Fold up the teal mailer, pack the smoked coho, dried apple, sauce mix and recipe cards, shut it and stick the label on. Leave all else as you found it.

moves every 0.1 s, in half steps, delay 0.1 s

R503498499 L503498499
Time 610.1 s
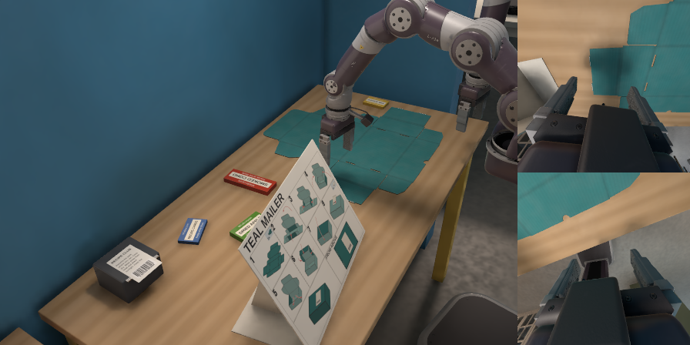C535 R648699584500600500572500569094e658572577 L543702555501600500572500570094e577591526

B502496503
B509487510
R501500503 B517474520
B524464529
B529457534
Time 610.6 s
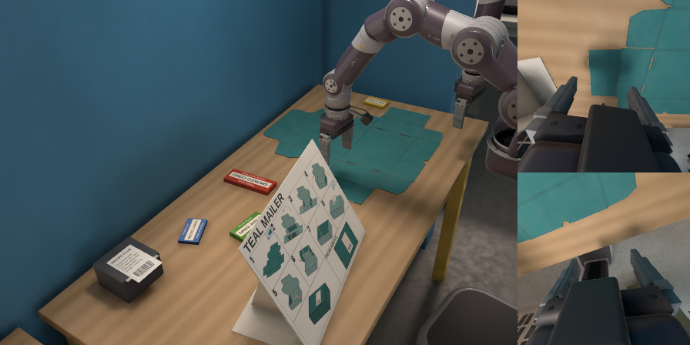C535 R646699591500600501569500572094e657572583 L543702557501600500569499573094e578591529

B531454536
B530455535
B526460531
B520469524
B513481515
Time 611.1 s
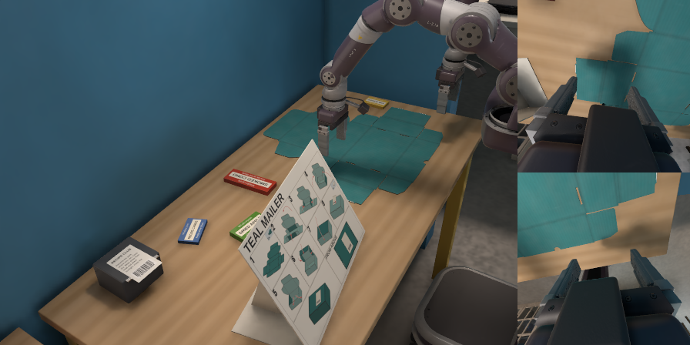C535 R640699616500600500560500580094e651572608 L542702569501600499559500581094e580591544

hold
hold
hold
hold
hold
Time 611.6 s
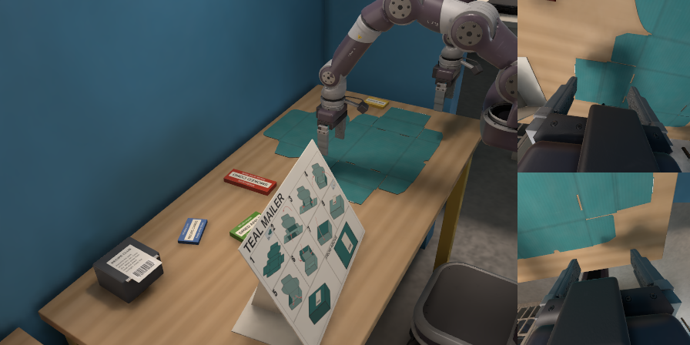C535 R639699618500600500558500581094e650572613 L542702569501600500558500582094e580590547

hold
hold
hold
R505530517500498500460 L530514477500500500460
R507562539500496500460e484560545 L558532457500502500460e503496499
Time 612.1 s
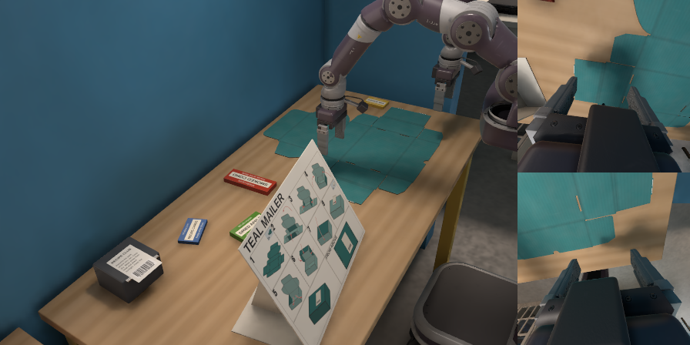C535 R639700619500600500558500581094e650572613 L542702570500600500558500582094e580591548

R508572548502496501460 L569538450500502500460
R510570548502496501460 L569536450500502500460
R511570546502494501460 L570536449500502500460
R509566541502494501479 L570536449500502500475
R504540525 L569536450500502500500
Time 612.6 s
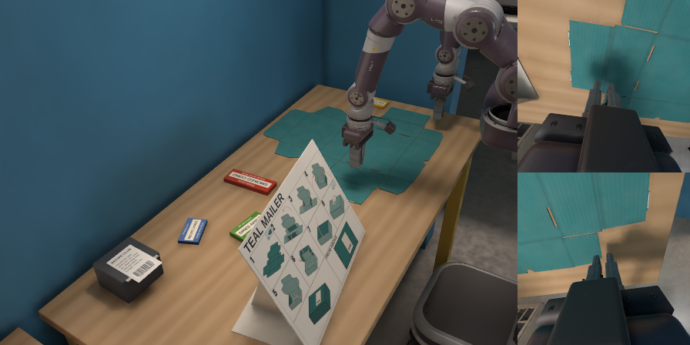C535 R641720631500600500554500584000e646590626 L561713556500600500559500581000e581589545

Re524516485 L568538448500502500500
R502498501 L568538448500502500500
R503498499e521504482 L564534453500502500500
Re522506480 L540520472500502500500
Re520506480 L514504490
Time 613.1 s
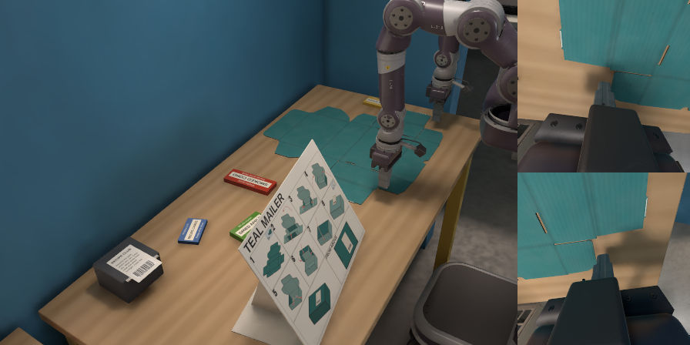C535 R642723633500600500554500584000e646595630 L578723543500600500561500579000e579595543

Re522506480
Re522504480
Re522504480
Re522504480
Re522504480
Re522504480 L503498499
Re522504480
Re522504480
Re522504480
Re522504480
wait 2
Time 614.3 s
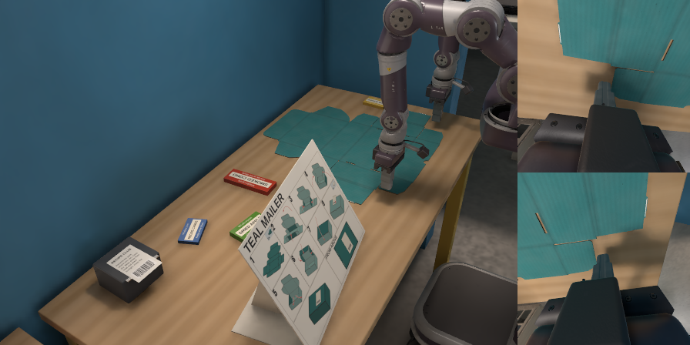C535 R641723633500600500554500584000e646595630 L579723543500600500561500579000e579596543

R499520497 L501518503
R497538497 L502534505
R499532497 L502528505
R501516498 L501516503
R503508499 L503508499
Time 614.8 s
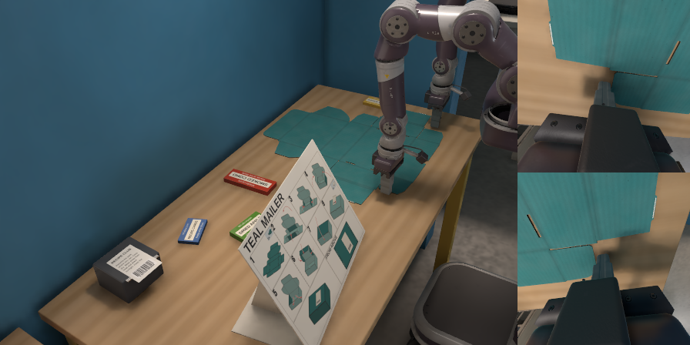C535 R641729633501600500554499584000e644601631 L579729544500600500561500579000e578601544

R503508497 L503506497
R503508499 L503506499
R500506500 L500506500
L500506500
hold
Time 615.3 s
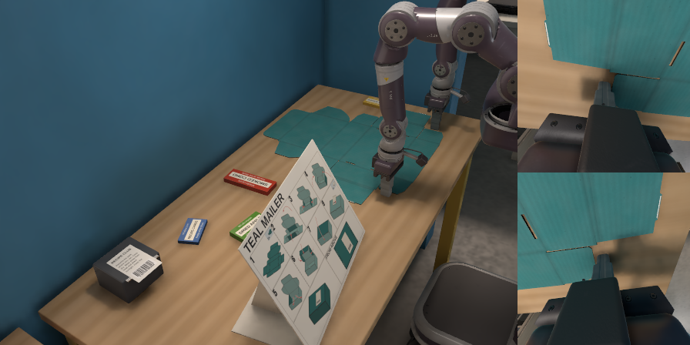C535 R641731633500600500554499584000e644603631 L579730543500600500561500579000e577603545

hold
R500500500 L500502500
R500498500 L501498503
R496496494 L504496506
R493496489 L509498510
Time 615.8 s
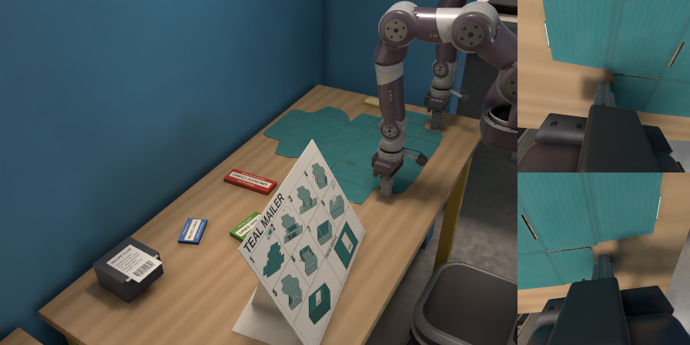C535 R641731633500600500554499584000e644603631 L579730544500600500561500579000e577603545

R497498490 L508498507
hold
hold
hold
R499484496509500512500 L503484503509500512500
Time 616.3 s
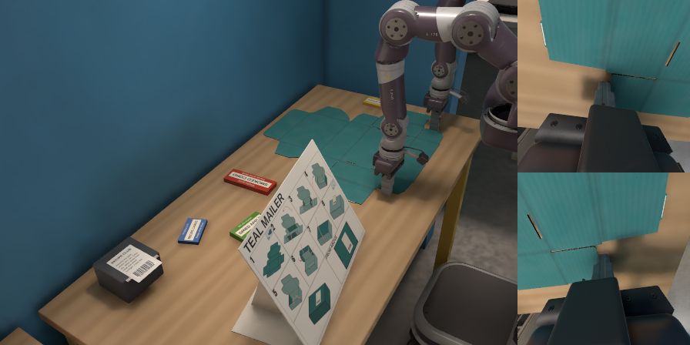C535 R640731632500600501554499584000e642603630 L580730545500600500561500580000e578603546

R496470492515500523500 L505468504515500524500
R494462487518498528500 L510460508518502528500
R492460482516500527500 L514458514517500523500
R490458475507508517500 L517458519514492514500
R486458469497514509500 L522460523510486502500
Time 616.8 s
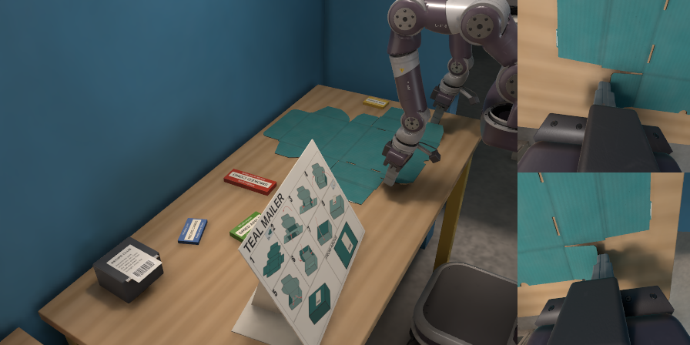C535 R639722630482597515556497583000e645597625 L581721547480597511559503581000e583597546

R479466465492510505500 L527466531508490495500
R473478458492504504500 L533476539506498494500
R464494447492500504500 L539492550506502496500
R456504439492498504500 L542502560506502494500
R457520438492498504500 L543520562506500494500
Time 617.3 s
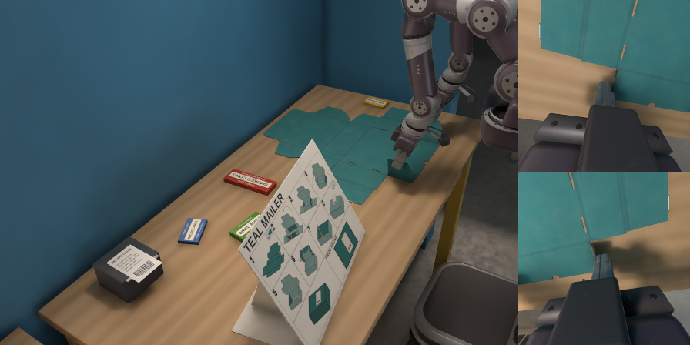C535 R631716618479597511561504579000e643590614 L589715558481597515554497584000e592590553

R460536439492498504500 L542536560506500494500
R467546450494498504500 L536546547506502496500
R475546463495500502500 L528546535506502496500
R484534475 L518534521
R490520486 L510520512
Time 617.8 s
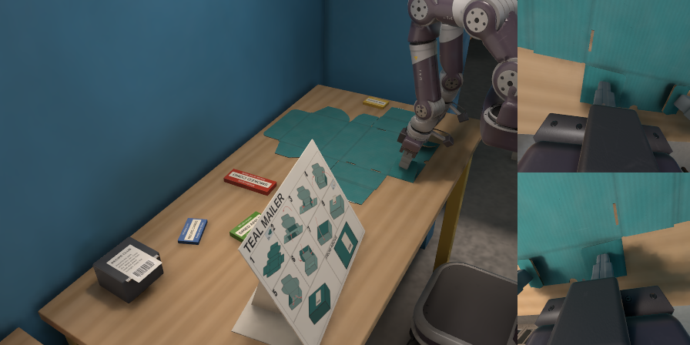C535 R622727606478597507560508580000e634599603 L598726571486597519554491584000e601600567

R496510492 L506510506
R499508496 L504506501
R499508496497498501500 L504506501
R503502499 L501500498
R515472516502500501500 L488470481500500500500
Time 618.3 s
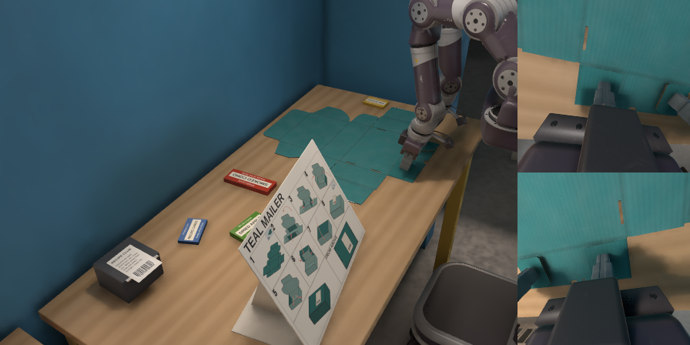C535 R622728605477597506559510580000e633602602 L599727572485597520554491583000e602603569

R528440540505502498500 L471438458497500501500
R535434563503500491500 L454434445490500498500
R531452579502500484500 L436452447484500496500
R502474588500500483500 L418476473485500495500
R471490585498498487500 L411494498488502493500
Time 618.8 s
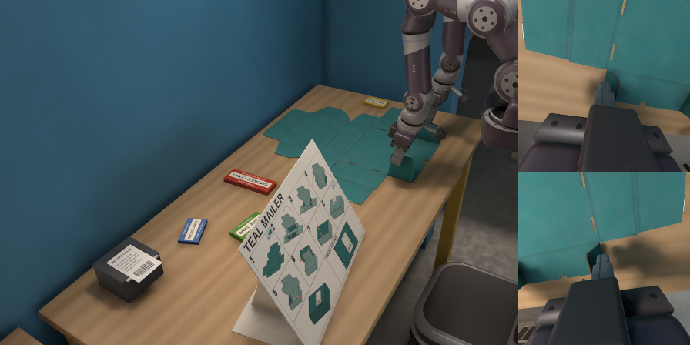C535 R628716619484599507560504580000e641590612 L587715561488598513554496584000e594589556

R466500566499498491500 L426500510491502495500
R470502549500498494500e483508530 L445502512494502498500e489502494
R475500540e490504516 L455502512496502501500e482510502
R476502538501498498500 L459502513496502501500
R476502536499498497500 L462504512496502499500
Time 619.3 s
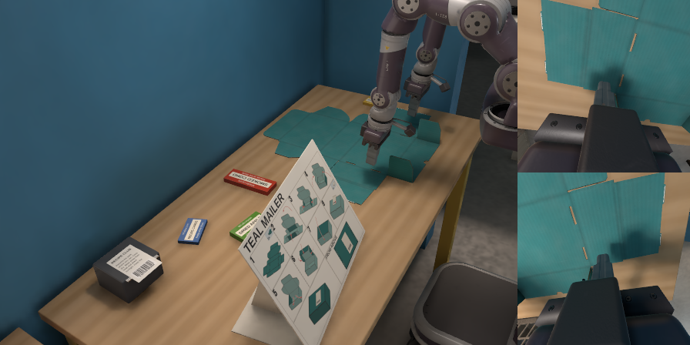C535 R618716634491599506559501581000e640590622 L570716564492599507556499583000e587590552

R481504529 L466504511
R483504524501498498500 L469500510
R484502522501498498500 L472500507500502500500
R484500522 L472502507499502497500
R483500524498500499500 L471502509
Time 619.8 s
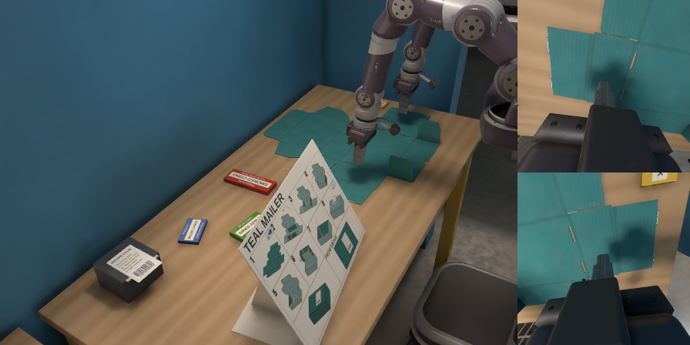C535 R613718642493600504557501582000e638594625 L561717567493600505557500582000e583593552

R474504535499498497500 L461504514498502499500
R458506557499496496500 L434506523497502497500
R446508572498496493500 L415510529496504494500
R441510576498496493500 L408512531496504494500
R448522568498498493500 L418524526497504497500
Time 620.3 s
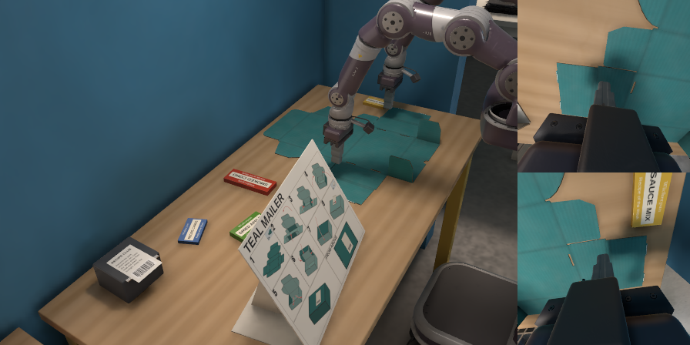C535 R601720656497600502555500583000e636602631 L544719573498600502559500580000e578601552

R462546552499498496500 L438546518497504497500
R478552532 L462552512
R491536514 L485536505
R499516502 L500518500
R501508498502500501500 L503508499
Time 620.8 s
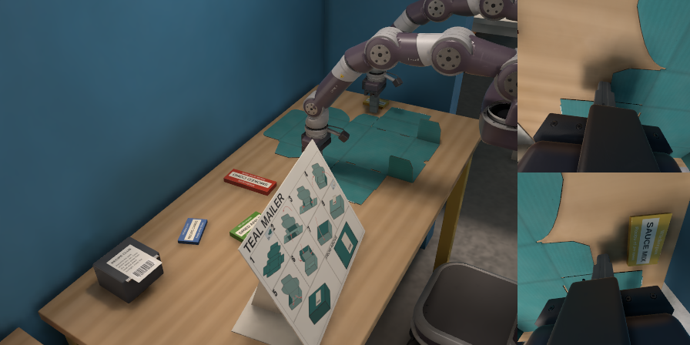C535 R593730666501600500554500584000e633622636 L532729577501600500561500579000e573621552

R501506498 L503506499
hold
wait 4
R503498499
R503496499
hold
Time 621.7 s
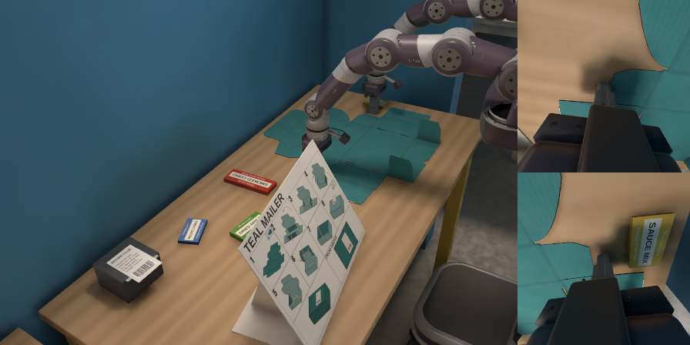C535 R594731666501600501554499584000e633623636 L532731577500600500561500579000e573622552

hold
hold
R503500499
R503502499
hold
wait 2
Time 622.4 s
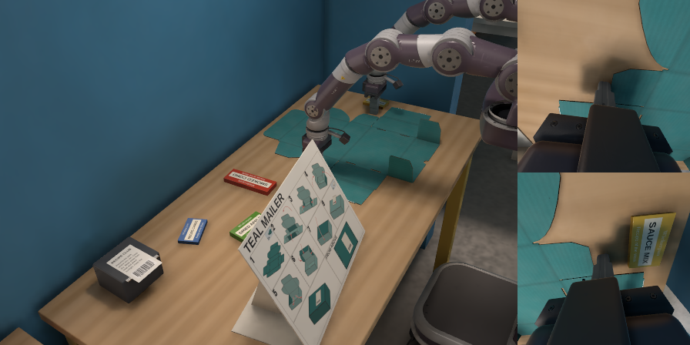C535 R594732666501600501554499584000e633623636 L532731577500600500561500579000e573622552

R500502500
R500504500
hold
hold
L500502500
L500504500
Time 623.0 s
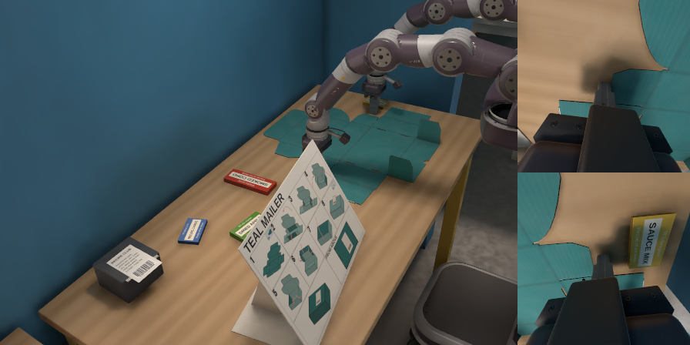C535 R594732666500600501554499584000e633624636 L532731577500600500561500579000e573622552

hold
hold
R503500499 L500500500
R501498498 L502496501
R495498492 L504496506
R490498486497500501500 L509496510
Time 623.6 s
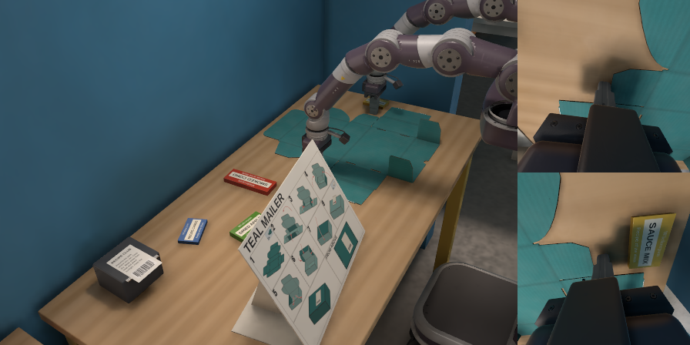C535 R594732666501600501554499584000e633624636 L532731577500600500561500579000e573622553

hold
R499498496499498502500
hold
R501498496500500500500
hold
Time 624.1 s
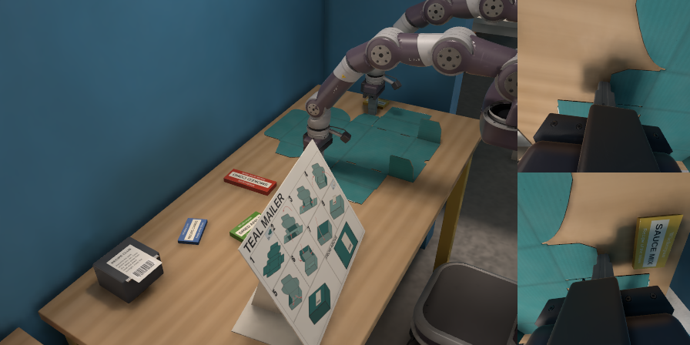C535 R592732664500600500553500585000e632624636 L533730578500600500561500579000e573621553

hold
R499484496507500511500 L503484503509500512500
R496470492515498523500 L506468506515500523500
R495460485518498528500 L512458509518500526500
R492458480514500526500 L515458512517500523500
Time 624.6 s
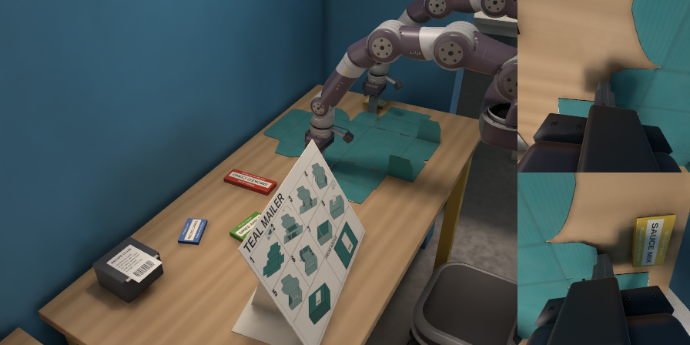C535 R592729664492600506554499584000e633617635 L532727579491599505561501580000e574614553

R490456475507508517500 L519458518512492513500
R487458470499516508500 L522458523508484501500
R479466463494512504500 L526466533505488498500
R473476456 L530476541503496497500
R467492445495500502500 L539492552503500497500
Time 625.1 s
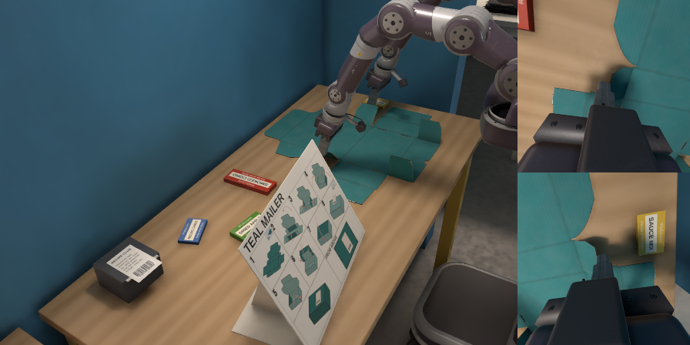C535 R588717659479597514561501580000e634603629 L537716584479597514554500584000e580601554

R458504440495498502500 L544504561506502496500
R457520438495498502500 L546520561
R460536439 L543534558503500497500
R467546450497500503500 L536546547503500497500
R475548463 L528548535
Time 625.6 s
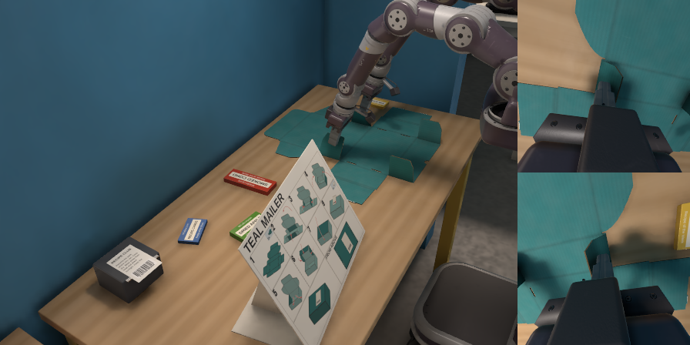C535 R578721643478597510560505580000e628607620 L548719599482597516554496584000e586605564

R485536476 L518536521
R493520485 L510520512
R497508490 L506508506503500499500
R499508496 L506506502
R499508496498500499500
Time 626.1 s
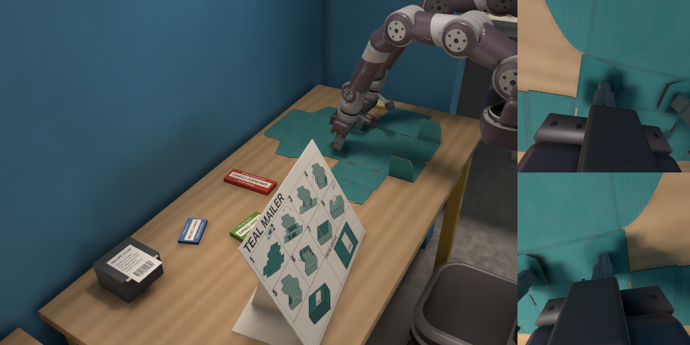C535 R574728637477597510560506580000e625615617 L552727605483597517554494584000e588613568

R501504498 L501502498
R509480505496500494500 L497478490495500496500
R515450516494500487500 L490448481489500490500
R517430523493500483500 L485430476486500486500
R521428525492502480500 L486430474484500486500
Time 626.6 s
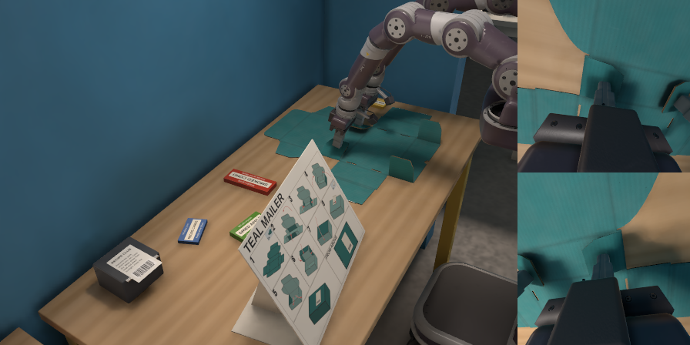C535 R575724639482598507560505580000e625612618 L550722604487598514554495584000e587609567

R521434525493502478500 L484434473483500483500
R517442523491500478500 L484442475483500483500
R512464515495500485500 L490464486489500490500
L498486493
L501496496
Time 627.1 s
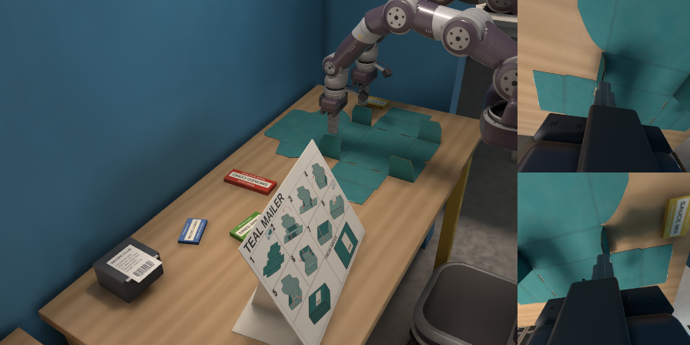C535 R578709644499600500561501580000e627605622 L547708598499600501554500584000e585602563

R504496499
hold
R502498501500490500540 L508498495500500500540
R501498503499450497540 L540500478501502503540
R502496505499412497540 L569498461504504506540
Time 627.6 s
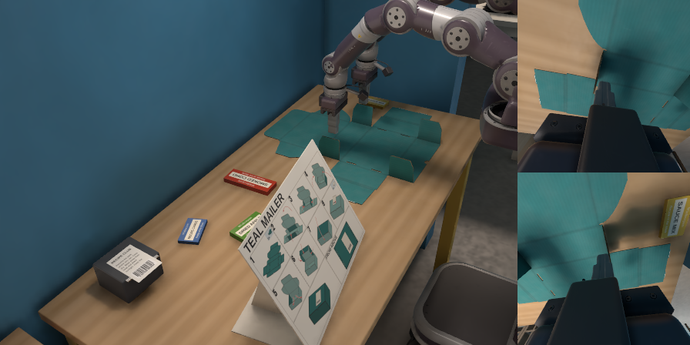C535 R579709645499600500558500581000e627605622 L547707598500600500554500584000e585602563

R504494506500398500540 L583498453504504506540
R504494506500396500540 L585502454504504506540
R504494508500394500540 L577518458504504506540
R501496509500394500540 L563540465502502505540
R501496509500394500540 L537566479501502503540
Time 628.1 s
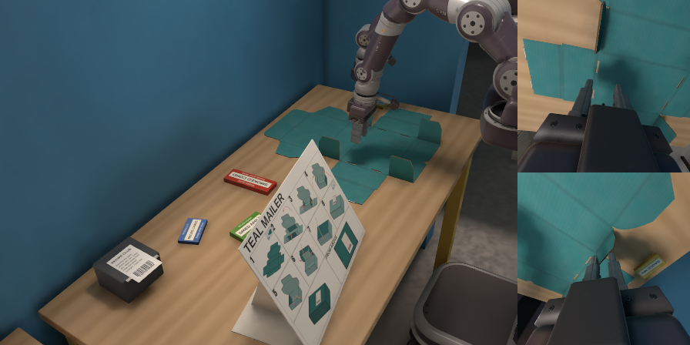C535 R579708647500600500470500595034e627605623 L567709587494600505557500582040e593589561

R502496507500404500540 L513576492500502500524
R501496504500444500521 L503548497
hold
R503496497502498501500 L503498499
hold
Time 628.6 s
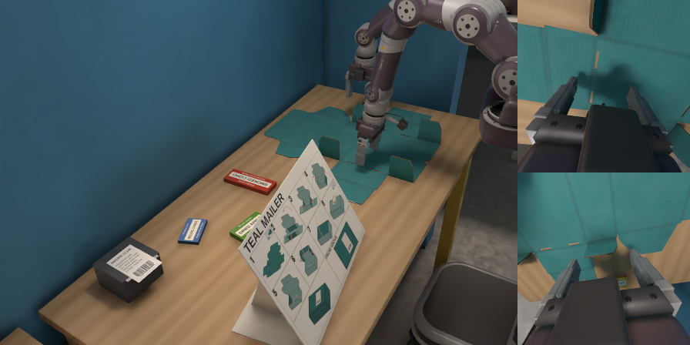C535 R579707648500600499418500557094e628605624 L572723584493600505558500582094e592599564

hold
R503520499 L503516497
R503540499 L506534496
R503548499 L505530498
R503546499 L503518497
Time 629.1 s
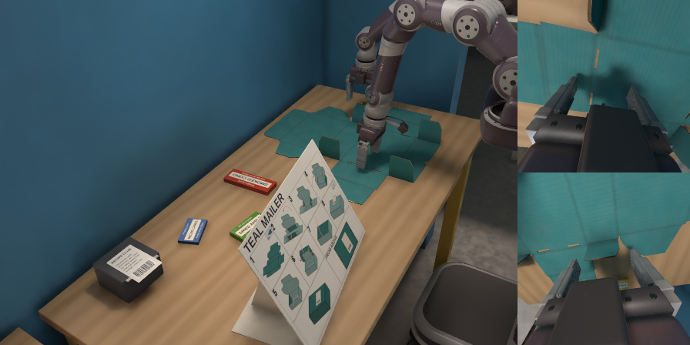C535 R579712648500600500418500557094e627609624 L572726584493600505558500582094e591602565

R505544498 L501510498
R503544497 L503510499
R503544499 L503514499
R503540497 L503522499
R512512491
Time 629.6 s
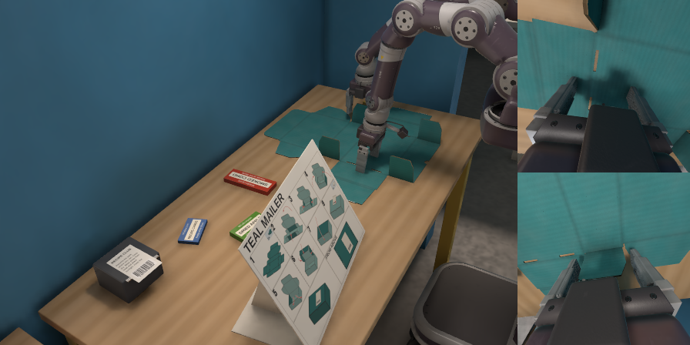C535 R580725648500600500418500557094e626619625 L573729583492600505558500582094e591605565

R523480485
R525458484
R529452479
R535448474
R546452468 L501522498
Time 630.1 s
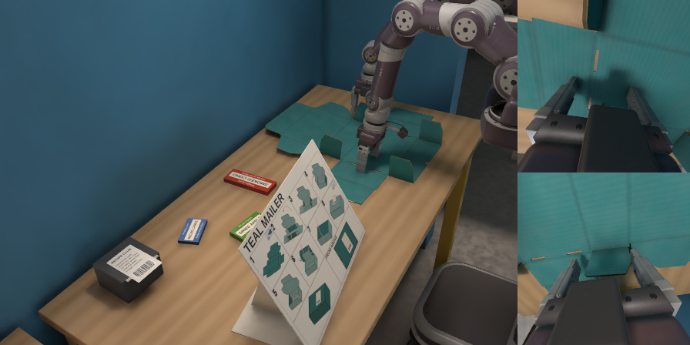C535 R584719645498600501418498557094e627610623 L573730584493600505558500581094e591605566

R557460459
R564470453496500494500
R574492448
R574508448
R571526449
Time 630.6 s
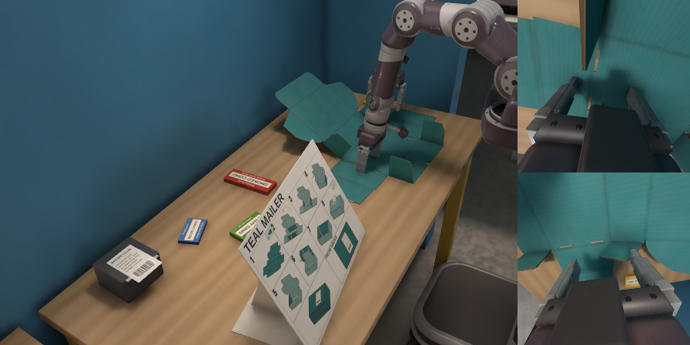C535 R597708636496600503418495557094e634592618 L573730584493600505559500581094e591606566

R563538455493500491500 L497522497499496497500
R540536472 L497524497493496491500
L497524497485496482500
R503520499e493518508 L497522497481496476500e478532509
L497520497482498474500
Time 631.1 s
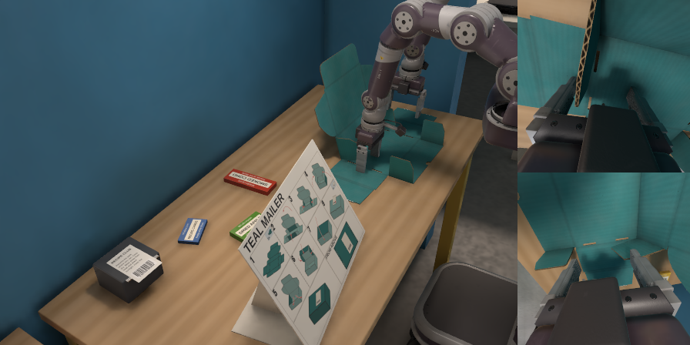C535 R609710627496600503418495557093e637588615 L573730584500600500559500581094e589607566

L497520497482498474500
L496520499482498474500
L496520499486500480500
R492502504500500500500 L494504504499500497500
hold
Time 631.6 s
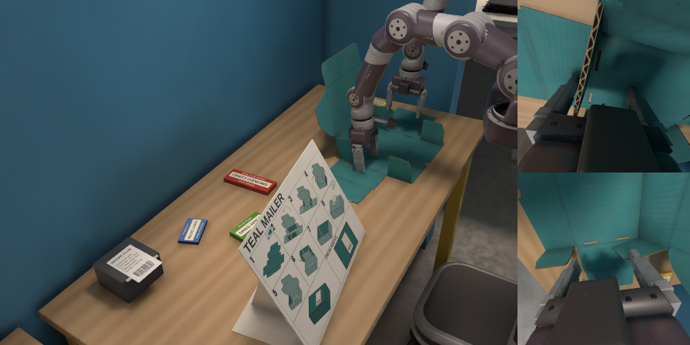C535 R610710627496600502418496557093e637589615 L573729583514598490557500582094e586611567

hold
hold
hold
hold
R513510494495506492500 L504508499498508495500
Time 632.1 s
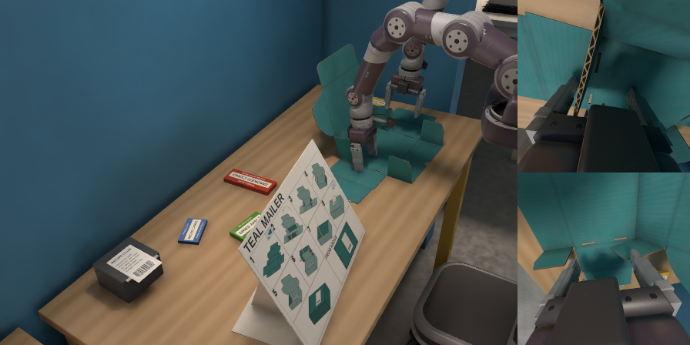C535 R609710627495600503418494557094e637588615 L572729584513599490557501582094e586610567

R524514487490510486500 L506510500498514493500
R528522482491508488500 L504512499497510490500
R526526482496504494500 L505514498493504489500
R515520488 L504516499491502488500
R506514494 L504520499492502487500
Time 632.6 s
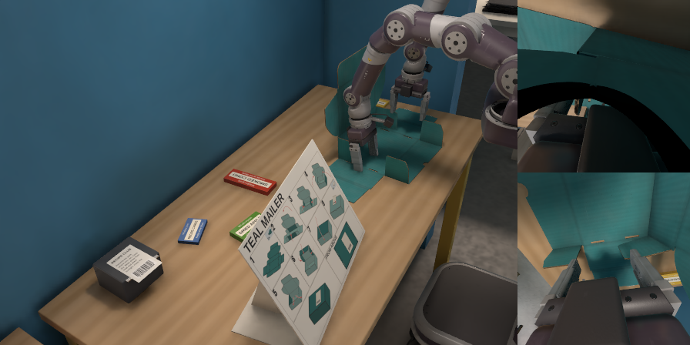C535 R613712624500600500421500562094e636589615 L572729584517598487561500579094e586612568

L504522499495502492500
hold
hold
R506490494497502497500
R512470485497504497500 L505524498
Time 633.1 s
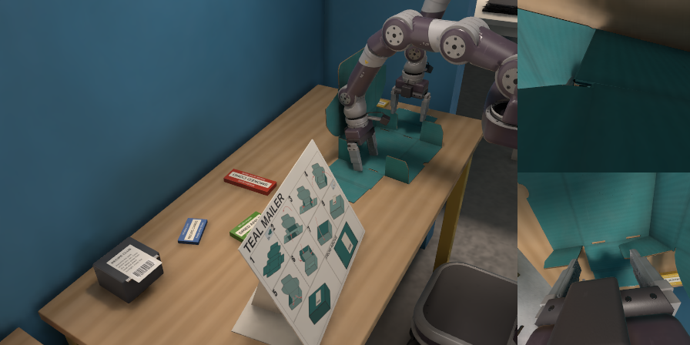C535 R613712624500600500421500562093e636589615 L572729584522596483561500579094e585615568

R530476468
R554494451
R565506445
R564514446
R544540461
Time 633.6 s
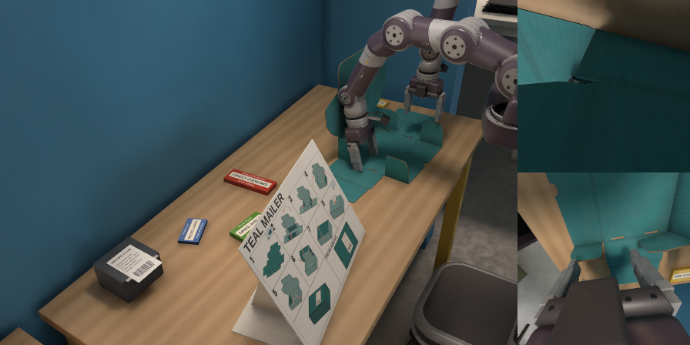C535 R624709614501600499423501563094e640583609 L572729584522596483562500579094e585615568

R520568480498500499500
R506584494
R497580501
R486538510
R478490520
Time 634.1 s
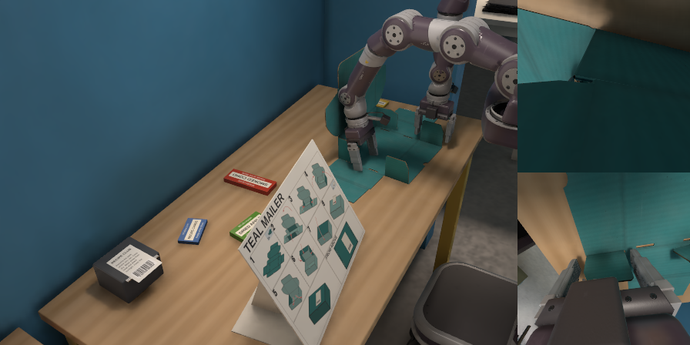C535 R631726609502600499423502563094e637599607 L572729584522596483562500579094e585615568

R475462523
R475454521 L505524498499502497500
R466450528
R458450534
R447456540504500508500
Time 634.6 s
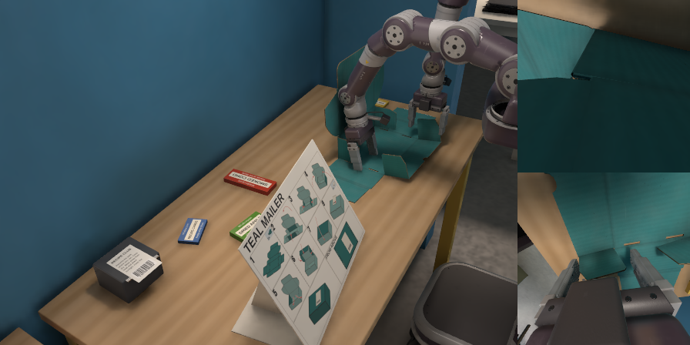C535 R626718614502600498423503563094e640592610 L572729585522596483561500579094e585615568

R441464547508500513500
R437476552508500518500
R434490553508500518500
R435510551509500512500
R443530545505500504500
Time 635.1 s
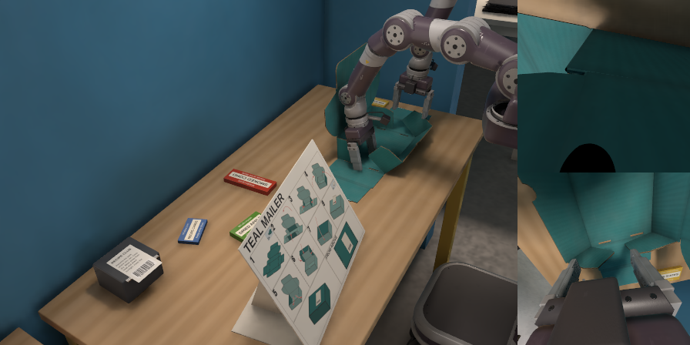C535 R612708625493600501423494563094e642587613 L572729585521596484561500579094e585615568

R470540525498500493500
R498540506493500483500
R510534497496502488500
L505522493
R508528496502500501500 L500514494501506498500
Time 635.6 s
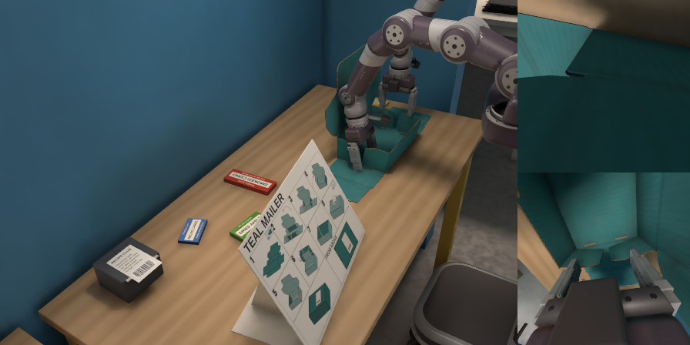C535 R605711630502600498423503563093e636594617 L572729585521596484561500579094e585615568

L497508497503508503500
L494506498503508503500
hold
hold
hold
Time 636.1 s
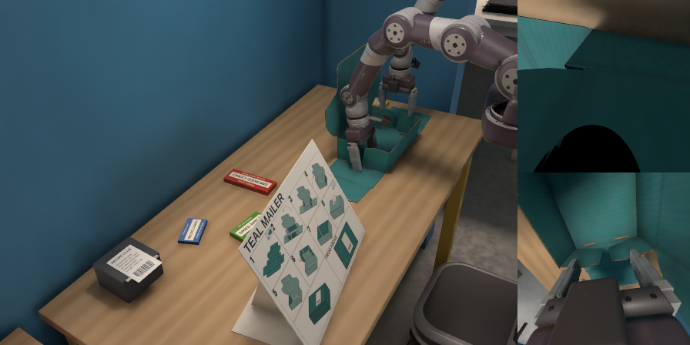C535 R605711631502600499422502563093e636593616 L572729585519597485563500577093e586614568

R506530496499500502485 L492464497508500507460
R506532496 L489422496515496518460
R503532497 L488402493518494521460
L486406486516494521486
R505530498 L469438461510496512500
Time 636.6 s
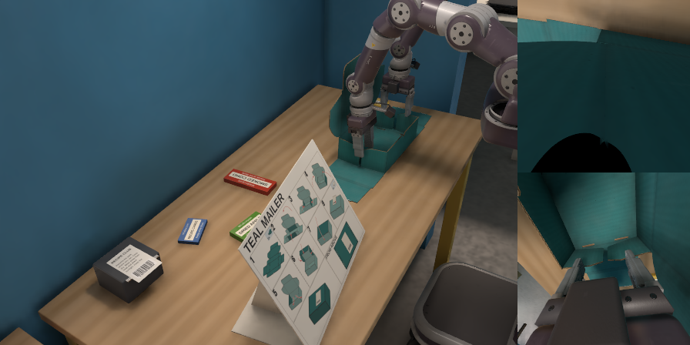C535 R604712631501600499422502563077e636594617 L569716584509599494562499579054e588597564

R506530496 L450472437502498505500
L438496425499500502500
L439510423
L440520423498502499500
L440524423
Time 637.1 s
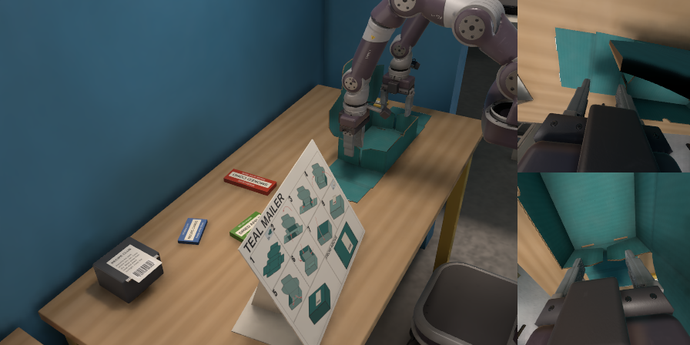C535 R604712631501600500422501563077e636594617 L557708568502600500560499580049e582589550

L440526423499502502500
L440528423499504502500
L441530421
L444532427497502501500
L455550441497502501500
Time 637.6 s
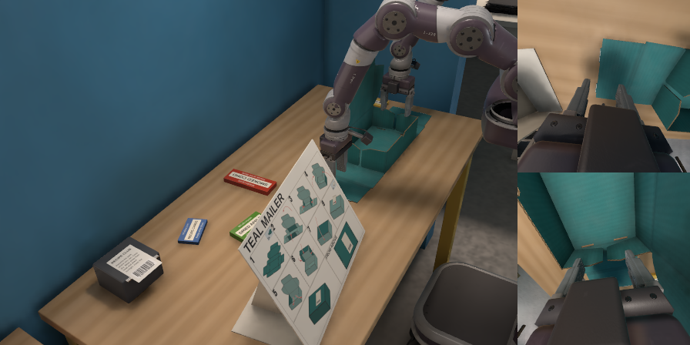C535 R604712631501600500422501563077e636594617 L541715546503600500562499578049e571597536

L470564459
L486544480
L496516494
hold
hold
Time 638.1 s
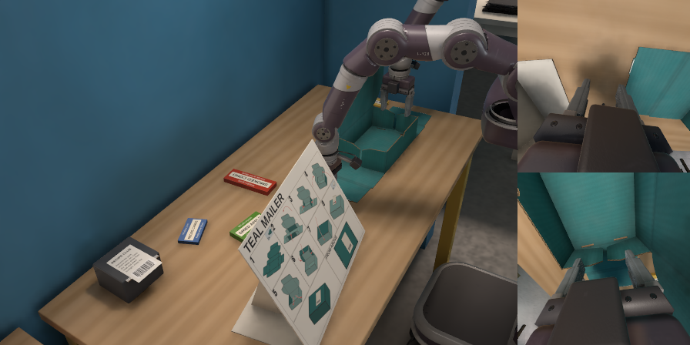C535 R604712631501600500422501563077e636594616 L534726537503600499563499578049e566608530

hold
hold
L499500504
L499502504
hold
L499500502
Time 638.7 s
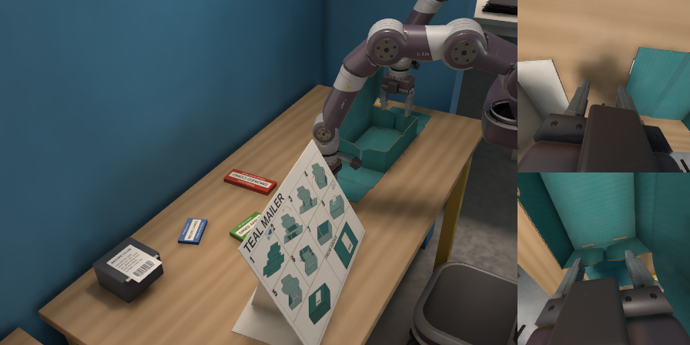C535 R604712631501600500422501563077e636594616 L534726537502600499563500578049e566608530

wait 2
L502508505501500503500
L505518508503500503500
L506518506
L501514504
L499512502
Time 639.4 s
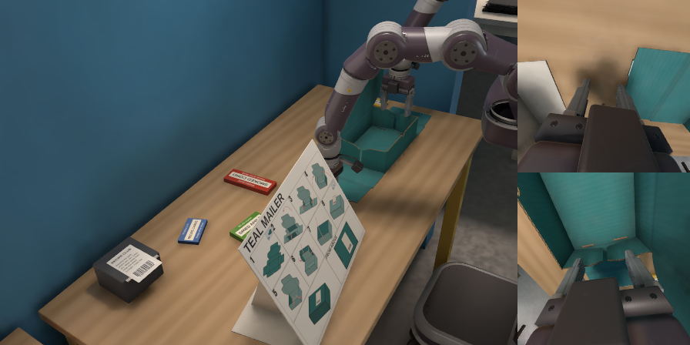C535 R604712631501600500422501563077e636594616 L535729538501600500563499578049e566610530

L499508502
L501504503
hold
hold
L499502502
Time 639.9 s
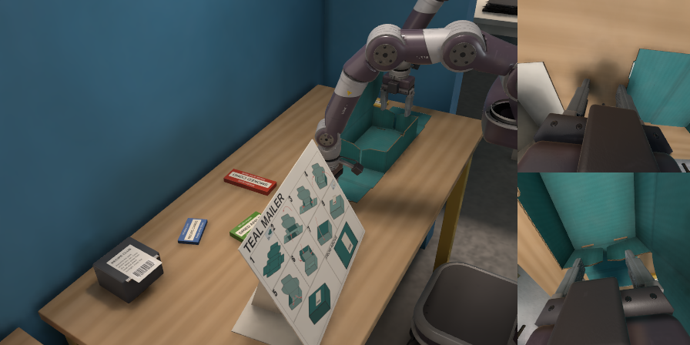C535 R604712631501600500422501563077e636594617 L535731538500600500563500578049e566611531

L501500503
L505498508
L509498512
L505500510
hold
hold
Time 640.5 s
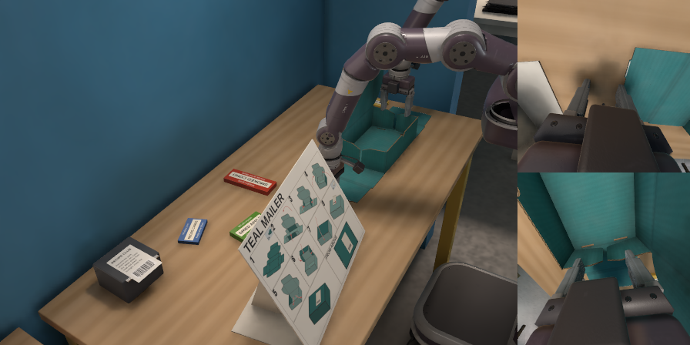C535 R604712631501600500422501563077e636594616 L536730539500600500563500578049e566611532

L503484510512500509500
L506470513521500518500
L509466510524500517500
L514470509526500511500
L514474514526498505500
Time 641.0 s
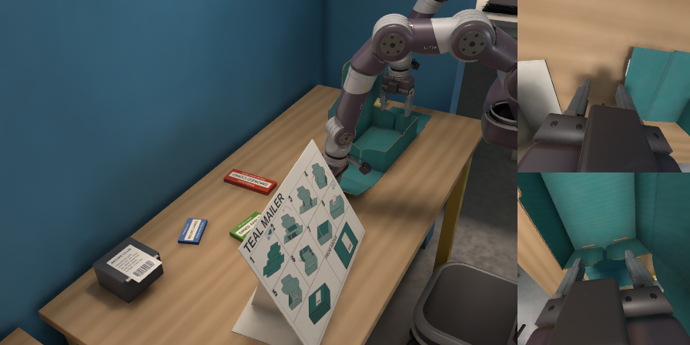C535 R604712630501600500422501563077e636594616 L536725540489598515562496578049e568604528

L516478514518494496500
L518480515514492490500
L522482516514490486500
L524482521512494485500
L529482532512498485500
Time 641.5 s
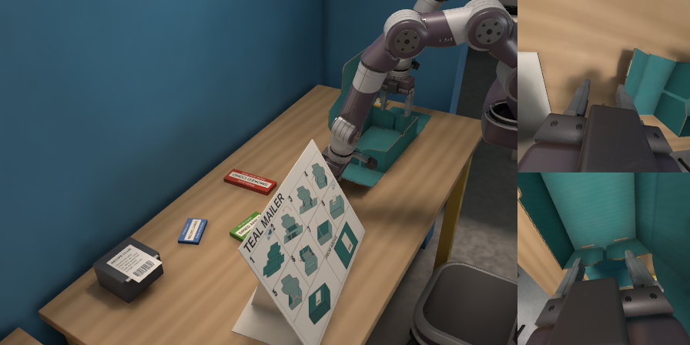C535 R604712631501600500422501563077e636594617 L539718543491595529555481581049e574601522

L531492537507502486500
L528512535498504489500
L520524528490504492500
L513526522489504494500
L511526517489504496500
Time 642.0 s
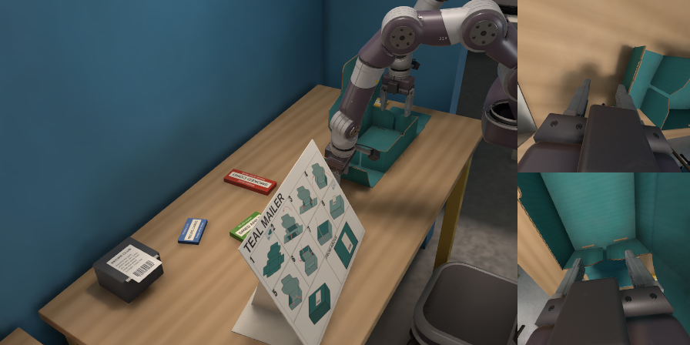C535 R604712631501600500422501563077e636594617 L545719551501596529555475580049e573600527

L510536519484504496500
L512542521480504497500
L513552524477506498500
L506542524478506503500
L507518517482504504500
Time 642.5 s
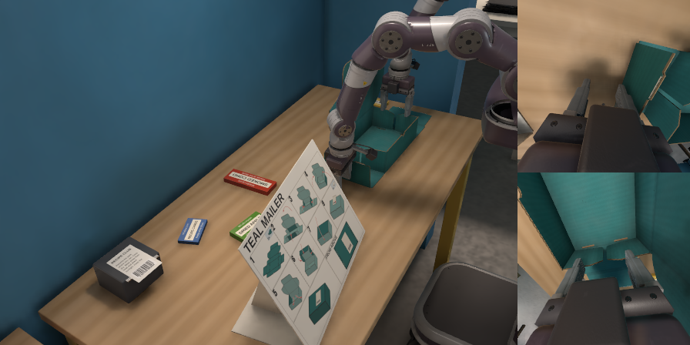C535 R604712630501600499422501563077e636594616 L548727555507599514558484580049e570606536

L509508512489502502500
hold
hold
hold
L506496506506500494500
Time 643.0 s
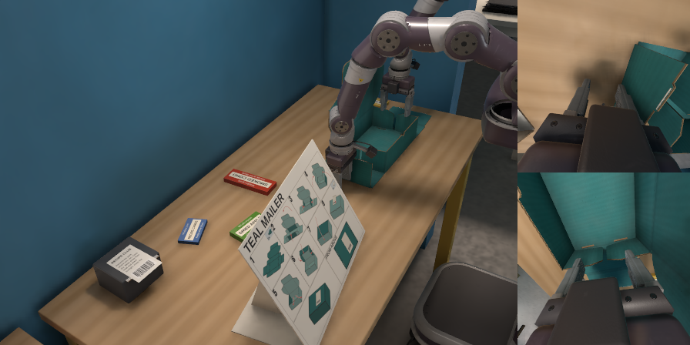C535 R604712631501600500422501563077e636594616 L548728556506600508559490580048e571607541

L508484507513500488500
L510470512521500484500
L517464519524500481500
L524462528526502480500
L530462536526502480500
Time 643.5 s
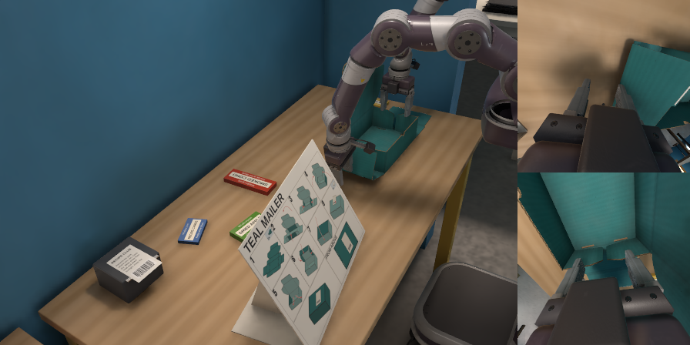C535 R604712631501600500422501563077e636594617 L550721558517596524557471577049e570604536

L538464541526502480500
L548468543522502480500
L554472545515502482500
L557476548505504485500
L559484555495508490500
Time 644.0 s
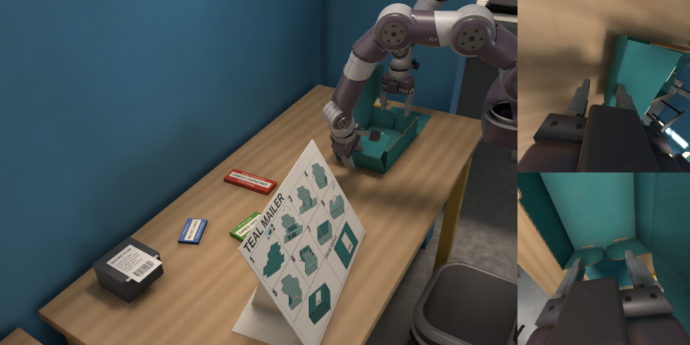C535 R604712631501600500422501563077e636594617 L560712569532586541551449569049e571601535

L561496560488510493500
L554508551479508499500
L538518535471508504500
L524524521465506509500
L516528510464506511500
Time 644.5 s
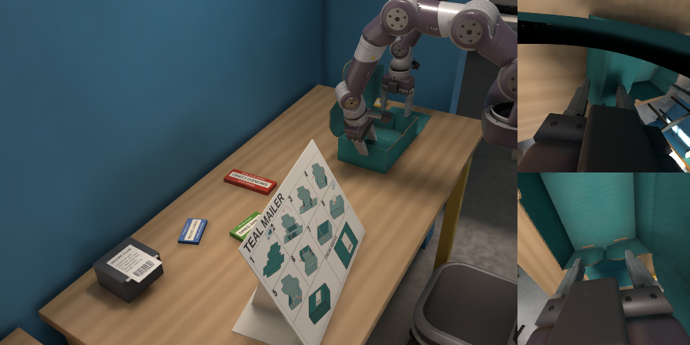C535 R604712631501600500422501563077e636594616 L573712581534591522555461574049e579598549

L509532503464504511500
R507530498499502497500 L506536500462502510500
L504536495464502511500
L500534489468502512500
R508530496 L490526480471502511500
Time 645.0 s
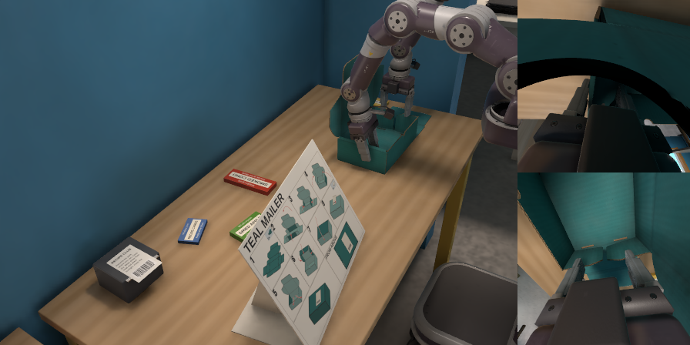C535 R604712631501600500423501563077e636594616 L575721581526596490559492580049e585604562

L484518473476500508500
L490508481485500505500
hold
hold
L502502501506500494463
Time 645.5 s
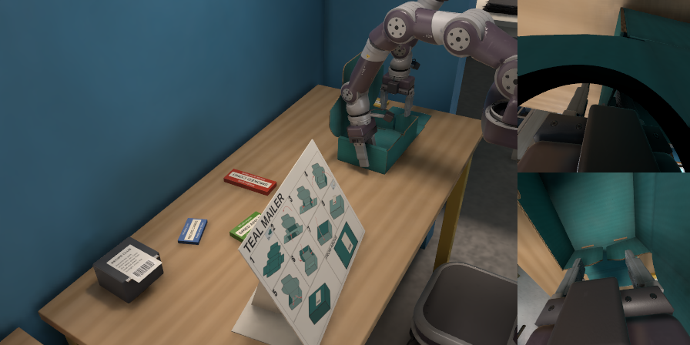C535 R604712631501600500423500563077e636594616 L573724577521595476560507580050e586610566

L505504504512500491500
L503508503508500495500
L499512497
R508530496 L499516497
L500522500
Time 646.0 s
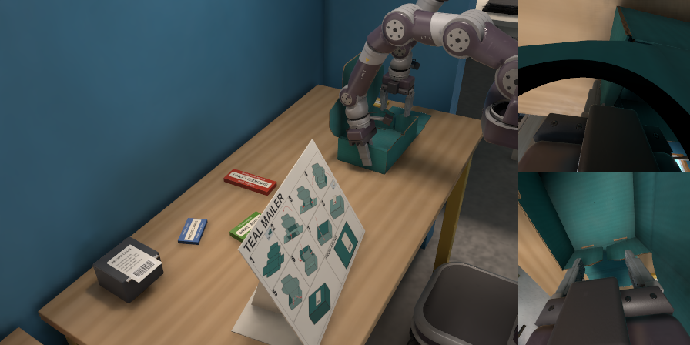C535 R604712631501600500423500563077e636594616 L573725577525595482560500580015e584610564

L500528500
L500530500
L503530499
L503530499
L505528498496500492500
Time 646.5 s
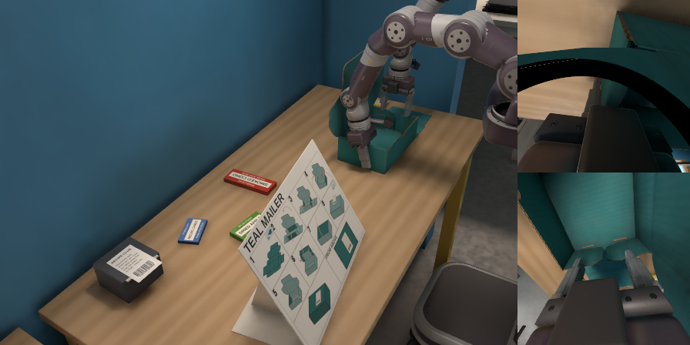C535 R604712631501600500423500563077e636594616 L572728577521596484560500580015e584612564

L505522498
L508510496
L508498496
L508496496
hold
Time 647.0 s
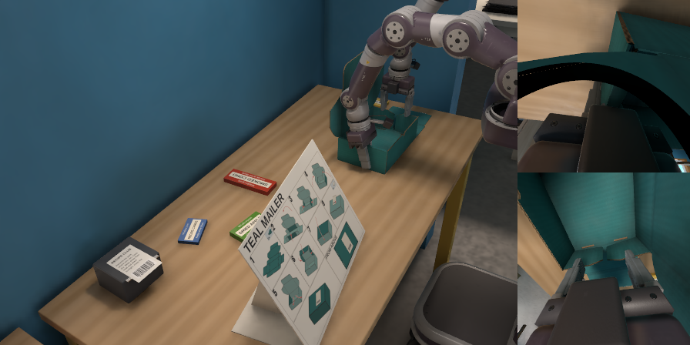C535 R604712631501600500423501563077e636594616 L573728577522596483560500580014e584612564

L504500499
hold
R511526500496502499474 L504500499497500497494
R519502513498514499500
R533480531497530497500
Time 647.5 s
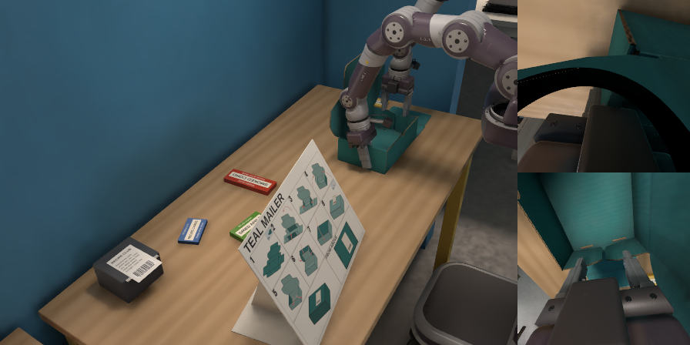C535 R604712631500600500424500565054e636594617 L573727577523596482560500580013e584612564

R544480554499554497500 L502502501498498495504
R551496571501574498500 L503502499
R556518575501578498500
R556530575501574498500 L503504499499500497500
R555536573503572499500
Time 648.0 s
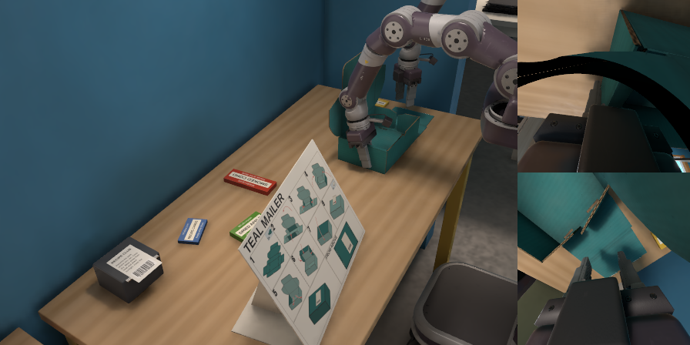C535 R617712648501600498472502596051e644592627 L573727577524596482560500580013e584612564

R555540573503568499500
R553540572503566499500
R553540570503568499500
R555540571503568497500
R551538565503562497500
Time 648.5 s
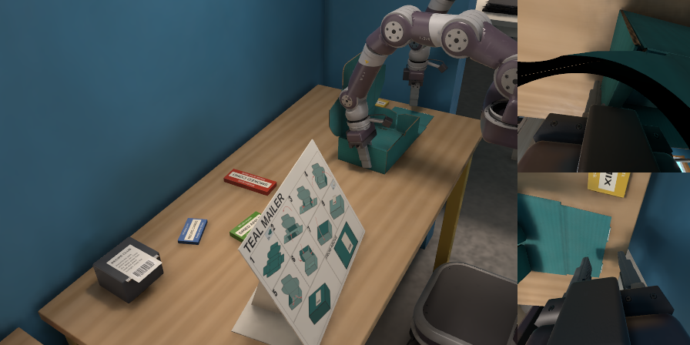C535 R631723668501600498535502594051e651602641 L573727577524596483560500580013e584611564

R533524539503538499500
R512508513
hold
hold
hold
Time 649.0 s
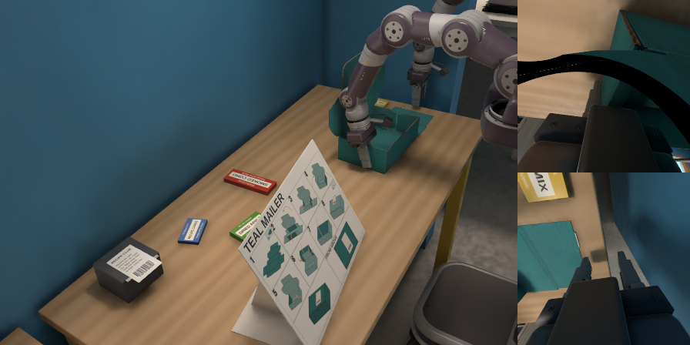C535 R636727675502600498556501583051e656608647 L573727577524596483560500580013e584611564

hold
hold
R499500497
hold
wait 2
R503510492503504503500
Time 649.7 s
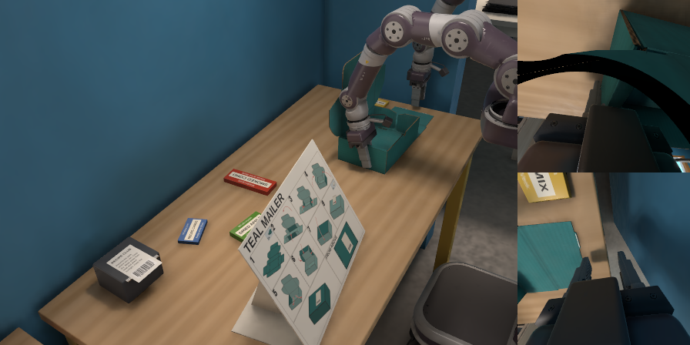C535 R636727675502600498556500583051e655608647 L573727577524596483560500580013e584611564

R505520487505506504500
R503518491
R501512496
R501510498
R501508498
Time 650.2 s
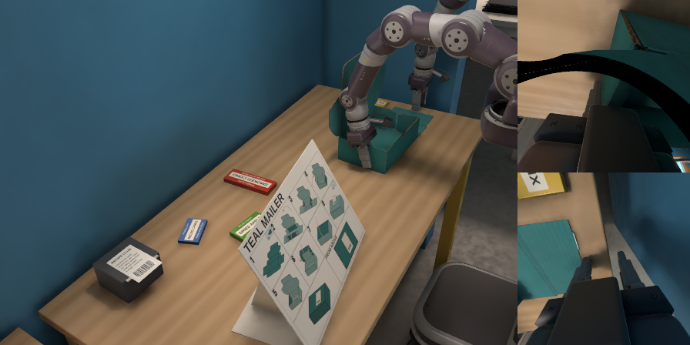C535 R637731673500600500558500582051e655611647 L573727577524596483560500580013e584611564

hold
R500506500
hold
hold
R500502500
R499500497
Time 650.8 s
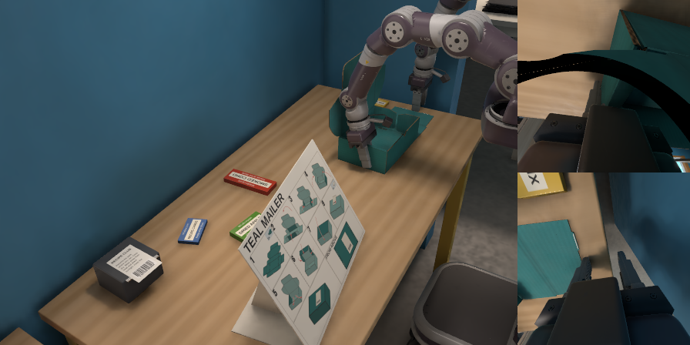C535 R637732673500600500558500582051e655611647 L573727577523596483560500580013e584612564

R494498494
R491500488
R495500490
R498500493
L503502497
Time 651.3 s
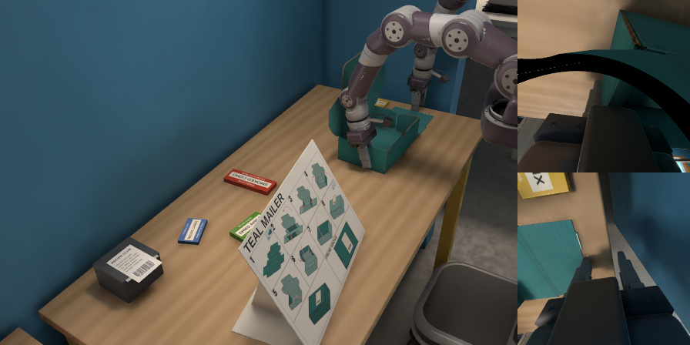C535 R636731672500600501558499582050e655611646 L573727577523596483560500580013e584612564

hold
R498498493501500503500
R493486489505500515500
R490470486508500526500
R491462484507500532500
R492464482505500534500
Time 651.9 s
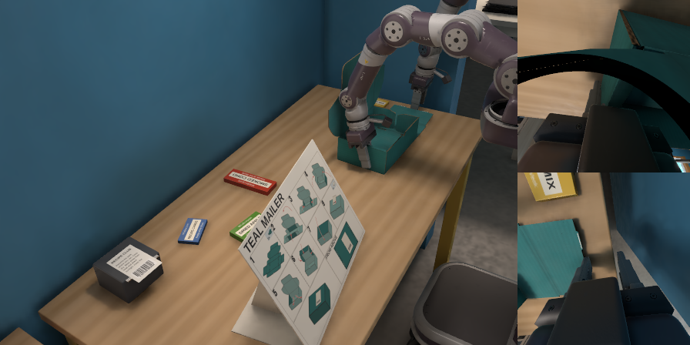C535 R635728672490599505558501581049e657607645 L572727577523596482560500580013e584611564

R490470480497504526500
R491476478488508517500e528500474 Le499510504
R491480478483508511500
R490482475484508509500
R484480469484506509500
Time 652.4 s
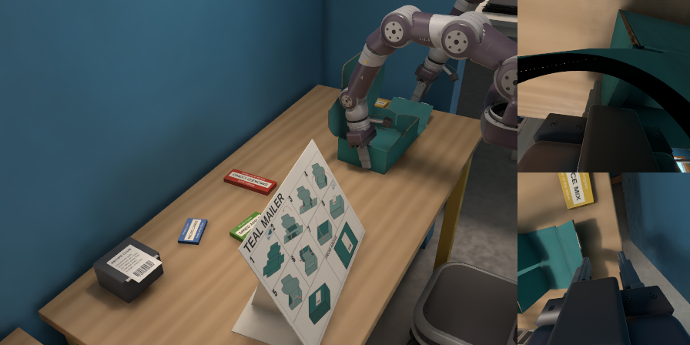C535 R633720668471596503562516577050e668604636 L573727577523596482560500580013e584611564

R477482462483500507500
R476502461486498497500
R477520468493496491500
R483526477497496490500
R488524485500498489500
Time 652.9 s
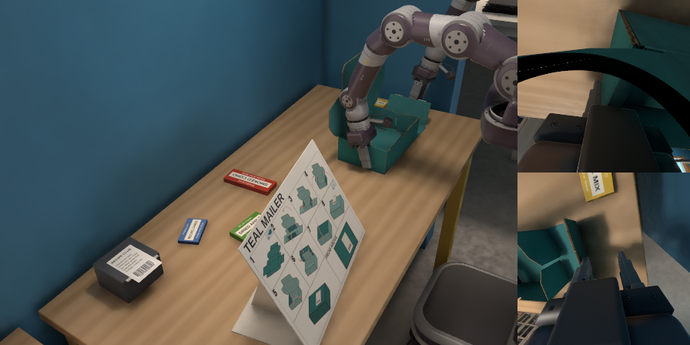C535 R628719660471595493563525574050e664603636 L573727577523596482560500580013e584611564

R491530488501498485500
R488540487502496482500
R486550486506494479500
R497502503500500500500 L497502503500500500500
R498480512500502506500
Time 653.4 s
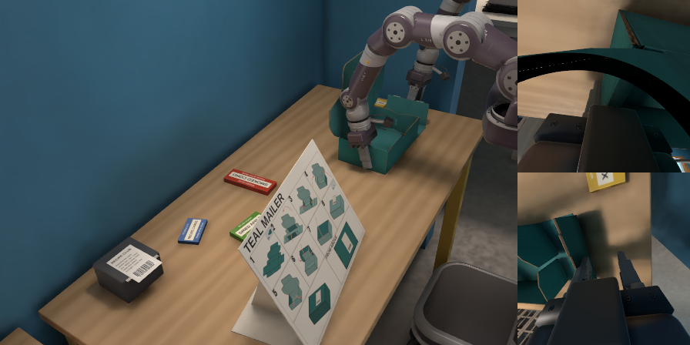C535 R626724657484598489561519577050e656606638 L573727577523596483559500581013e584612564

hold
R502498494
hold
hold
hold
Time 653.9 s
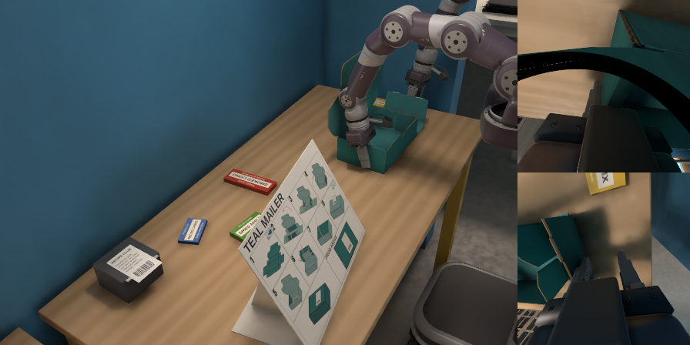C535 R626722658481598489561521576050e658604638 L572727578523596483559500580013e584611564

R494502498489500507500
R489504496480500514500
R491508497
R495514496499502502500
R496516494510500497500
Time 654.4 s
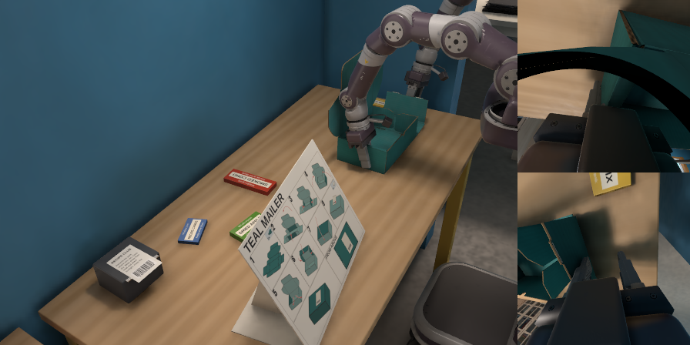C535 R624723658475595480560531574050e659608641 L572727577523596483559500581013e584611564

R496514494514498490500
R498516493516498480500
R496520492513496475500
R495518492510494478500
R495512492508496484500
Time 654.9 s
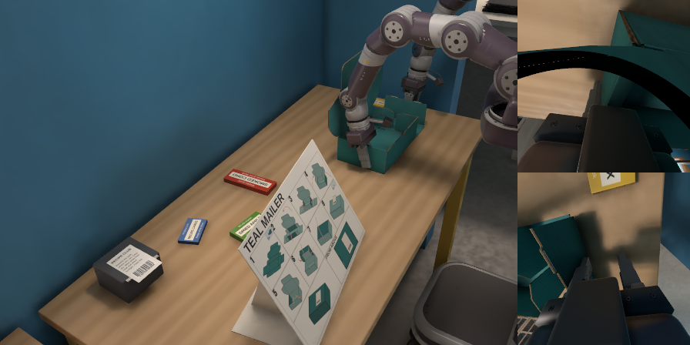C535 R623728657488599490561516578050e652609639 L572727577523596483559500581013e584611564

R496508492
R498506495503500499500
R498506495
hold
R498504495500500500500
R498496493494500504500
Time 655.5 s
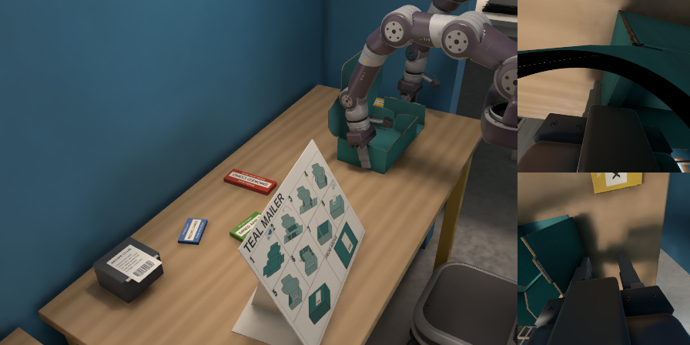C535 R622729657494600493560509580050e648609638 L572727577523596483559500581013e584611564

R497484490486500510500
R495470485477500515500
R488462479474500518500
R483460470474500520500
R477460462474500520500
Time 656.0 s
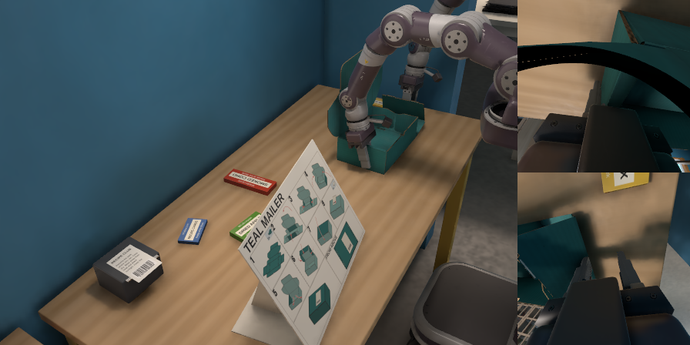C535 R621723655485597479558526577050e653607640 L572727577523596483559500581013e584611564

R473462450474500520500
R472466441475500516500
R474472437480498510500
R472476435484494503500
R467484426491492495500
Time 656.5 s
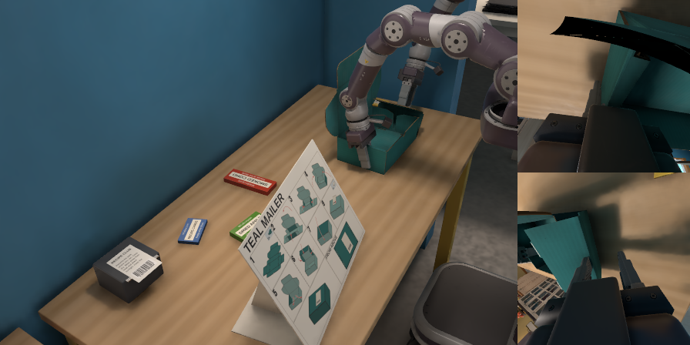C535 R613713643470587460552550569050e655604638 L572727577522596483560501580013e584611564

R461496424498492487500
R468508435506492477500
R480518450513494471500
R490524469518494468500
R497526484520494469500
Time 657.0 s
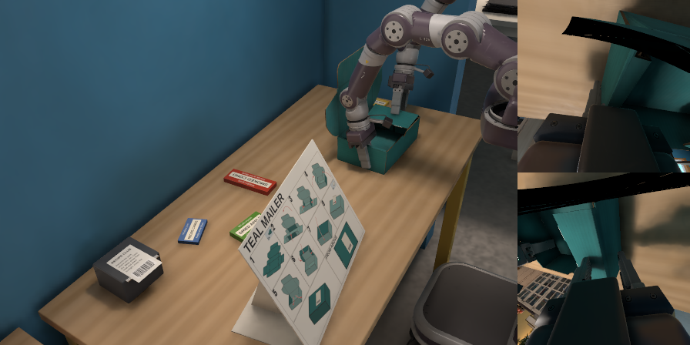C535 R605713627486590460555541573051e643601628 L572727577522596483560500580013e584611564

R503530492522496470500
R506534496522498470500
R509534499522498470500
R513530505521498471500
R520522516519500477500
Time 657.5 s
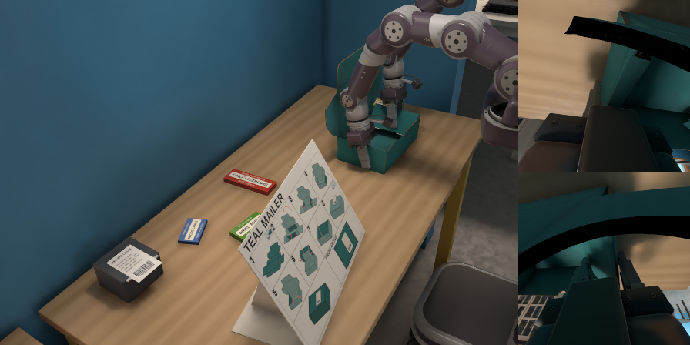C535 R605721624515596477560510579051e632608620 L572727577522596483560500580013e584611564

R523516523516500480500
R517508517509500488500
hold
hold
hold
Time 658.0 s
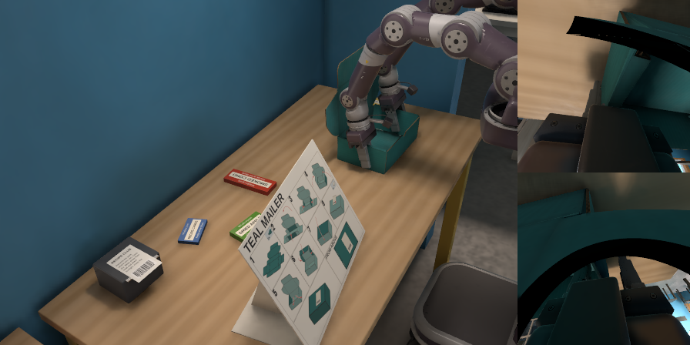C535 R609725628528595487560493580051e629613619 L572727577522596484560500580013e584611564

R505502498495500502462
R504504495489500507500
R505506498492500505500
R504510499
R503514499
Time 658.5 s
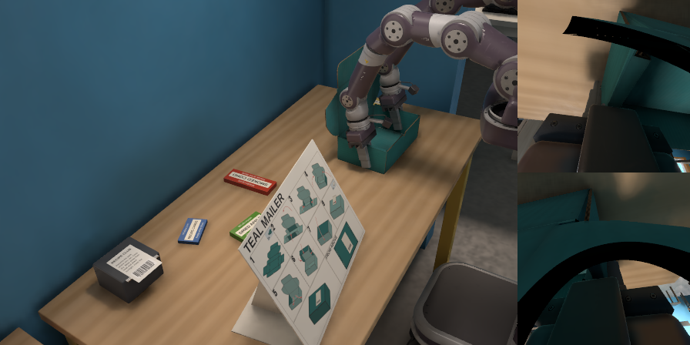C535 R609726627525595482561500580016e630613621 L572727578522596484560500580013e584611564

R503520499
R503528499
R503530497
R505528498
R506528496
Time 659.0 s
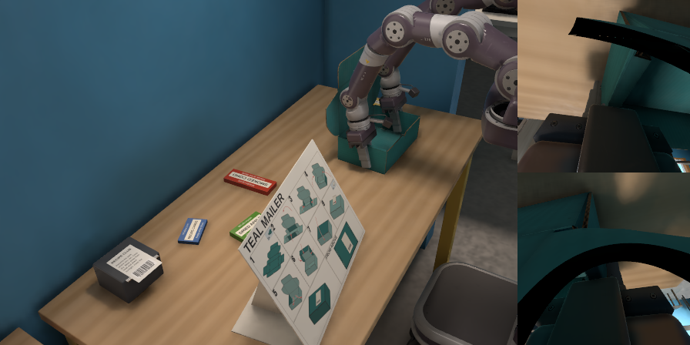C535 R608728628522596483560500580015e630615621 L573727578522596483560500580013e584612564

hold
hold
R509508493
R509498493
R509496493
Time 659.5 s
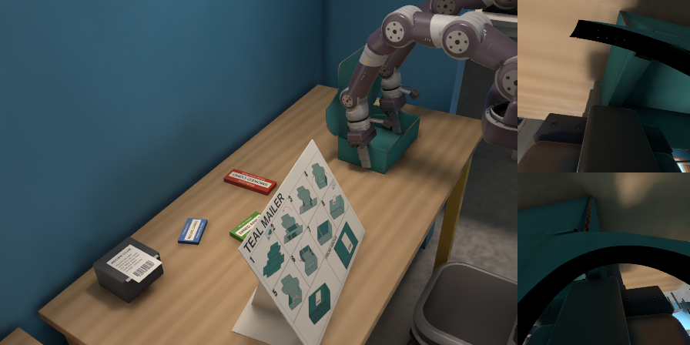C535 R608729628521596485560500580015e630615621 L573727578522596483560500580013e584612564

hold
L501502496
hold
hold
R501498498500500500500 L501498498500500500500
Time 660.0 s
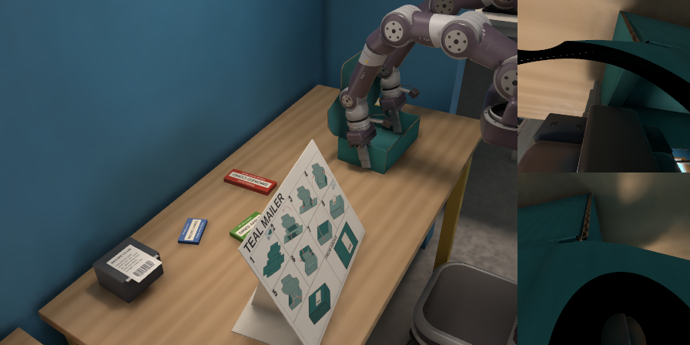C535 R609729627523596483560500580014e630615621 L572727577522596483560500580013e584611564

hold
hold
hold
R503500499501500498540 L502500501500500500540
R503500499501500498540 L502500501500500500540
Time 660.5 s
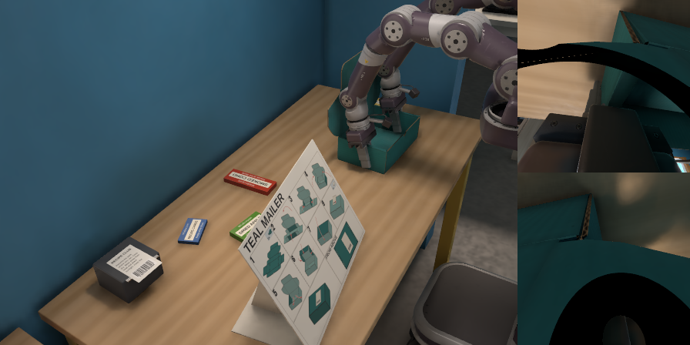C535 R608728628522596483560500580014e630614621 L572727577523596483560500580013e584611564

R503500499498500499540 L500500500500500500540
R503500499498500499520 L501500498500500500527
hold
hold
L503498499
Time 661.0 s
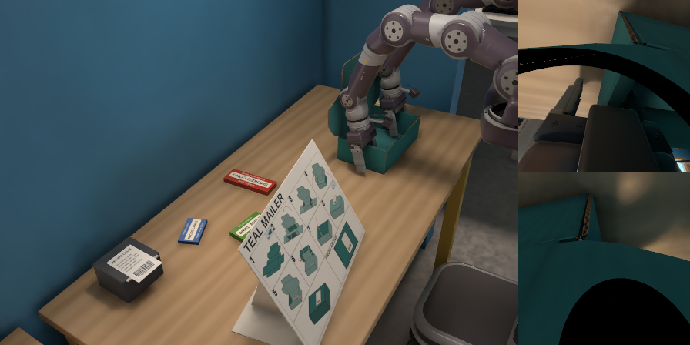C535 R609728628523596483560500580074e630614621 L572727578522596483560500580073e584611564

R503464497504500506500 L503464499505498508500
R506416496514500520500 L501414498516498521500
R510392512520498528500 L485390488520498528500
R519396537520496526500 L463394474520494528500
R522424569515496518500 L432426465515490518500
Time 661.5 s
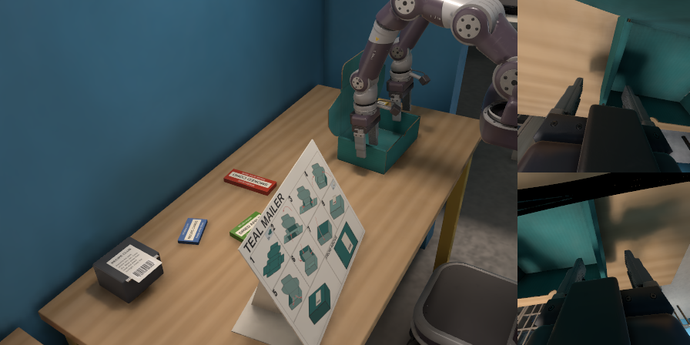C535 R610711630507600494560500580074e637596617 L570710576507600495559500581073e588593560

R522458599509494510500 L403464457505488508500
R523482614503492503500 L386490450501488503500
R523494619502492501500 L386498446499488502500
R523496619503492499500 L389498443497486501500
R519496619503492499500 L391498442497486501500
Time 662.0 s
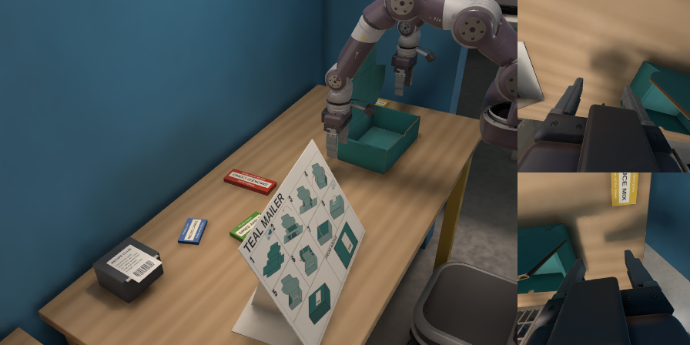C535 R615703658500600500554500584074e648589628 L543703563501600500549499587073e580588545

R506504619502492501500 L391504444499486502500
R494514617502492501500 L392516446499486502500
R492546588503494499500 L415550459499490502500
R495584549 L450586474
R499574521502498501500 L479574486
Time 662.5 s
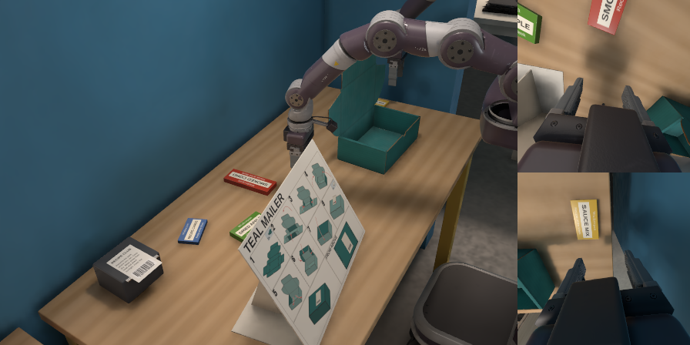C535 R615711685501600499548500588074e649604644 L517710551502600500540499592073e567605535

R502532507 L496532494
hold
L503496499499498502500
hold
hold
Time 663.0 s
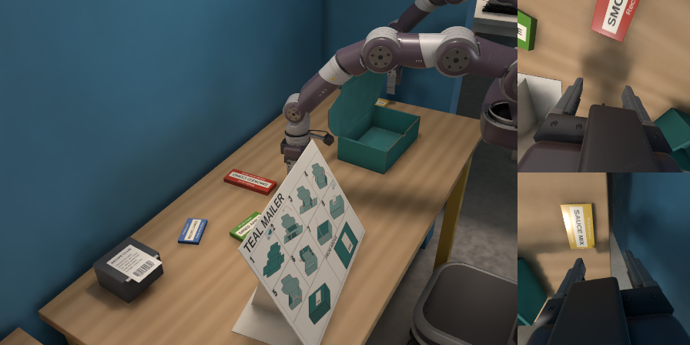C535 R615717686500600500548500588074e648613647 L515717550501600499539500592073e565614534

hold
hold
hold
R503496499 L504496495
hold
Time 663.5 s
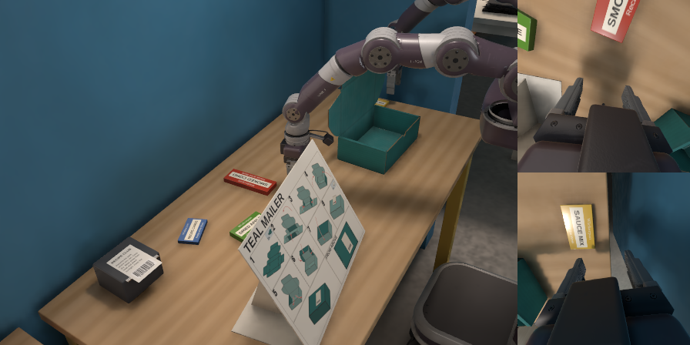C535 R615718686500600500548500588074e648613647 L515717550501600499539500592073e565614535

R503498499
L503498499
hold
B501501499
B505508495
B513519487
R497498497 B522531478
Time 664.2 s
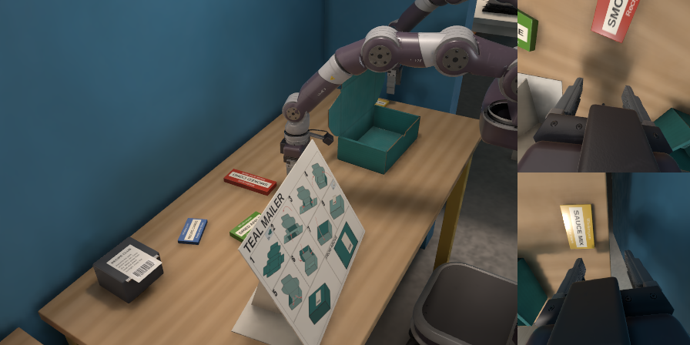C535 R615717687500600500548500588074e647613646 L514717550500600499539501592073e564614534

B529539472
B533544469
B533545469
B530541471
B525534475
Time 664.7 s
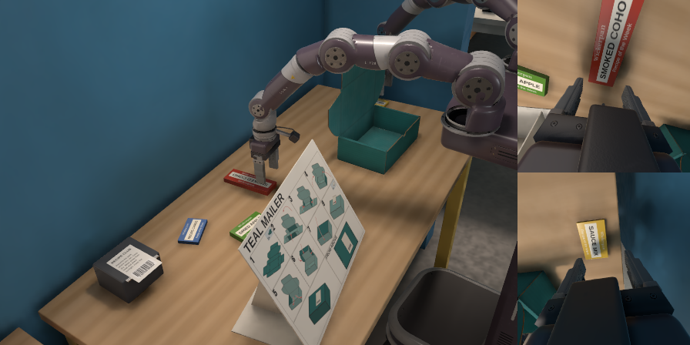C535 R604718685500600500557500582074e634613641 L490718559501600499548500588073e539614539

B517523483
B508511492
hold
hold
hold
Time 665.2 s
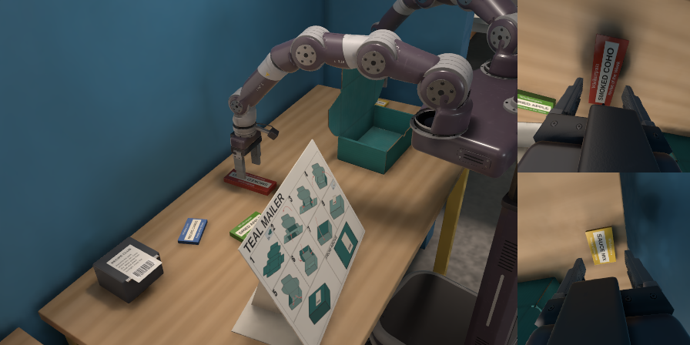C535 R600717684500600500561500579074e627612640 L479717565501600499553500585073e527613542

hold
hold
hold
hold
hold
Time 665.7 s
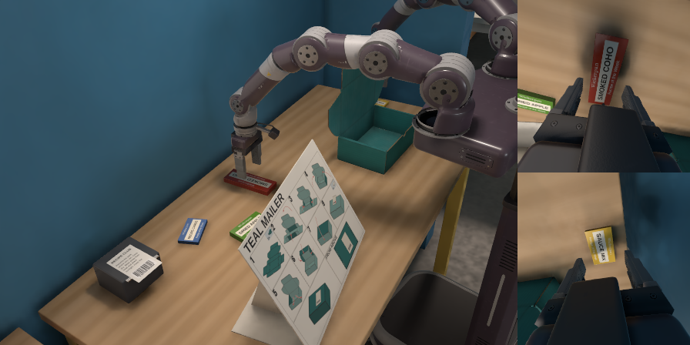C535 R600718684500600500561500579074e627613640 L479717565501600499553500585073e526614542

hold
L502524501502500501514
L501548503
L500550500
L500540500
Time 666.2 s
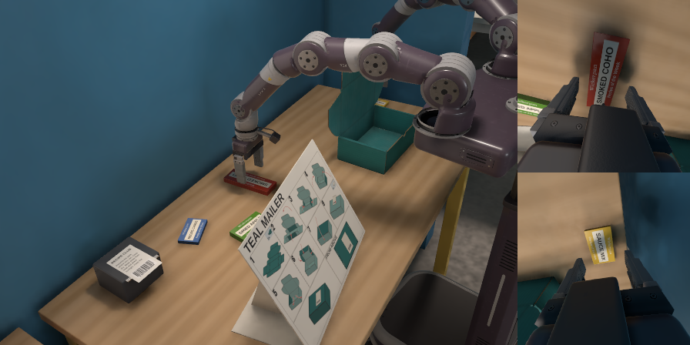C535 R600717684500600500561500579074e627613640 L480722565501600500553500585087e526619542

L501528498
L503516499
hold
L503500499
hold
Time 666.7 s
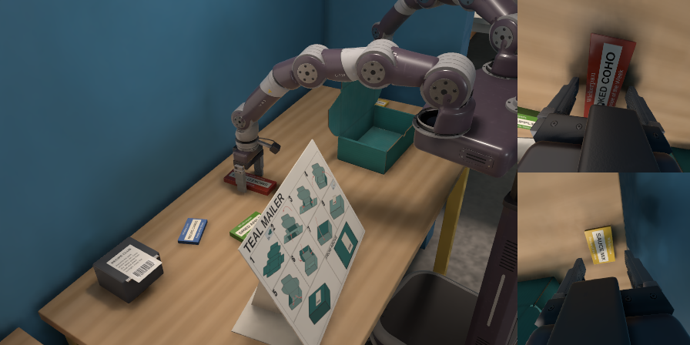C535 R600717684500600500561500579074e627613640 L479730565500600500553500585087e526625543

hold
L503498499500502500465
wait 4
L501498498500500500494
hold
hold
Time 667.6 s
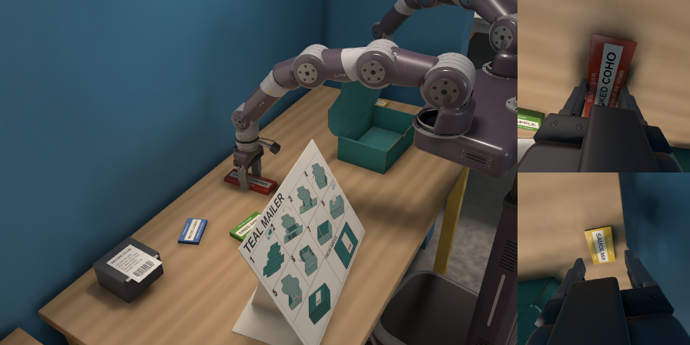C535 R600717684500600500561500579074e627613640 L479730565500600500554500584057e526626543

L503444499
L503392499
L504366499500498500500
L516376497500496500500
L553412496500484500500
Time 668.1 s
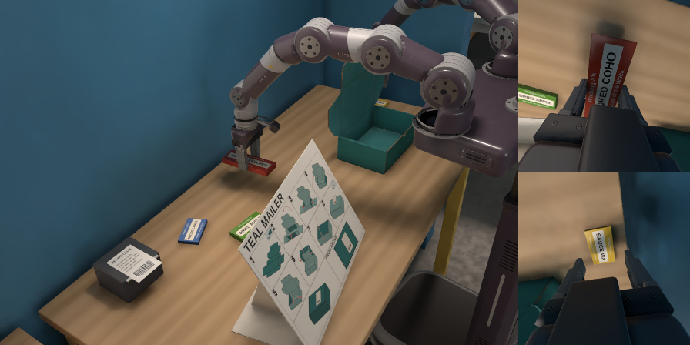C535 R600717684500600500561500579074e627613640 L480708565499600500553500585057e527609542

L596454492499470497500
L620482490499462497500
L627496488501460498500
L627502488501458498500
L627504488501458498500
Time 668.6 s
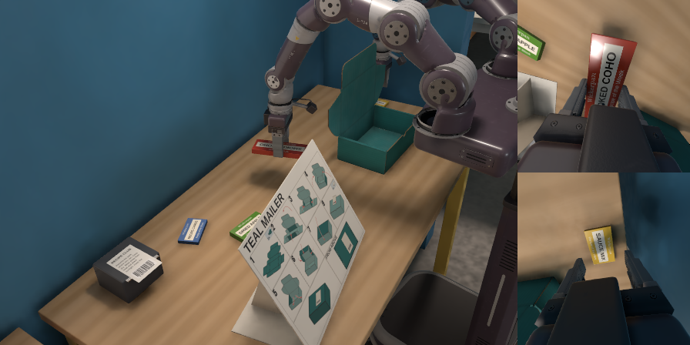C535 R600718684500600500561500579074e627613640 L507700563499600500525500597057e540586542

L630504487501460496500
L630502487501460496500
L629502491499458497500
L628502499499458497500
L617500529501458498500
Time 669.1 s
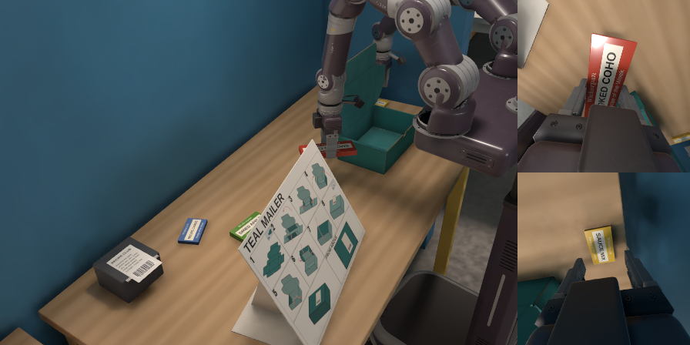C535 R600717684500600500561500579074e627613640 L542701561499600500486500599057e554577547

L602496560501456498500
L591494584501458498500
L584492596503460499500
L581490599503460497500
L579490599503458497500
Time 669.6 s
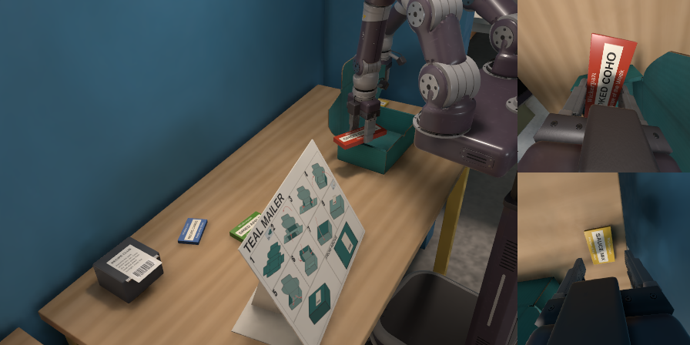C535 R600718685500600500561500579074e627613640 L567701581499600499448500586057e574576560

L581492599503458499500
L576498595503462499500
L560532575503470497500
L542572549503478497500
L520602526503488499500
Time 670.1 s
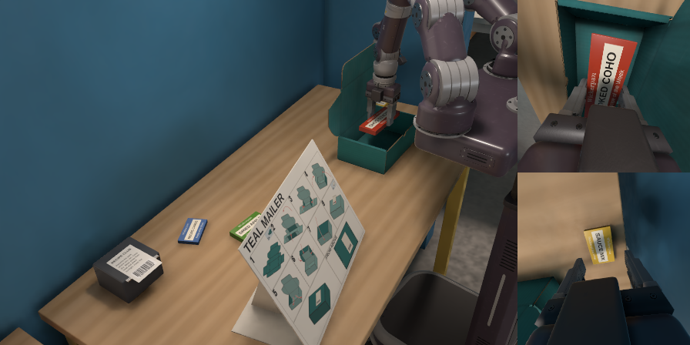C535 R600718685500600500561500579074e627613640 L586705605500600499423500564057e589583572

L505612508
L501586498
L501552496
L501528498
L501514498
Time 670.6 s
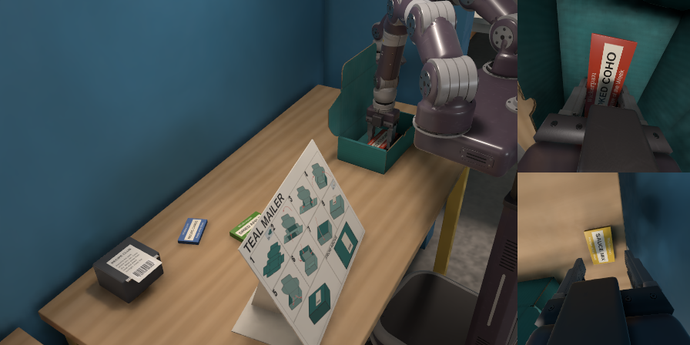C535 R600718685500600500561500579074e627613640 L587728607500600500421500561057e590604581

hold
L499500497
hold
hold
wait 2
L501500498502500501515
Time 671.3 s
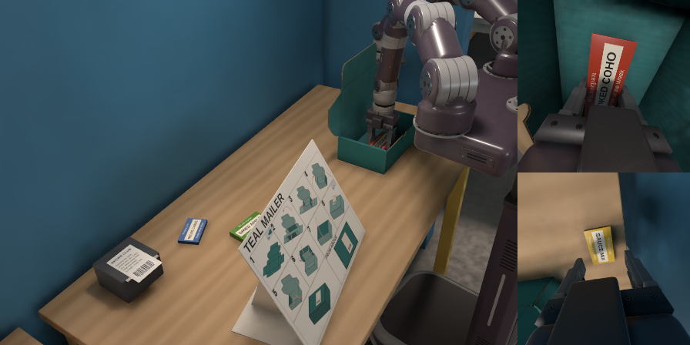C535 R600718685500600500561500579074e627613640 L587729607500600500421500561057e590606581

hold
hold
hold
L501470498
L499420497
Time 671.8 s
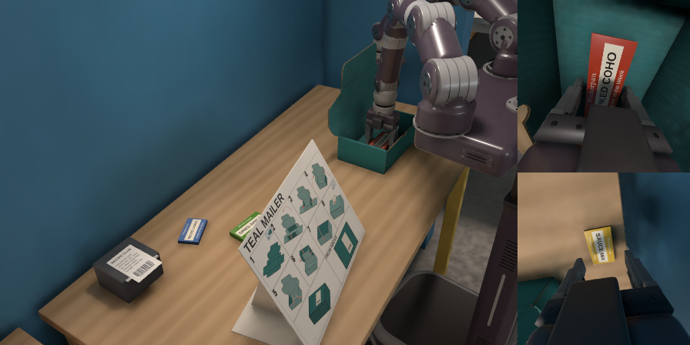C535 R600718685500600500561500579074e627613640 L587728607500600500421500561072e590606581

L495388485
L485386465
L471412439498502499500
L458450410
L442480396
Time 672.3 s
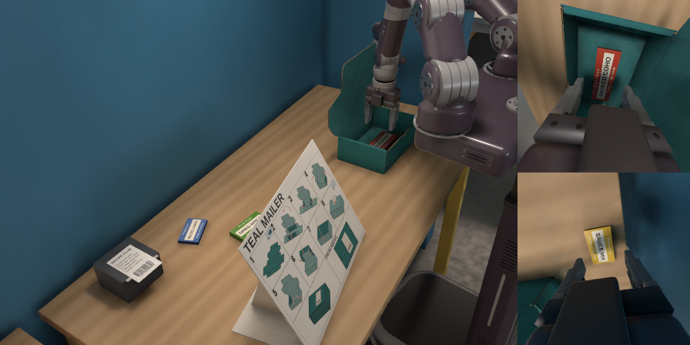C535 R600718684500600500561500579074e627613640 L583703598500600501421499562072e588583571

L432494395498502499500
L421498399
L412498407497502501500
L408500414
L402500418497502501500
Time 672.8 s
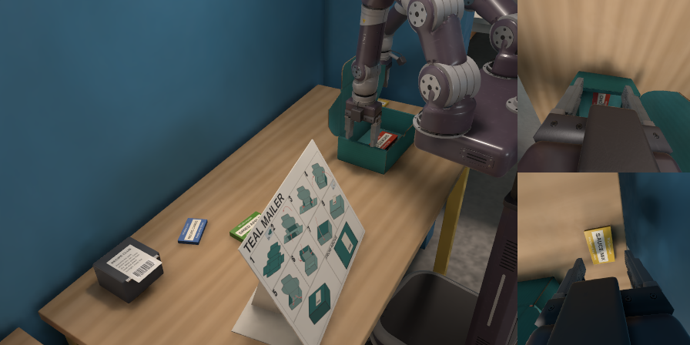C535 R600718685500600500561500579074e627613640 L562702572501600501422500563072e572576558

L399500421
L398500423499502502500
L398500423
L398498423
L398498423497502503500
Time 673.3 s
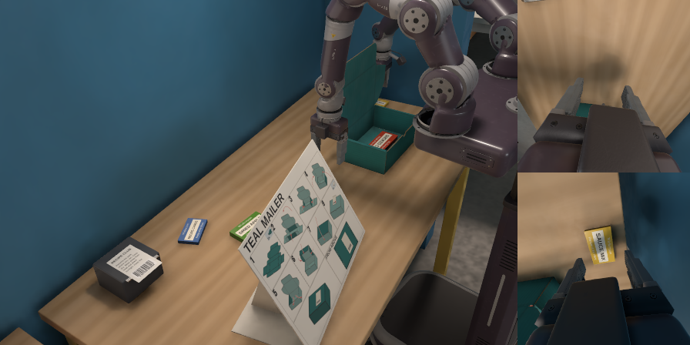C535 R600718684500600500561500579074e627613640 L535702552501600501423500564072e552577542

L396500422
L398500423497502501500
L397498425
L397498425499502504500
L398500423
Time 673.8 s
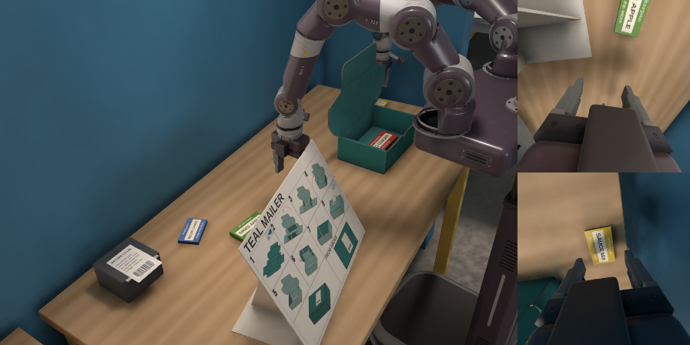C535 R600717684500600500561500579074e627613640 L507702532501600501425500566072e538581525

L397506425497502501500
L399514425497502501500
L418540439
L447576460
L471576479
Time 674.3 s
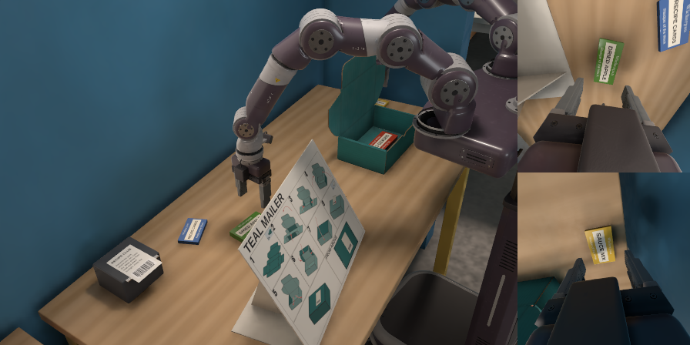C535 R600717684500600500561500579074e627613640 L482709514501600501425500567072e526594512

L490540492
hold
L504496499
hold
L503512499500502500516
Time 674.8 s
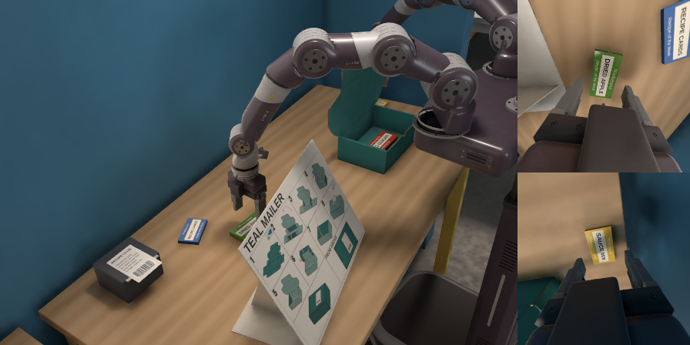C535 R600717684500600500561500579074e627613640 L480717512500600500426500567072e523604510

L500540500
L502552501
L502546501
L503532499
L503522499
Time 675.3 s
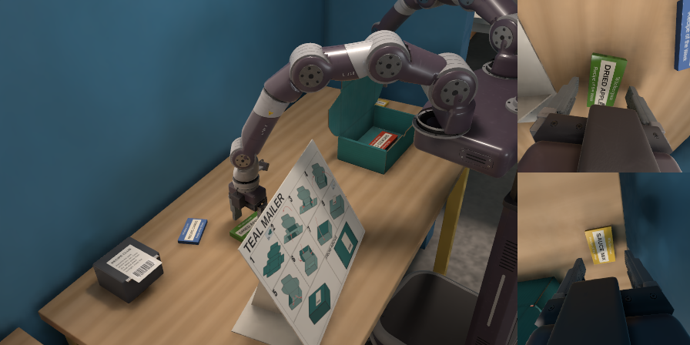C535 R600717684500600500561500579074e627613640 L480727512501600500426501567088e521612511

L503512499
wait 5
L502498501
hold
hold
L502498501500500500463
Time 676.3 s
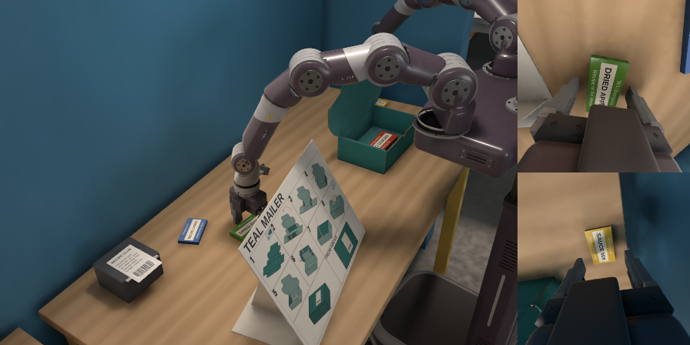C535 R600717684500600500561500579074e627613640 L480730512500600500426500567088e520615511

hold
hold
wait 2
L503496499499500502495
hold
hold
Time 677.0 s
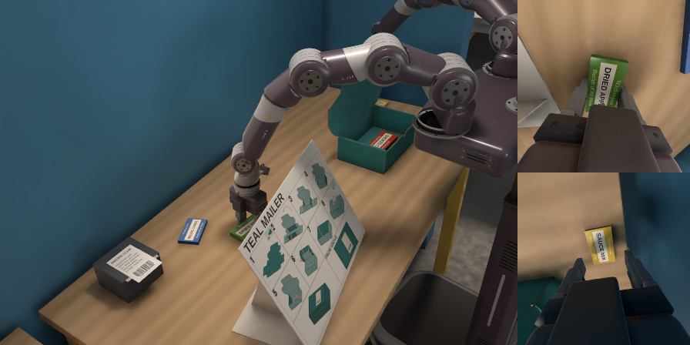C535 R600717684500600500561500579074e627613640 L480730512500600500426500567054e520615511

hold
L502446501
L506394502
L525380513501498498500
L549396530
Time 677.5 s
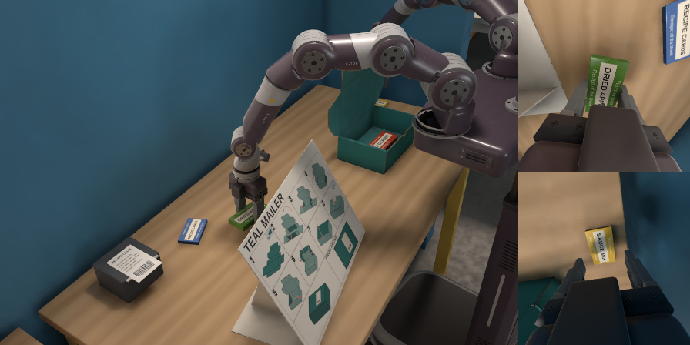C535 R600717684500600500561500579074e627613640 L481716513499600500426499567054e522605511

L573428550
L593458561501498498500
L602480566
L605492568501498498500
L607498568
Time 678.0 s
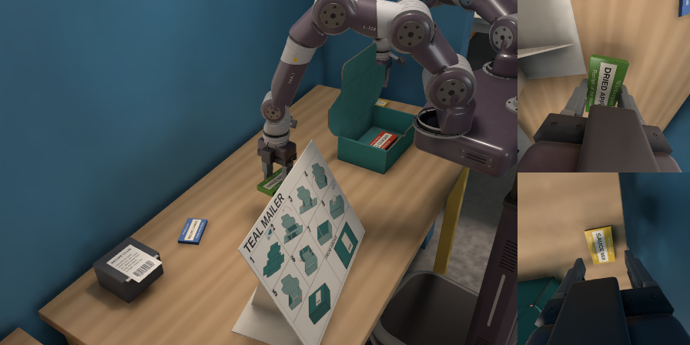C535 R600717684500600500561500579074e627613640 L503702528499600499425500566054e534584520

L607498570503498499500
L607498570
L607498570501498496500
L603498573501498496500
L599498578503498499500
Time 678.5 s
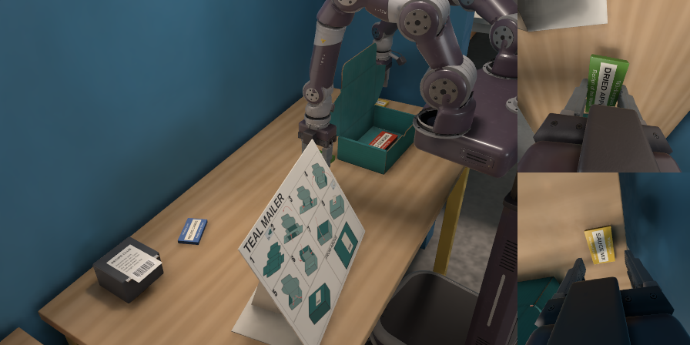C535 R600717684500600500561500579074e627613640 L531702547500600499423500564054e547578535

L596498581503498499500
L594498587
L589498589501498498500
L586498593
L585498594503498497500
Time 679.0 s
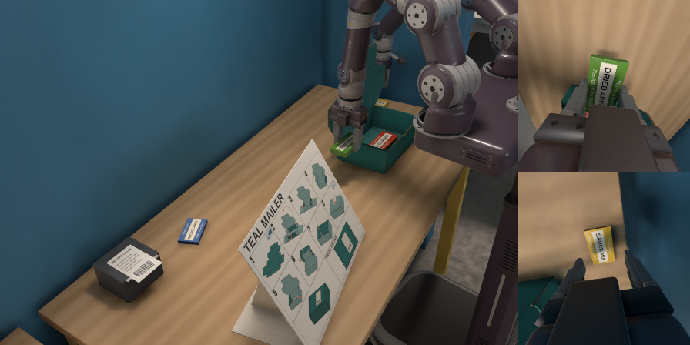C535 R600718684500600500561500579074e627613640 L555702570499600499422500563054e564577553

L586498593503498497500
L585500594503498499500
L583504594503498499500
L582514591
L576532585501498496500
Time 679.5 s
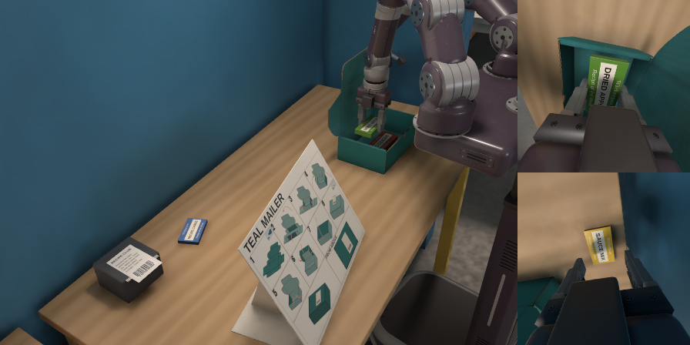C535 R600718685500600500561500579074e627613640 L578703596499600499421500561054e583581567

L552568557
L526594528
L510582508504500499500
L503554499
L501528498
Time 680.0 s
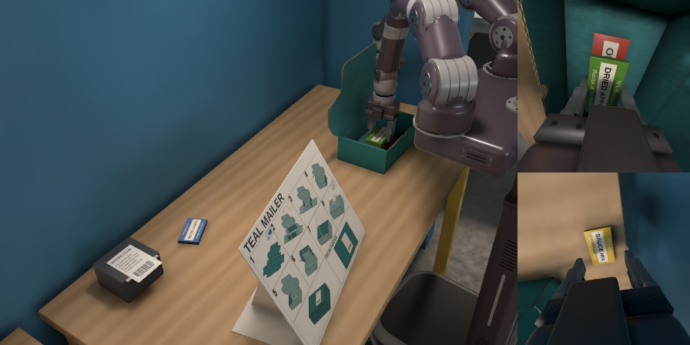C535 R600718685500600500561500579074e627613640 L587722607500600499421501561054e590599578

L501514498
hold
hold
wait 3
L499498497
L497500497
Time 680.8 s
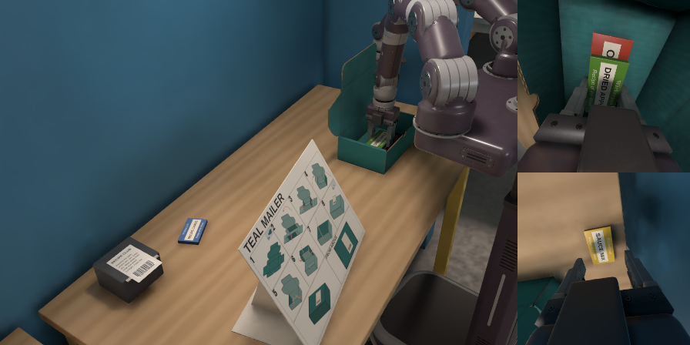C535 R600718685500600500561500579074e627613640 L587725607500600500421500561054e590603579

hold
hold
hold
R501498498500500500514 L501498496500500500516
hold
hold
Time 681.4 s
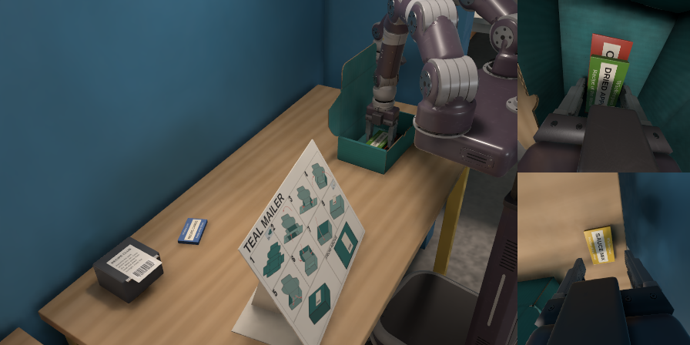C535 R600718685500600500561500579087e627613640 L587725607500600500420500561070e590603579

hold
R497510497 L499470497
R491538497 L499420497
R491550497 L488398479500496500500
R494546498 L470408447500488500500
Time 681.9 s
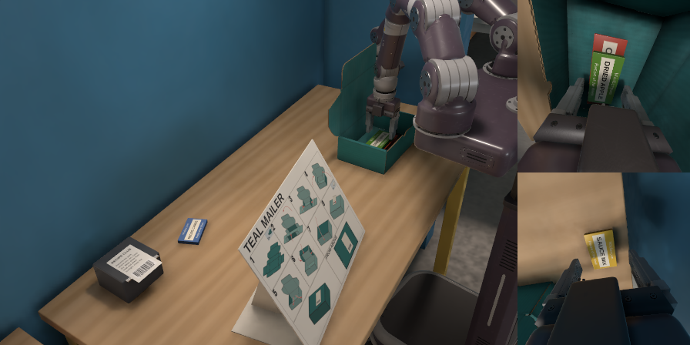C535 R599723684500600499561500579088e626617640 L586714607500600501420500560070e590596577

R499534497 L453434419500482500500
R499522497 L442464401498478499500
R499512497 L438484395498478499500
R501504498 L437494392497478501500
L435498392497476501500
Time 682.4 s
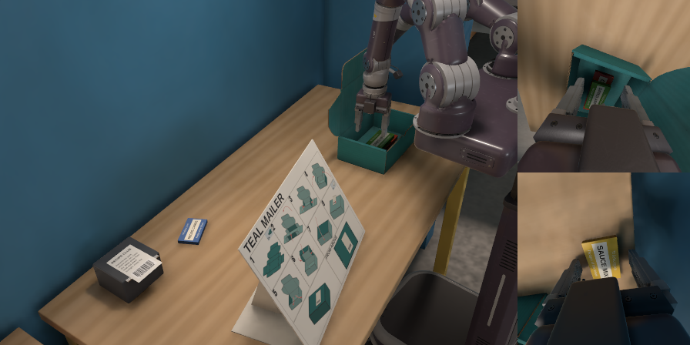C535 R599731684500600499561500579088e625625641 L572702583500600501411500545070e581579563

L435500392497476501500
L430500394497476501500
L421498401498476499500
L411496411498476499500
L401496422500476500500
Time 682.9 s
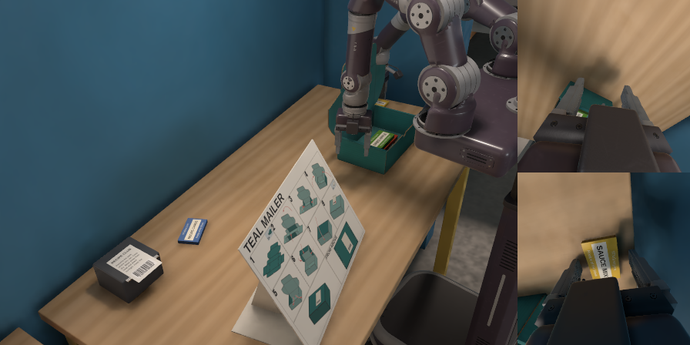C535 R599731684500600500561500579088e625625641 L553702556501600500403501524070e563576549

L396496429499476502500
L393494432499476502500
L392494434497476501500
L392494434497476503500
L392496434497476503500
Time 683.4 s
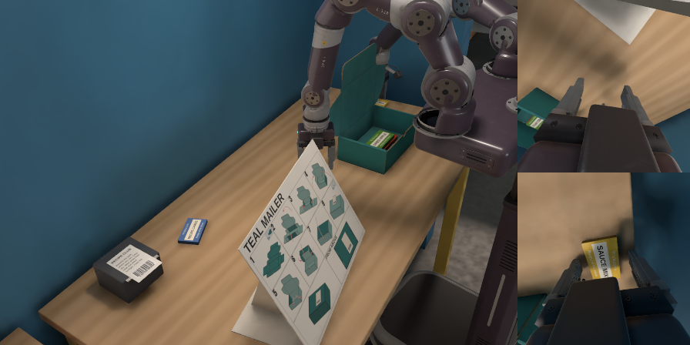C535 R599731684500600500561500579088e625625641 L524701538501600501400501502070e546577531

L391494435497476501500
L391494435499476502500
L391494435499476504500
L397502437497478503500
L402518441497478501500
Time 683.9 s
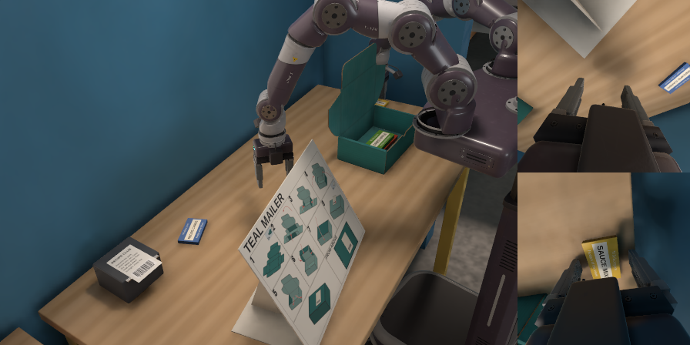C535 R599731684500600500561500579088e625625641 L495700522501600501402501479070e534583517

L426550456499484502500
L465590479
L492586493499498504500
L503544499
hold
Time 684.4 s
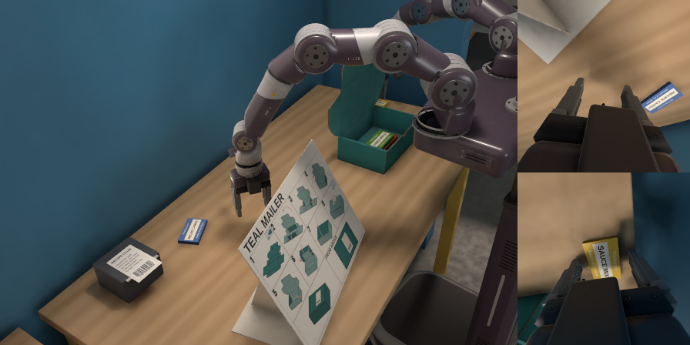C535 R598731684500600500561500579088e625625641 L482717514501600500404501470070e524602512

hold
hold
hold
hold
L502500501
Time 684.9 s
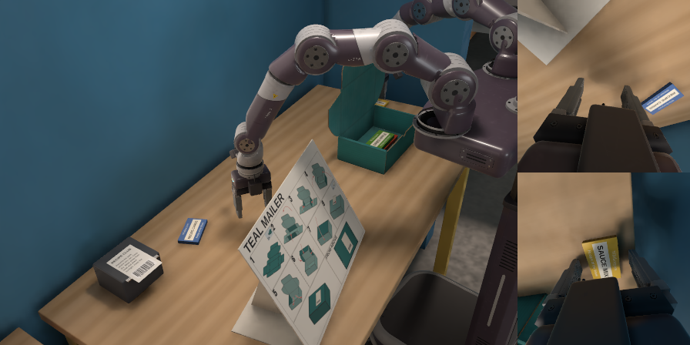C535 R599731684500600500561500579088e625625641 L482717515500600500404500470070e524603512

hold
hold
hold
R503498499500500500462
hold
hold
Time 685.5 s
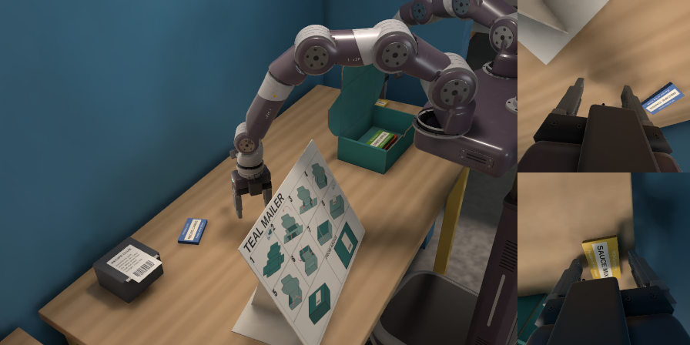C535 R599731684500600500561500579073e625625641 L482717515500600500404500470070e524603512

hold
hold
R501498498500500500494
hold
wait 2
R502446501
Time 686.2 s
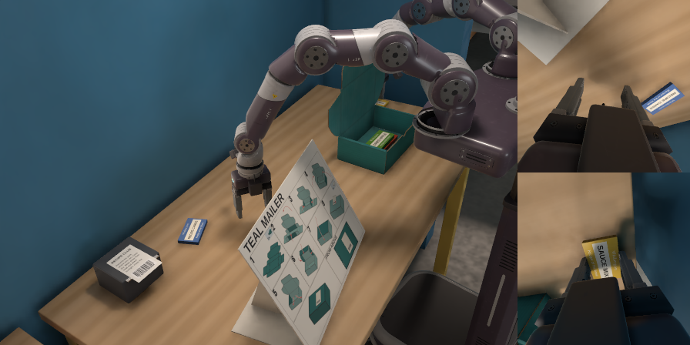C535 R599731684500600500561500579054e625625641 L482717515500600500404500470070e524603512

R505396498499502502500
R519380481500510500500
R537394462500520500500
R560426441498534499500
R577460421496546499500
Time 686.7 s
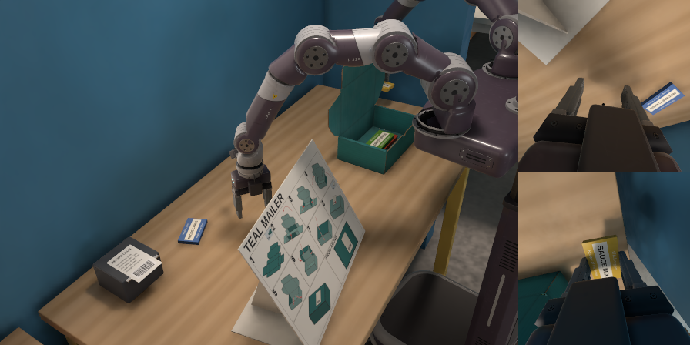C535 R602708681499600502567499574054e628602636 L483717515500600500404500470070e524603512

R581482410496554499500
R573494403498558499500
R540496393498560499500
R501496386497564501500
R462494388497562501500
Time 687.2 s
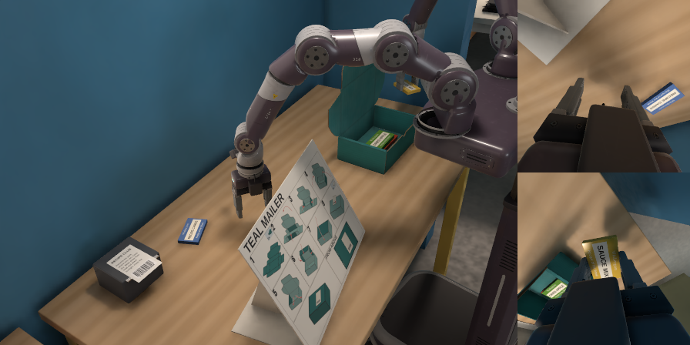C535 R620703657500600501595500532054e637584625 L483717515500600500404500470070e524603512

R437494397497556501500
R427494401497554501500
R425492403499554502500
R425492403499552502500
R425494401497552503500
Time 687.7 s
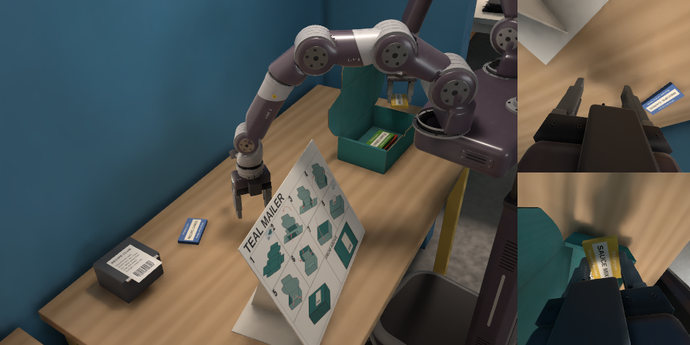C535 R604701629501600501598500478054e626579609 L482717515500600500404500470070e524603512

R426504403497552503500
R433522414499548504500
R456562446499530504500
R482594479
R498584495
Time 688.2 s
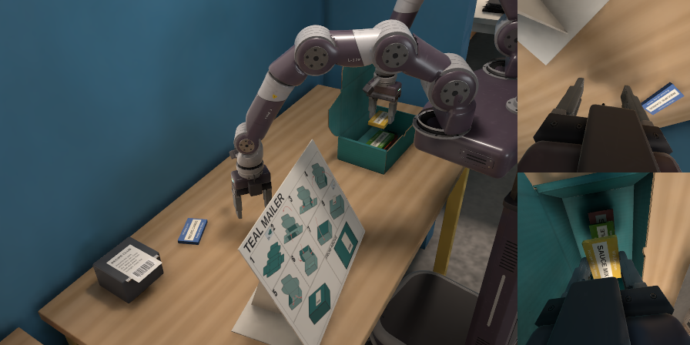C535 R586707606501600501580500441054e612585596 L482717514500600500404500470070e524603512

R503554499499502502500 L504496501
R503528499
R503514499
R503506499
hold
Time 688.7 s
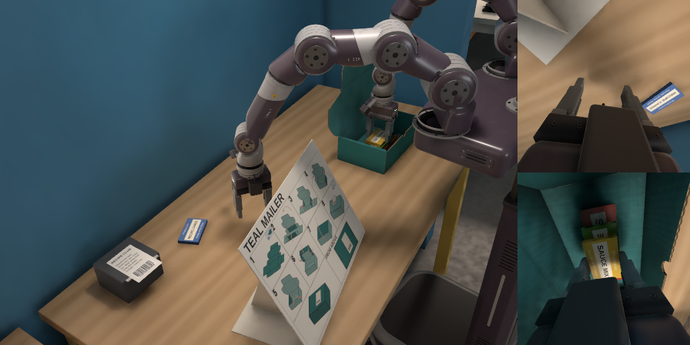C535 R586721606500600500580500439054e606597598 L483717515500600500404500470070e524603512

hold
R502498501500500500500
hold
hold
hold
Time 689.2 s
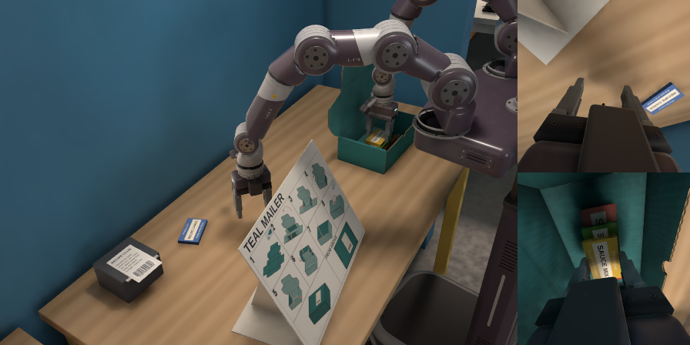C535 R586721606500600499580500439054e607597598 L482717515500600500404500470070e524603512

R502500501500500500515
hold
hold
hold
R503496499
R504462499502498501500
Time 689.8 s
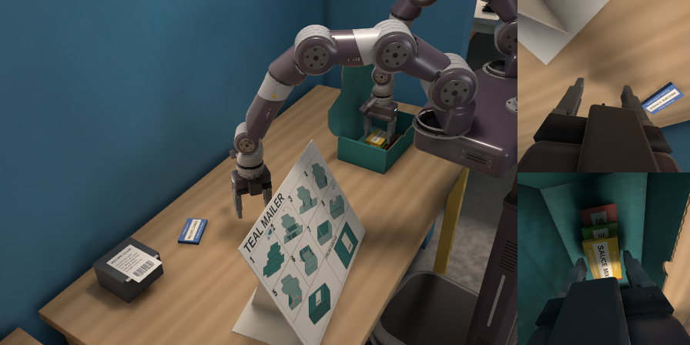C535 R586722606500600499580499439069e606597598 L482717515500600500404500470070e524603512

R507416505502496501500
R520398522500478500500
R537404545500454500500
R548426562501438498500
R551448570501428498500
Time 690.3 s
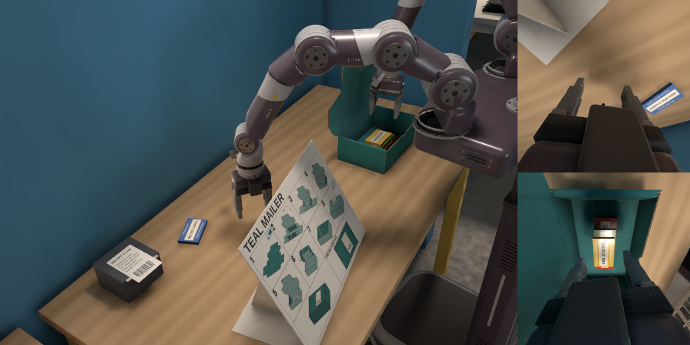C535 R590700612499600500592501460069e617581598 L483717515500600500404500470070e524603512

R553460570499426497500
R553460572501426496500
R553460572501424496500
R555462571501424498500
R555462573501426498500
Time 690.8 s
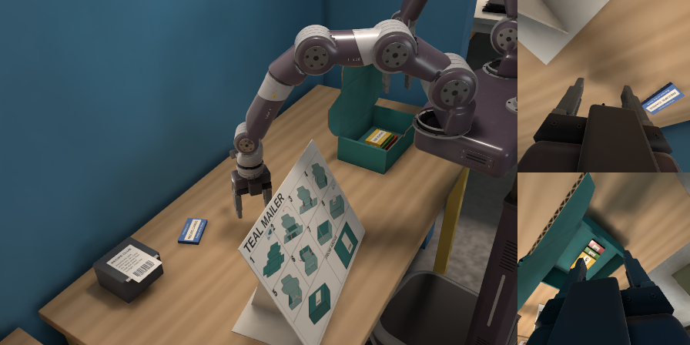C535 R603689632499600500596501529069e630572606 L482717515500600500404500470070e524603512

R555462571501426498500
R539472550501448498500
R518488521501478498500
hold
hold
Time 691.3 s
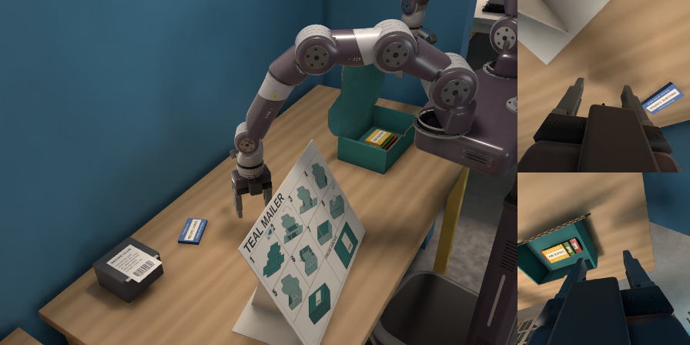C535 R612683644499600499573501568069e638569611 L483717515500600500404500470070e524603512

hold
hold
R504500501
hold
R504500501
hold
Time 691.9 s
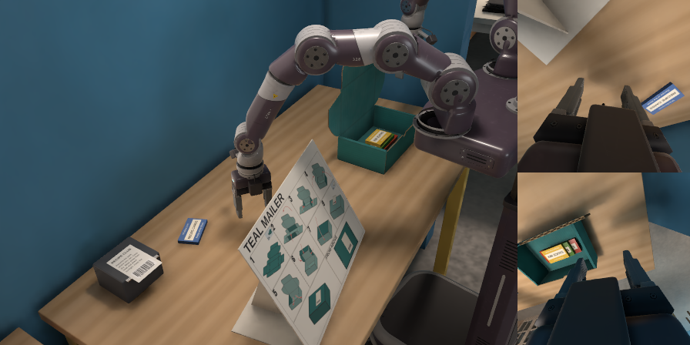C535 R612683644500600500573500568069e638569611 L483717515500600500404500470070e524603512

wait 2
B499503498
B495510492
B491519484
B488528478
B484536472
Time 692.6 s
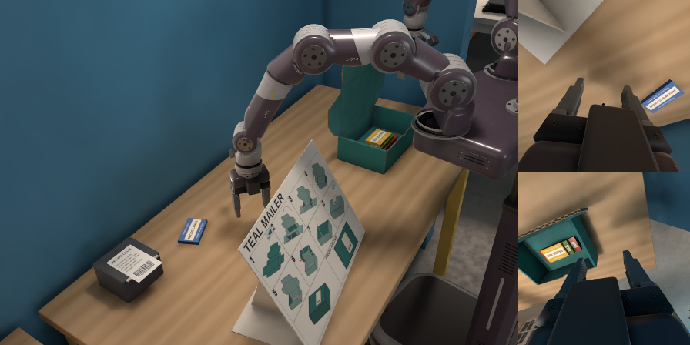C535 R614683642500600499575501566069e638569606 L481717515500600500404500473070e522603511

B481543465
B479549460
B477554456
B475559453
B474561451
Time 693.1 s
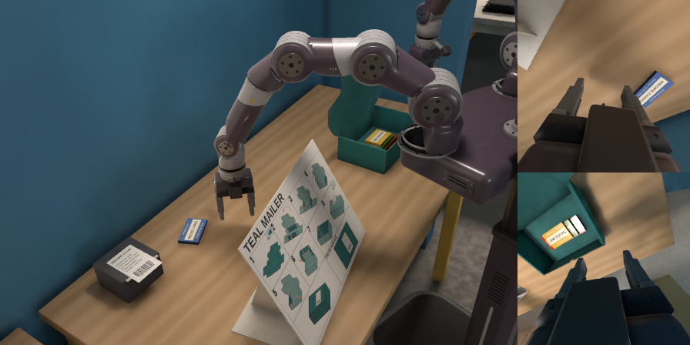C535 R619683619500600499583501555069e638569582 L470717512500600500401500486070e510603503

B474562450
B474562450
B475561452
B476558454
B477553457
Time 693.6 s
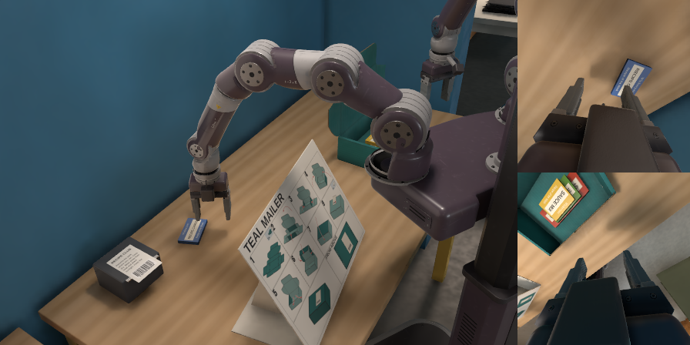C535 R620683588500600500592500539069e632569548 L454717511500600500400500505070e491603495

B479547462
B482541467
B485534473
B489525479
B493516486
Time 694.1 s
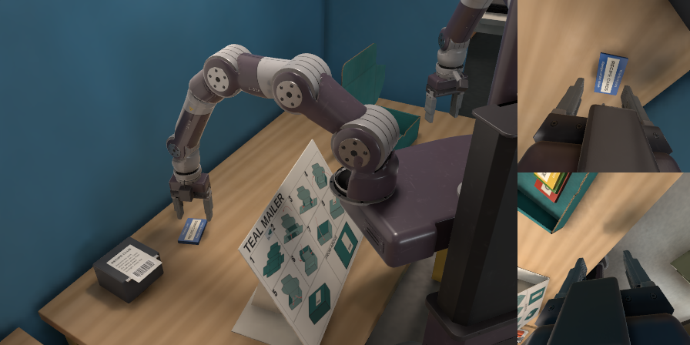C535 R618683565500600500597500525069e624569524 L442717512500600500402500519070e477603491

R504500501500500500500 B497507494
hold
hold
hold
hold
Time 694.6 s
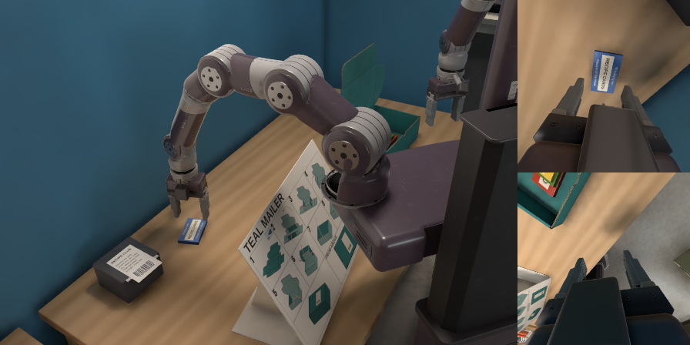C535 R617683562500600500597500523069e623569520 L441717513500600500402500521070e475603491

L499524491500498500518
L502550490500496500500
L503552492
L501540496
L503526499
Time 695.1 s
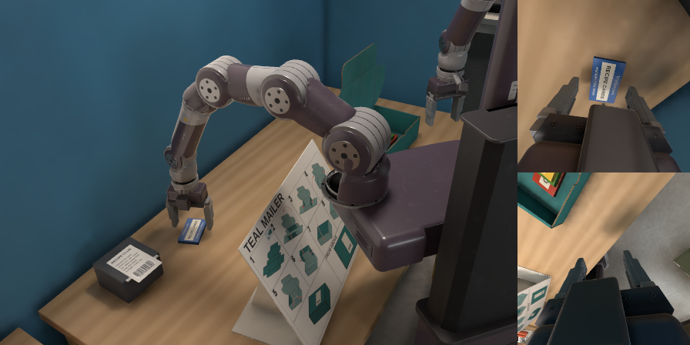C535 R617683562500600500597500523069e623569520 L440725512500600500402500519088e473610491

L503516499
L503506499
hold
hold
hold
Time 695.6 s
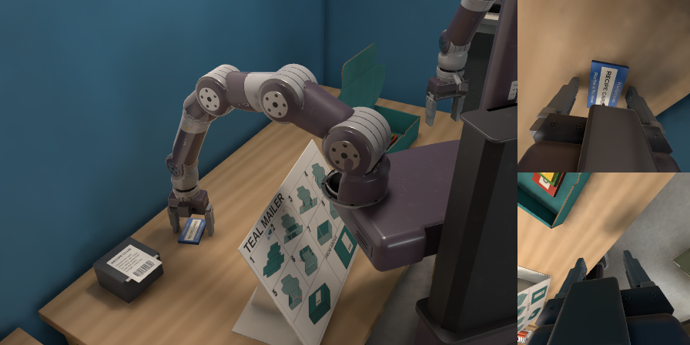C535 R617683562500600500597500523069e623569520 L440730512500600500402500520088e472614491

hold
hold
hold
hold
L503498499500498500465
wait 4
L503496499500502500494
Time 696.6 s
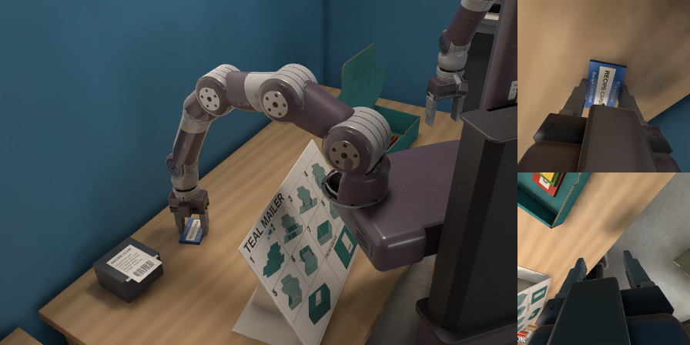C535 R617683562500600500597500523069e623569520 L440730512500600500402500519057e472614491

hold
hold
hold
L501446498
L504392499
L522376510500510500500
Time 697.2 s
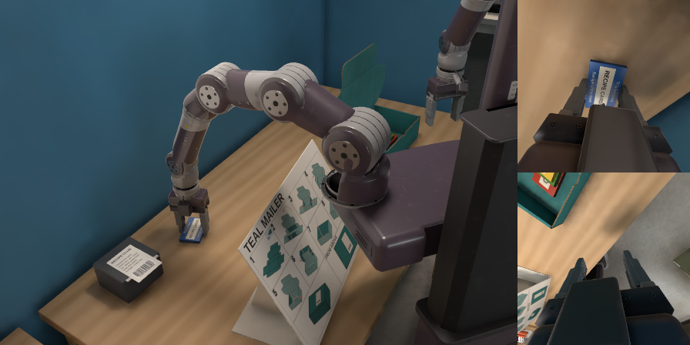C535 R617683562500600500597500523069e623569520 L440726512500600500402500520057e473610491

L543390522501526498500
L570426542499544497500
L593462559499558497500
L605484568498566499500
L608494566501570498500
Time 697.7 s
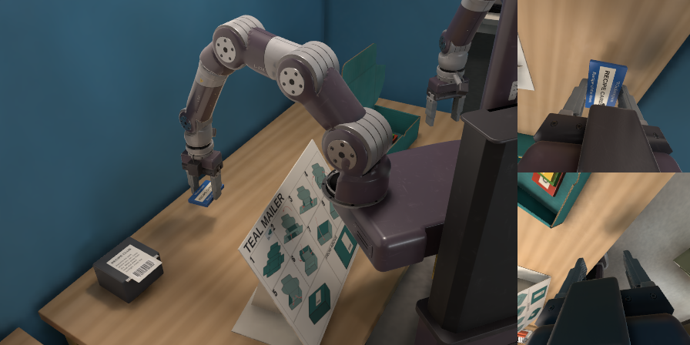C535 R617683562500600500597500523069e623569520 L454702520499600500412499548057e486588494

L608498566501570498500
L610498565501570498500
L610498565501570498500
L601498562501564498500
L565498538501540498500
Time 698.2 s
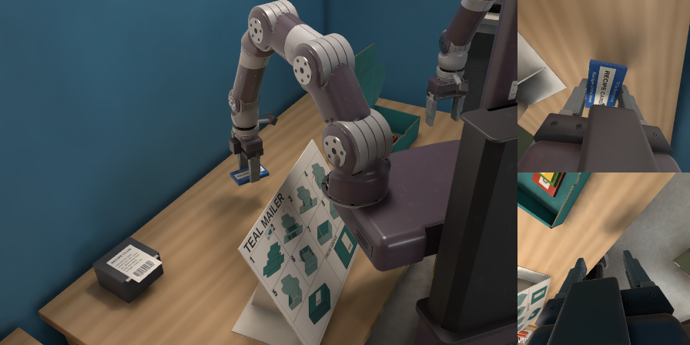C535 R617683562500600500597500523069e623569520 L483702539499600500460500592057e503586506

L523496513
hold
L499498497
hold
hold
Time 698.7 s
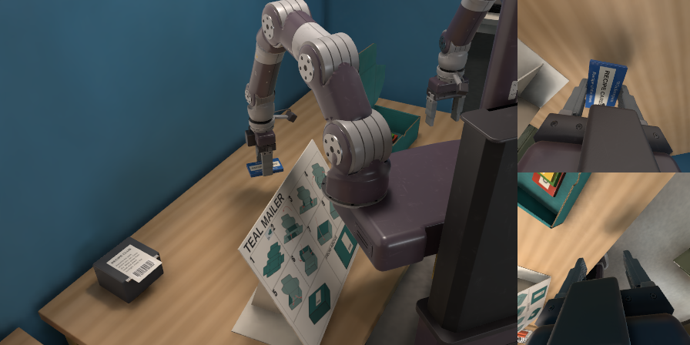C535 R617683562500600500597500523069e623569520 L491702544500600500477500597057e508586509

B500498501
B501493505
B502486511
B504478516
B505470521
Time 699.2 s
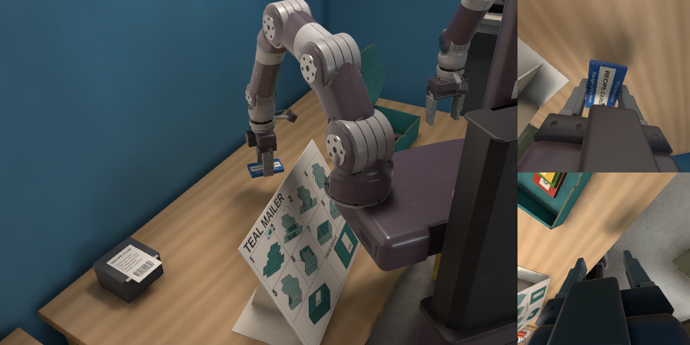C535 R618683563500600500597500525069e624569522 L492702543501600500475500597057e510586509

B507463527
B508457532
B509451535
B510446539
B511441543
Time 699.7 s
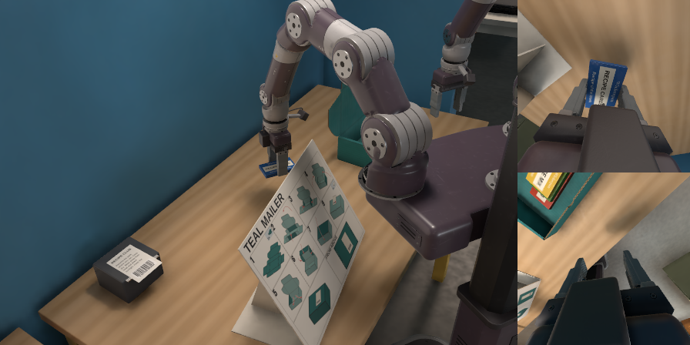C535 R625683577500600500594500535069e635569536 L502702543500600500465500594057e523586511

B512437546
B513435548
B514433549
B514431550
B514431550
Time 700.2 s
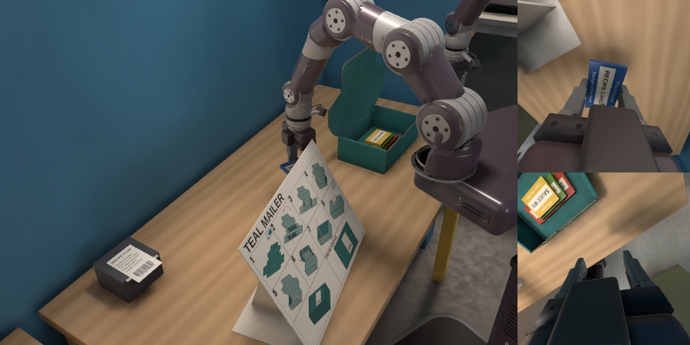C535 R632683599500600500586500551069e650569561 L517702544500600500449500586057e544586516

B514431550
B514433549
B513435548
B512438545
B511442542
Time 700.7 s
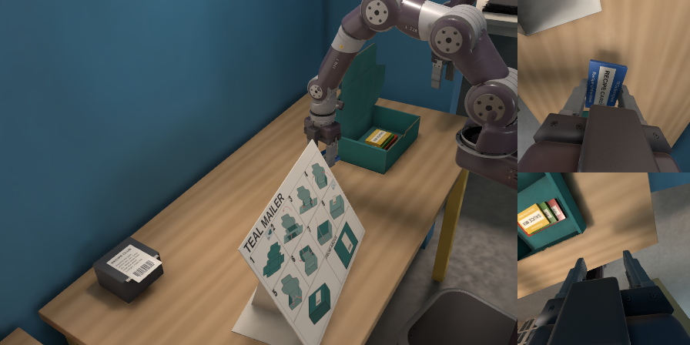C535 R636683625500600500575500566069e660569590 L533702549500600500434500575057e564586526

B510447539
B509451536
B508457531
B506464526
B505471521
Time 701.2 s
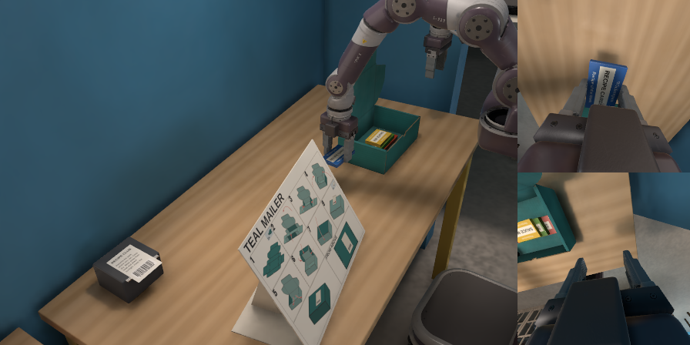C535 R636683644500600500565500576069e665569613 L545702555500600500424500564057e579586536

B504479516
B502486510
hold
hold
hold
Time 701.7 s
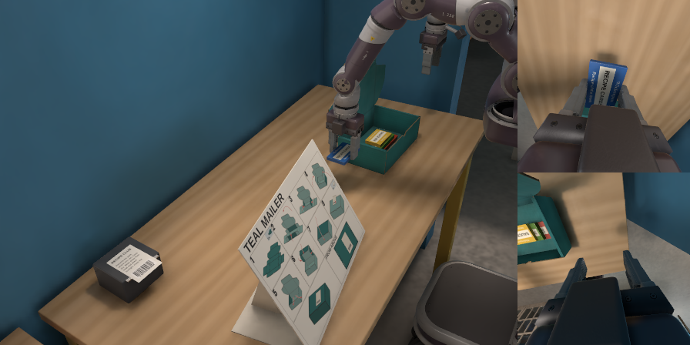C535 R635683651500600500561500579069e666569622 L549702557500600500420500560057e584586540

hold
hold
hold
hold
hold
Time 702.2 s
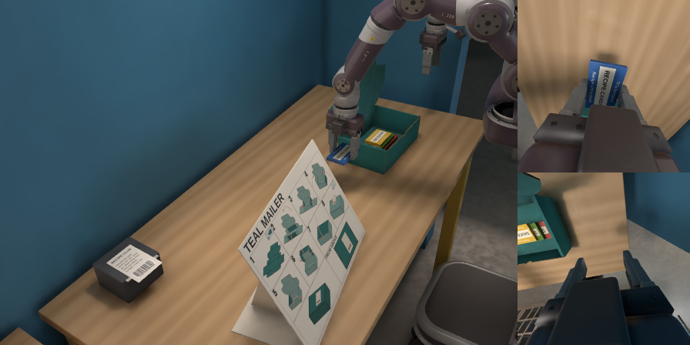C535 R635683651500600500561500579069e665569622 L549702557500600500420500560057e584586540

L534498542
L567498586
L580498601
L580498601502502501500
L580498601
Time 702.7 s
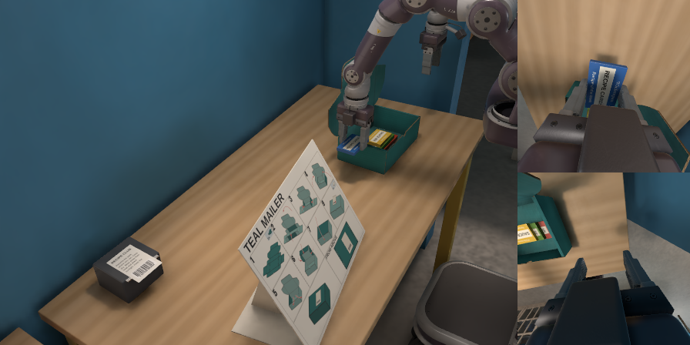C535 R635683650500600500561500579069e665569621 L560702571500600499420500560057e590585550

L579500599
L579502599
L576508595
L563538580
L545568557
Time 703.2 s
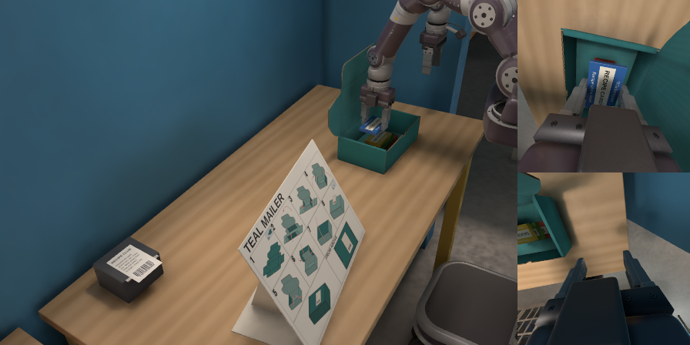C535 R635683651500600500561500579069e665569621 L581703598499600499421500561057e604588567

L524566528
L506548506503502499500
L501528498
L501514498
hold
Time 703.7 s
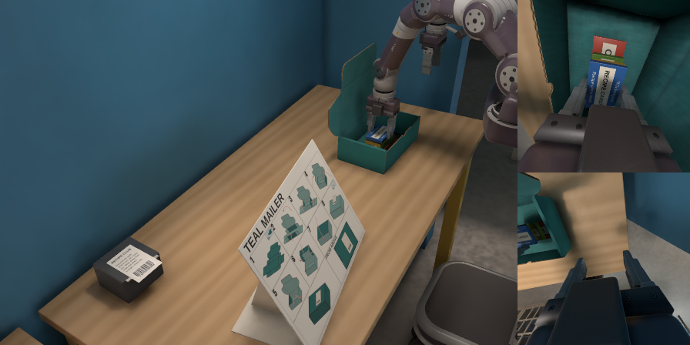C535 R635683651500600500561500579069e666569621 L587717606500600500421500562057e606600575

L501500498
hold
hold
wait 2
L499498496
hold
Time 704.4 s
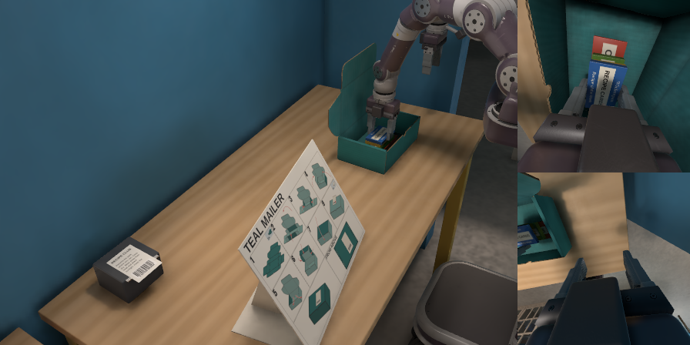C535 R635683651500600500561500579069e665569622 L587718606500600500421500562057e606601575

hold
hold
L501500498500500500515
hold
hold
hold
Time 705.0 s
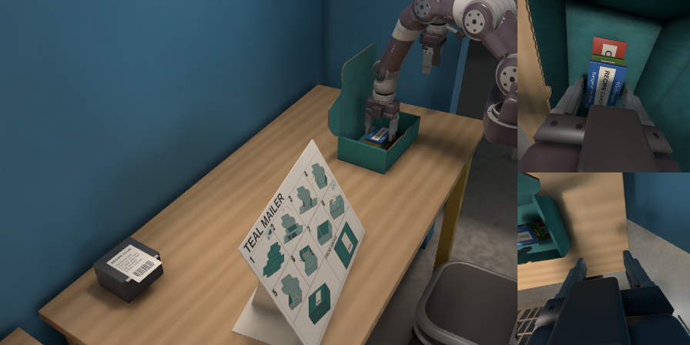C535 R635683651500600500561500579069e665569622 L586718606500600500421500562072e606601575

R489500502499484502500 L498472493500504500500
R469500510495456507500 L494426487500514500500
R457502514495438509500 L485412477500532500500
R454502515496434511500 L474434465500554500500
R452502515495432513500 L467458456500568500500
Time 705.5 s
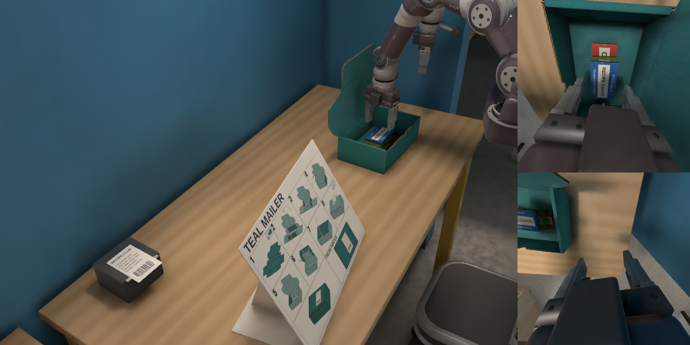C535 R628684653496600496530505595069e663571624 L584705603500600501434499575072e606591570

R452502517497432514500 L464470453498574499500
R451502518499432515500 L464474453497574501500
R453502517500432517500 L464478453499574502500
R453502517502434518500 L464482453498574499500
R453502517504434518500 L466484454497572501500
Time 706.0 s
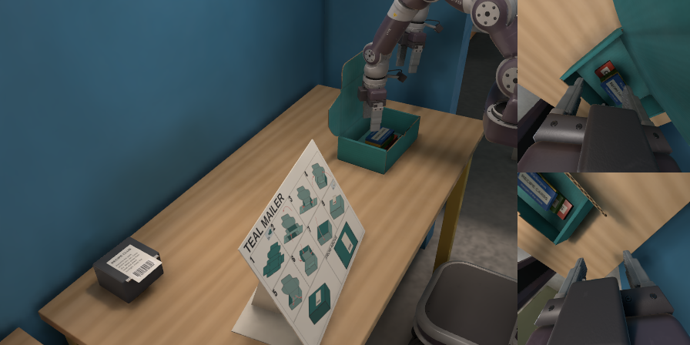C535 R615685658488599488465507594069e658578630 L574698591500600501497499600072e602583561

R452502517504432518500 L463484455499572502500
R453502517503434520500 L463484455498574499500
R464502512505450517500 L464486457498574499500
R483500505503476510500 L463484461502572501500
L462484463504572501500
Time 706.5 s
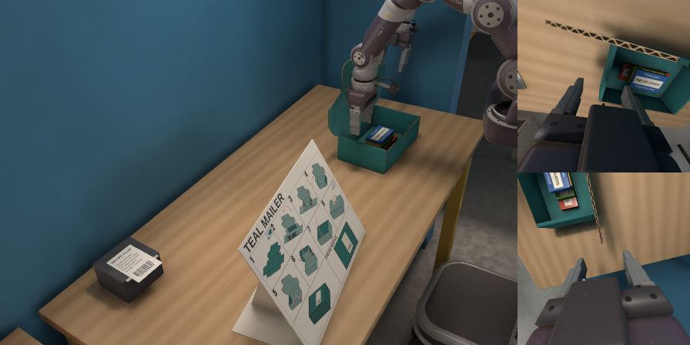C535 R603686663481597483421495562069e653585635 L564694579501600501562499578072e596580553

L462484465504574501500
L461486471504574499500
L459486479506572500500
L454486486510572502500
L453484494512572502500
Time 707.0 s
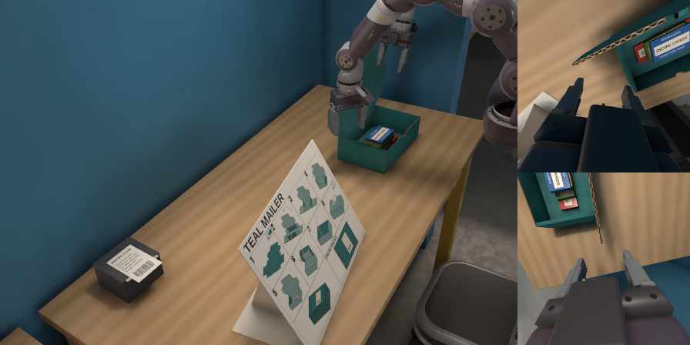C535 R603686663480596483421494561069e653586635 L552690572503600506598496520072e591580545

L453484500515572501500
L450486508518570502500
L448486513522570504500
L448486513523570506500
L462488510519554507500
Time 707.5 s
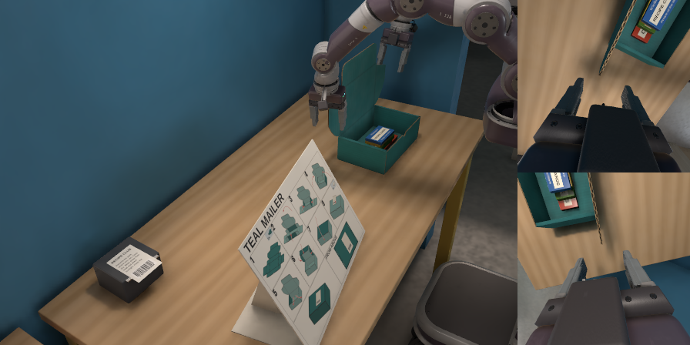C535 R603686663480596483421494561069e653585635 L538686574510598519588500453072e583585541

L483494505509524503500
hold
hold
hold
hold
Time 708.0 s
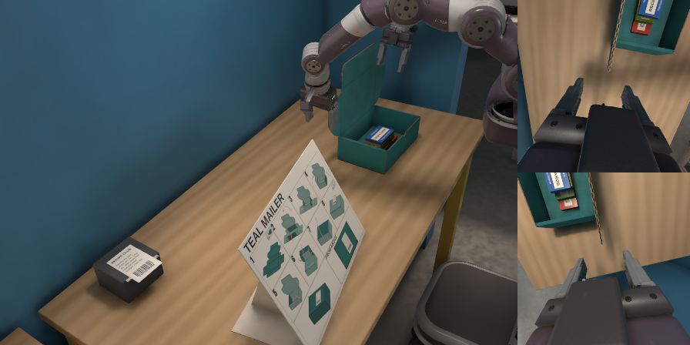C535 R603686663480596483421494561069e653585635 L535685575512597523579505439072e580589539

hold
R501498498 L503498499
hold
R501498498
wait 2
R487498483502502501460 L521498518501498503460
R474498465501504503460 L540498536503496503460
R469496457501502503464 L544498543501496503464
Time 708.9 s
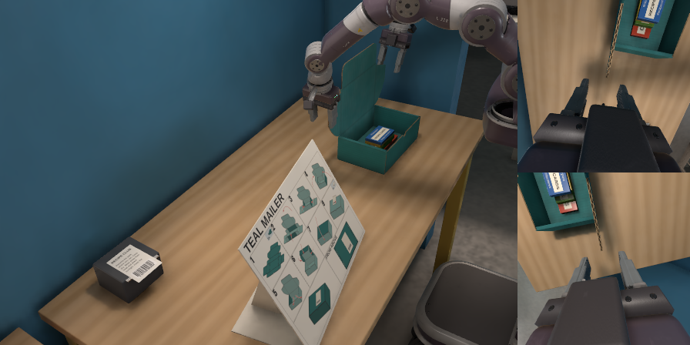C535 R600686660479596484422494562039e653585634 L538685578511596524580506440038e581588540

R468496459 L536498541500498500500
R480498474 L520498526
L507498509
R501498498
hold
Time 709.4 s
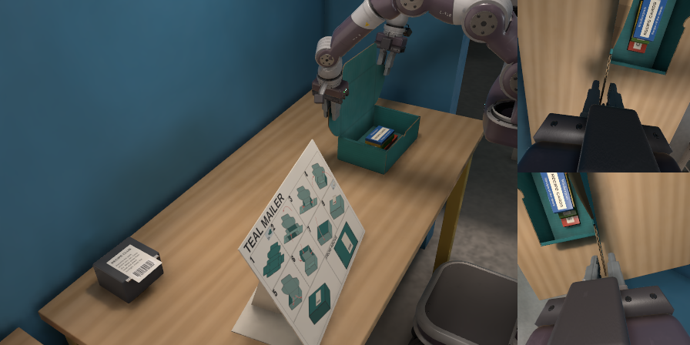C535 R595686653479596484422493562018e649585629 L543685585510597524580507441018e585585545

hold
hold
hold
R491498488497514497504 L511498510499486496504
R485498477493534495500 L519498519497466490500
R492498482486562491500 L514498514495438485500
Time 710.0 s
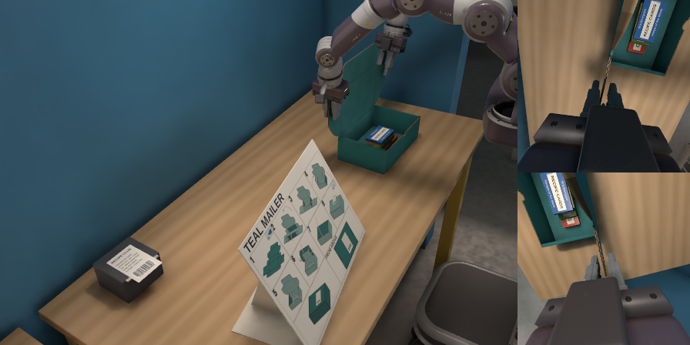C535 R594686652479596484425494566022e649585629 L544685586510596525583505444022e585585545

R502498490481584487500 L508498501492416480500
R510498489483592488500 L513498494494410481500
R514498484488592491500 L520498490495408485500
R518498474491596495500 L529498489496404488500
R517496466491602495500 L537496492497398490500
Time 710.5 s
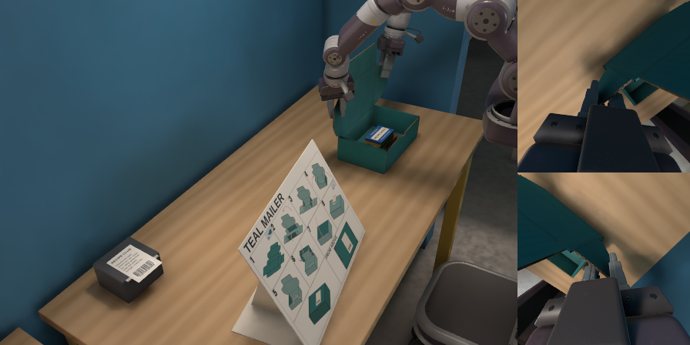C535 R595686649477597487490511599023e649581626 L548685587506597525598490516022e588582546

R512496462492600497500 L541496498500400494500
R505498462496592501500 L541498504501408496500
R495498460492582504500 L538498514505418493500
R487498459489574507500 L535498521510426491500
R481498463491568507500 L531498526511432493500
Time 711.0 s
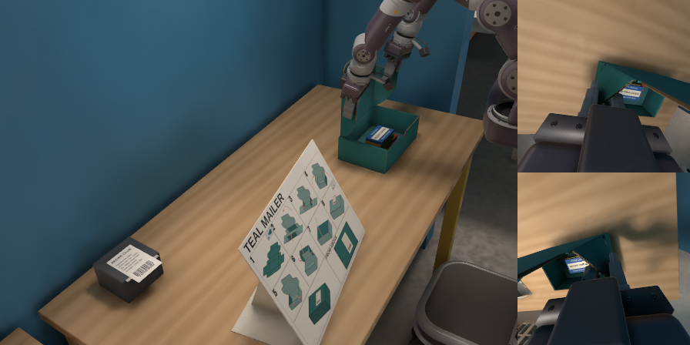C535 R597686639474597504570516569022e650574617 L558685587490597524549484586022e598574548

R479498471495564509500 L524498528510438495500
R485498482497538508500 L514498520507464498500
R498500495501502503500 L506498506502498501500
R511498506506462496500 L497498490494538504500
R518498515510430491500 L487498478488570509500
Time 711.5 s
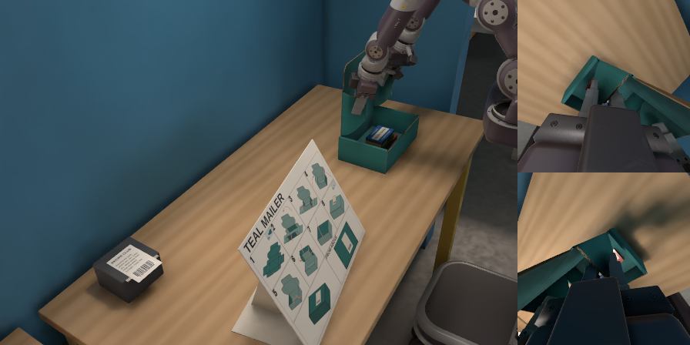C535 R593686633472595511590523536022e647573612 L563685592482595524511477597022e602572552

R521498525515412488500 L480498474485588512500
R517498530519400490500 L475498474486600516500
R526498528514404490500 L480498467487596512500
R549498522503426492500 L494498447491572501500
R570498512489466494500 L506498430496534488500
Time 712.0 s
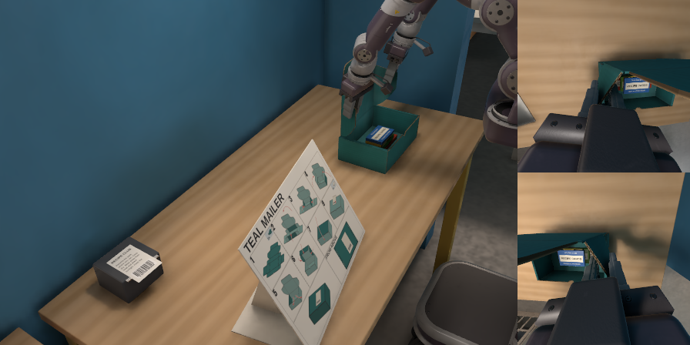C535 R598686640476597502537508592022e650574617 L557685585492597523580492560022e597575546

R582498504479514493500 L516498421499486478500
R569496516472554494500 L502496430501446473500
R533496544470580500500 L465494456508418471500
R487494559465594502500 L439494497510406465500
R443490547456594497500 L439490546509406457500
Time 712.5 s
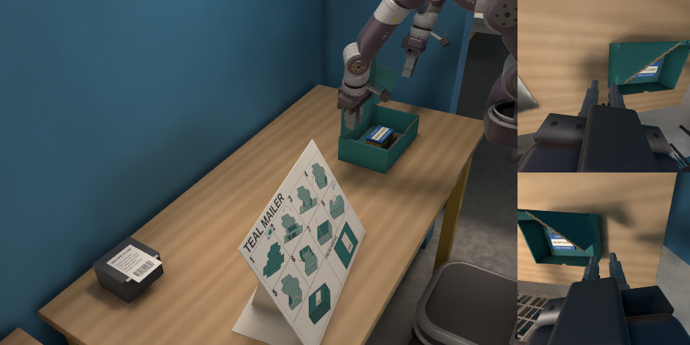C535 R614685646476596487555524580022e659573626 L555684568506596527563476574022e592575535

R420480522451588493500 L460482575507412451500
R421470489454580492500 L494470583506420453500
R442468471466560494500 L513466564504440465500
R477478477484530498500 L514478531502470484500
R495490490
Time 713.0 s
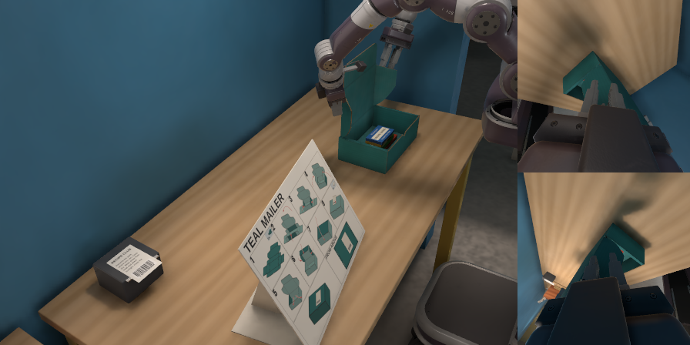C535 R596680650466590473593537505022e653578632 L547679585518590540482463591022e585581539

hold
hold
hold
R501498492501496503540 L513498494503498503540
R500498481 L526498492503492503500
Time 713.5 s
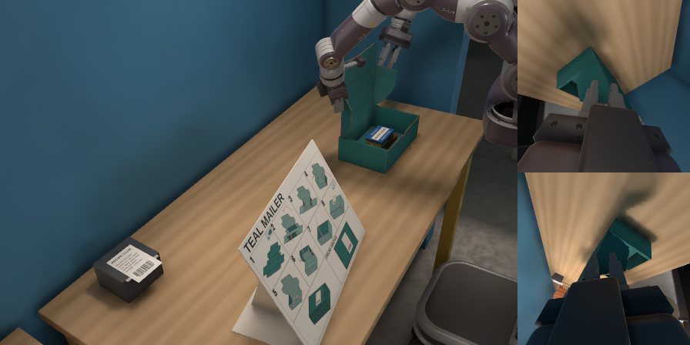C535 R595679649464589472593537501022e653578632 L548679586518589541478463590022e585581540

R496500471496510499500 L531498503499482496500
R492502469491524495500 L529500515498472489500
R488504474486534491500 L523504519495466483500
R485506477483540488500 L519506519494462481500
R486504480483538488500 L517504519494462481500
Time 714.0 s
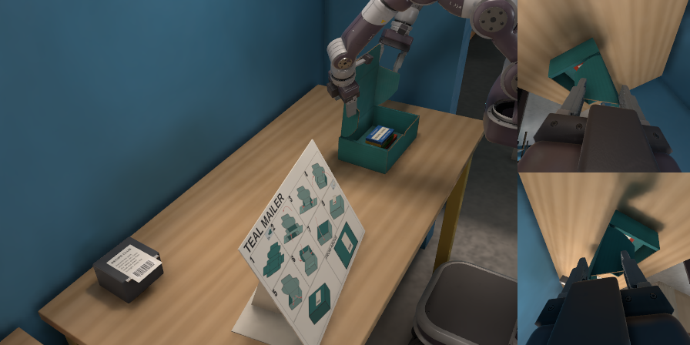C535 R593680643463589473593534486062e652577629 L554679588515589543458466584062e589578541

R490504480488534493500 L516504514497466484500
R504504476500520511500 L523506502508480503500
R520506473514506526500 L531508486520494522500
R532510471523502536500e521494482 L539512474526500533500e531488473
R536518470527500542500 L542520471528500540500
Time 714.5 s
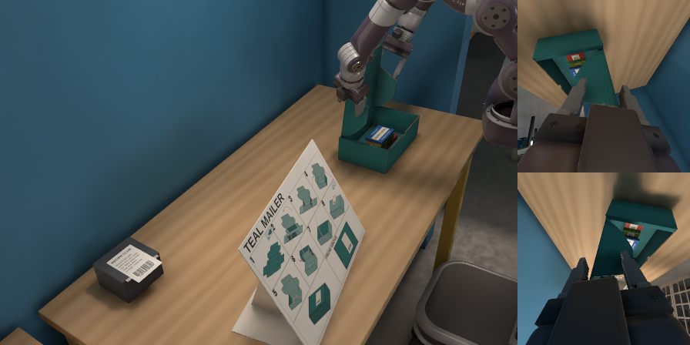C535 R592682637454586478586536463062e653576624 L559681590507586550438464570062e592576540

R537528475531500545500 L538530471529500542500
R535532479534498542500 L536536470527504542500
R533536484534480519500 L530538470506520536500
R532538488529462491500 L525540471480538525500
R530538487517456470500e499508502 L524538475465546509500
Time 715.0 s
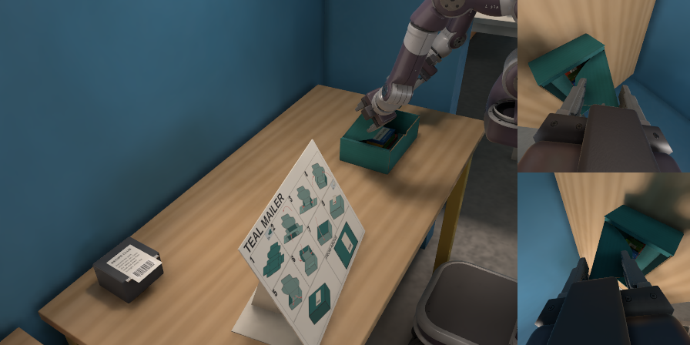C535 R603690630430572496571568484062e664584617 L569689582482571568462431562062e602583532

R530536487510458459500 L521536476458544498500
R529532491511460457500 L520534475455540495500
R524532492512462455500 L514534479455538496500
R519534494513464458500 L510534484456536499500
R512532496513468464500 L506532489461534503500
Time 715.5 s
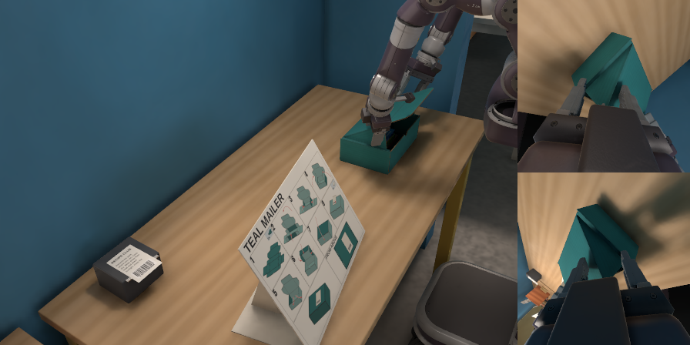C535 R611700628463591485589540523062e655582621 L574699576504591541495460591062e594582540

R507520498508480477500 L504520495478520503500
R501502498503492491500 L503506492490508503500
R484472496508488490500 L501486462485510507500
R467448499514480486500 L500472430474518512500
R451440501517474483500 L504466418472524513500
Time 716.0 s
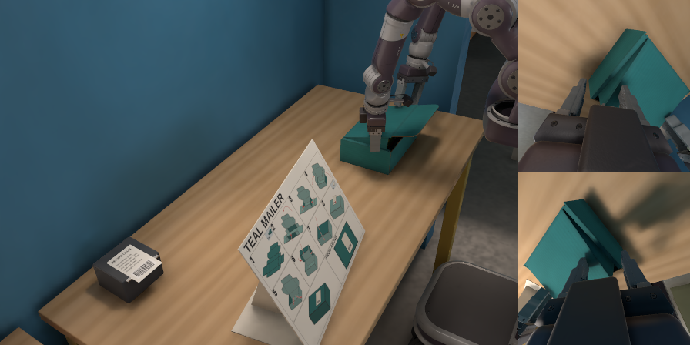C535 R610702628484598487588520543062e643580622 L574702571506598518514481597062e591580547

R432442507522468480500 L532458422477528511500
R414450516521464482500 L565448436485530507500
R401480522512464490500 L589446470490530503500
R396516524505466498500 L597454507496528501500
R403550522502472501500 L590468551498524499500
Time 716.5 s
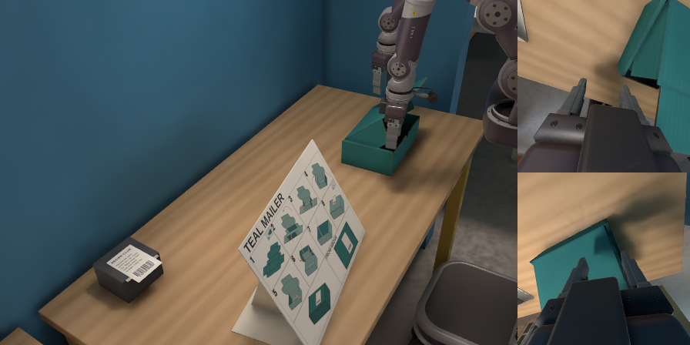C535 R589690630500600499572500570062e634581614 L586690555499600501540499592062e602565543

R418574515499478502500 L576478583499522497500
R446598504499488502500 L570484595499520497500
R472602496501496503500 L564486589499516497500
R489562494 L542490554501510498500
R498518495
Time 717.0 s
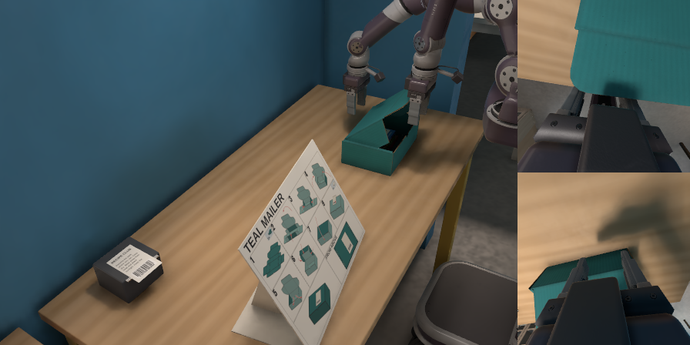C535 R570711632502600500559499580062e622610616 L605684575499600499557501582062e619561554

hold
hold
R506500479499492502532 L510514495501494498532
R512500462499486502500 L519526494501490498500
R514498467 L504524501500492500500
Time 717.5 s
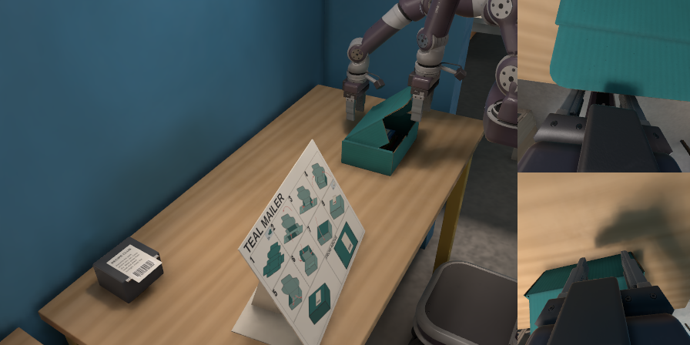C535 R570713630500600500557500582074e622611614 L608685576500600500557500582077e620562555

R515498482 L486520510
R509498493 L483526511500498500500
L494534504
L510540495
L519544490
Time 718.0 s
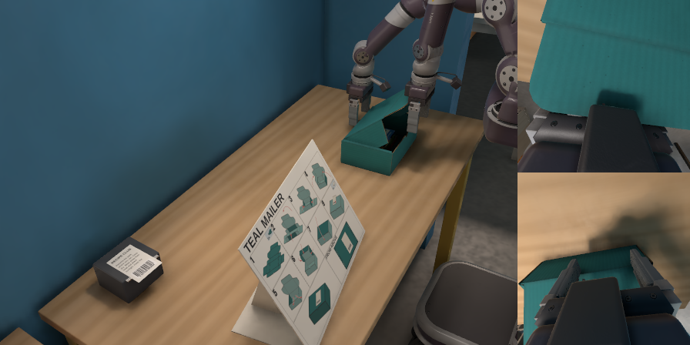C535 R572713626499600500554500584094e622607612 L607693578500600499554500584094e616568561

L516554491
Re500504500 L508562496e479556546
L494558506
L482548515
L483540513
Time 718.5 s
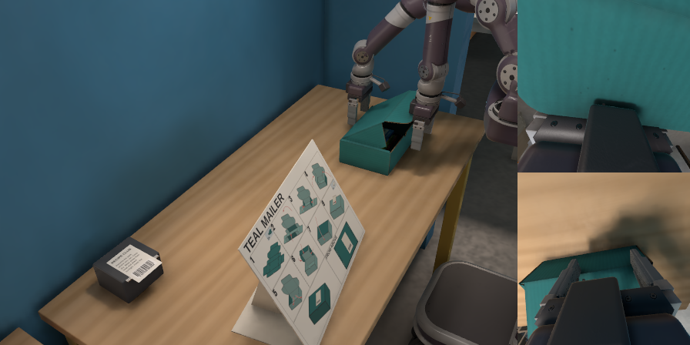C535 R572713626498600501555500583094e622607612 L610707576499600502554499584094e613580570

L485532512
L486532510
L486534510
L486530510
L486524510
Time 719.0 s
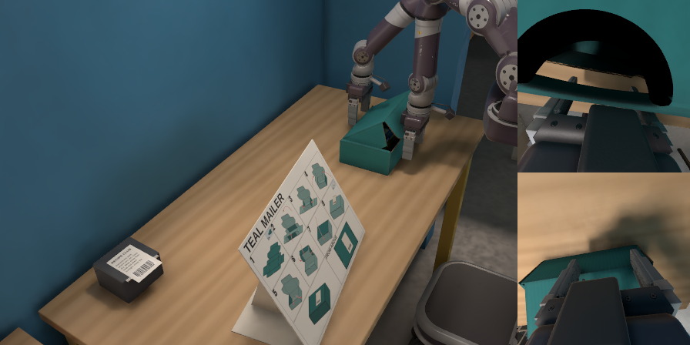C535 R572713626499600501555500583094e622607612 L605717579499600500554500584094e609590574

L492526505
L497532501
L505538498
L508540496
L505526498
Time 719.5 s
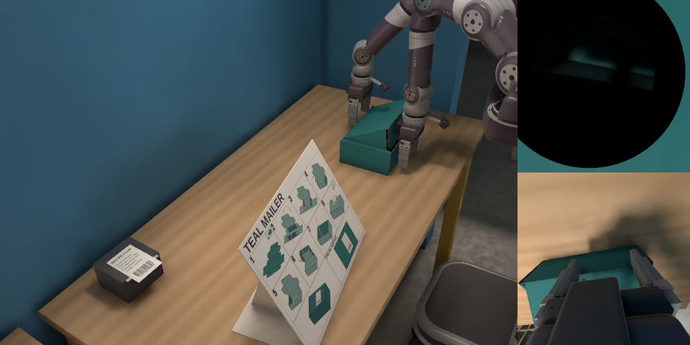C535 R572713626499600500555500583094e622607612 L604726579499600500554500584094e606598576

hold
hold
hold
R502456501 L522488474500500500460
R502416501499500497500 L539476446500500500460
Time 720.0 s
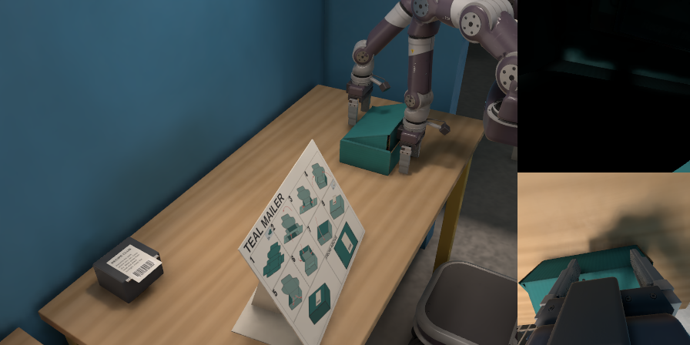C535 R572713626500600500555500584094e622607612 L605729579499600500554500584094e606602577

R526414482 L521462431501500498460
R555438458 L488456428499502497473
R572462443 L464452430498502499500
R578482437 L449450435501498503500
R577502440 L430440445510482514500
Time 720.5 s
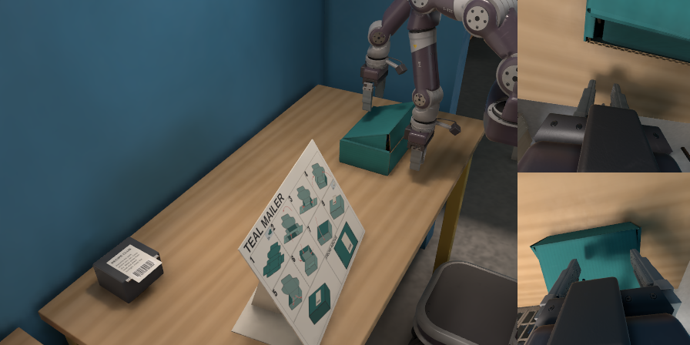C535 R584696617499600500555500583094e629587608 L604718561500600501555499584030e600592568

R568522448 L414432454520464526500
R543546469 L409428459525454532500
R517564487 L406426460524452534500
R505556498 L404426459523452536500
R500536500 L404426459523452536500
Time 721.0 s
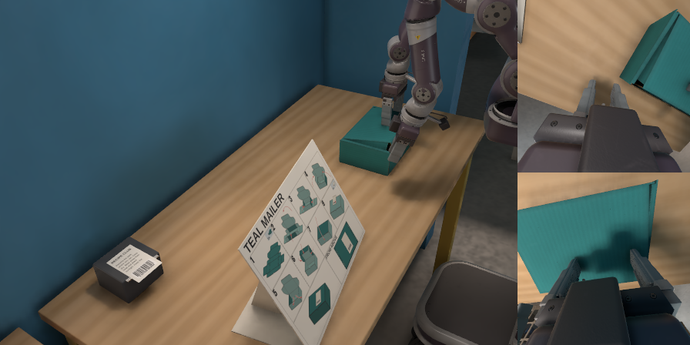C535 R595706608500600500555500583094e629585603 L580699549472595516523490597030e592577544

R500520500 L407424456523454536500
R502512501 L411422453525456537500
R502506501e496506501 L416422444531456537500e522478433
R500496500e494504500 L423422436537458534500e523484425
R489458500 L433422427544464533500
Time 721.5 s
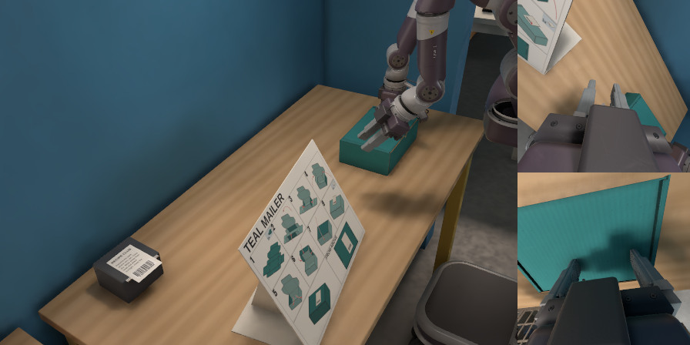C535 R595710608500600500555500583094e627590603 L556679535437575520489465593030e595567525

R481422506 L440420419550468533500
R484432545 L452420410556472529500
R488458587500502500500 L459422407561480526500
R489472607 L462424405569488521500
R492476612500502500500 L462424405575494516500
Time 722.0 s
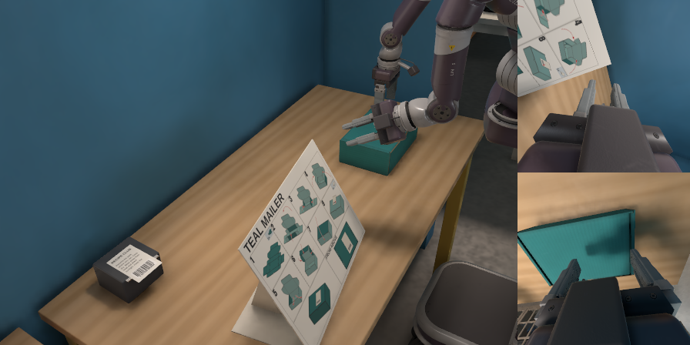C535 R590696620500600500556500583094e631583608 L542659513415543532482421558030e599565500

R492476610 L464426404580504508500
R491476601502502501500 L471432409580512503500
R497486563 L485458441551510501500
R502496524 L497484480
hold
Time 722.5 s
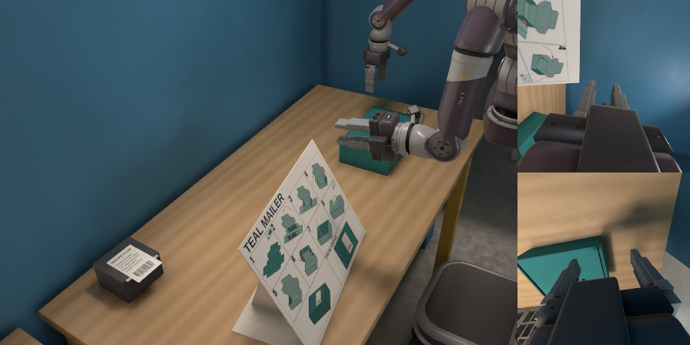C535 R588692643500600500557501582094e634586622 L534644493416514553486401504030e601571477

R504498501
L503498499
hold
B500502499
B500507497
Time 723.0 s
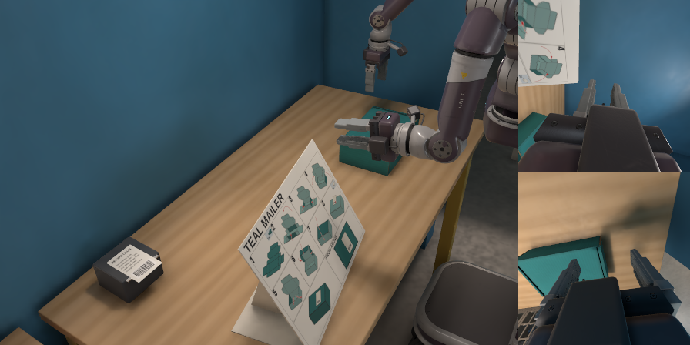C535 R588692643500600500557500582094e634586622 L534644492416513553487401504030e601571476

B501514495
B501521492
B501528490
B501535487
B502541485
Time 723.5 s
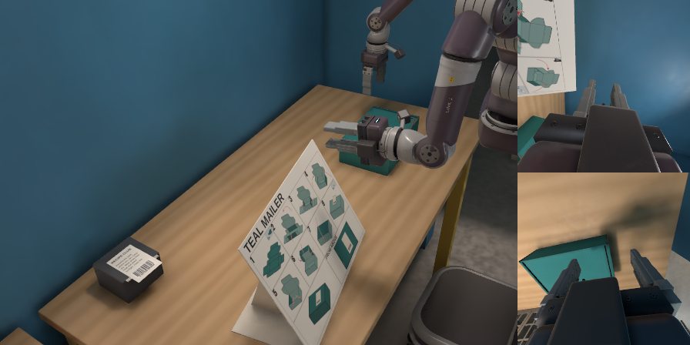C535 R584692638500600500559500581094e631586616 L526644488417513555487401505030e594571471

B503547482
B503552480
B503557479
B503560478
B503564476
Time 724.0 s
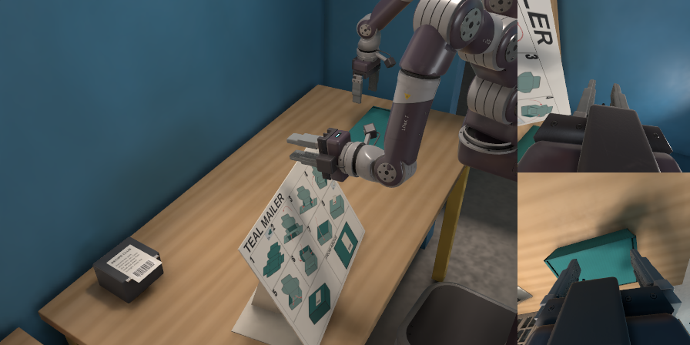C535 R574692623500600500565500576094e619586598 L505644478422513561488401506030e572571457

B504566475
B504568475
B504568475
B504568474
B504567474
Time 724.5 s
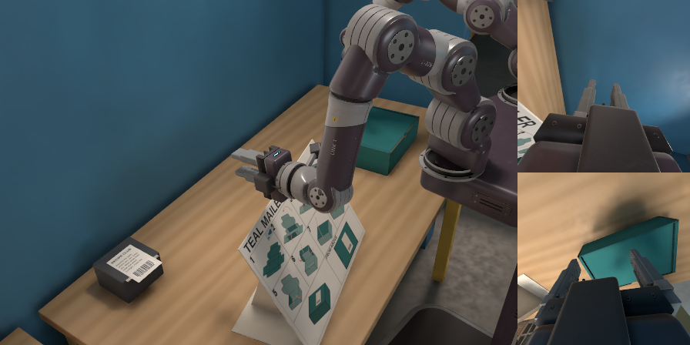C535 R558692604500600500572500570094e601586576 L476644466428513568488401507030e541571439

B504566475
B503564477
B503561478
L504496499 B503557479
B503552480
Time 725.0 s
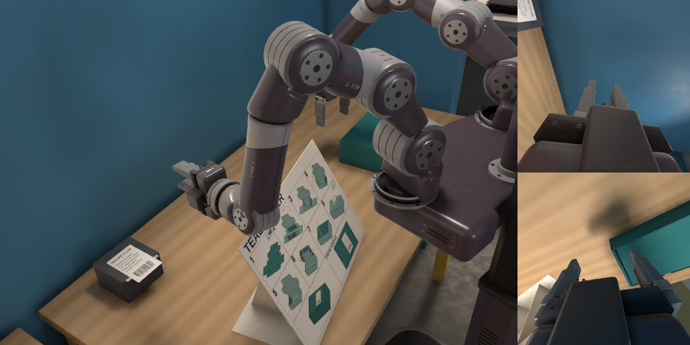C535 R542692588500600500578500563094e582586555 L447644458434513574489401508030e510571425

B502546482
L506496502500500500500 B502541485
B502535487
B501528489
B501521492
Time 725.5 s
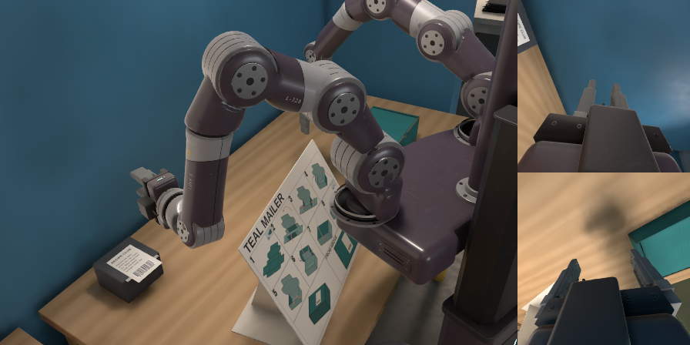C535 R531692578500600500581500558094e568586543 L428644455439514578489401508030e488571417

B501514495
B500507497
hold
hold
hold
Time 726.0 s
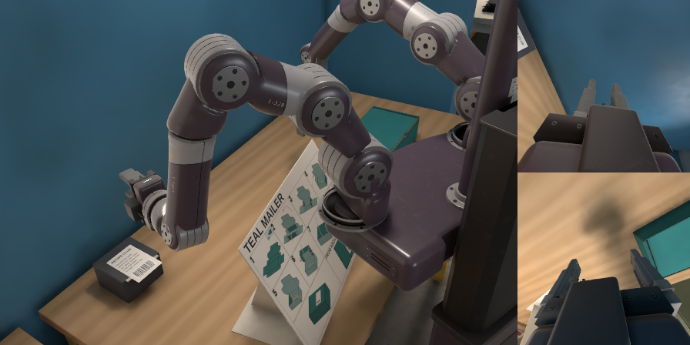C535 R529692576500600500582500557094e564586539 L424643454440513579489401509030e481571415

hold
L501552496
L506604494
L506624494500498500500
L508624495
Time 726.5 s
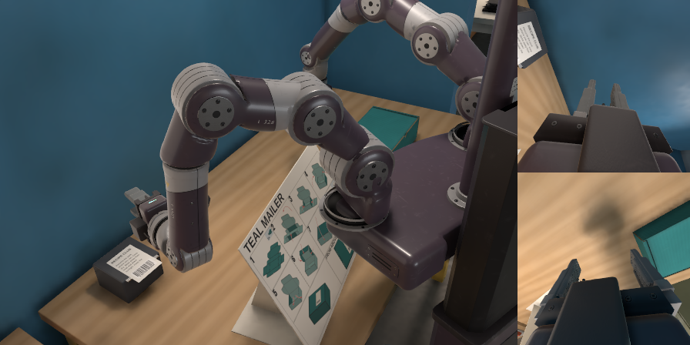C535 R528692576500600500582500557094e564586539 L425658454440513579489401508030e475580413

L510622495
L508622495
L508622495
L509622493498496499500
L507624492
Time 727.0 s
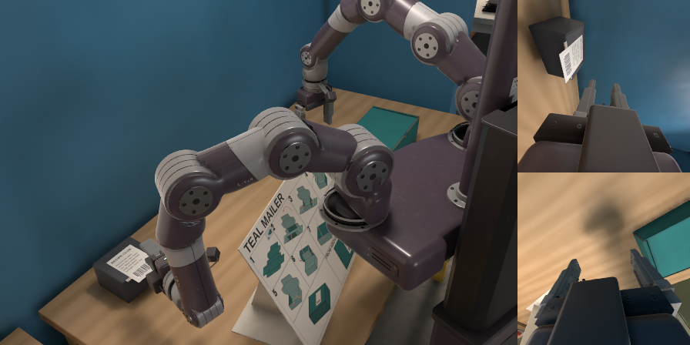C535 R528692576500600500582500557094e564586539 L426692452440513579490401508030e464613407

L506614494
L506570496
L505522498
hold
hold
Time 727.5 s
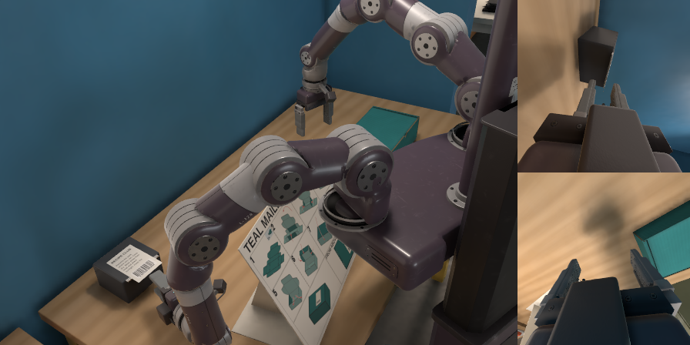C535 R528692576500600500582500557094e564586539 L427712451439513578489401509030e465636406

hold
hold
L488496517
L475494534
L473494539
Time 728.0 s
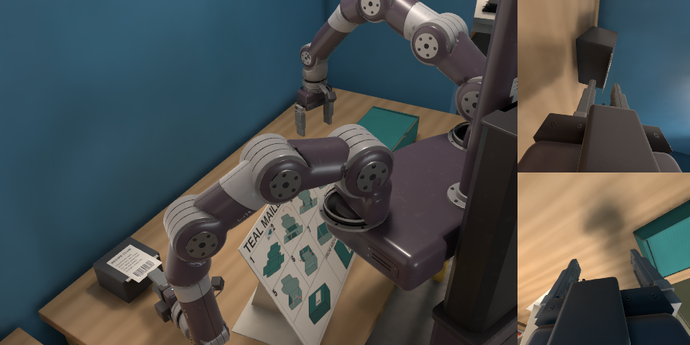C535 R528692576500600500582500557094e564586539 L425712454439514578489401509030e464635408

L476494536
L486496521
L496496505502500501500
L503496499
hold
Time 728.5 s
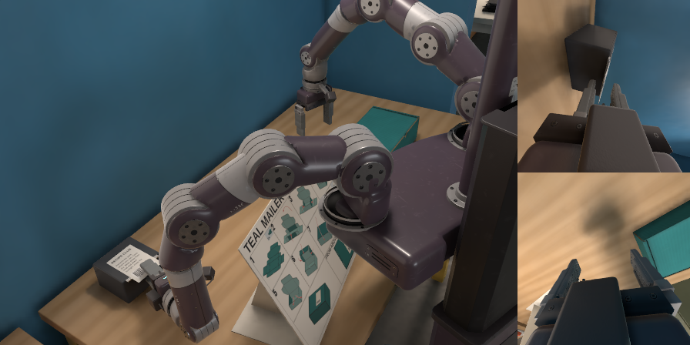C535 R528692576500600500582500557094e564586539 L420711460439513578489401508030e461635415

hold
hold
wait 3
L502496501500500500470
hold
hold
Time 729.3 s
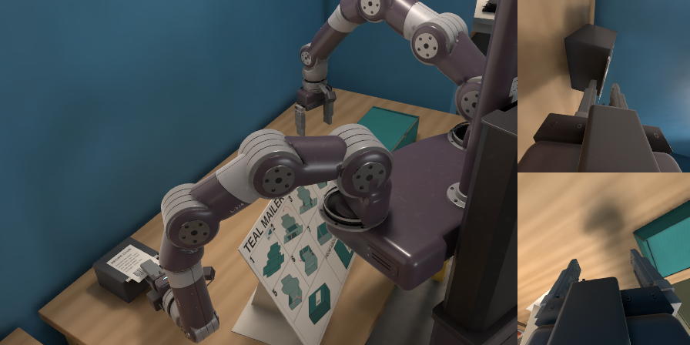C535 R528692576500600500582500557094e564586539 L420711460439513578489401508012e461635415

hold
L505488498
L510468495
L516444491
L519420488
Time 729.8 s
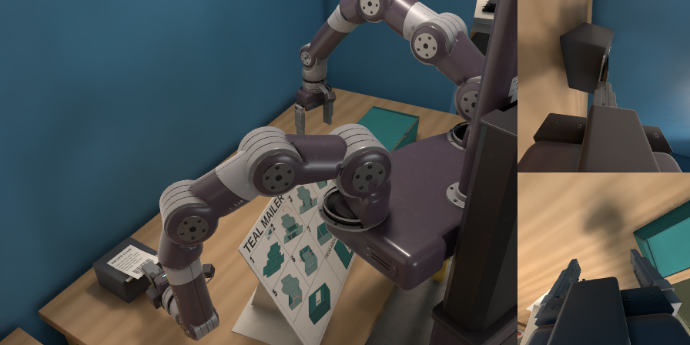C535 R528692576500600500582500557094e564586539 L421708460439513578489401508000e461631415

L521412507500504500500
L522414544498510499500
L526418571498514499500
L527418578500514500500
L533418574500516500500
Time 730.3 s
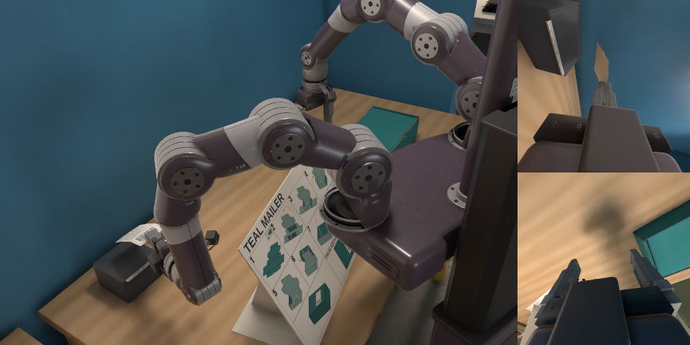C535 R528692576500600500582500557094e564586539 L426687467443515581488401511000e462609420

L539416569500516500500
L548414562502516501500
L556414556502518501500
L562416552502518501500
L568418546504516501500
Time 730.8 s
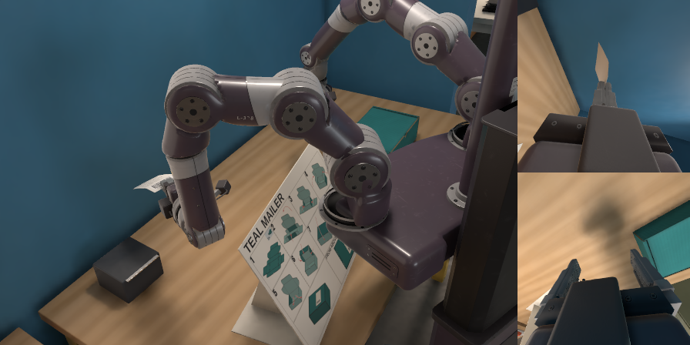C535 R528692576500600500582500557094e564586539 L437664485455516588489401513000e469586433

L572418543504516501500
L572418541504516501500
L559436532504512501500
L531468515502508501500
hold
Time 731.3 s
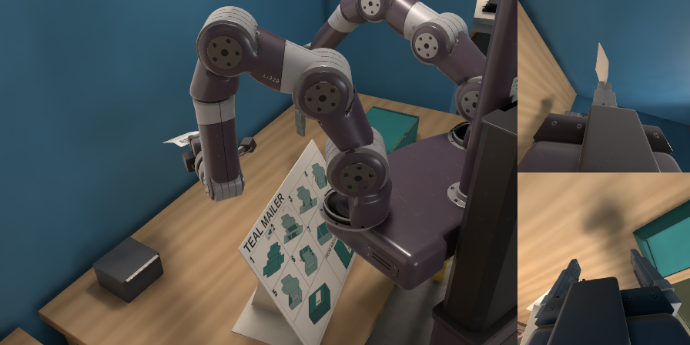C535 R529692576500600500582500557094e564586539 L454644496465514593491401512000e484568440

L501498498502502501500
hold
hold
B500498501
B499493503
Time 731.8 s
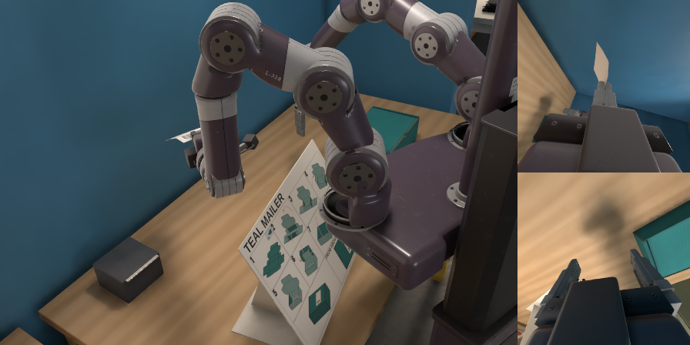C535 R528692576500600500582500557094e564586539 L455643496467514593492401511000e484567440

B497486505
B496478508
B495471511
B494464514
B493457516
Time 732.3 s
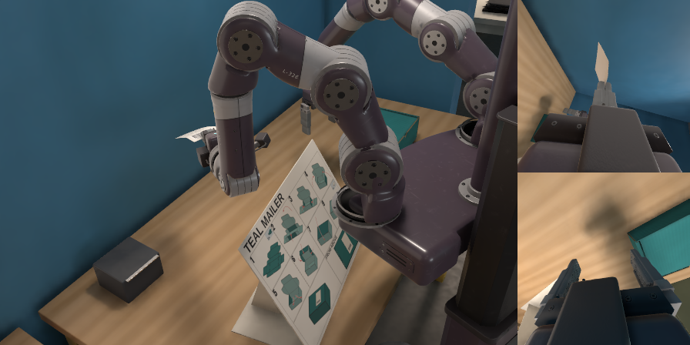C535 R534692578500600500581500559094e571586543 L462643497465513593491401511000e493567442

B492451518
B491446520
B491442522
B490438523
B490434524
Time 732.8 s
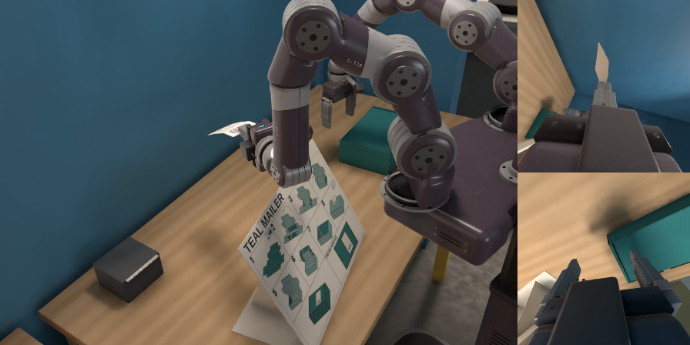C535 R550692587500600500576500565094e589586554 L484643500458513590491401510000e519567448

B489432526
B489431526
B489430526
B489430526
B490432526
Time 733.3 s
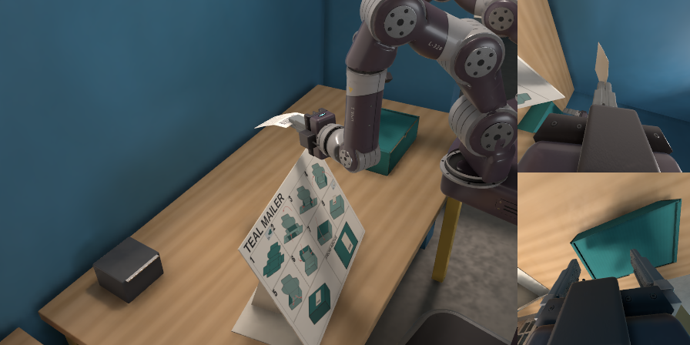C535 R570692601500600500570500572094e612586571 L513643508450513585490401510000e553567459

B490434525
B490436524
B490439522
B491444521
B492449519
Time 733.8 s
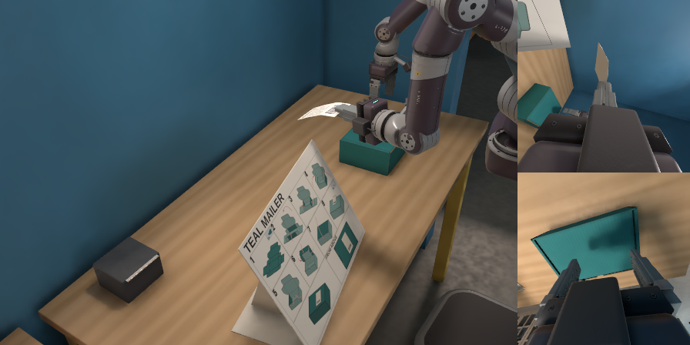C535 R588692616500600500563500578094e633586590 L540643518442513580489401509000e584568473

B493455517
B493462515
B494468512
B496475509
B497482507
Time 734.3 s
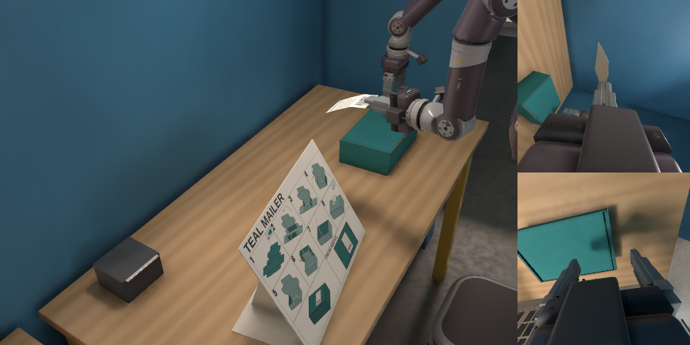C535 R600692626500600500558500582094e645586604 L558643526437514577489401508000e604568483

B498490504
hold
hold
L512528538
L527556584
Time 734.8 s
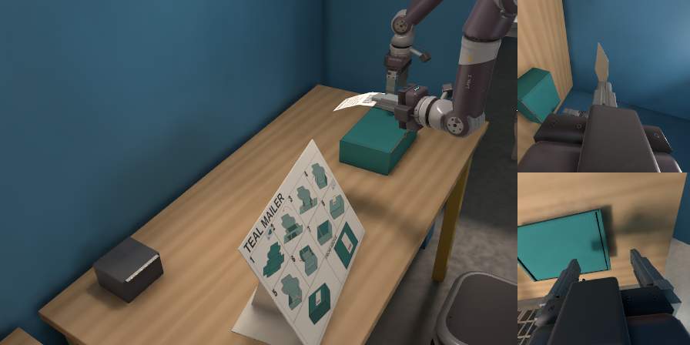C535 R602692629500600500557500582094e648586607 L561643528436513576488401508000e609567486

L536566602
L537566603
L536568600
L537568598
L539568597
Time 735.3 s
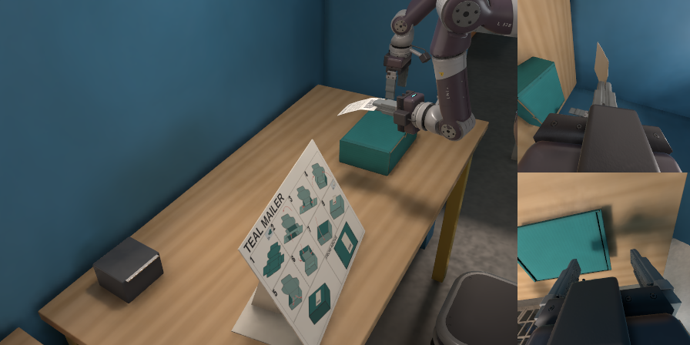C535 R602692629500600500557500582094e648586607 L568661553436513576488401508000e597585510

L544568597
L550568592
R498498495 L555568588
R472494471 L563568584
R445490446 L569568580
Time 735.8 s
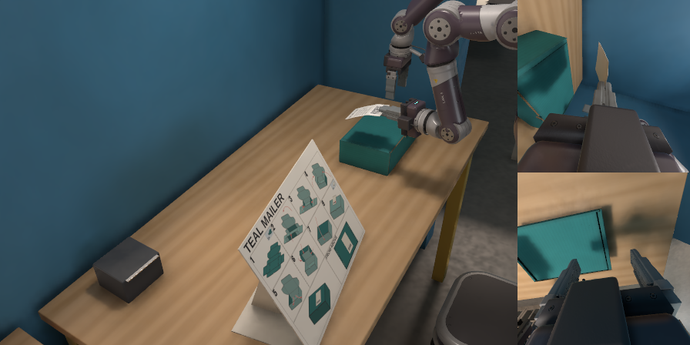C535 R601692628500600500557500582094e648586606 L580680579436513576489401508000e606605545

R432490435 L573568575
R431490433 L571564568
R431490433501500503500 L546540542
R436490436502500505500 L519512513501500498500
R460492458
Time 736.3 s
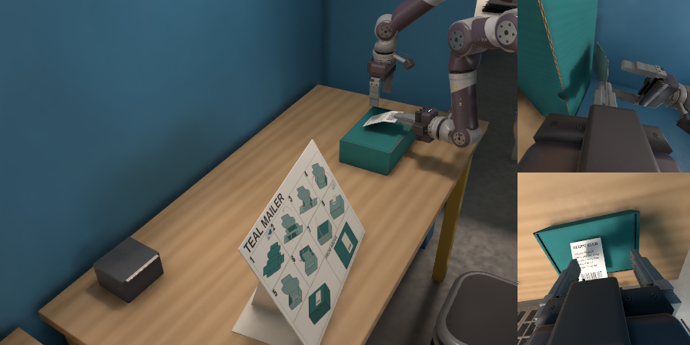C535 R584690612500600500557500582094e640593596 L596696597436513575489401508000e629621564

R486496484
hold
hold
hold
hold
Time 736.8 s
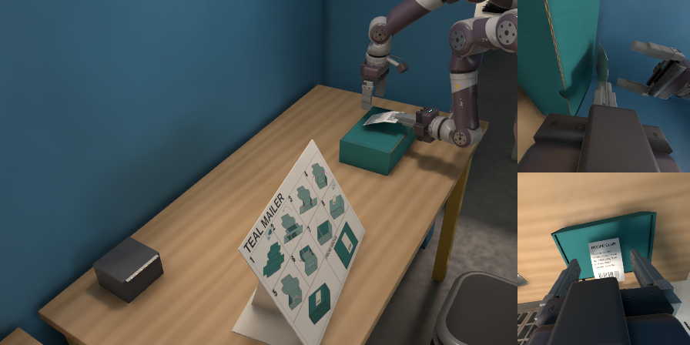C535 R579689607498600501557500582094e638595593 L596696597436513576488401508000e629621564

R503498499
hold
hold
R501534503500500500460 L499514504
R500568506499500497460 L493528508499498502500
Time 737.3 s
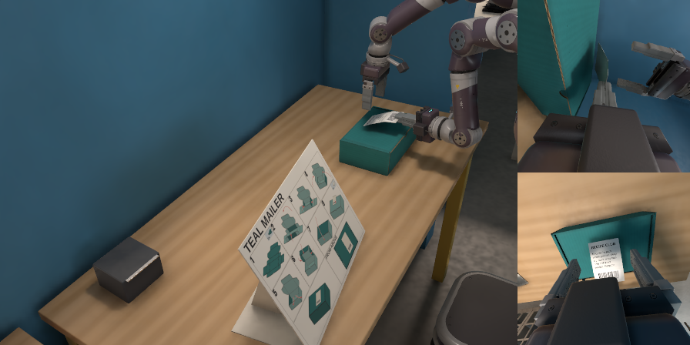C535 R578690607498600501557501582088e638595593 L596696597436513576488401508000e629621564

R497582508499500497469 L494534506
R497578508 L497530501
R501558504500500500500 L501518498
R502532501
R501518498
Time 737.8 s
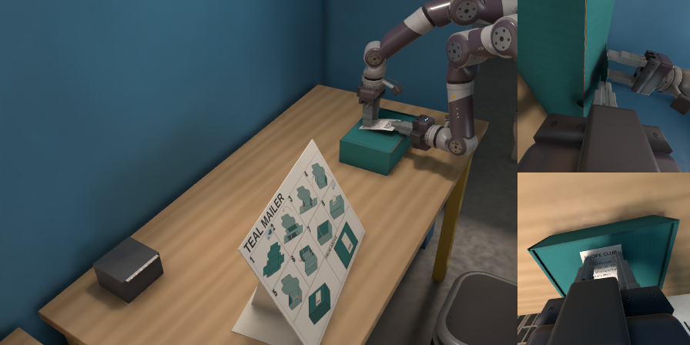C535 R578709609500600500557500582042e634611595 L595704599435513575489401508000e629628565

R501514498
hold
hold
R502512501
R502514501
hold
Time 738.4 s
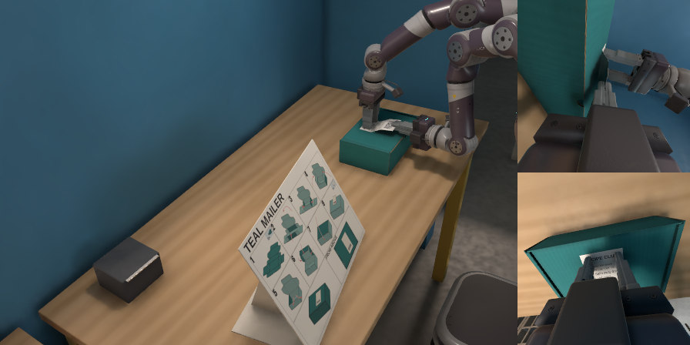C535 R578710609499600500556501583042e634613595 L595704599435513575489401508000e629628564

hold
L503498499500500500513
hold
hold
hold
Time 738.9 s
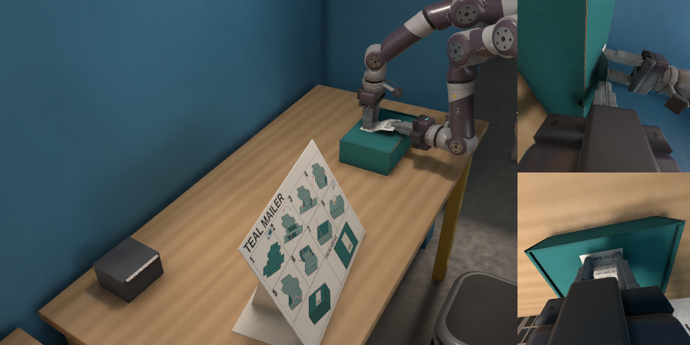C535 R578711609499600500556501583042e634613595 L595704599435514575489401508000e629628564

hold
hold
L501498498
L512498491
L523498485
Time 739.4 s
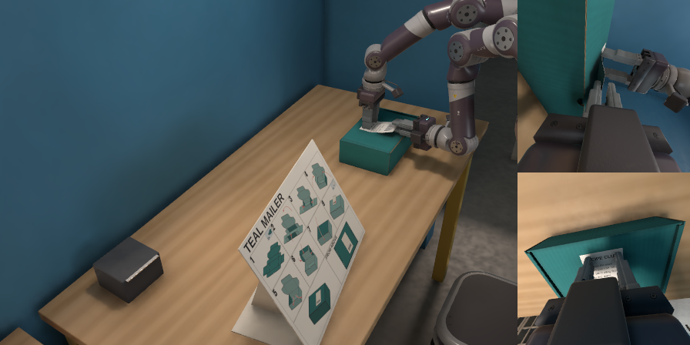C535 R578711609499600500556501583042e634613595 L595704598435513575489401508013e629628565

L528498480
L525498477
L497494461
R505510498 L469488440
R514494490 L456484427500502500500
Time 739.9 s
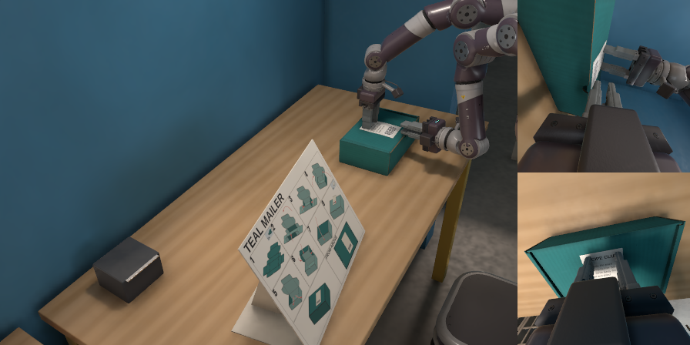C535 R578711609499600500556501583042e634613595 L600703592435514575489401508013e631629564

R526476482 L455484424502506501500
R535482474 L459482424502510501500
R540506472e505478493 L462480423502512501500e406482366
R528520480e500496494 L464480423503514499500
R512518491 L464480423503514499500
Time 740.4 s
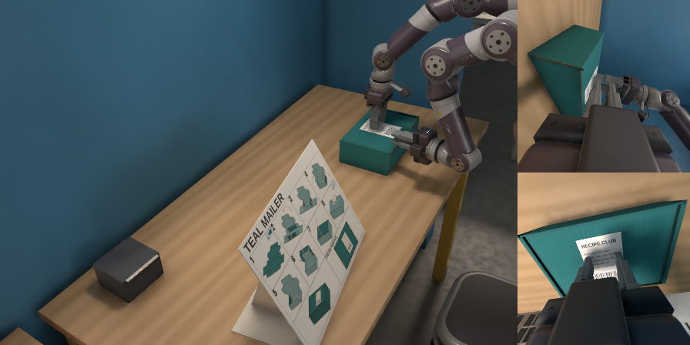C535 R584710604500600500557500582042e635604593 L588699572440514579488401508013e605627541

R504512499 L463480425502514501500
R504510499 L464482428500514500500
R516492491 L476488453500510500500
R530474483 L492496482
R537482479
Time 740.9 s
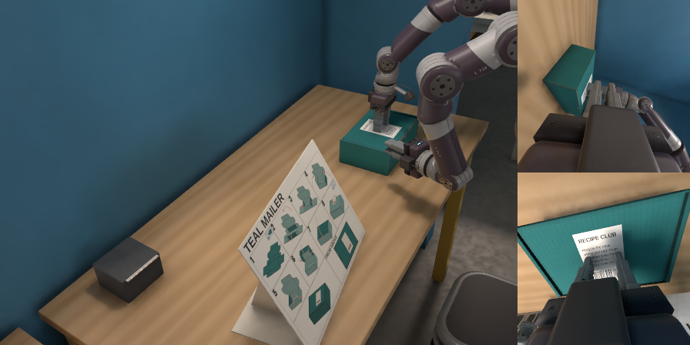C535 R587710602500600500557500582042e636603592 L579694554449513585488401508013e591621506

R540508476
R528522482
R511520493
R503512499
hold
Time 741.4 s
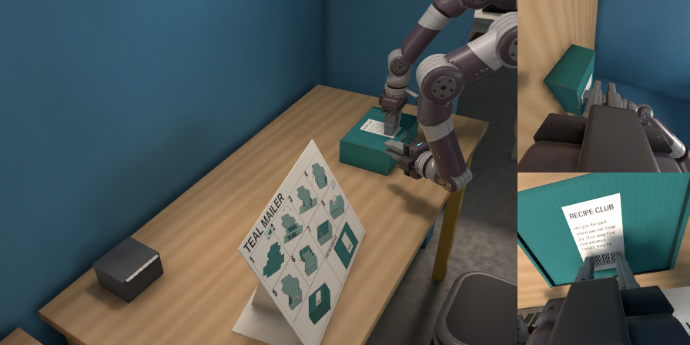C535 R593711598499600501557500582042e637598590 L579694553449513585489401508013e591621505

hold
hold
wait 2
R504472499499500497540 L493484489500500500540
R508432501499500497540 L487468476500500500540
R523414508501500498540 L488462468500500500540
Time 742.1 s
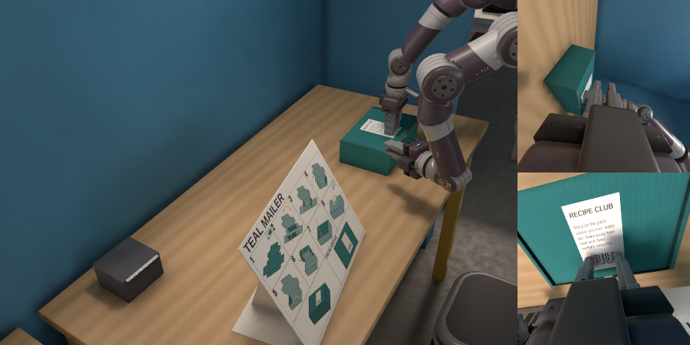C535 R594709598500600500557500582054e638597590 L578693552449513585489401508015e591620504

R546420514 L488462468500500500540
R566442524 L487464470499500502539
R580464531500500500500 L488468474
R585474535 L493480485
R587476536
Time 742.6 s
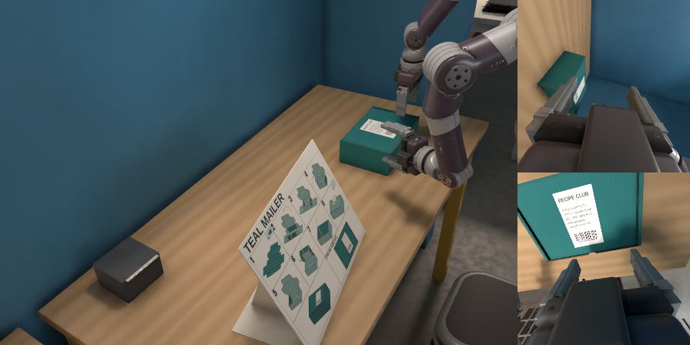C535 R606692602499600500557500582094e648578592 L574684544449513585489401509094e591609493

R588476534
R590476533
R590476533
R582478532
R553486519
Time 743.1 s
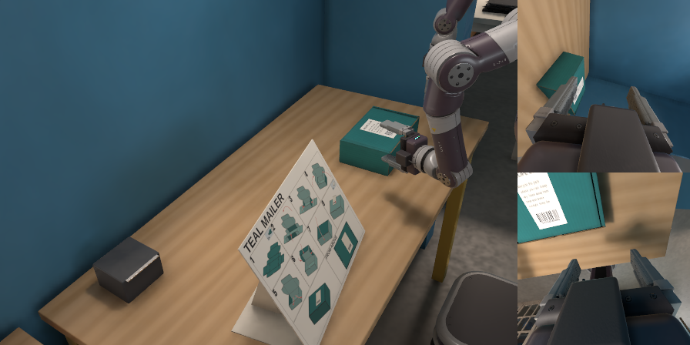C535 R629686612499600500557500582094e662567598 L574683543449513585489401508094e591608492

L502498501
R504498501
hold
hold
hold
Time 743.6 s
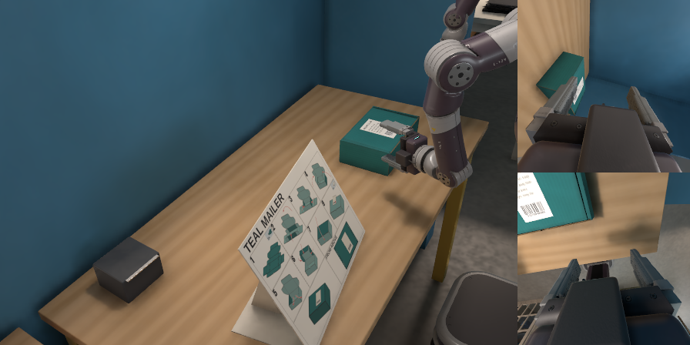C535 R636684614500600500557500582094e666564599 L574683544449513585489401508094e591608492

R504498501
L504498499
hold
hold
L502498501
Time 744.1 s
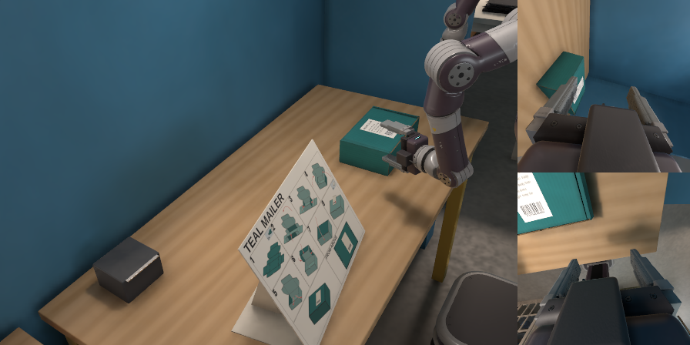C535 R636684614500600501557500582094e666564599 L574683543449513585489401508094e591608492

hold
hold
hold
hold
hold
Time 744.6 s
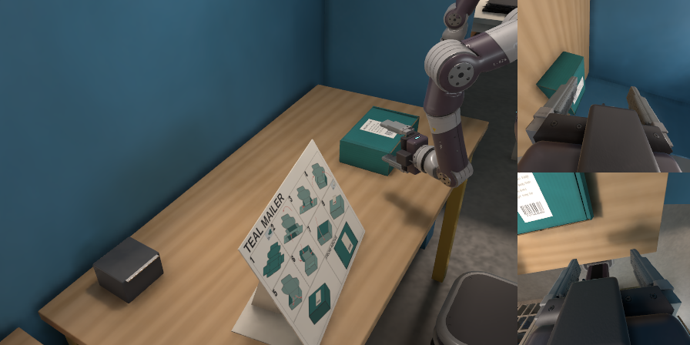C535 R636684614500600501557500582094e666564599 L574683544449513585489401508094e591608492

hold
hold
hold
hold
hold
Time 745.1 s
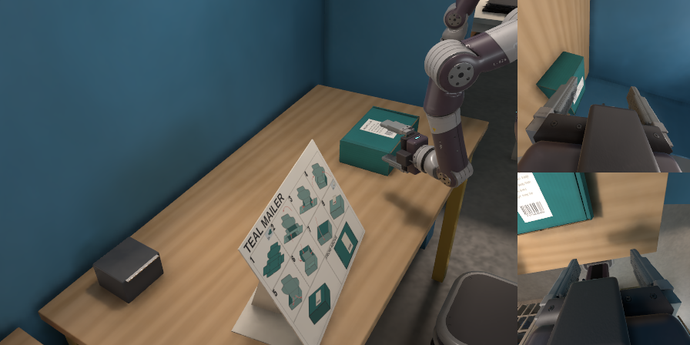C535 R636684614500600501557500582094e666564599 L574683544449513585489401508094e591608492

done
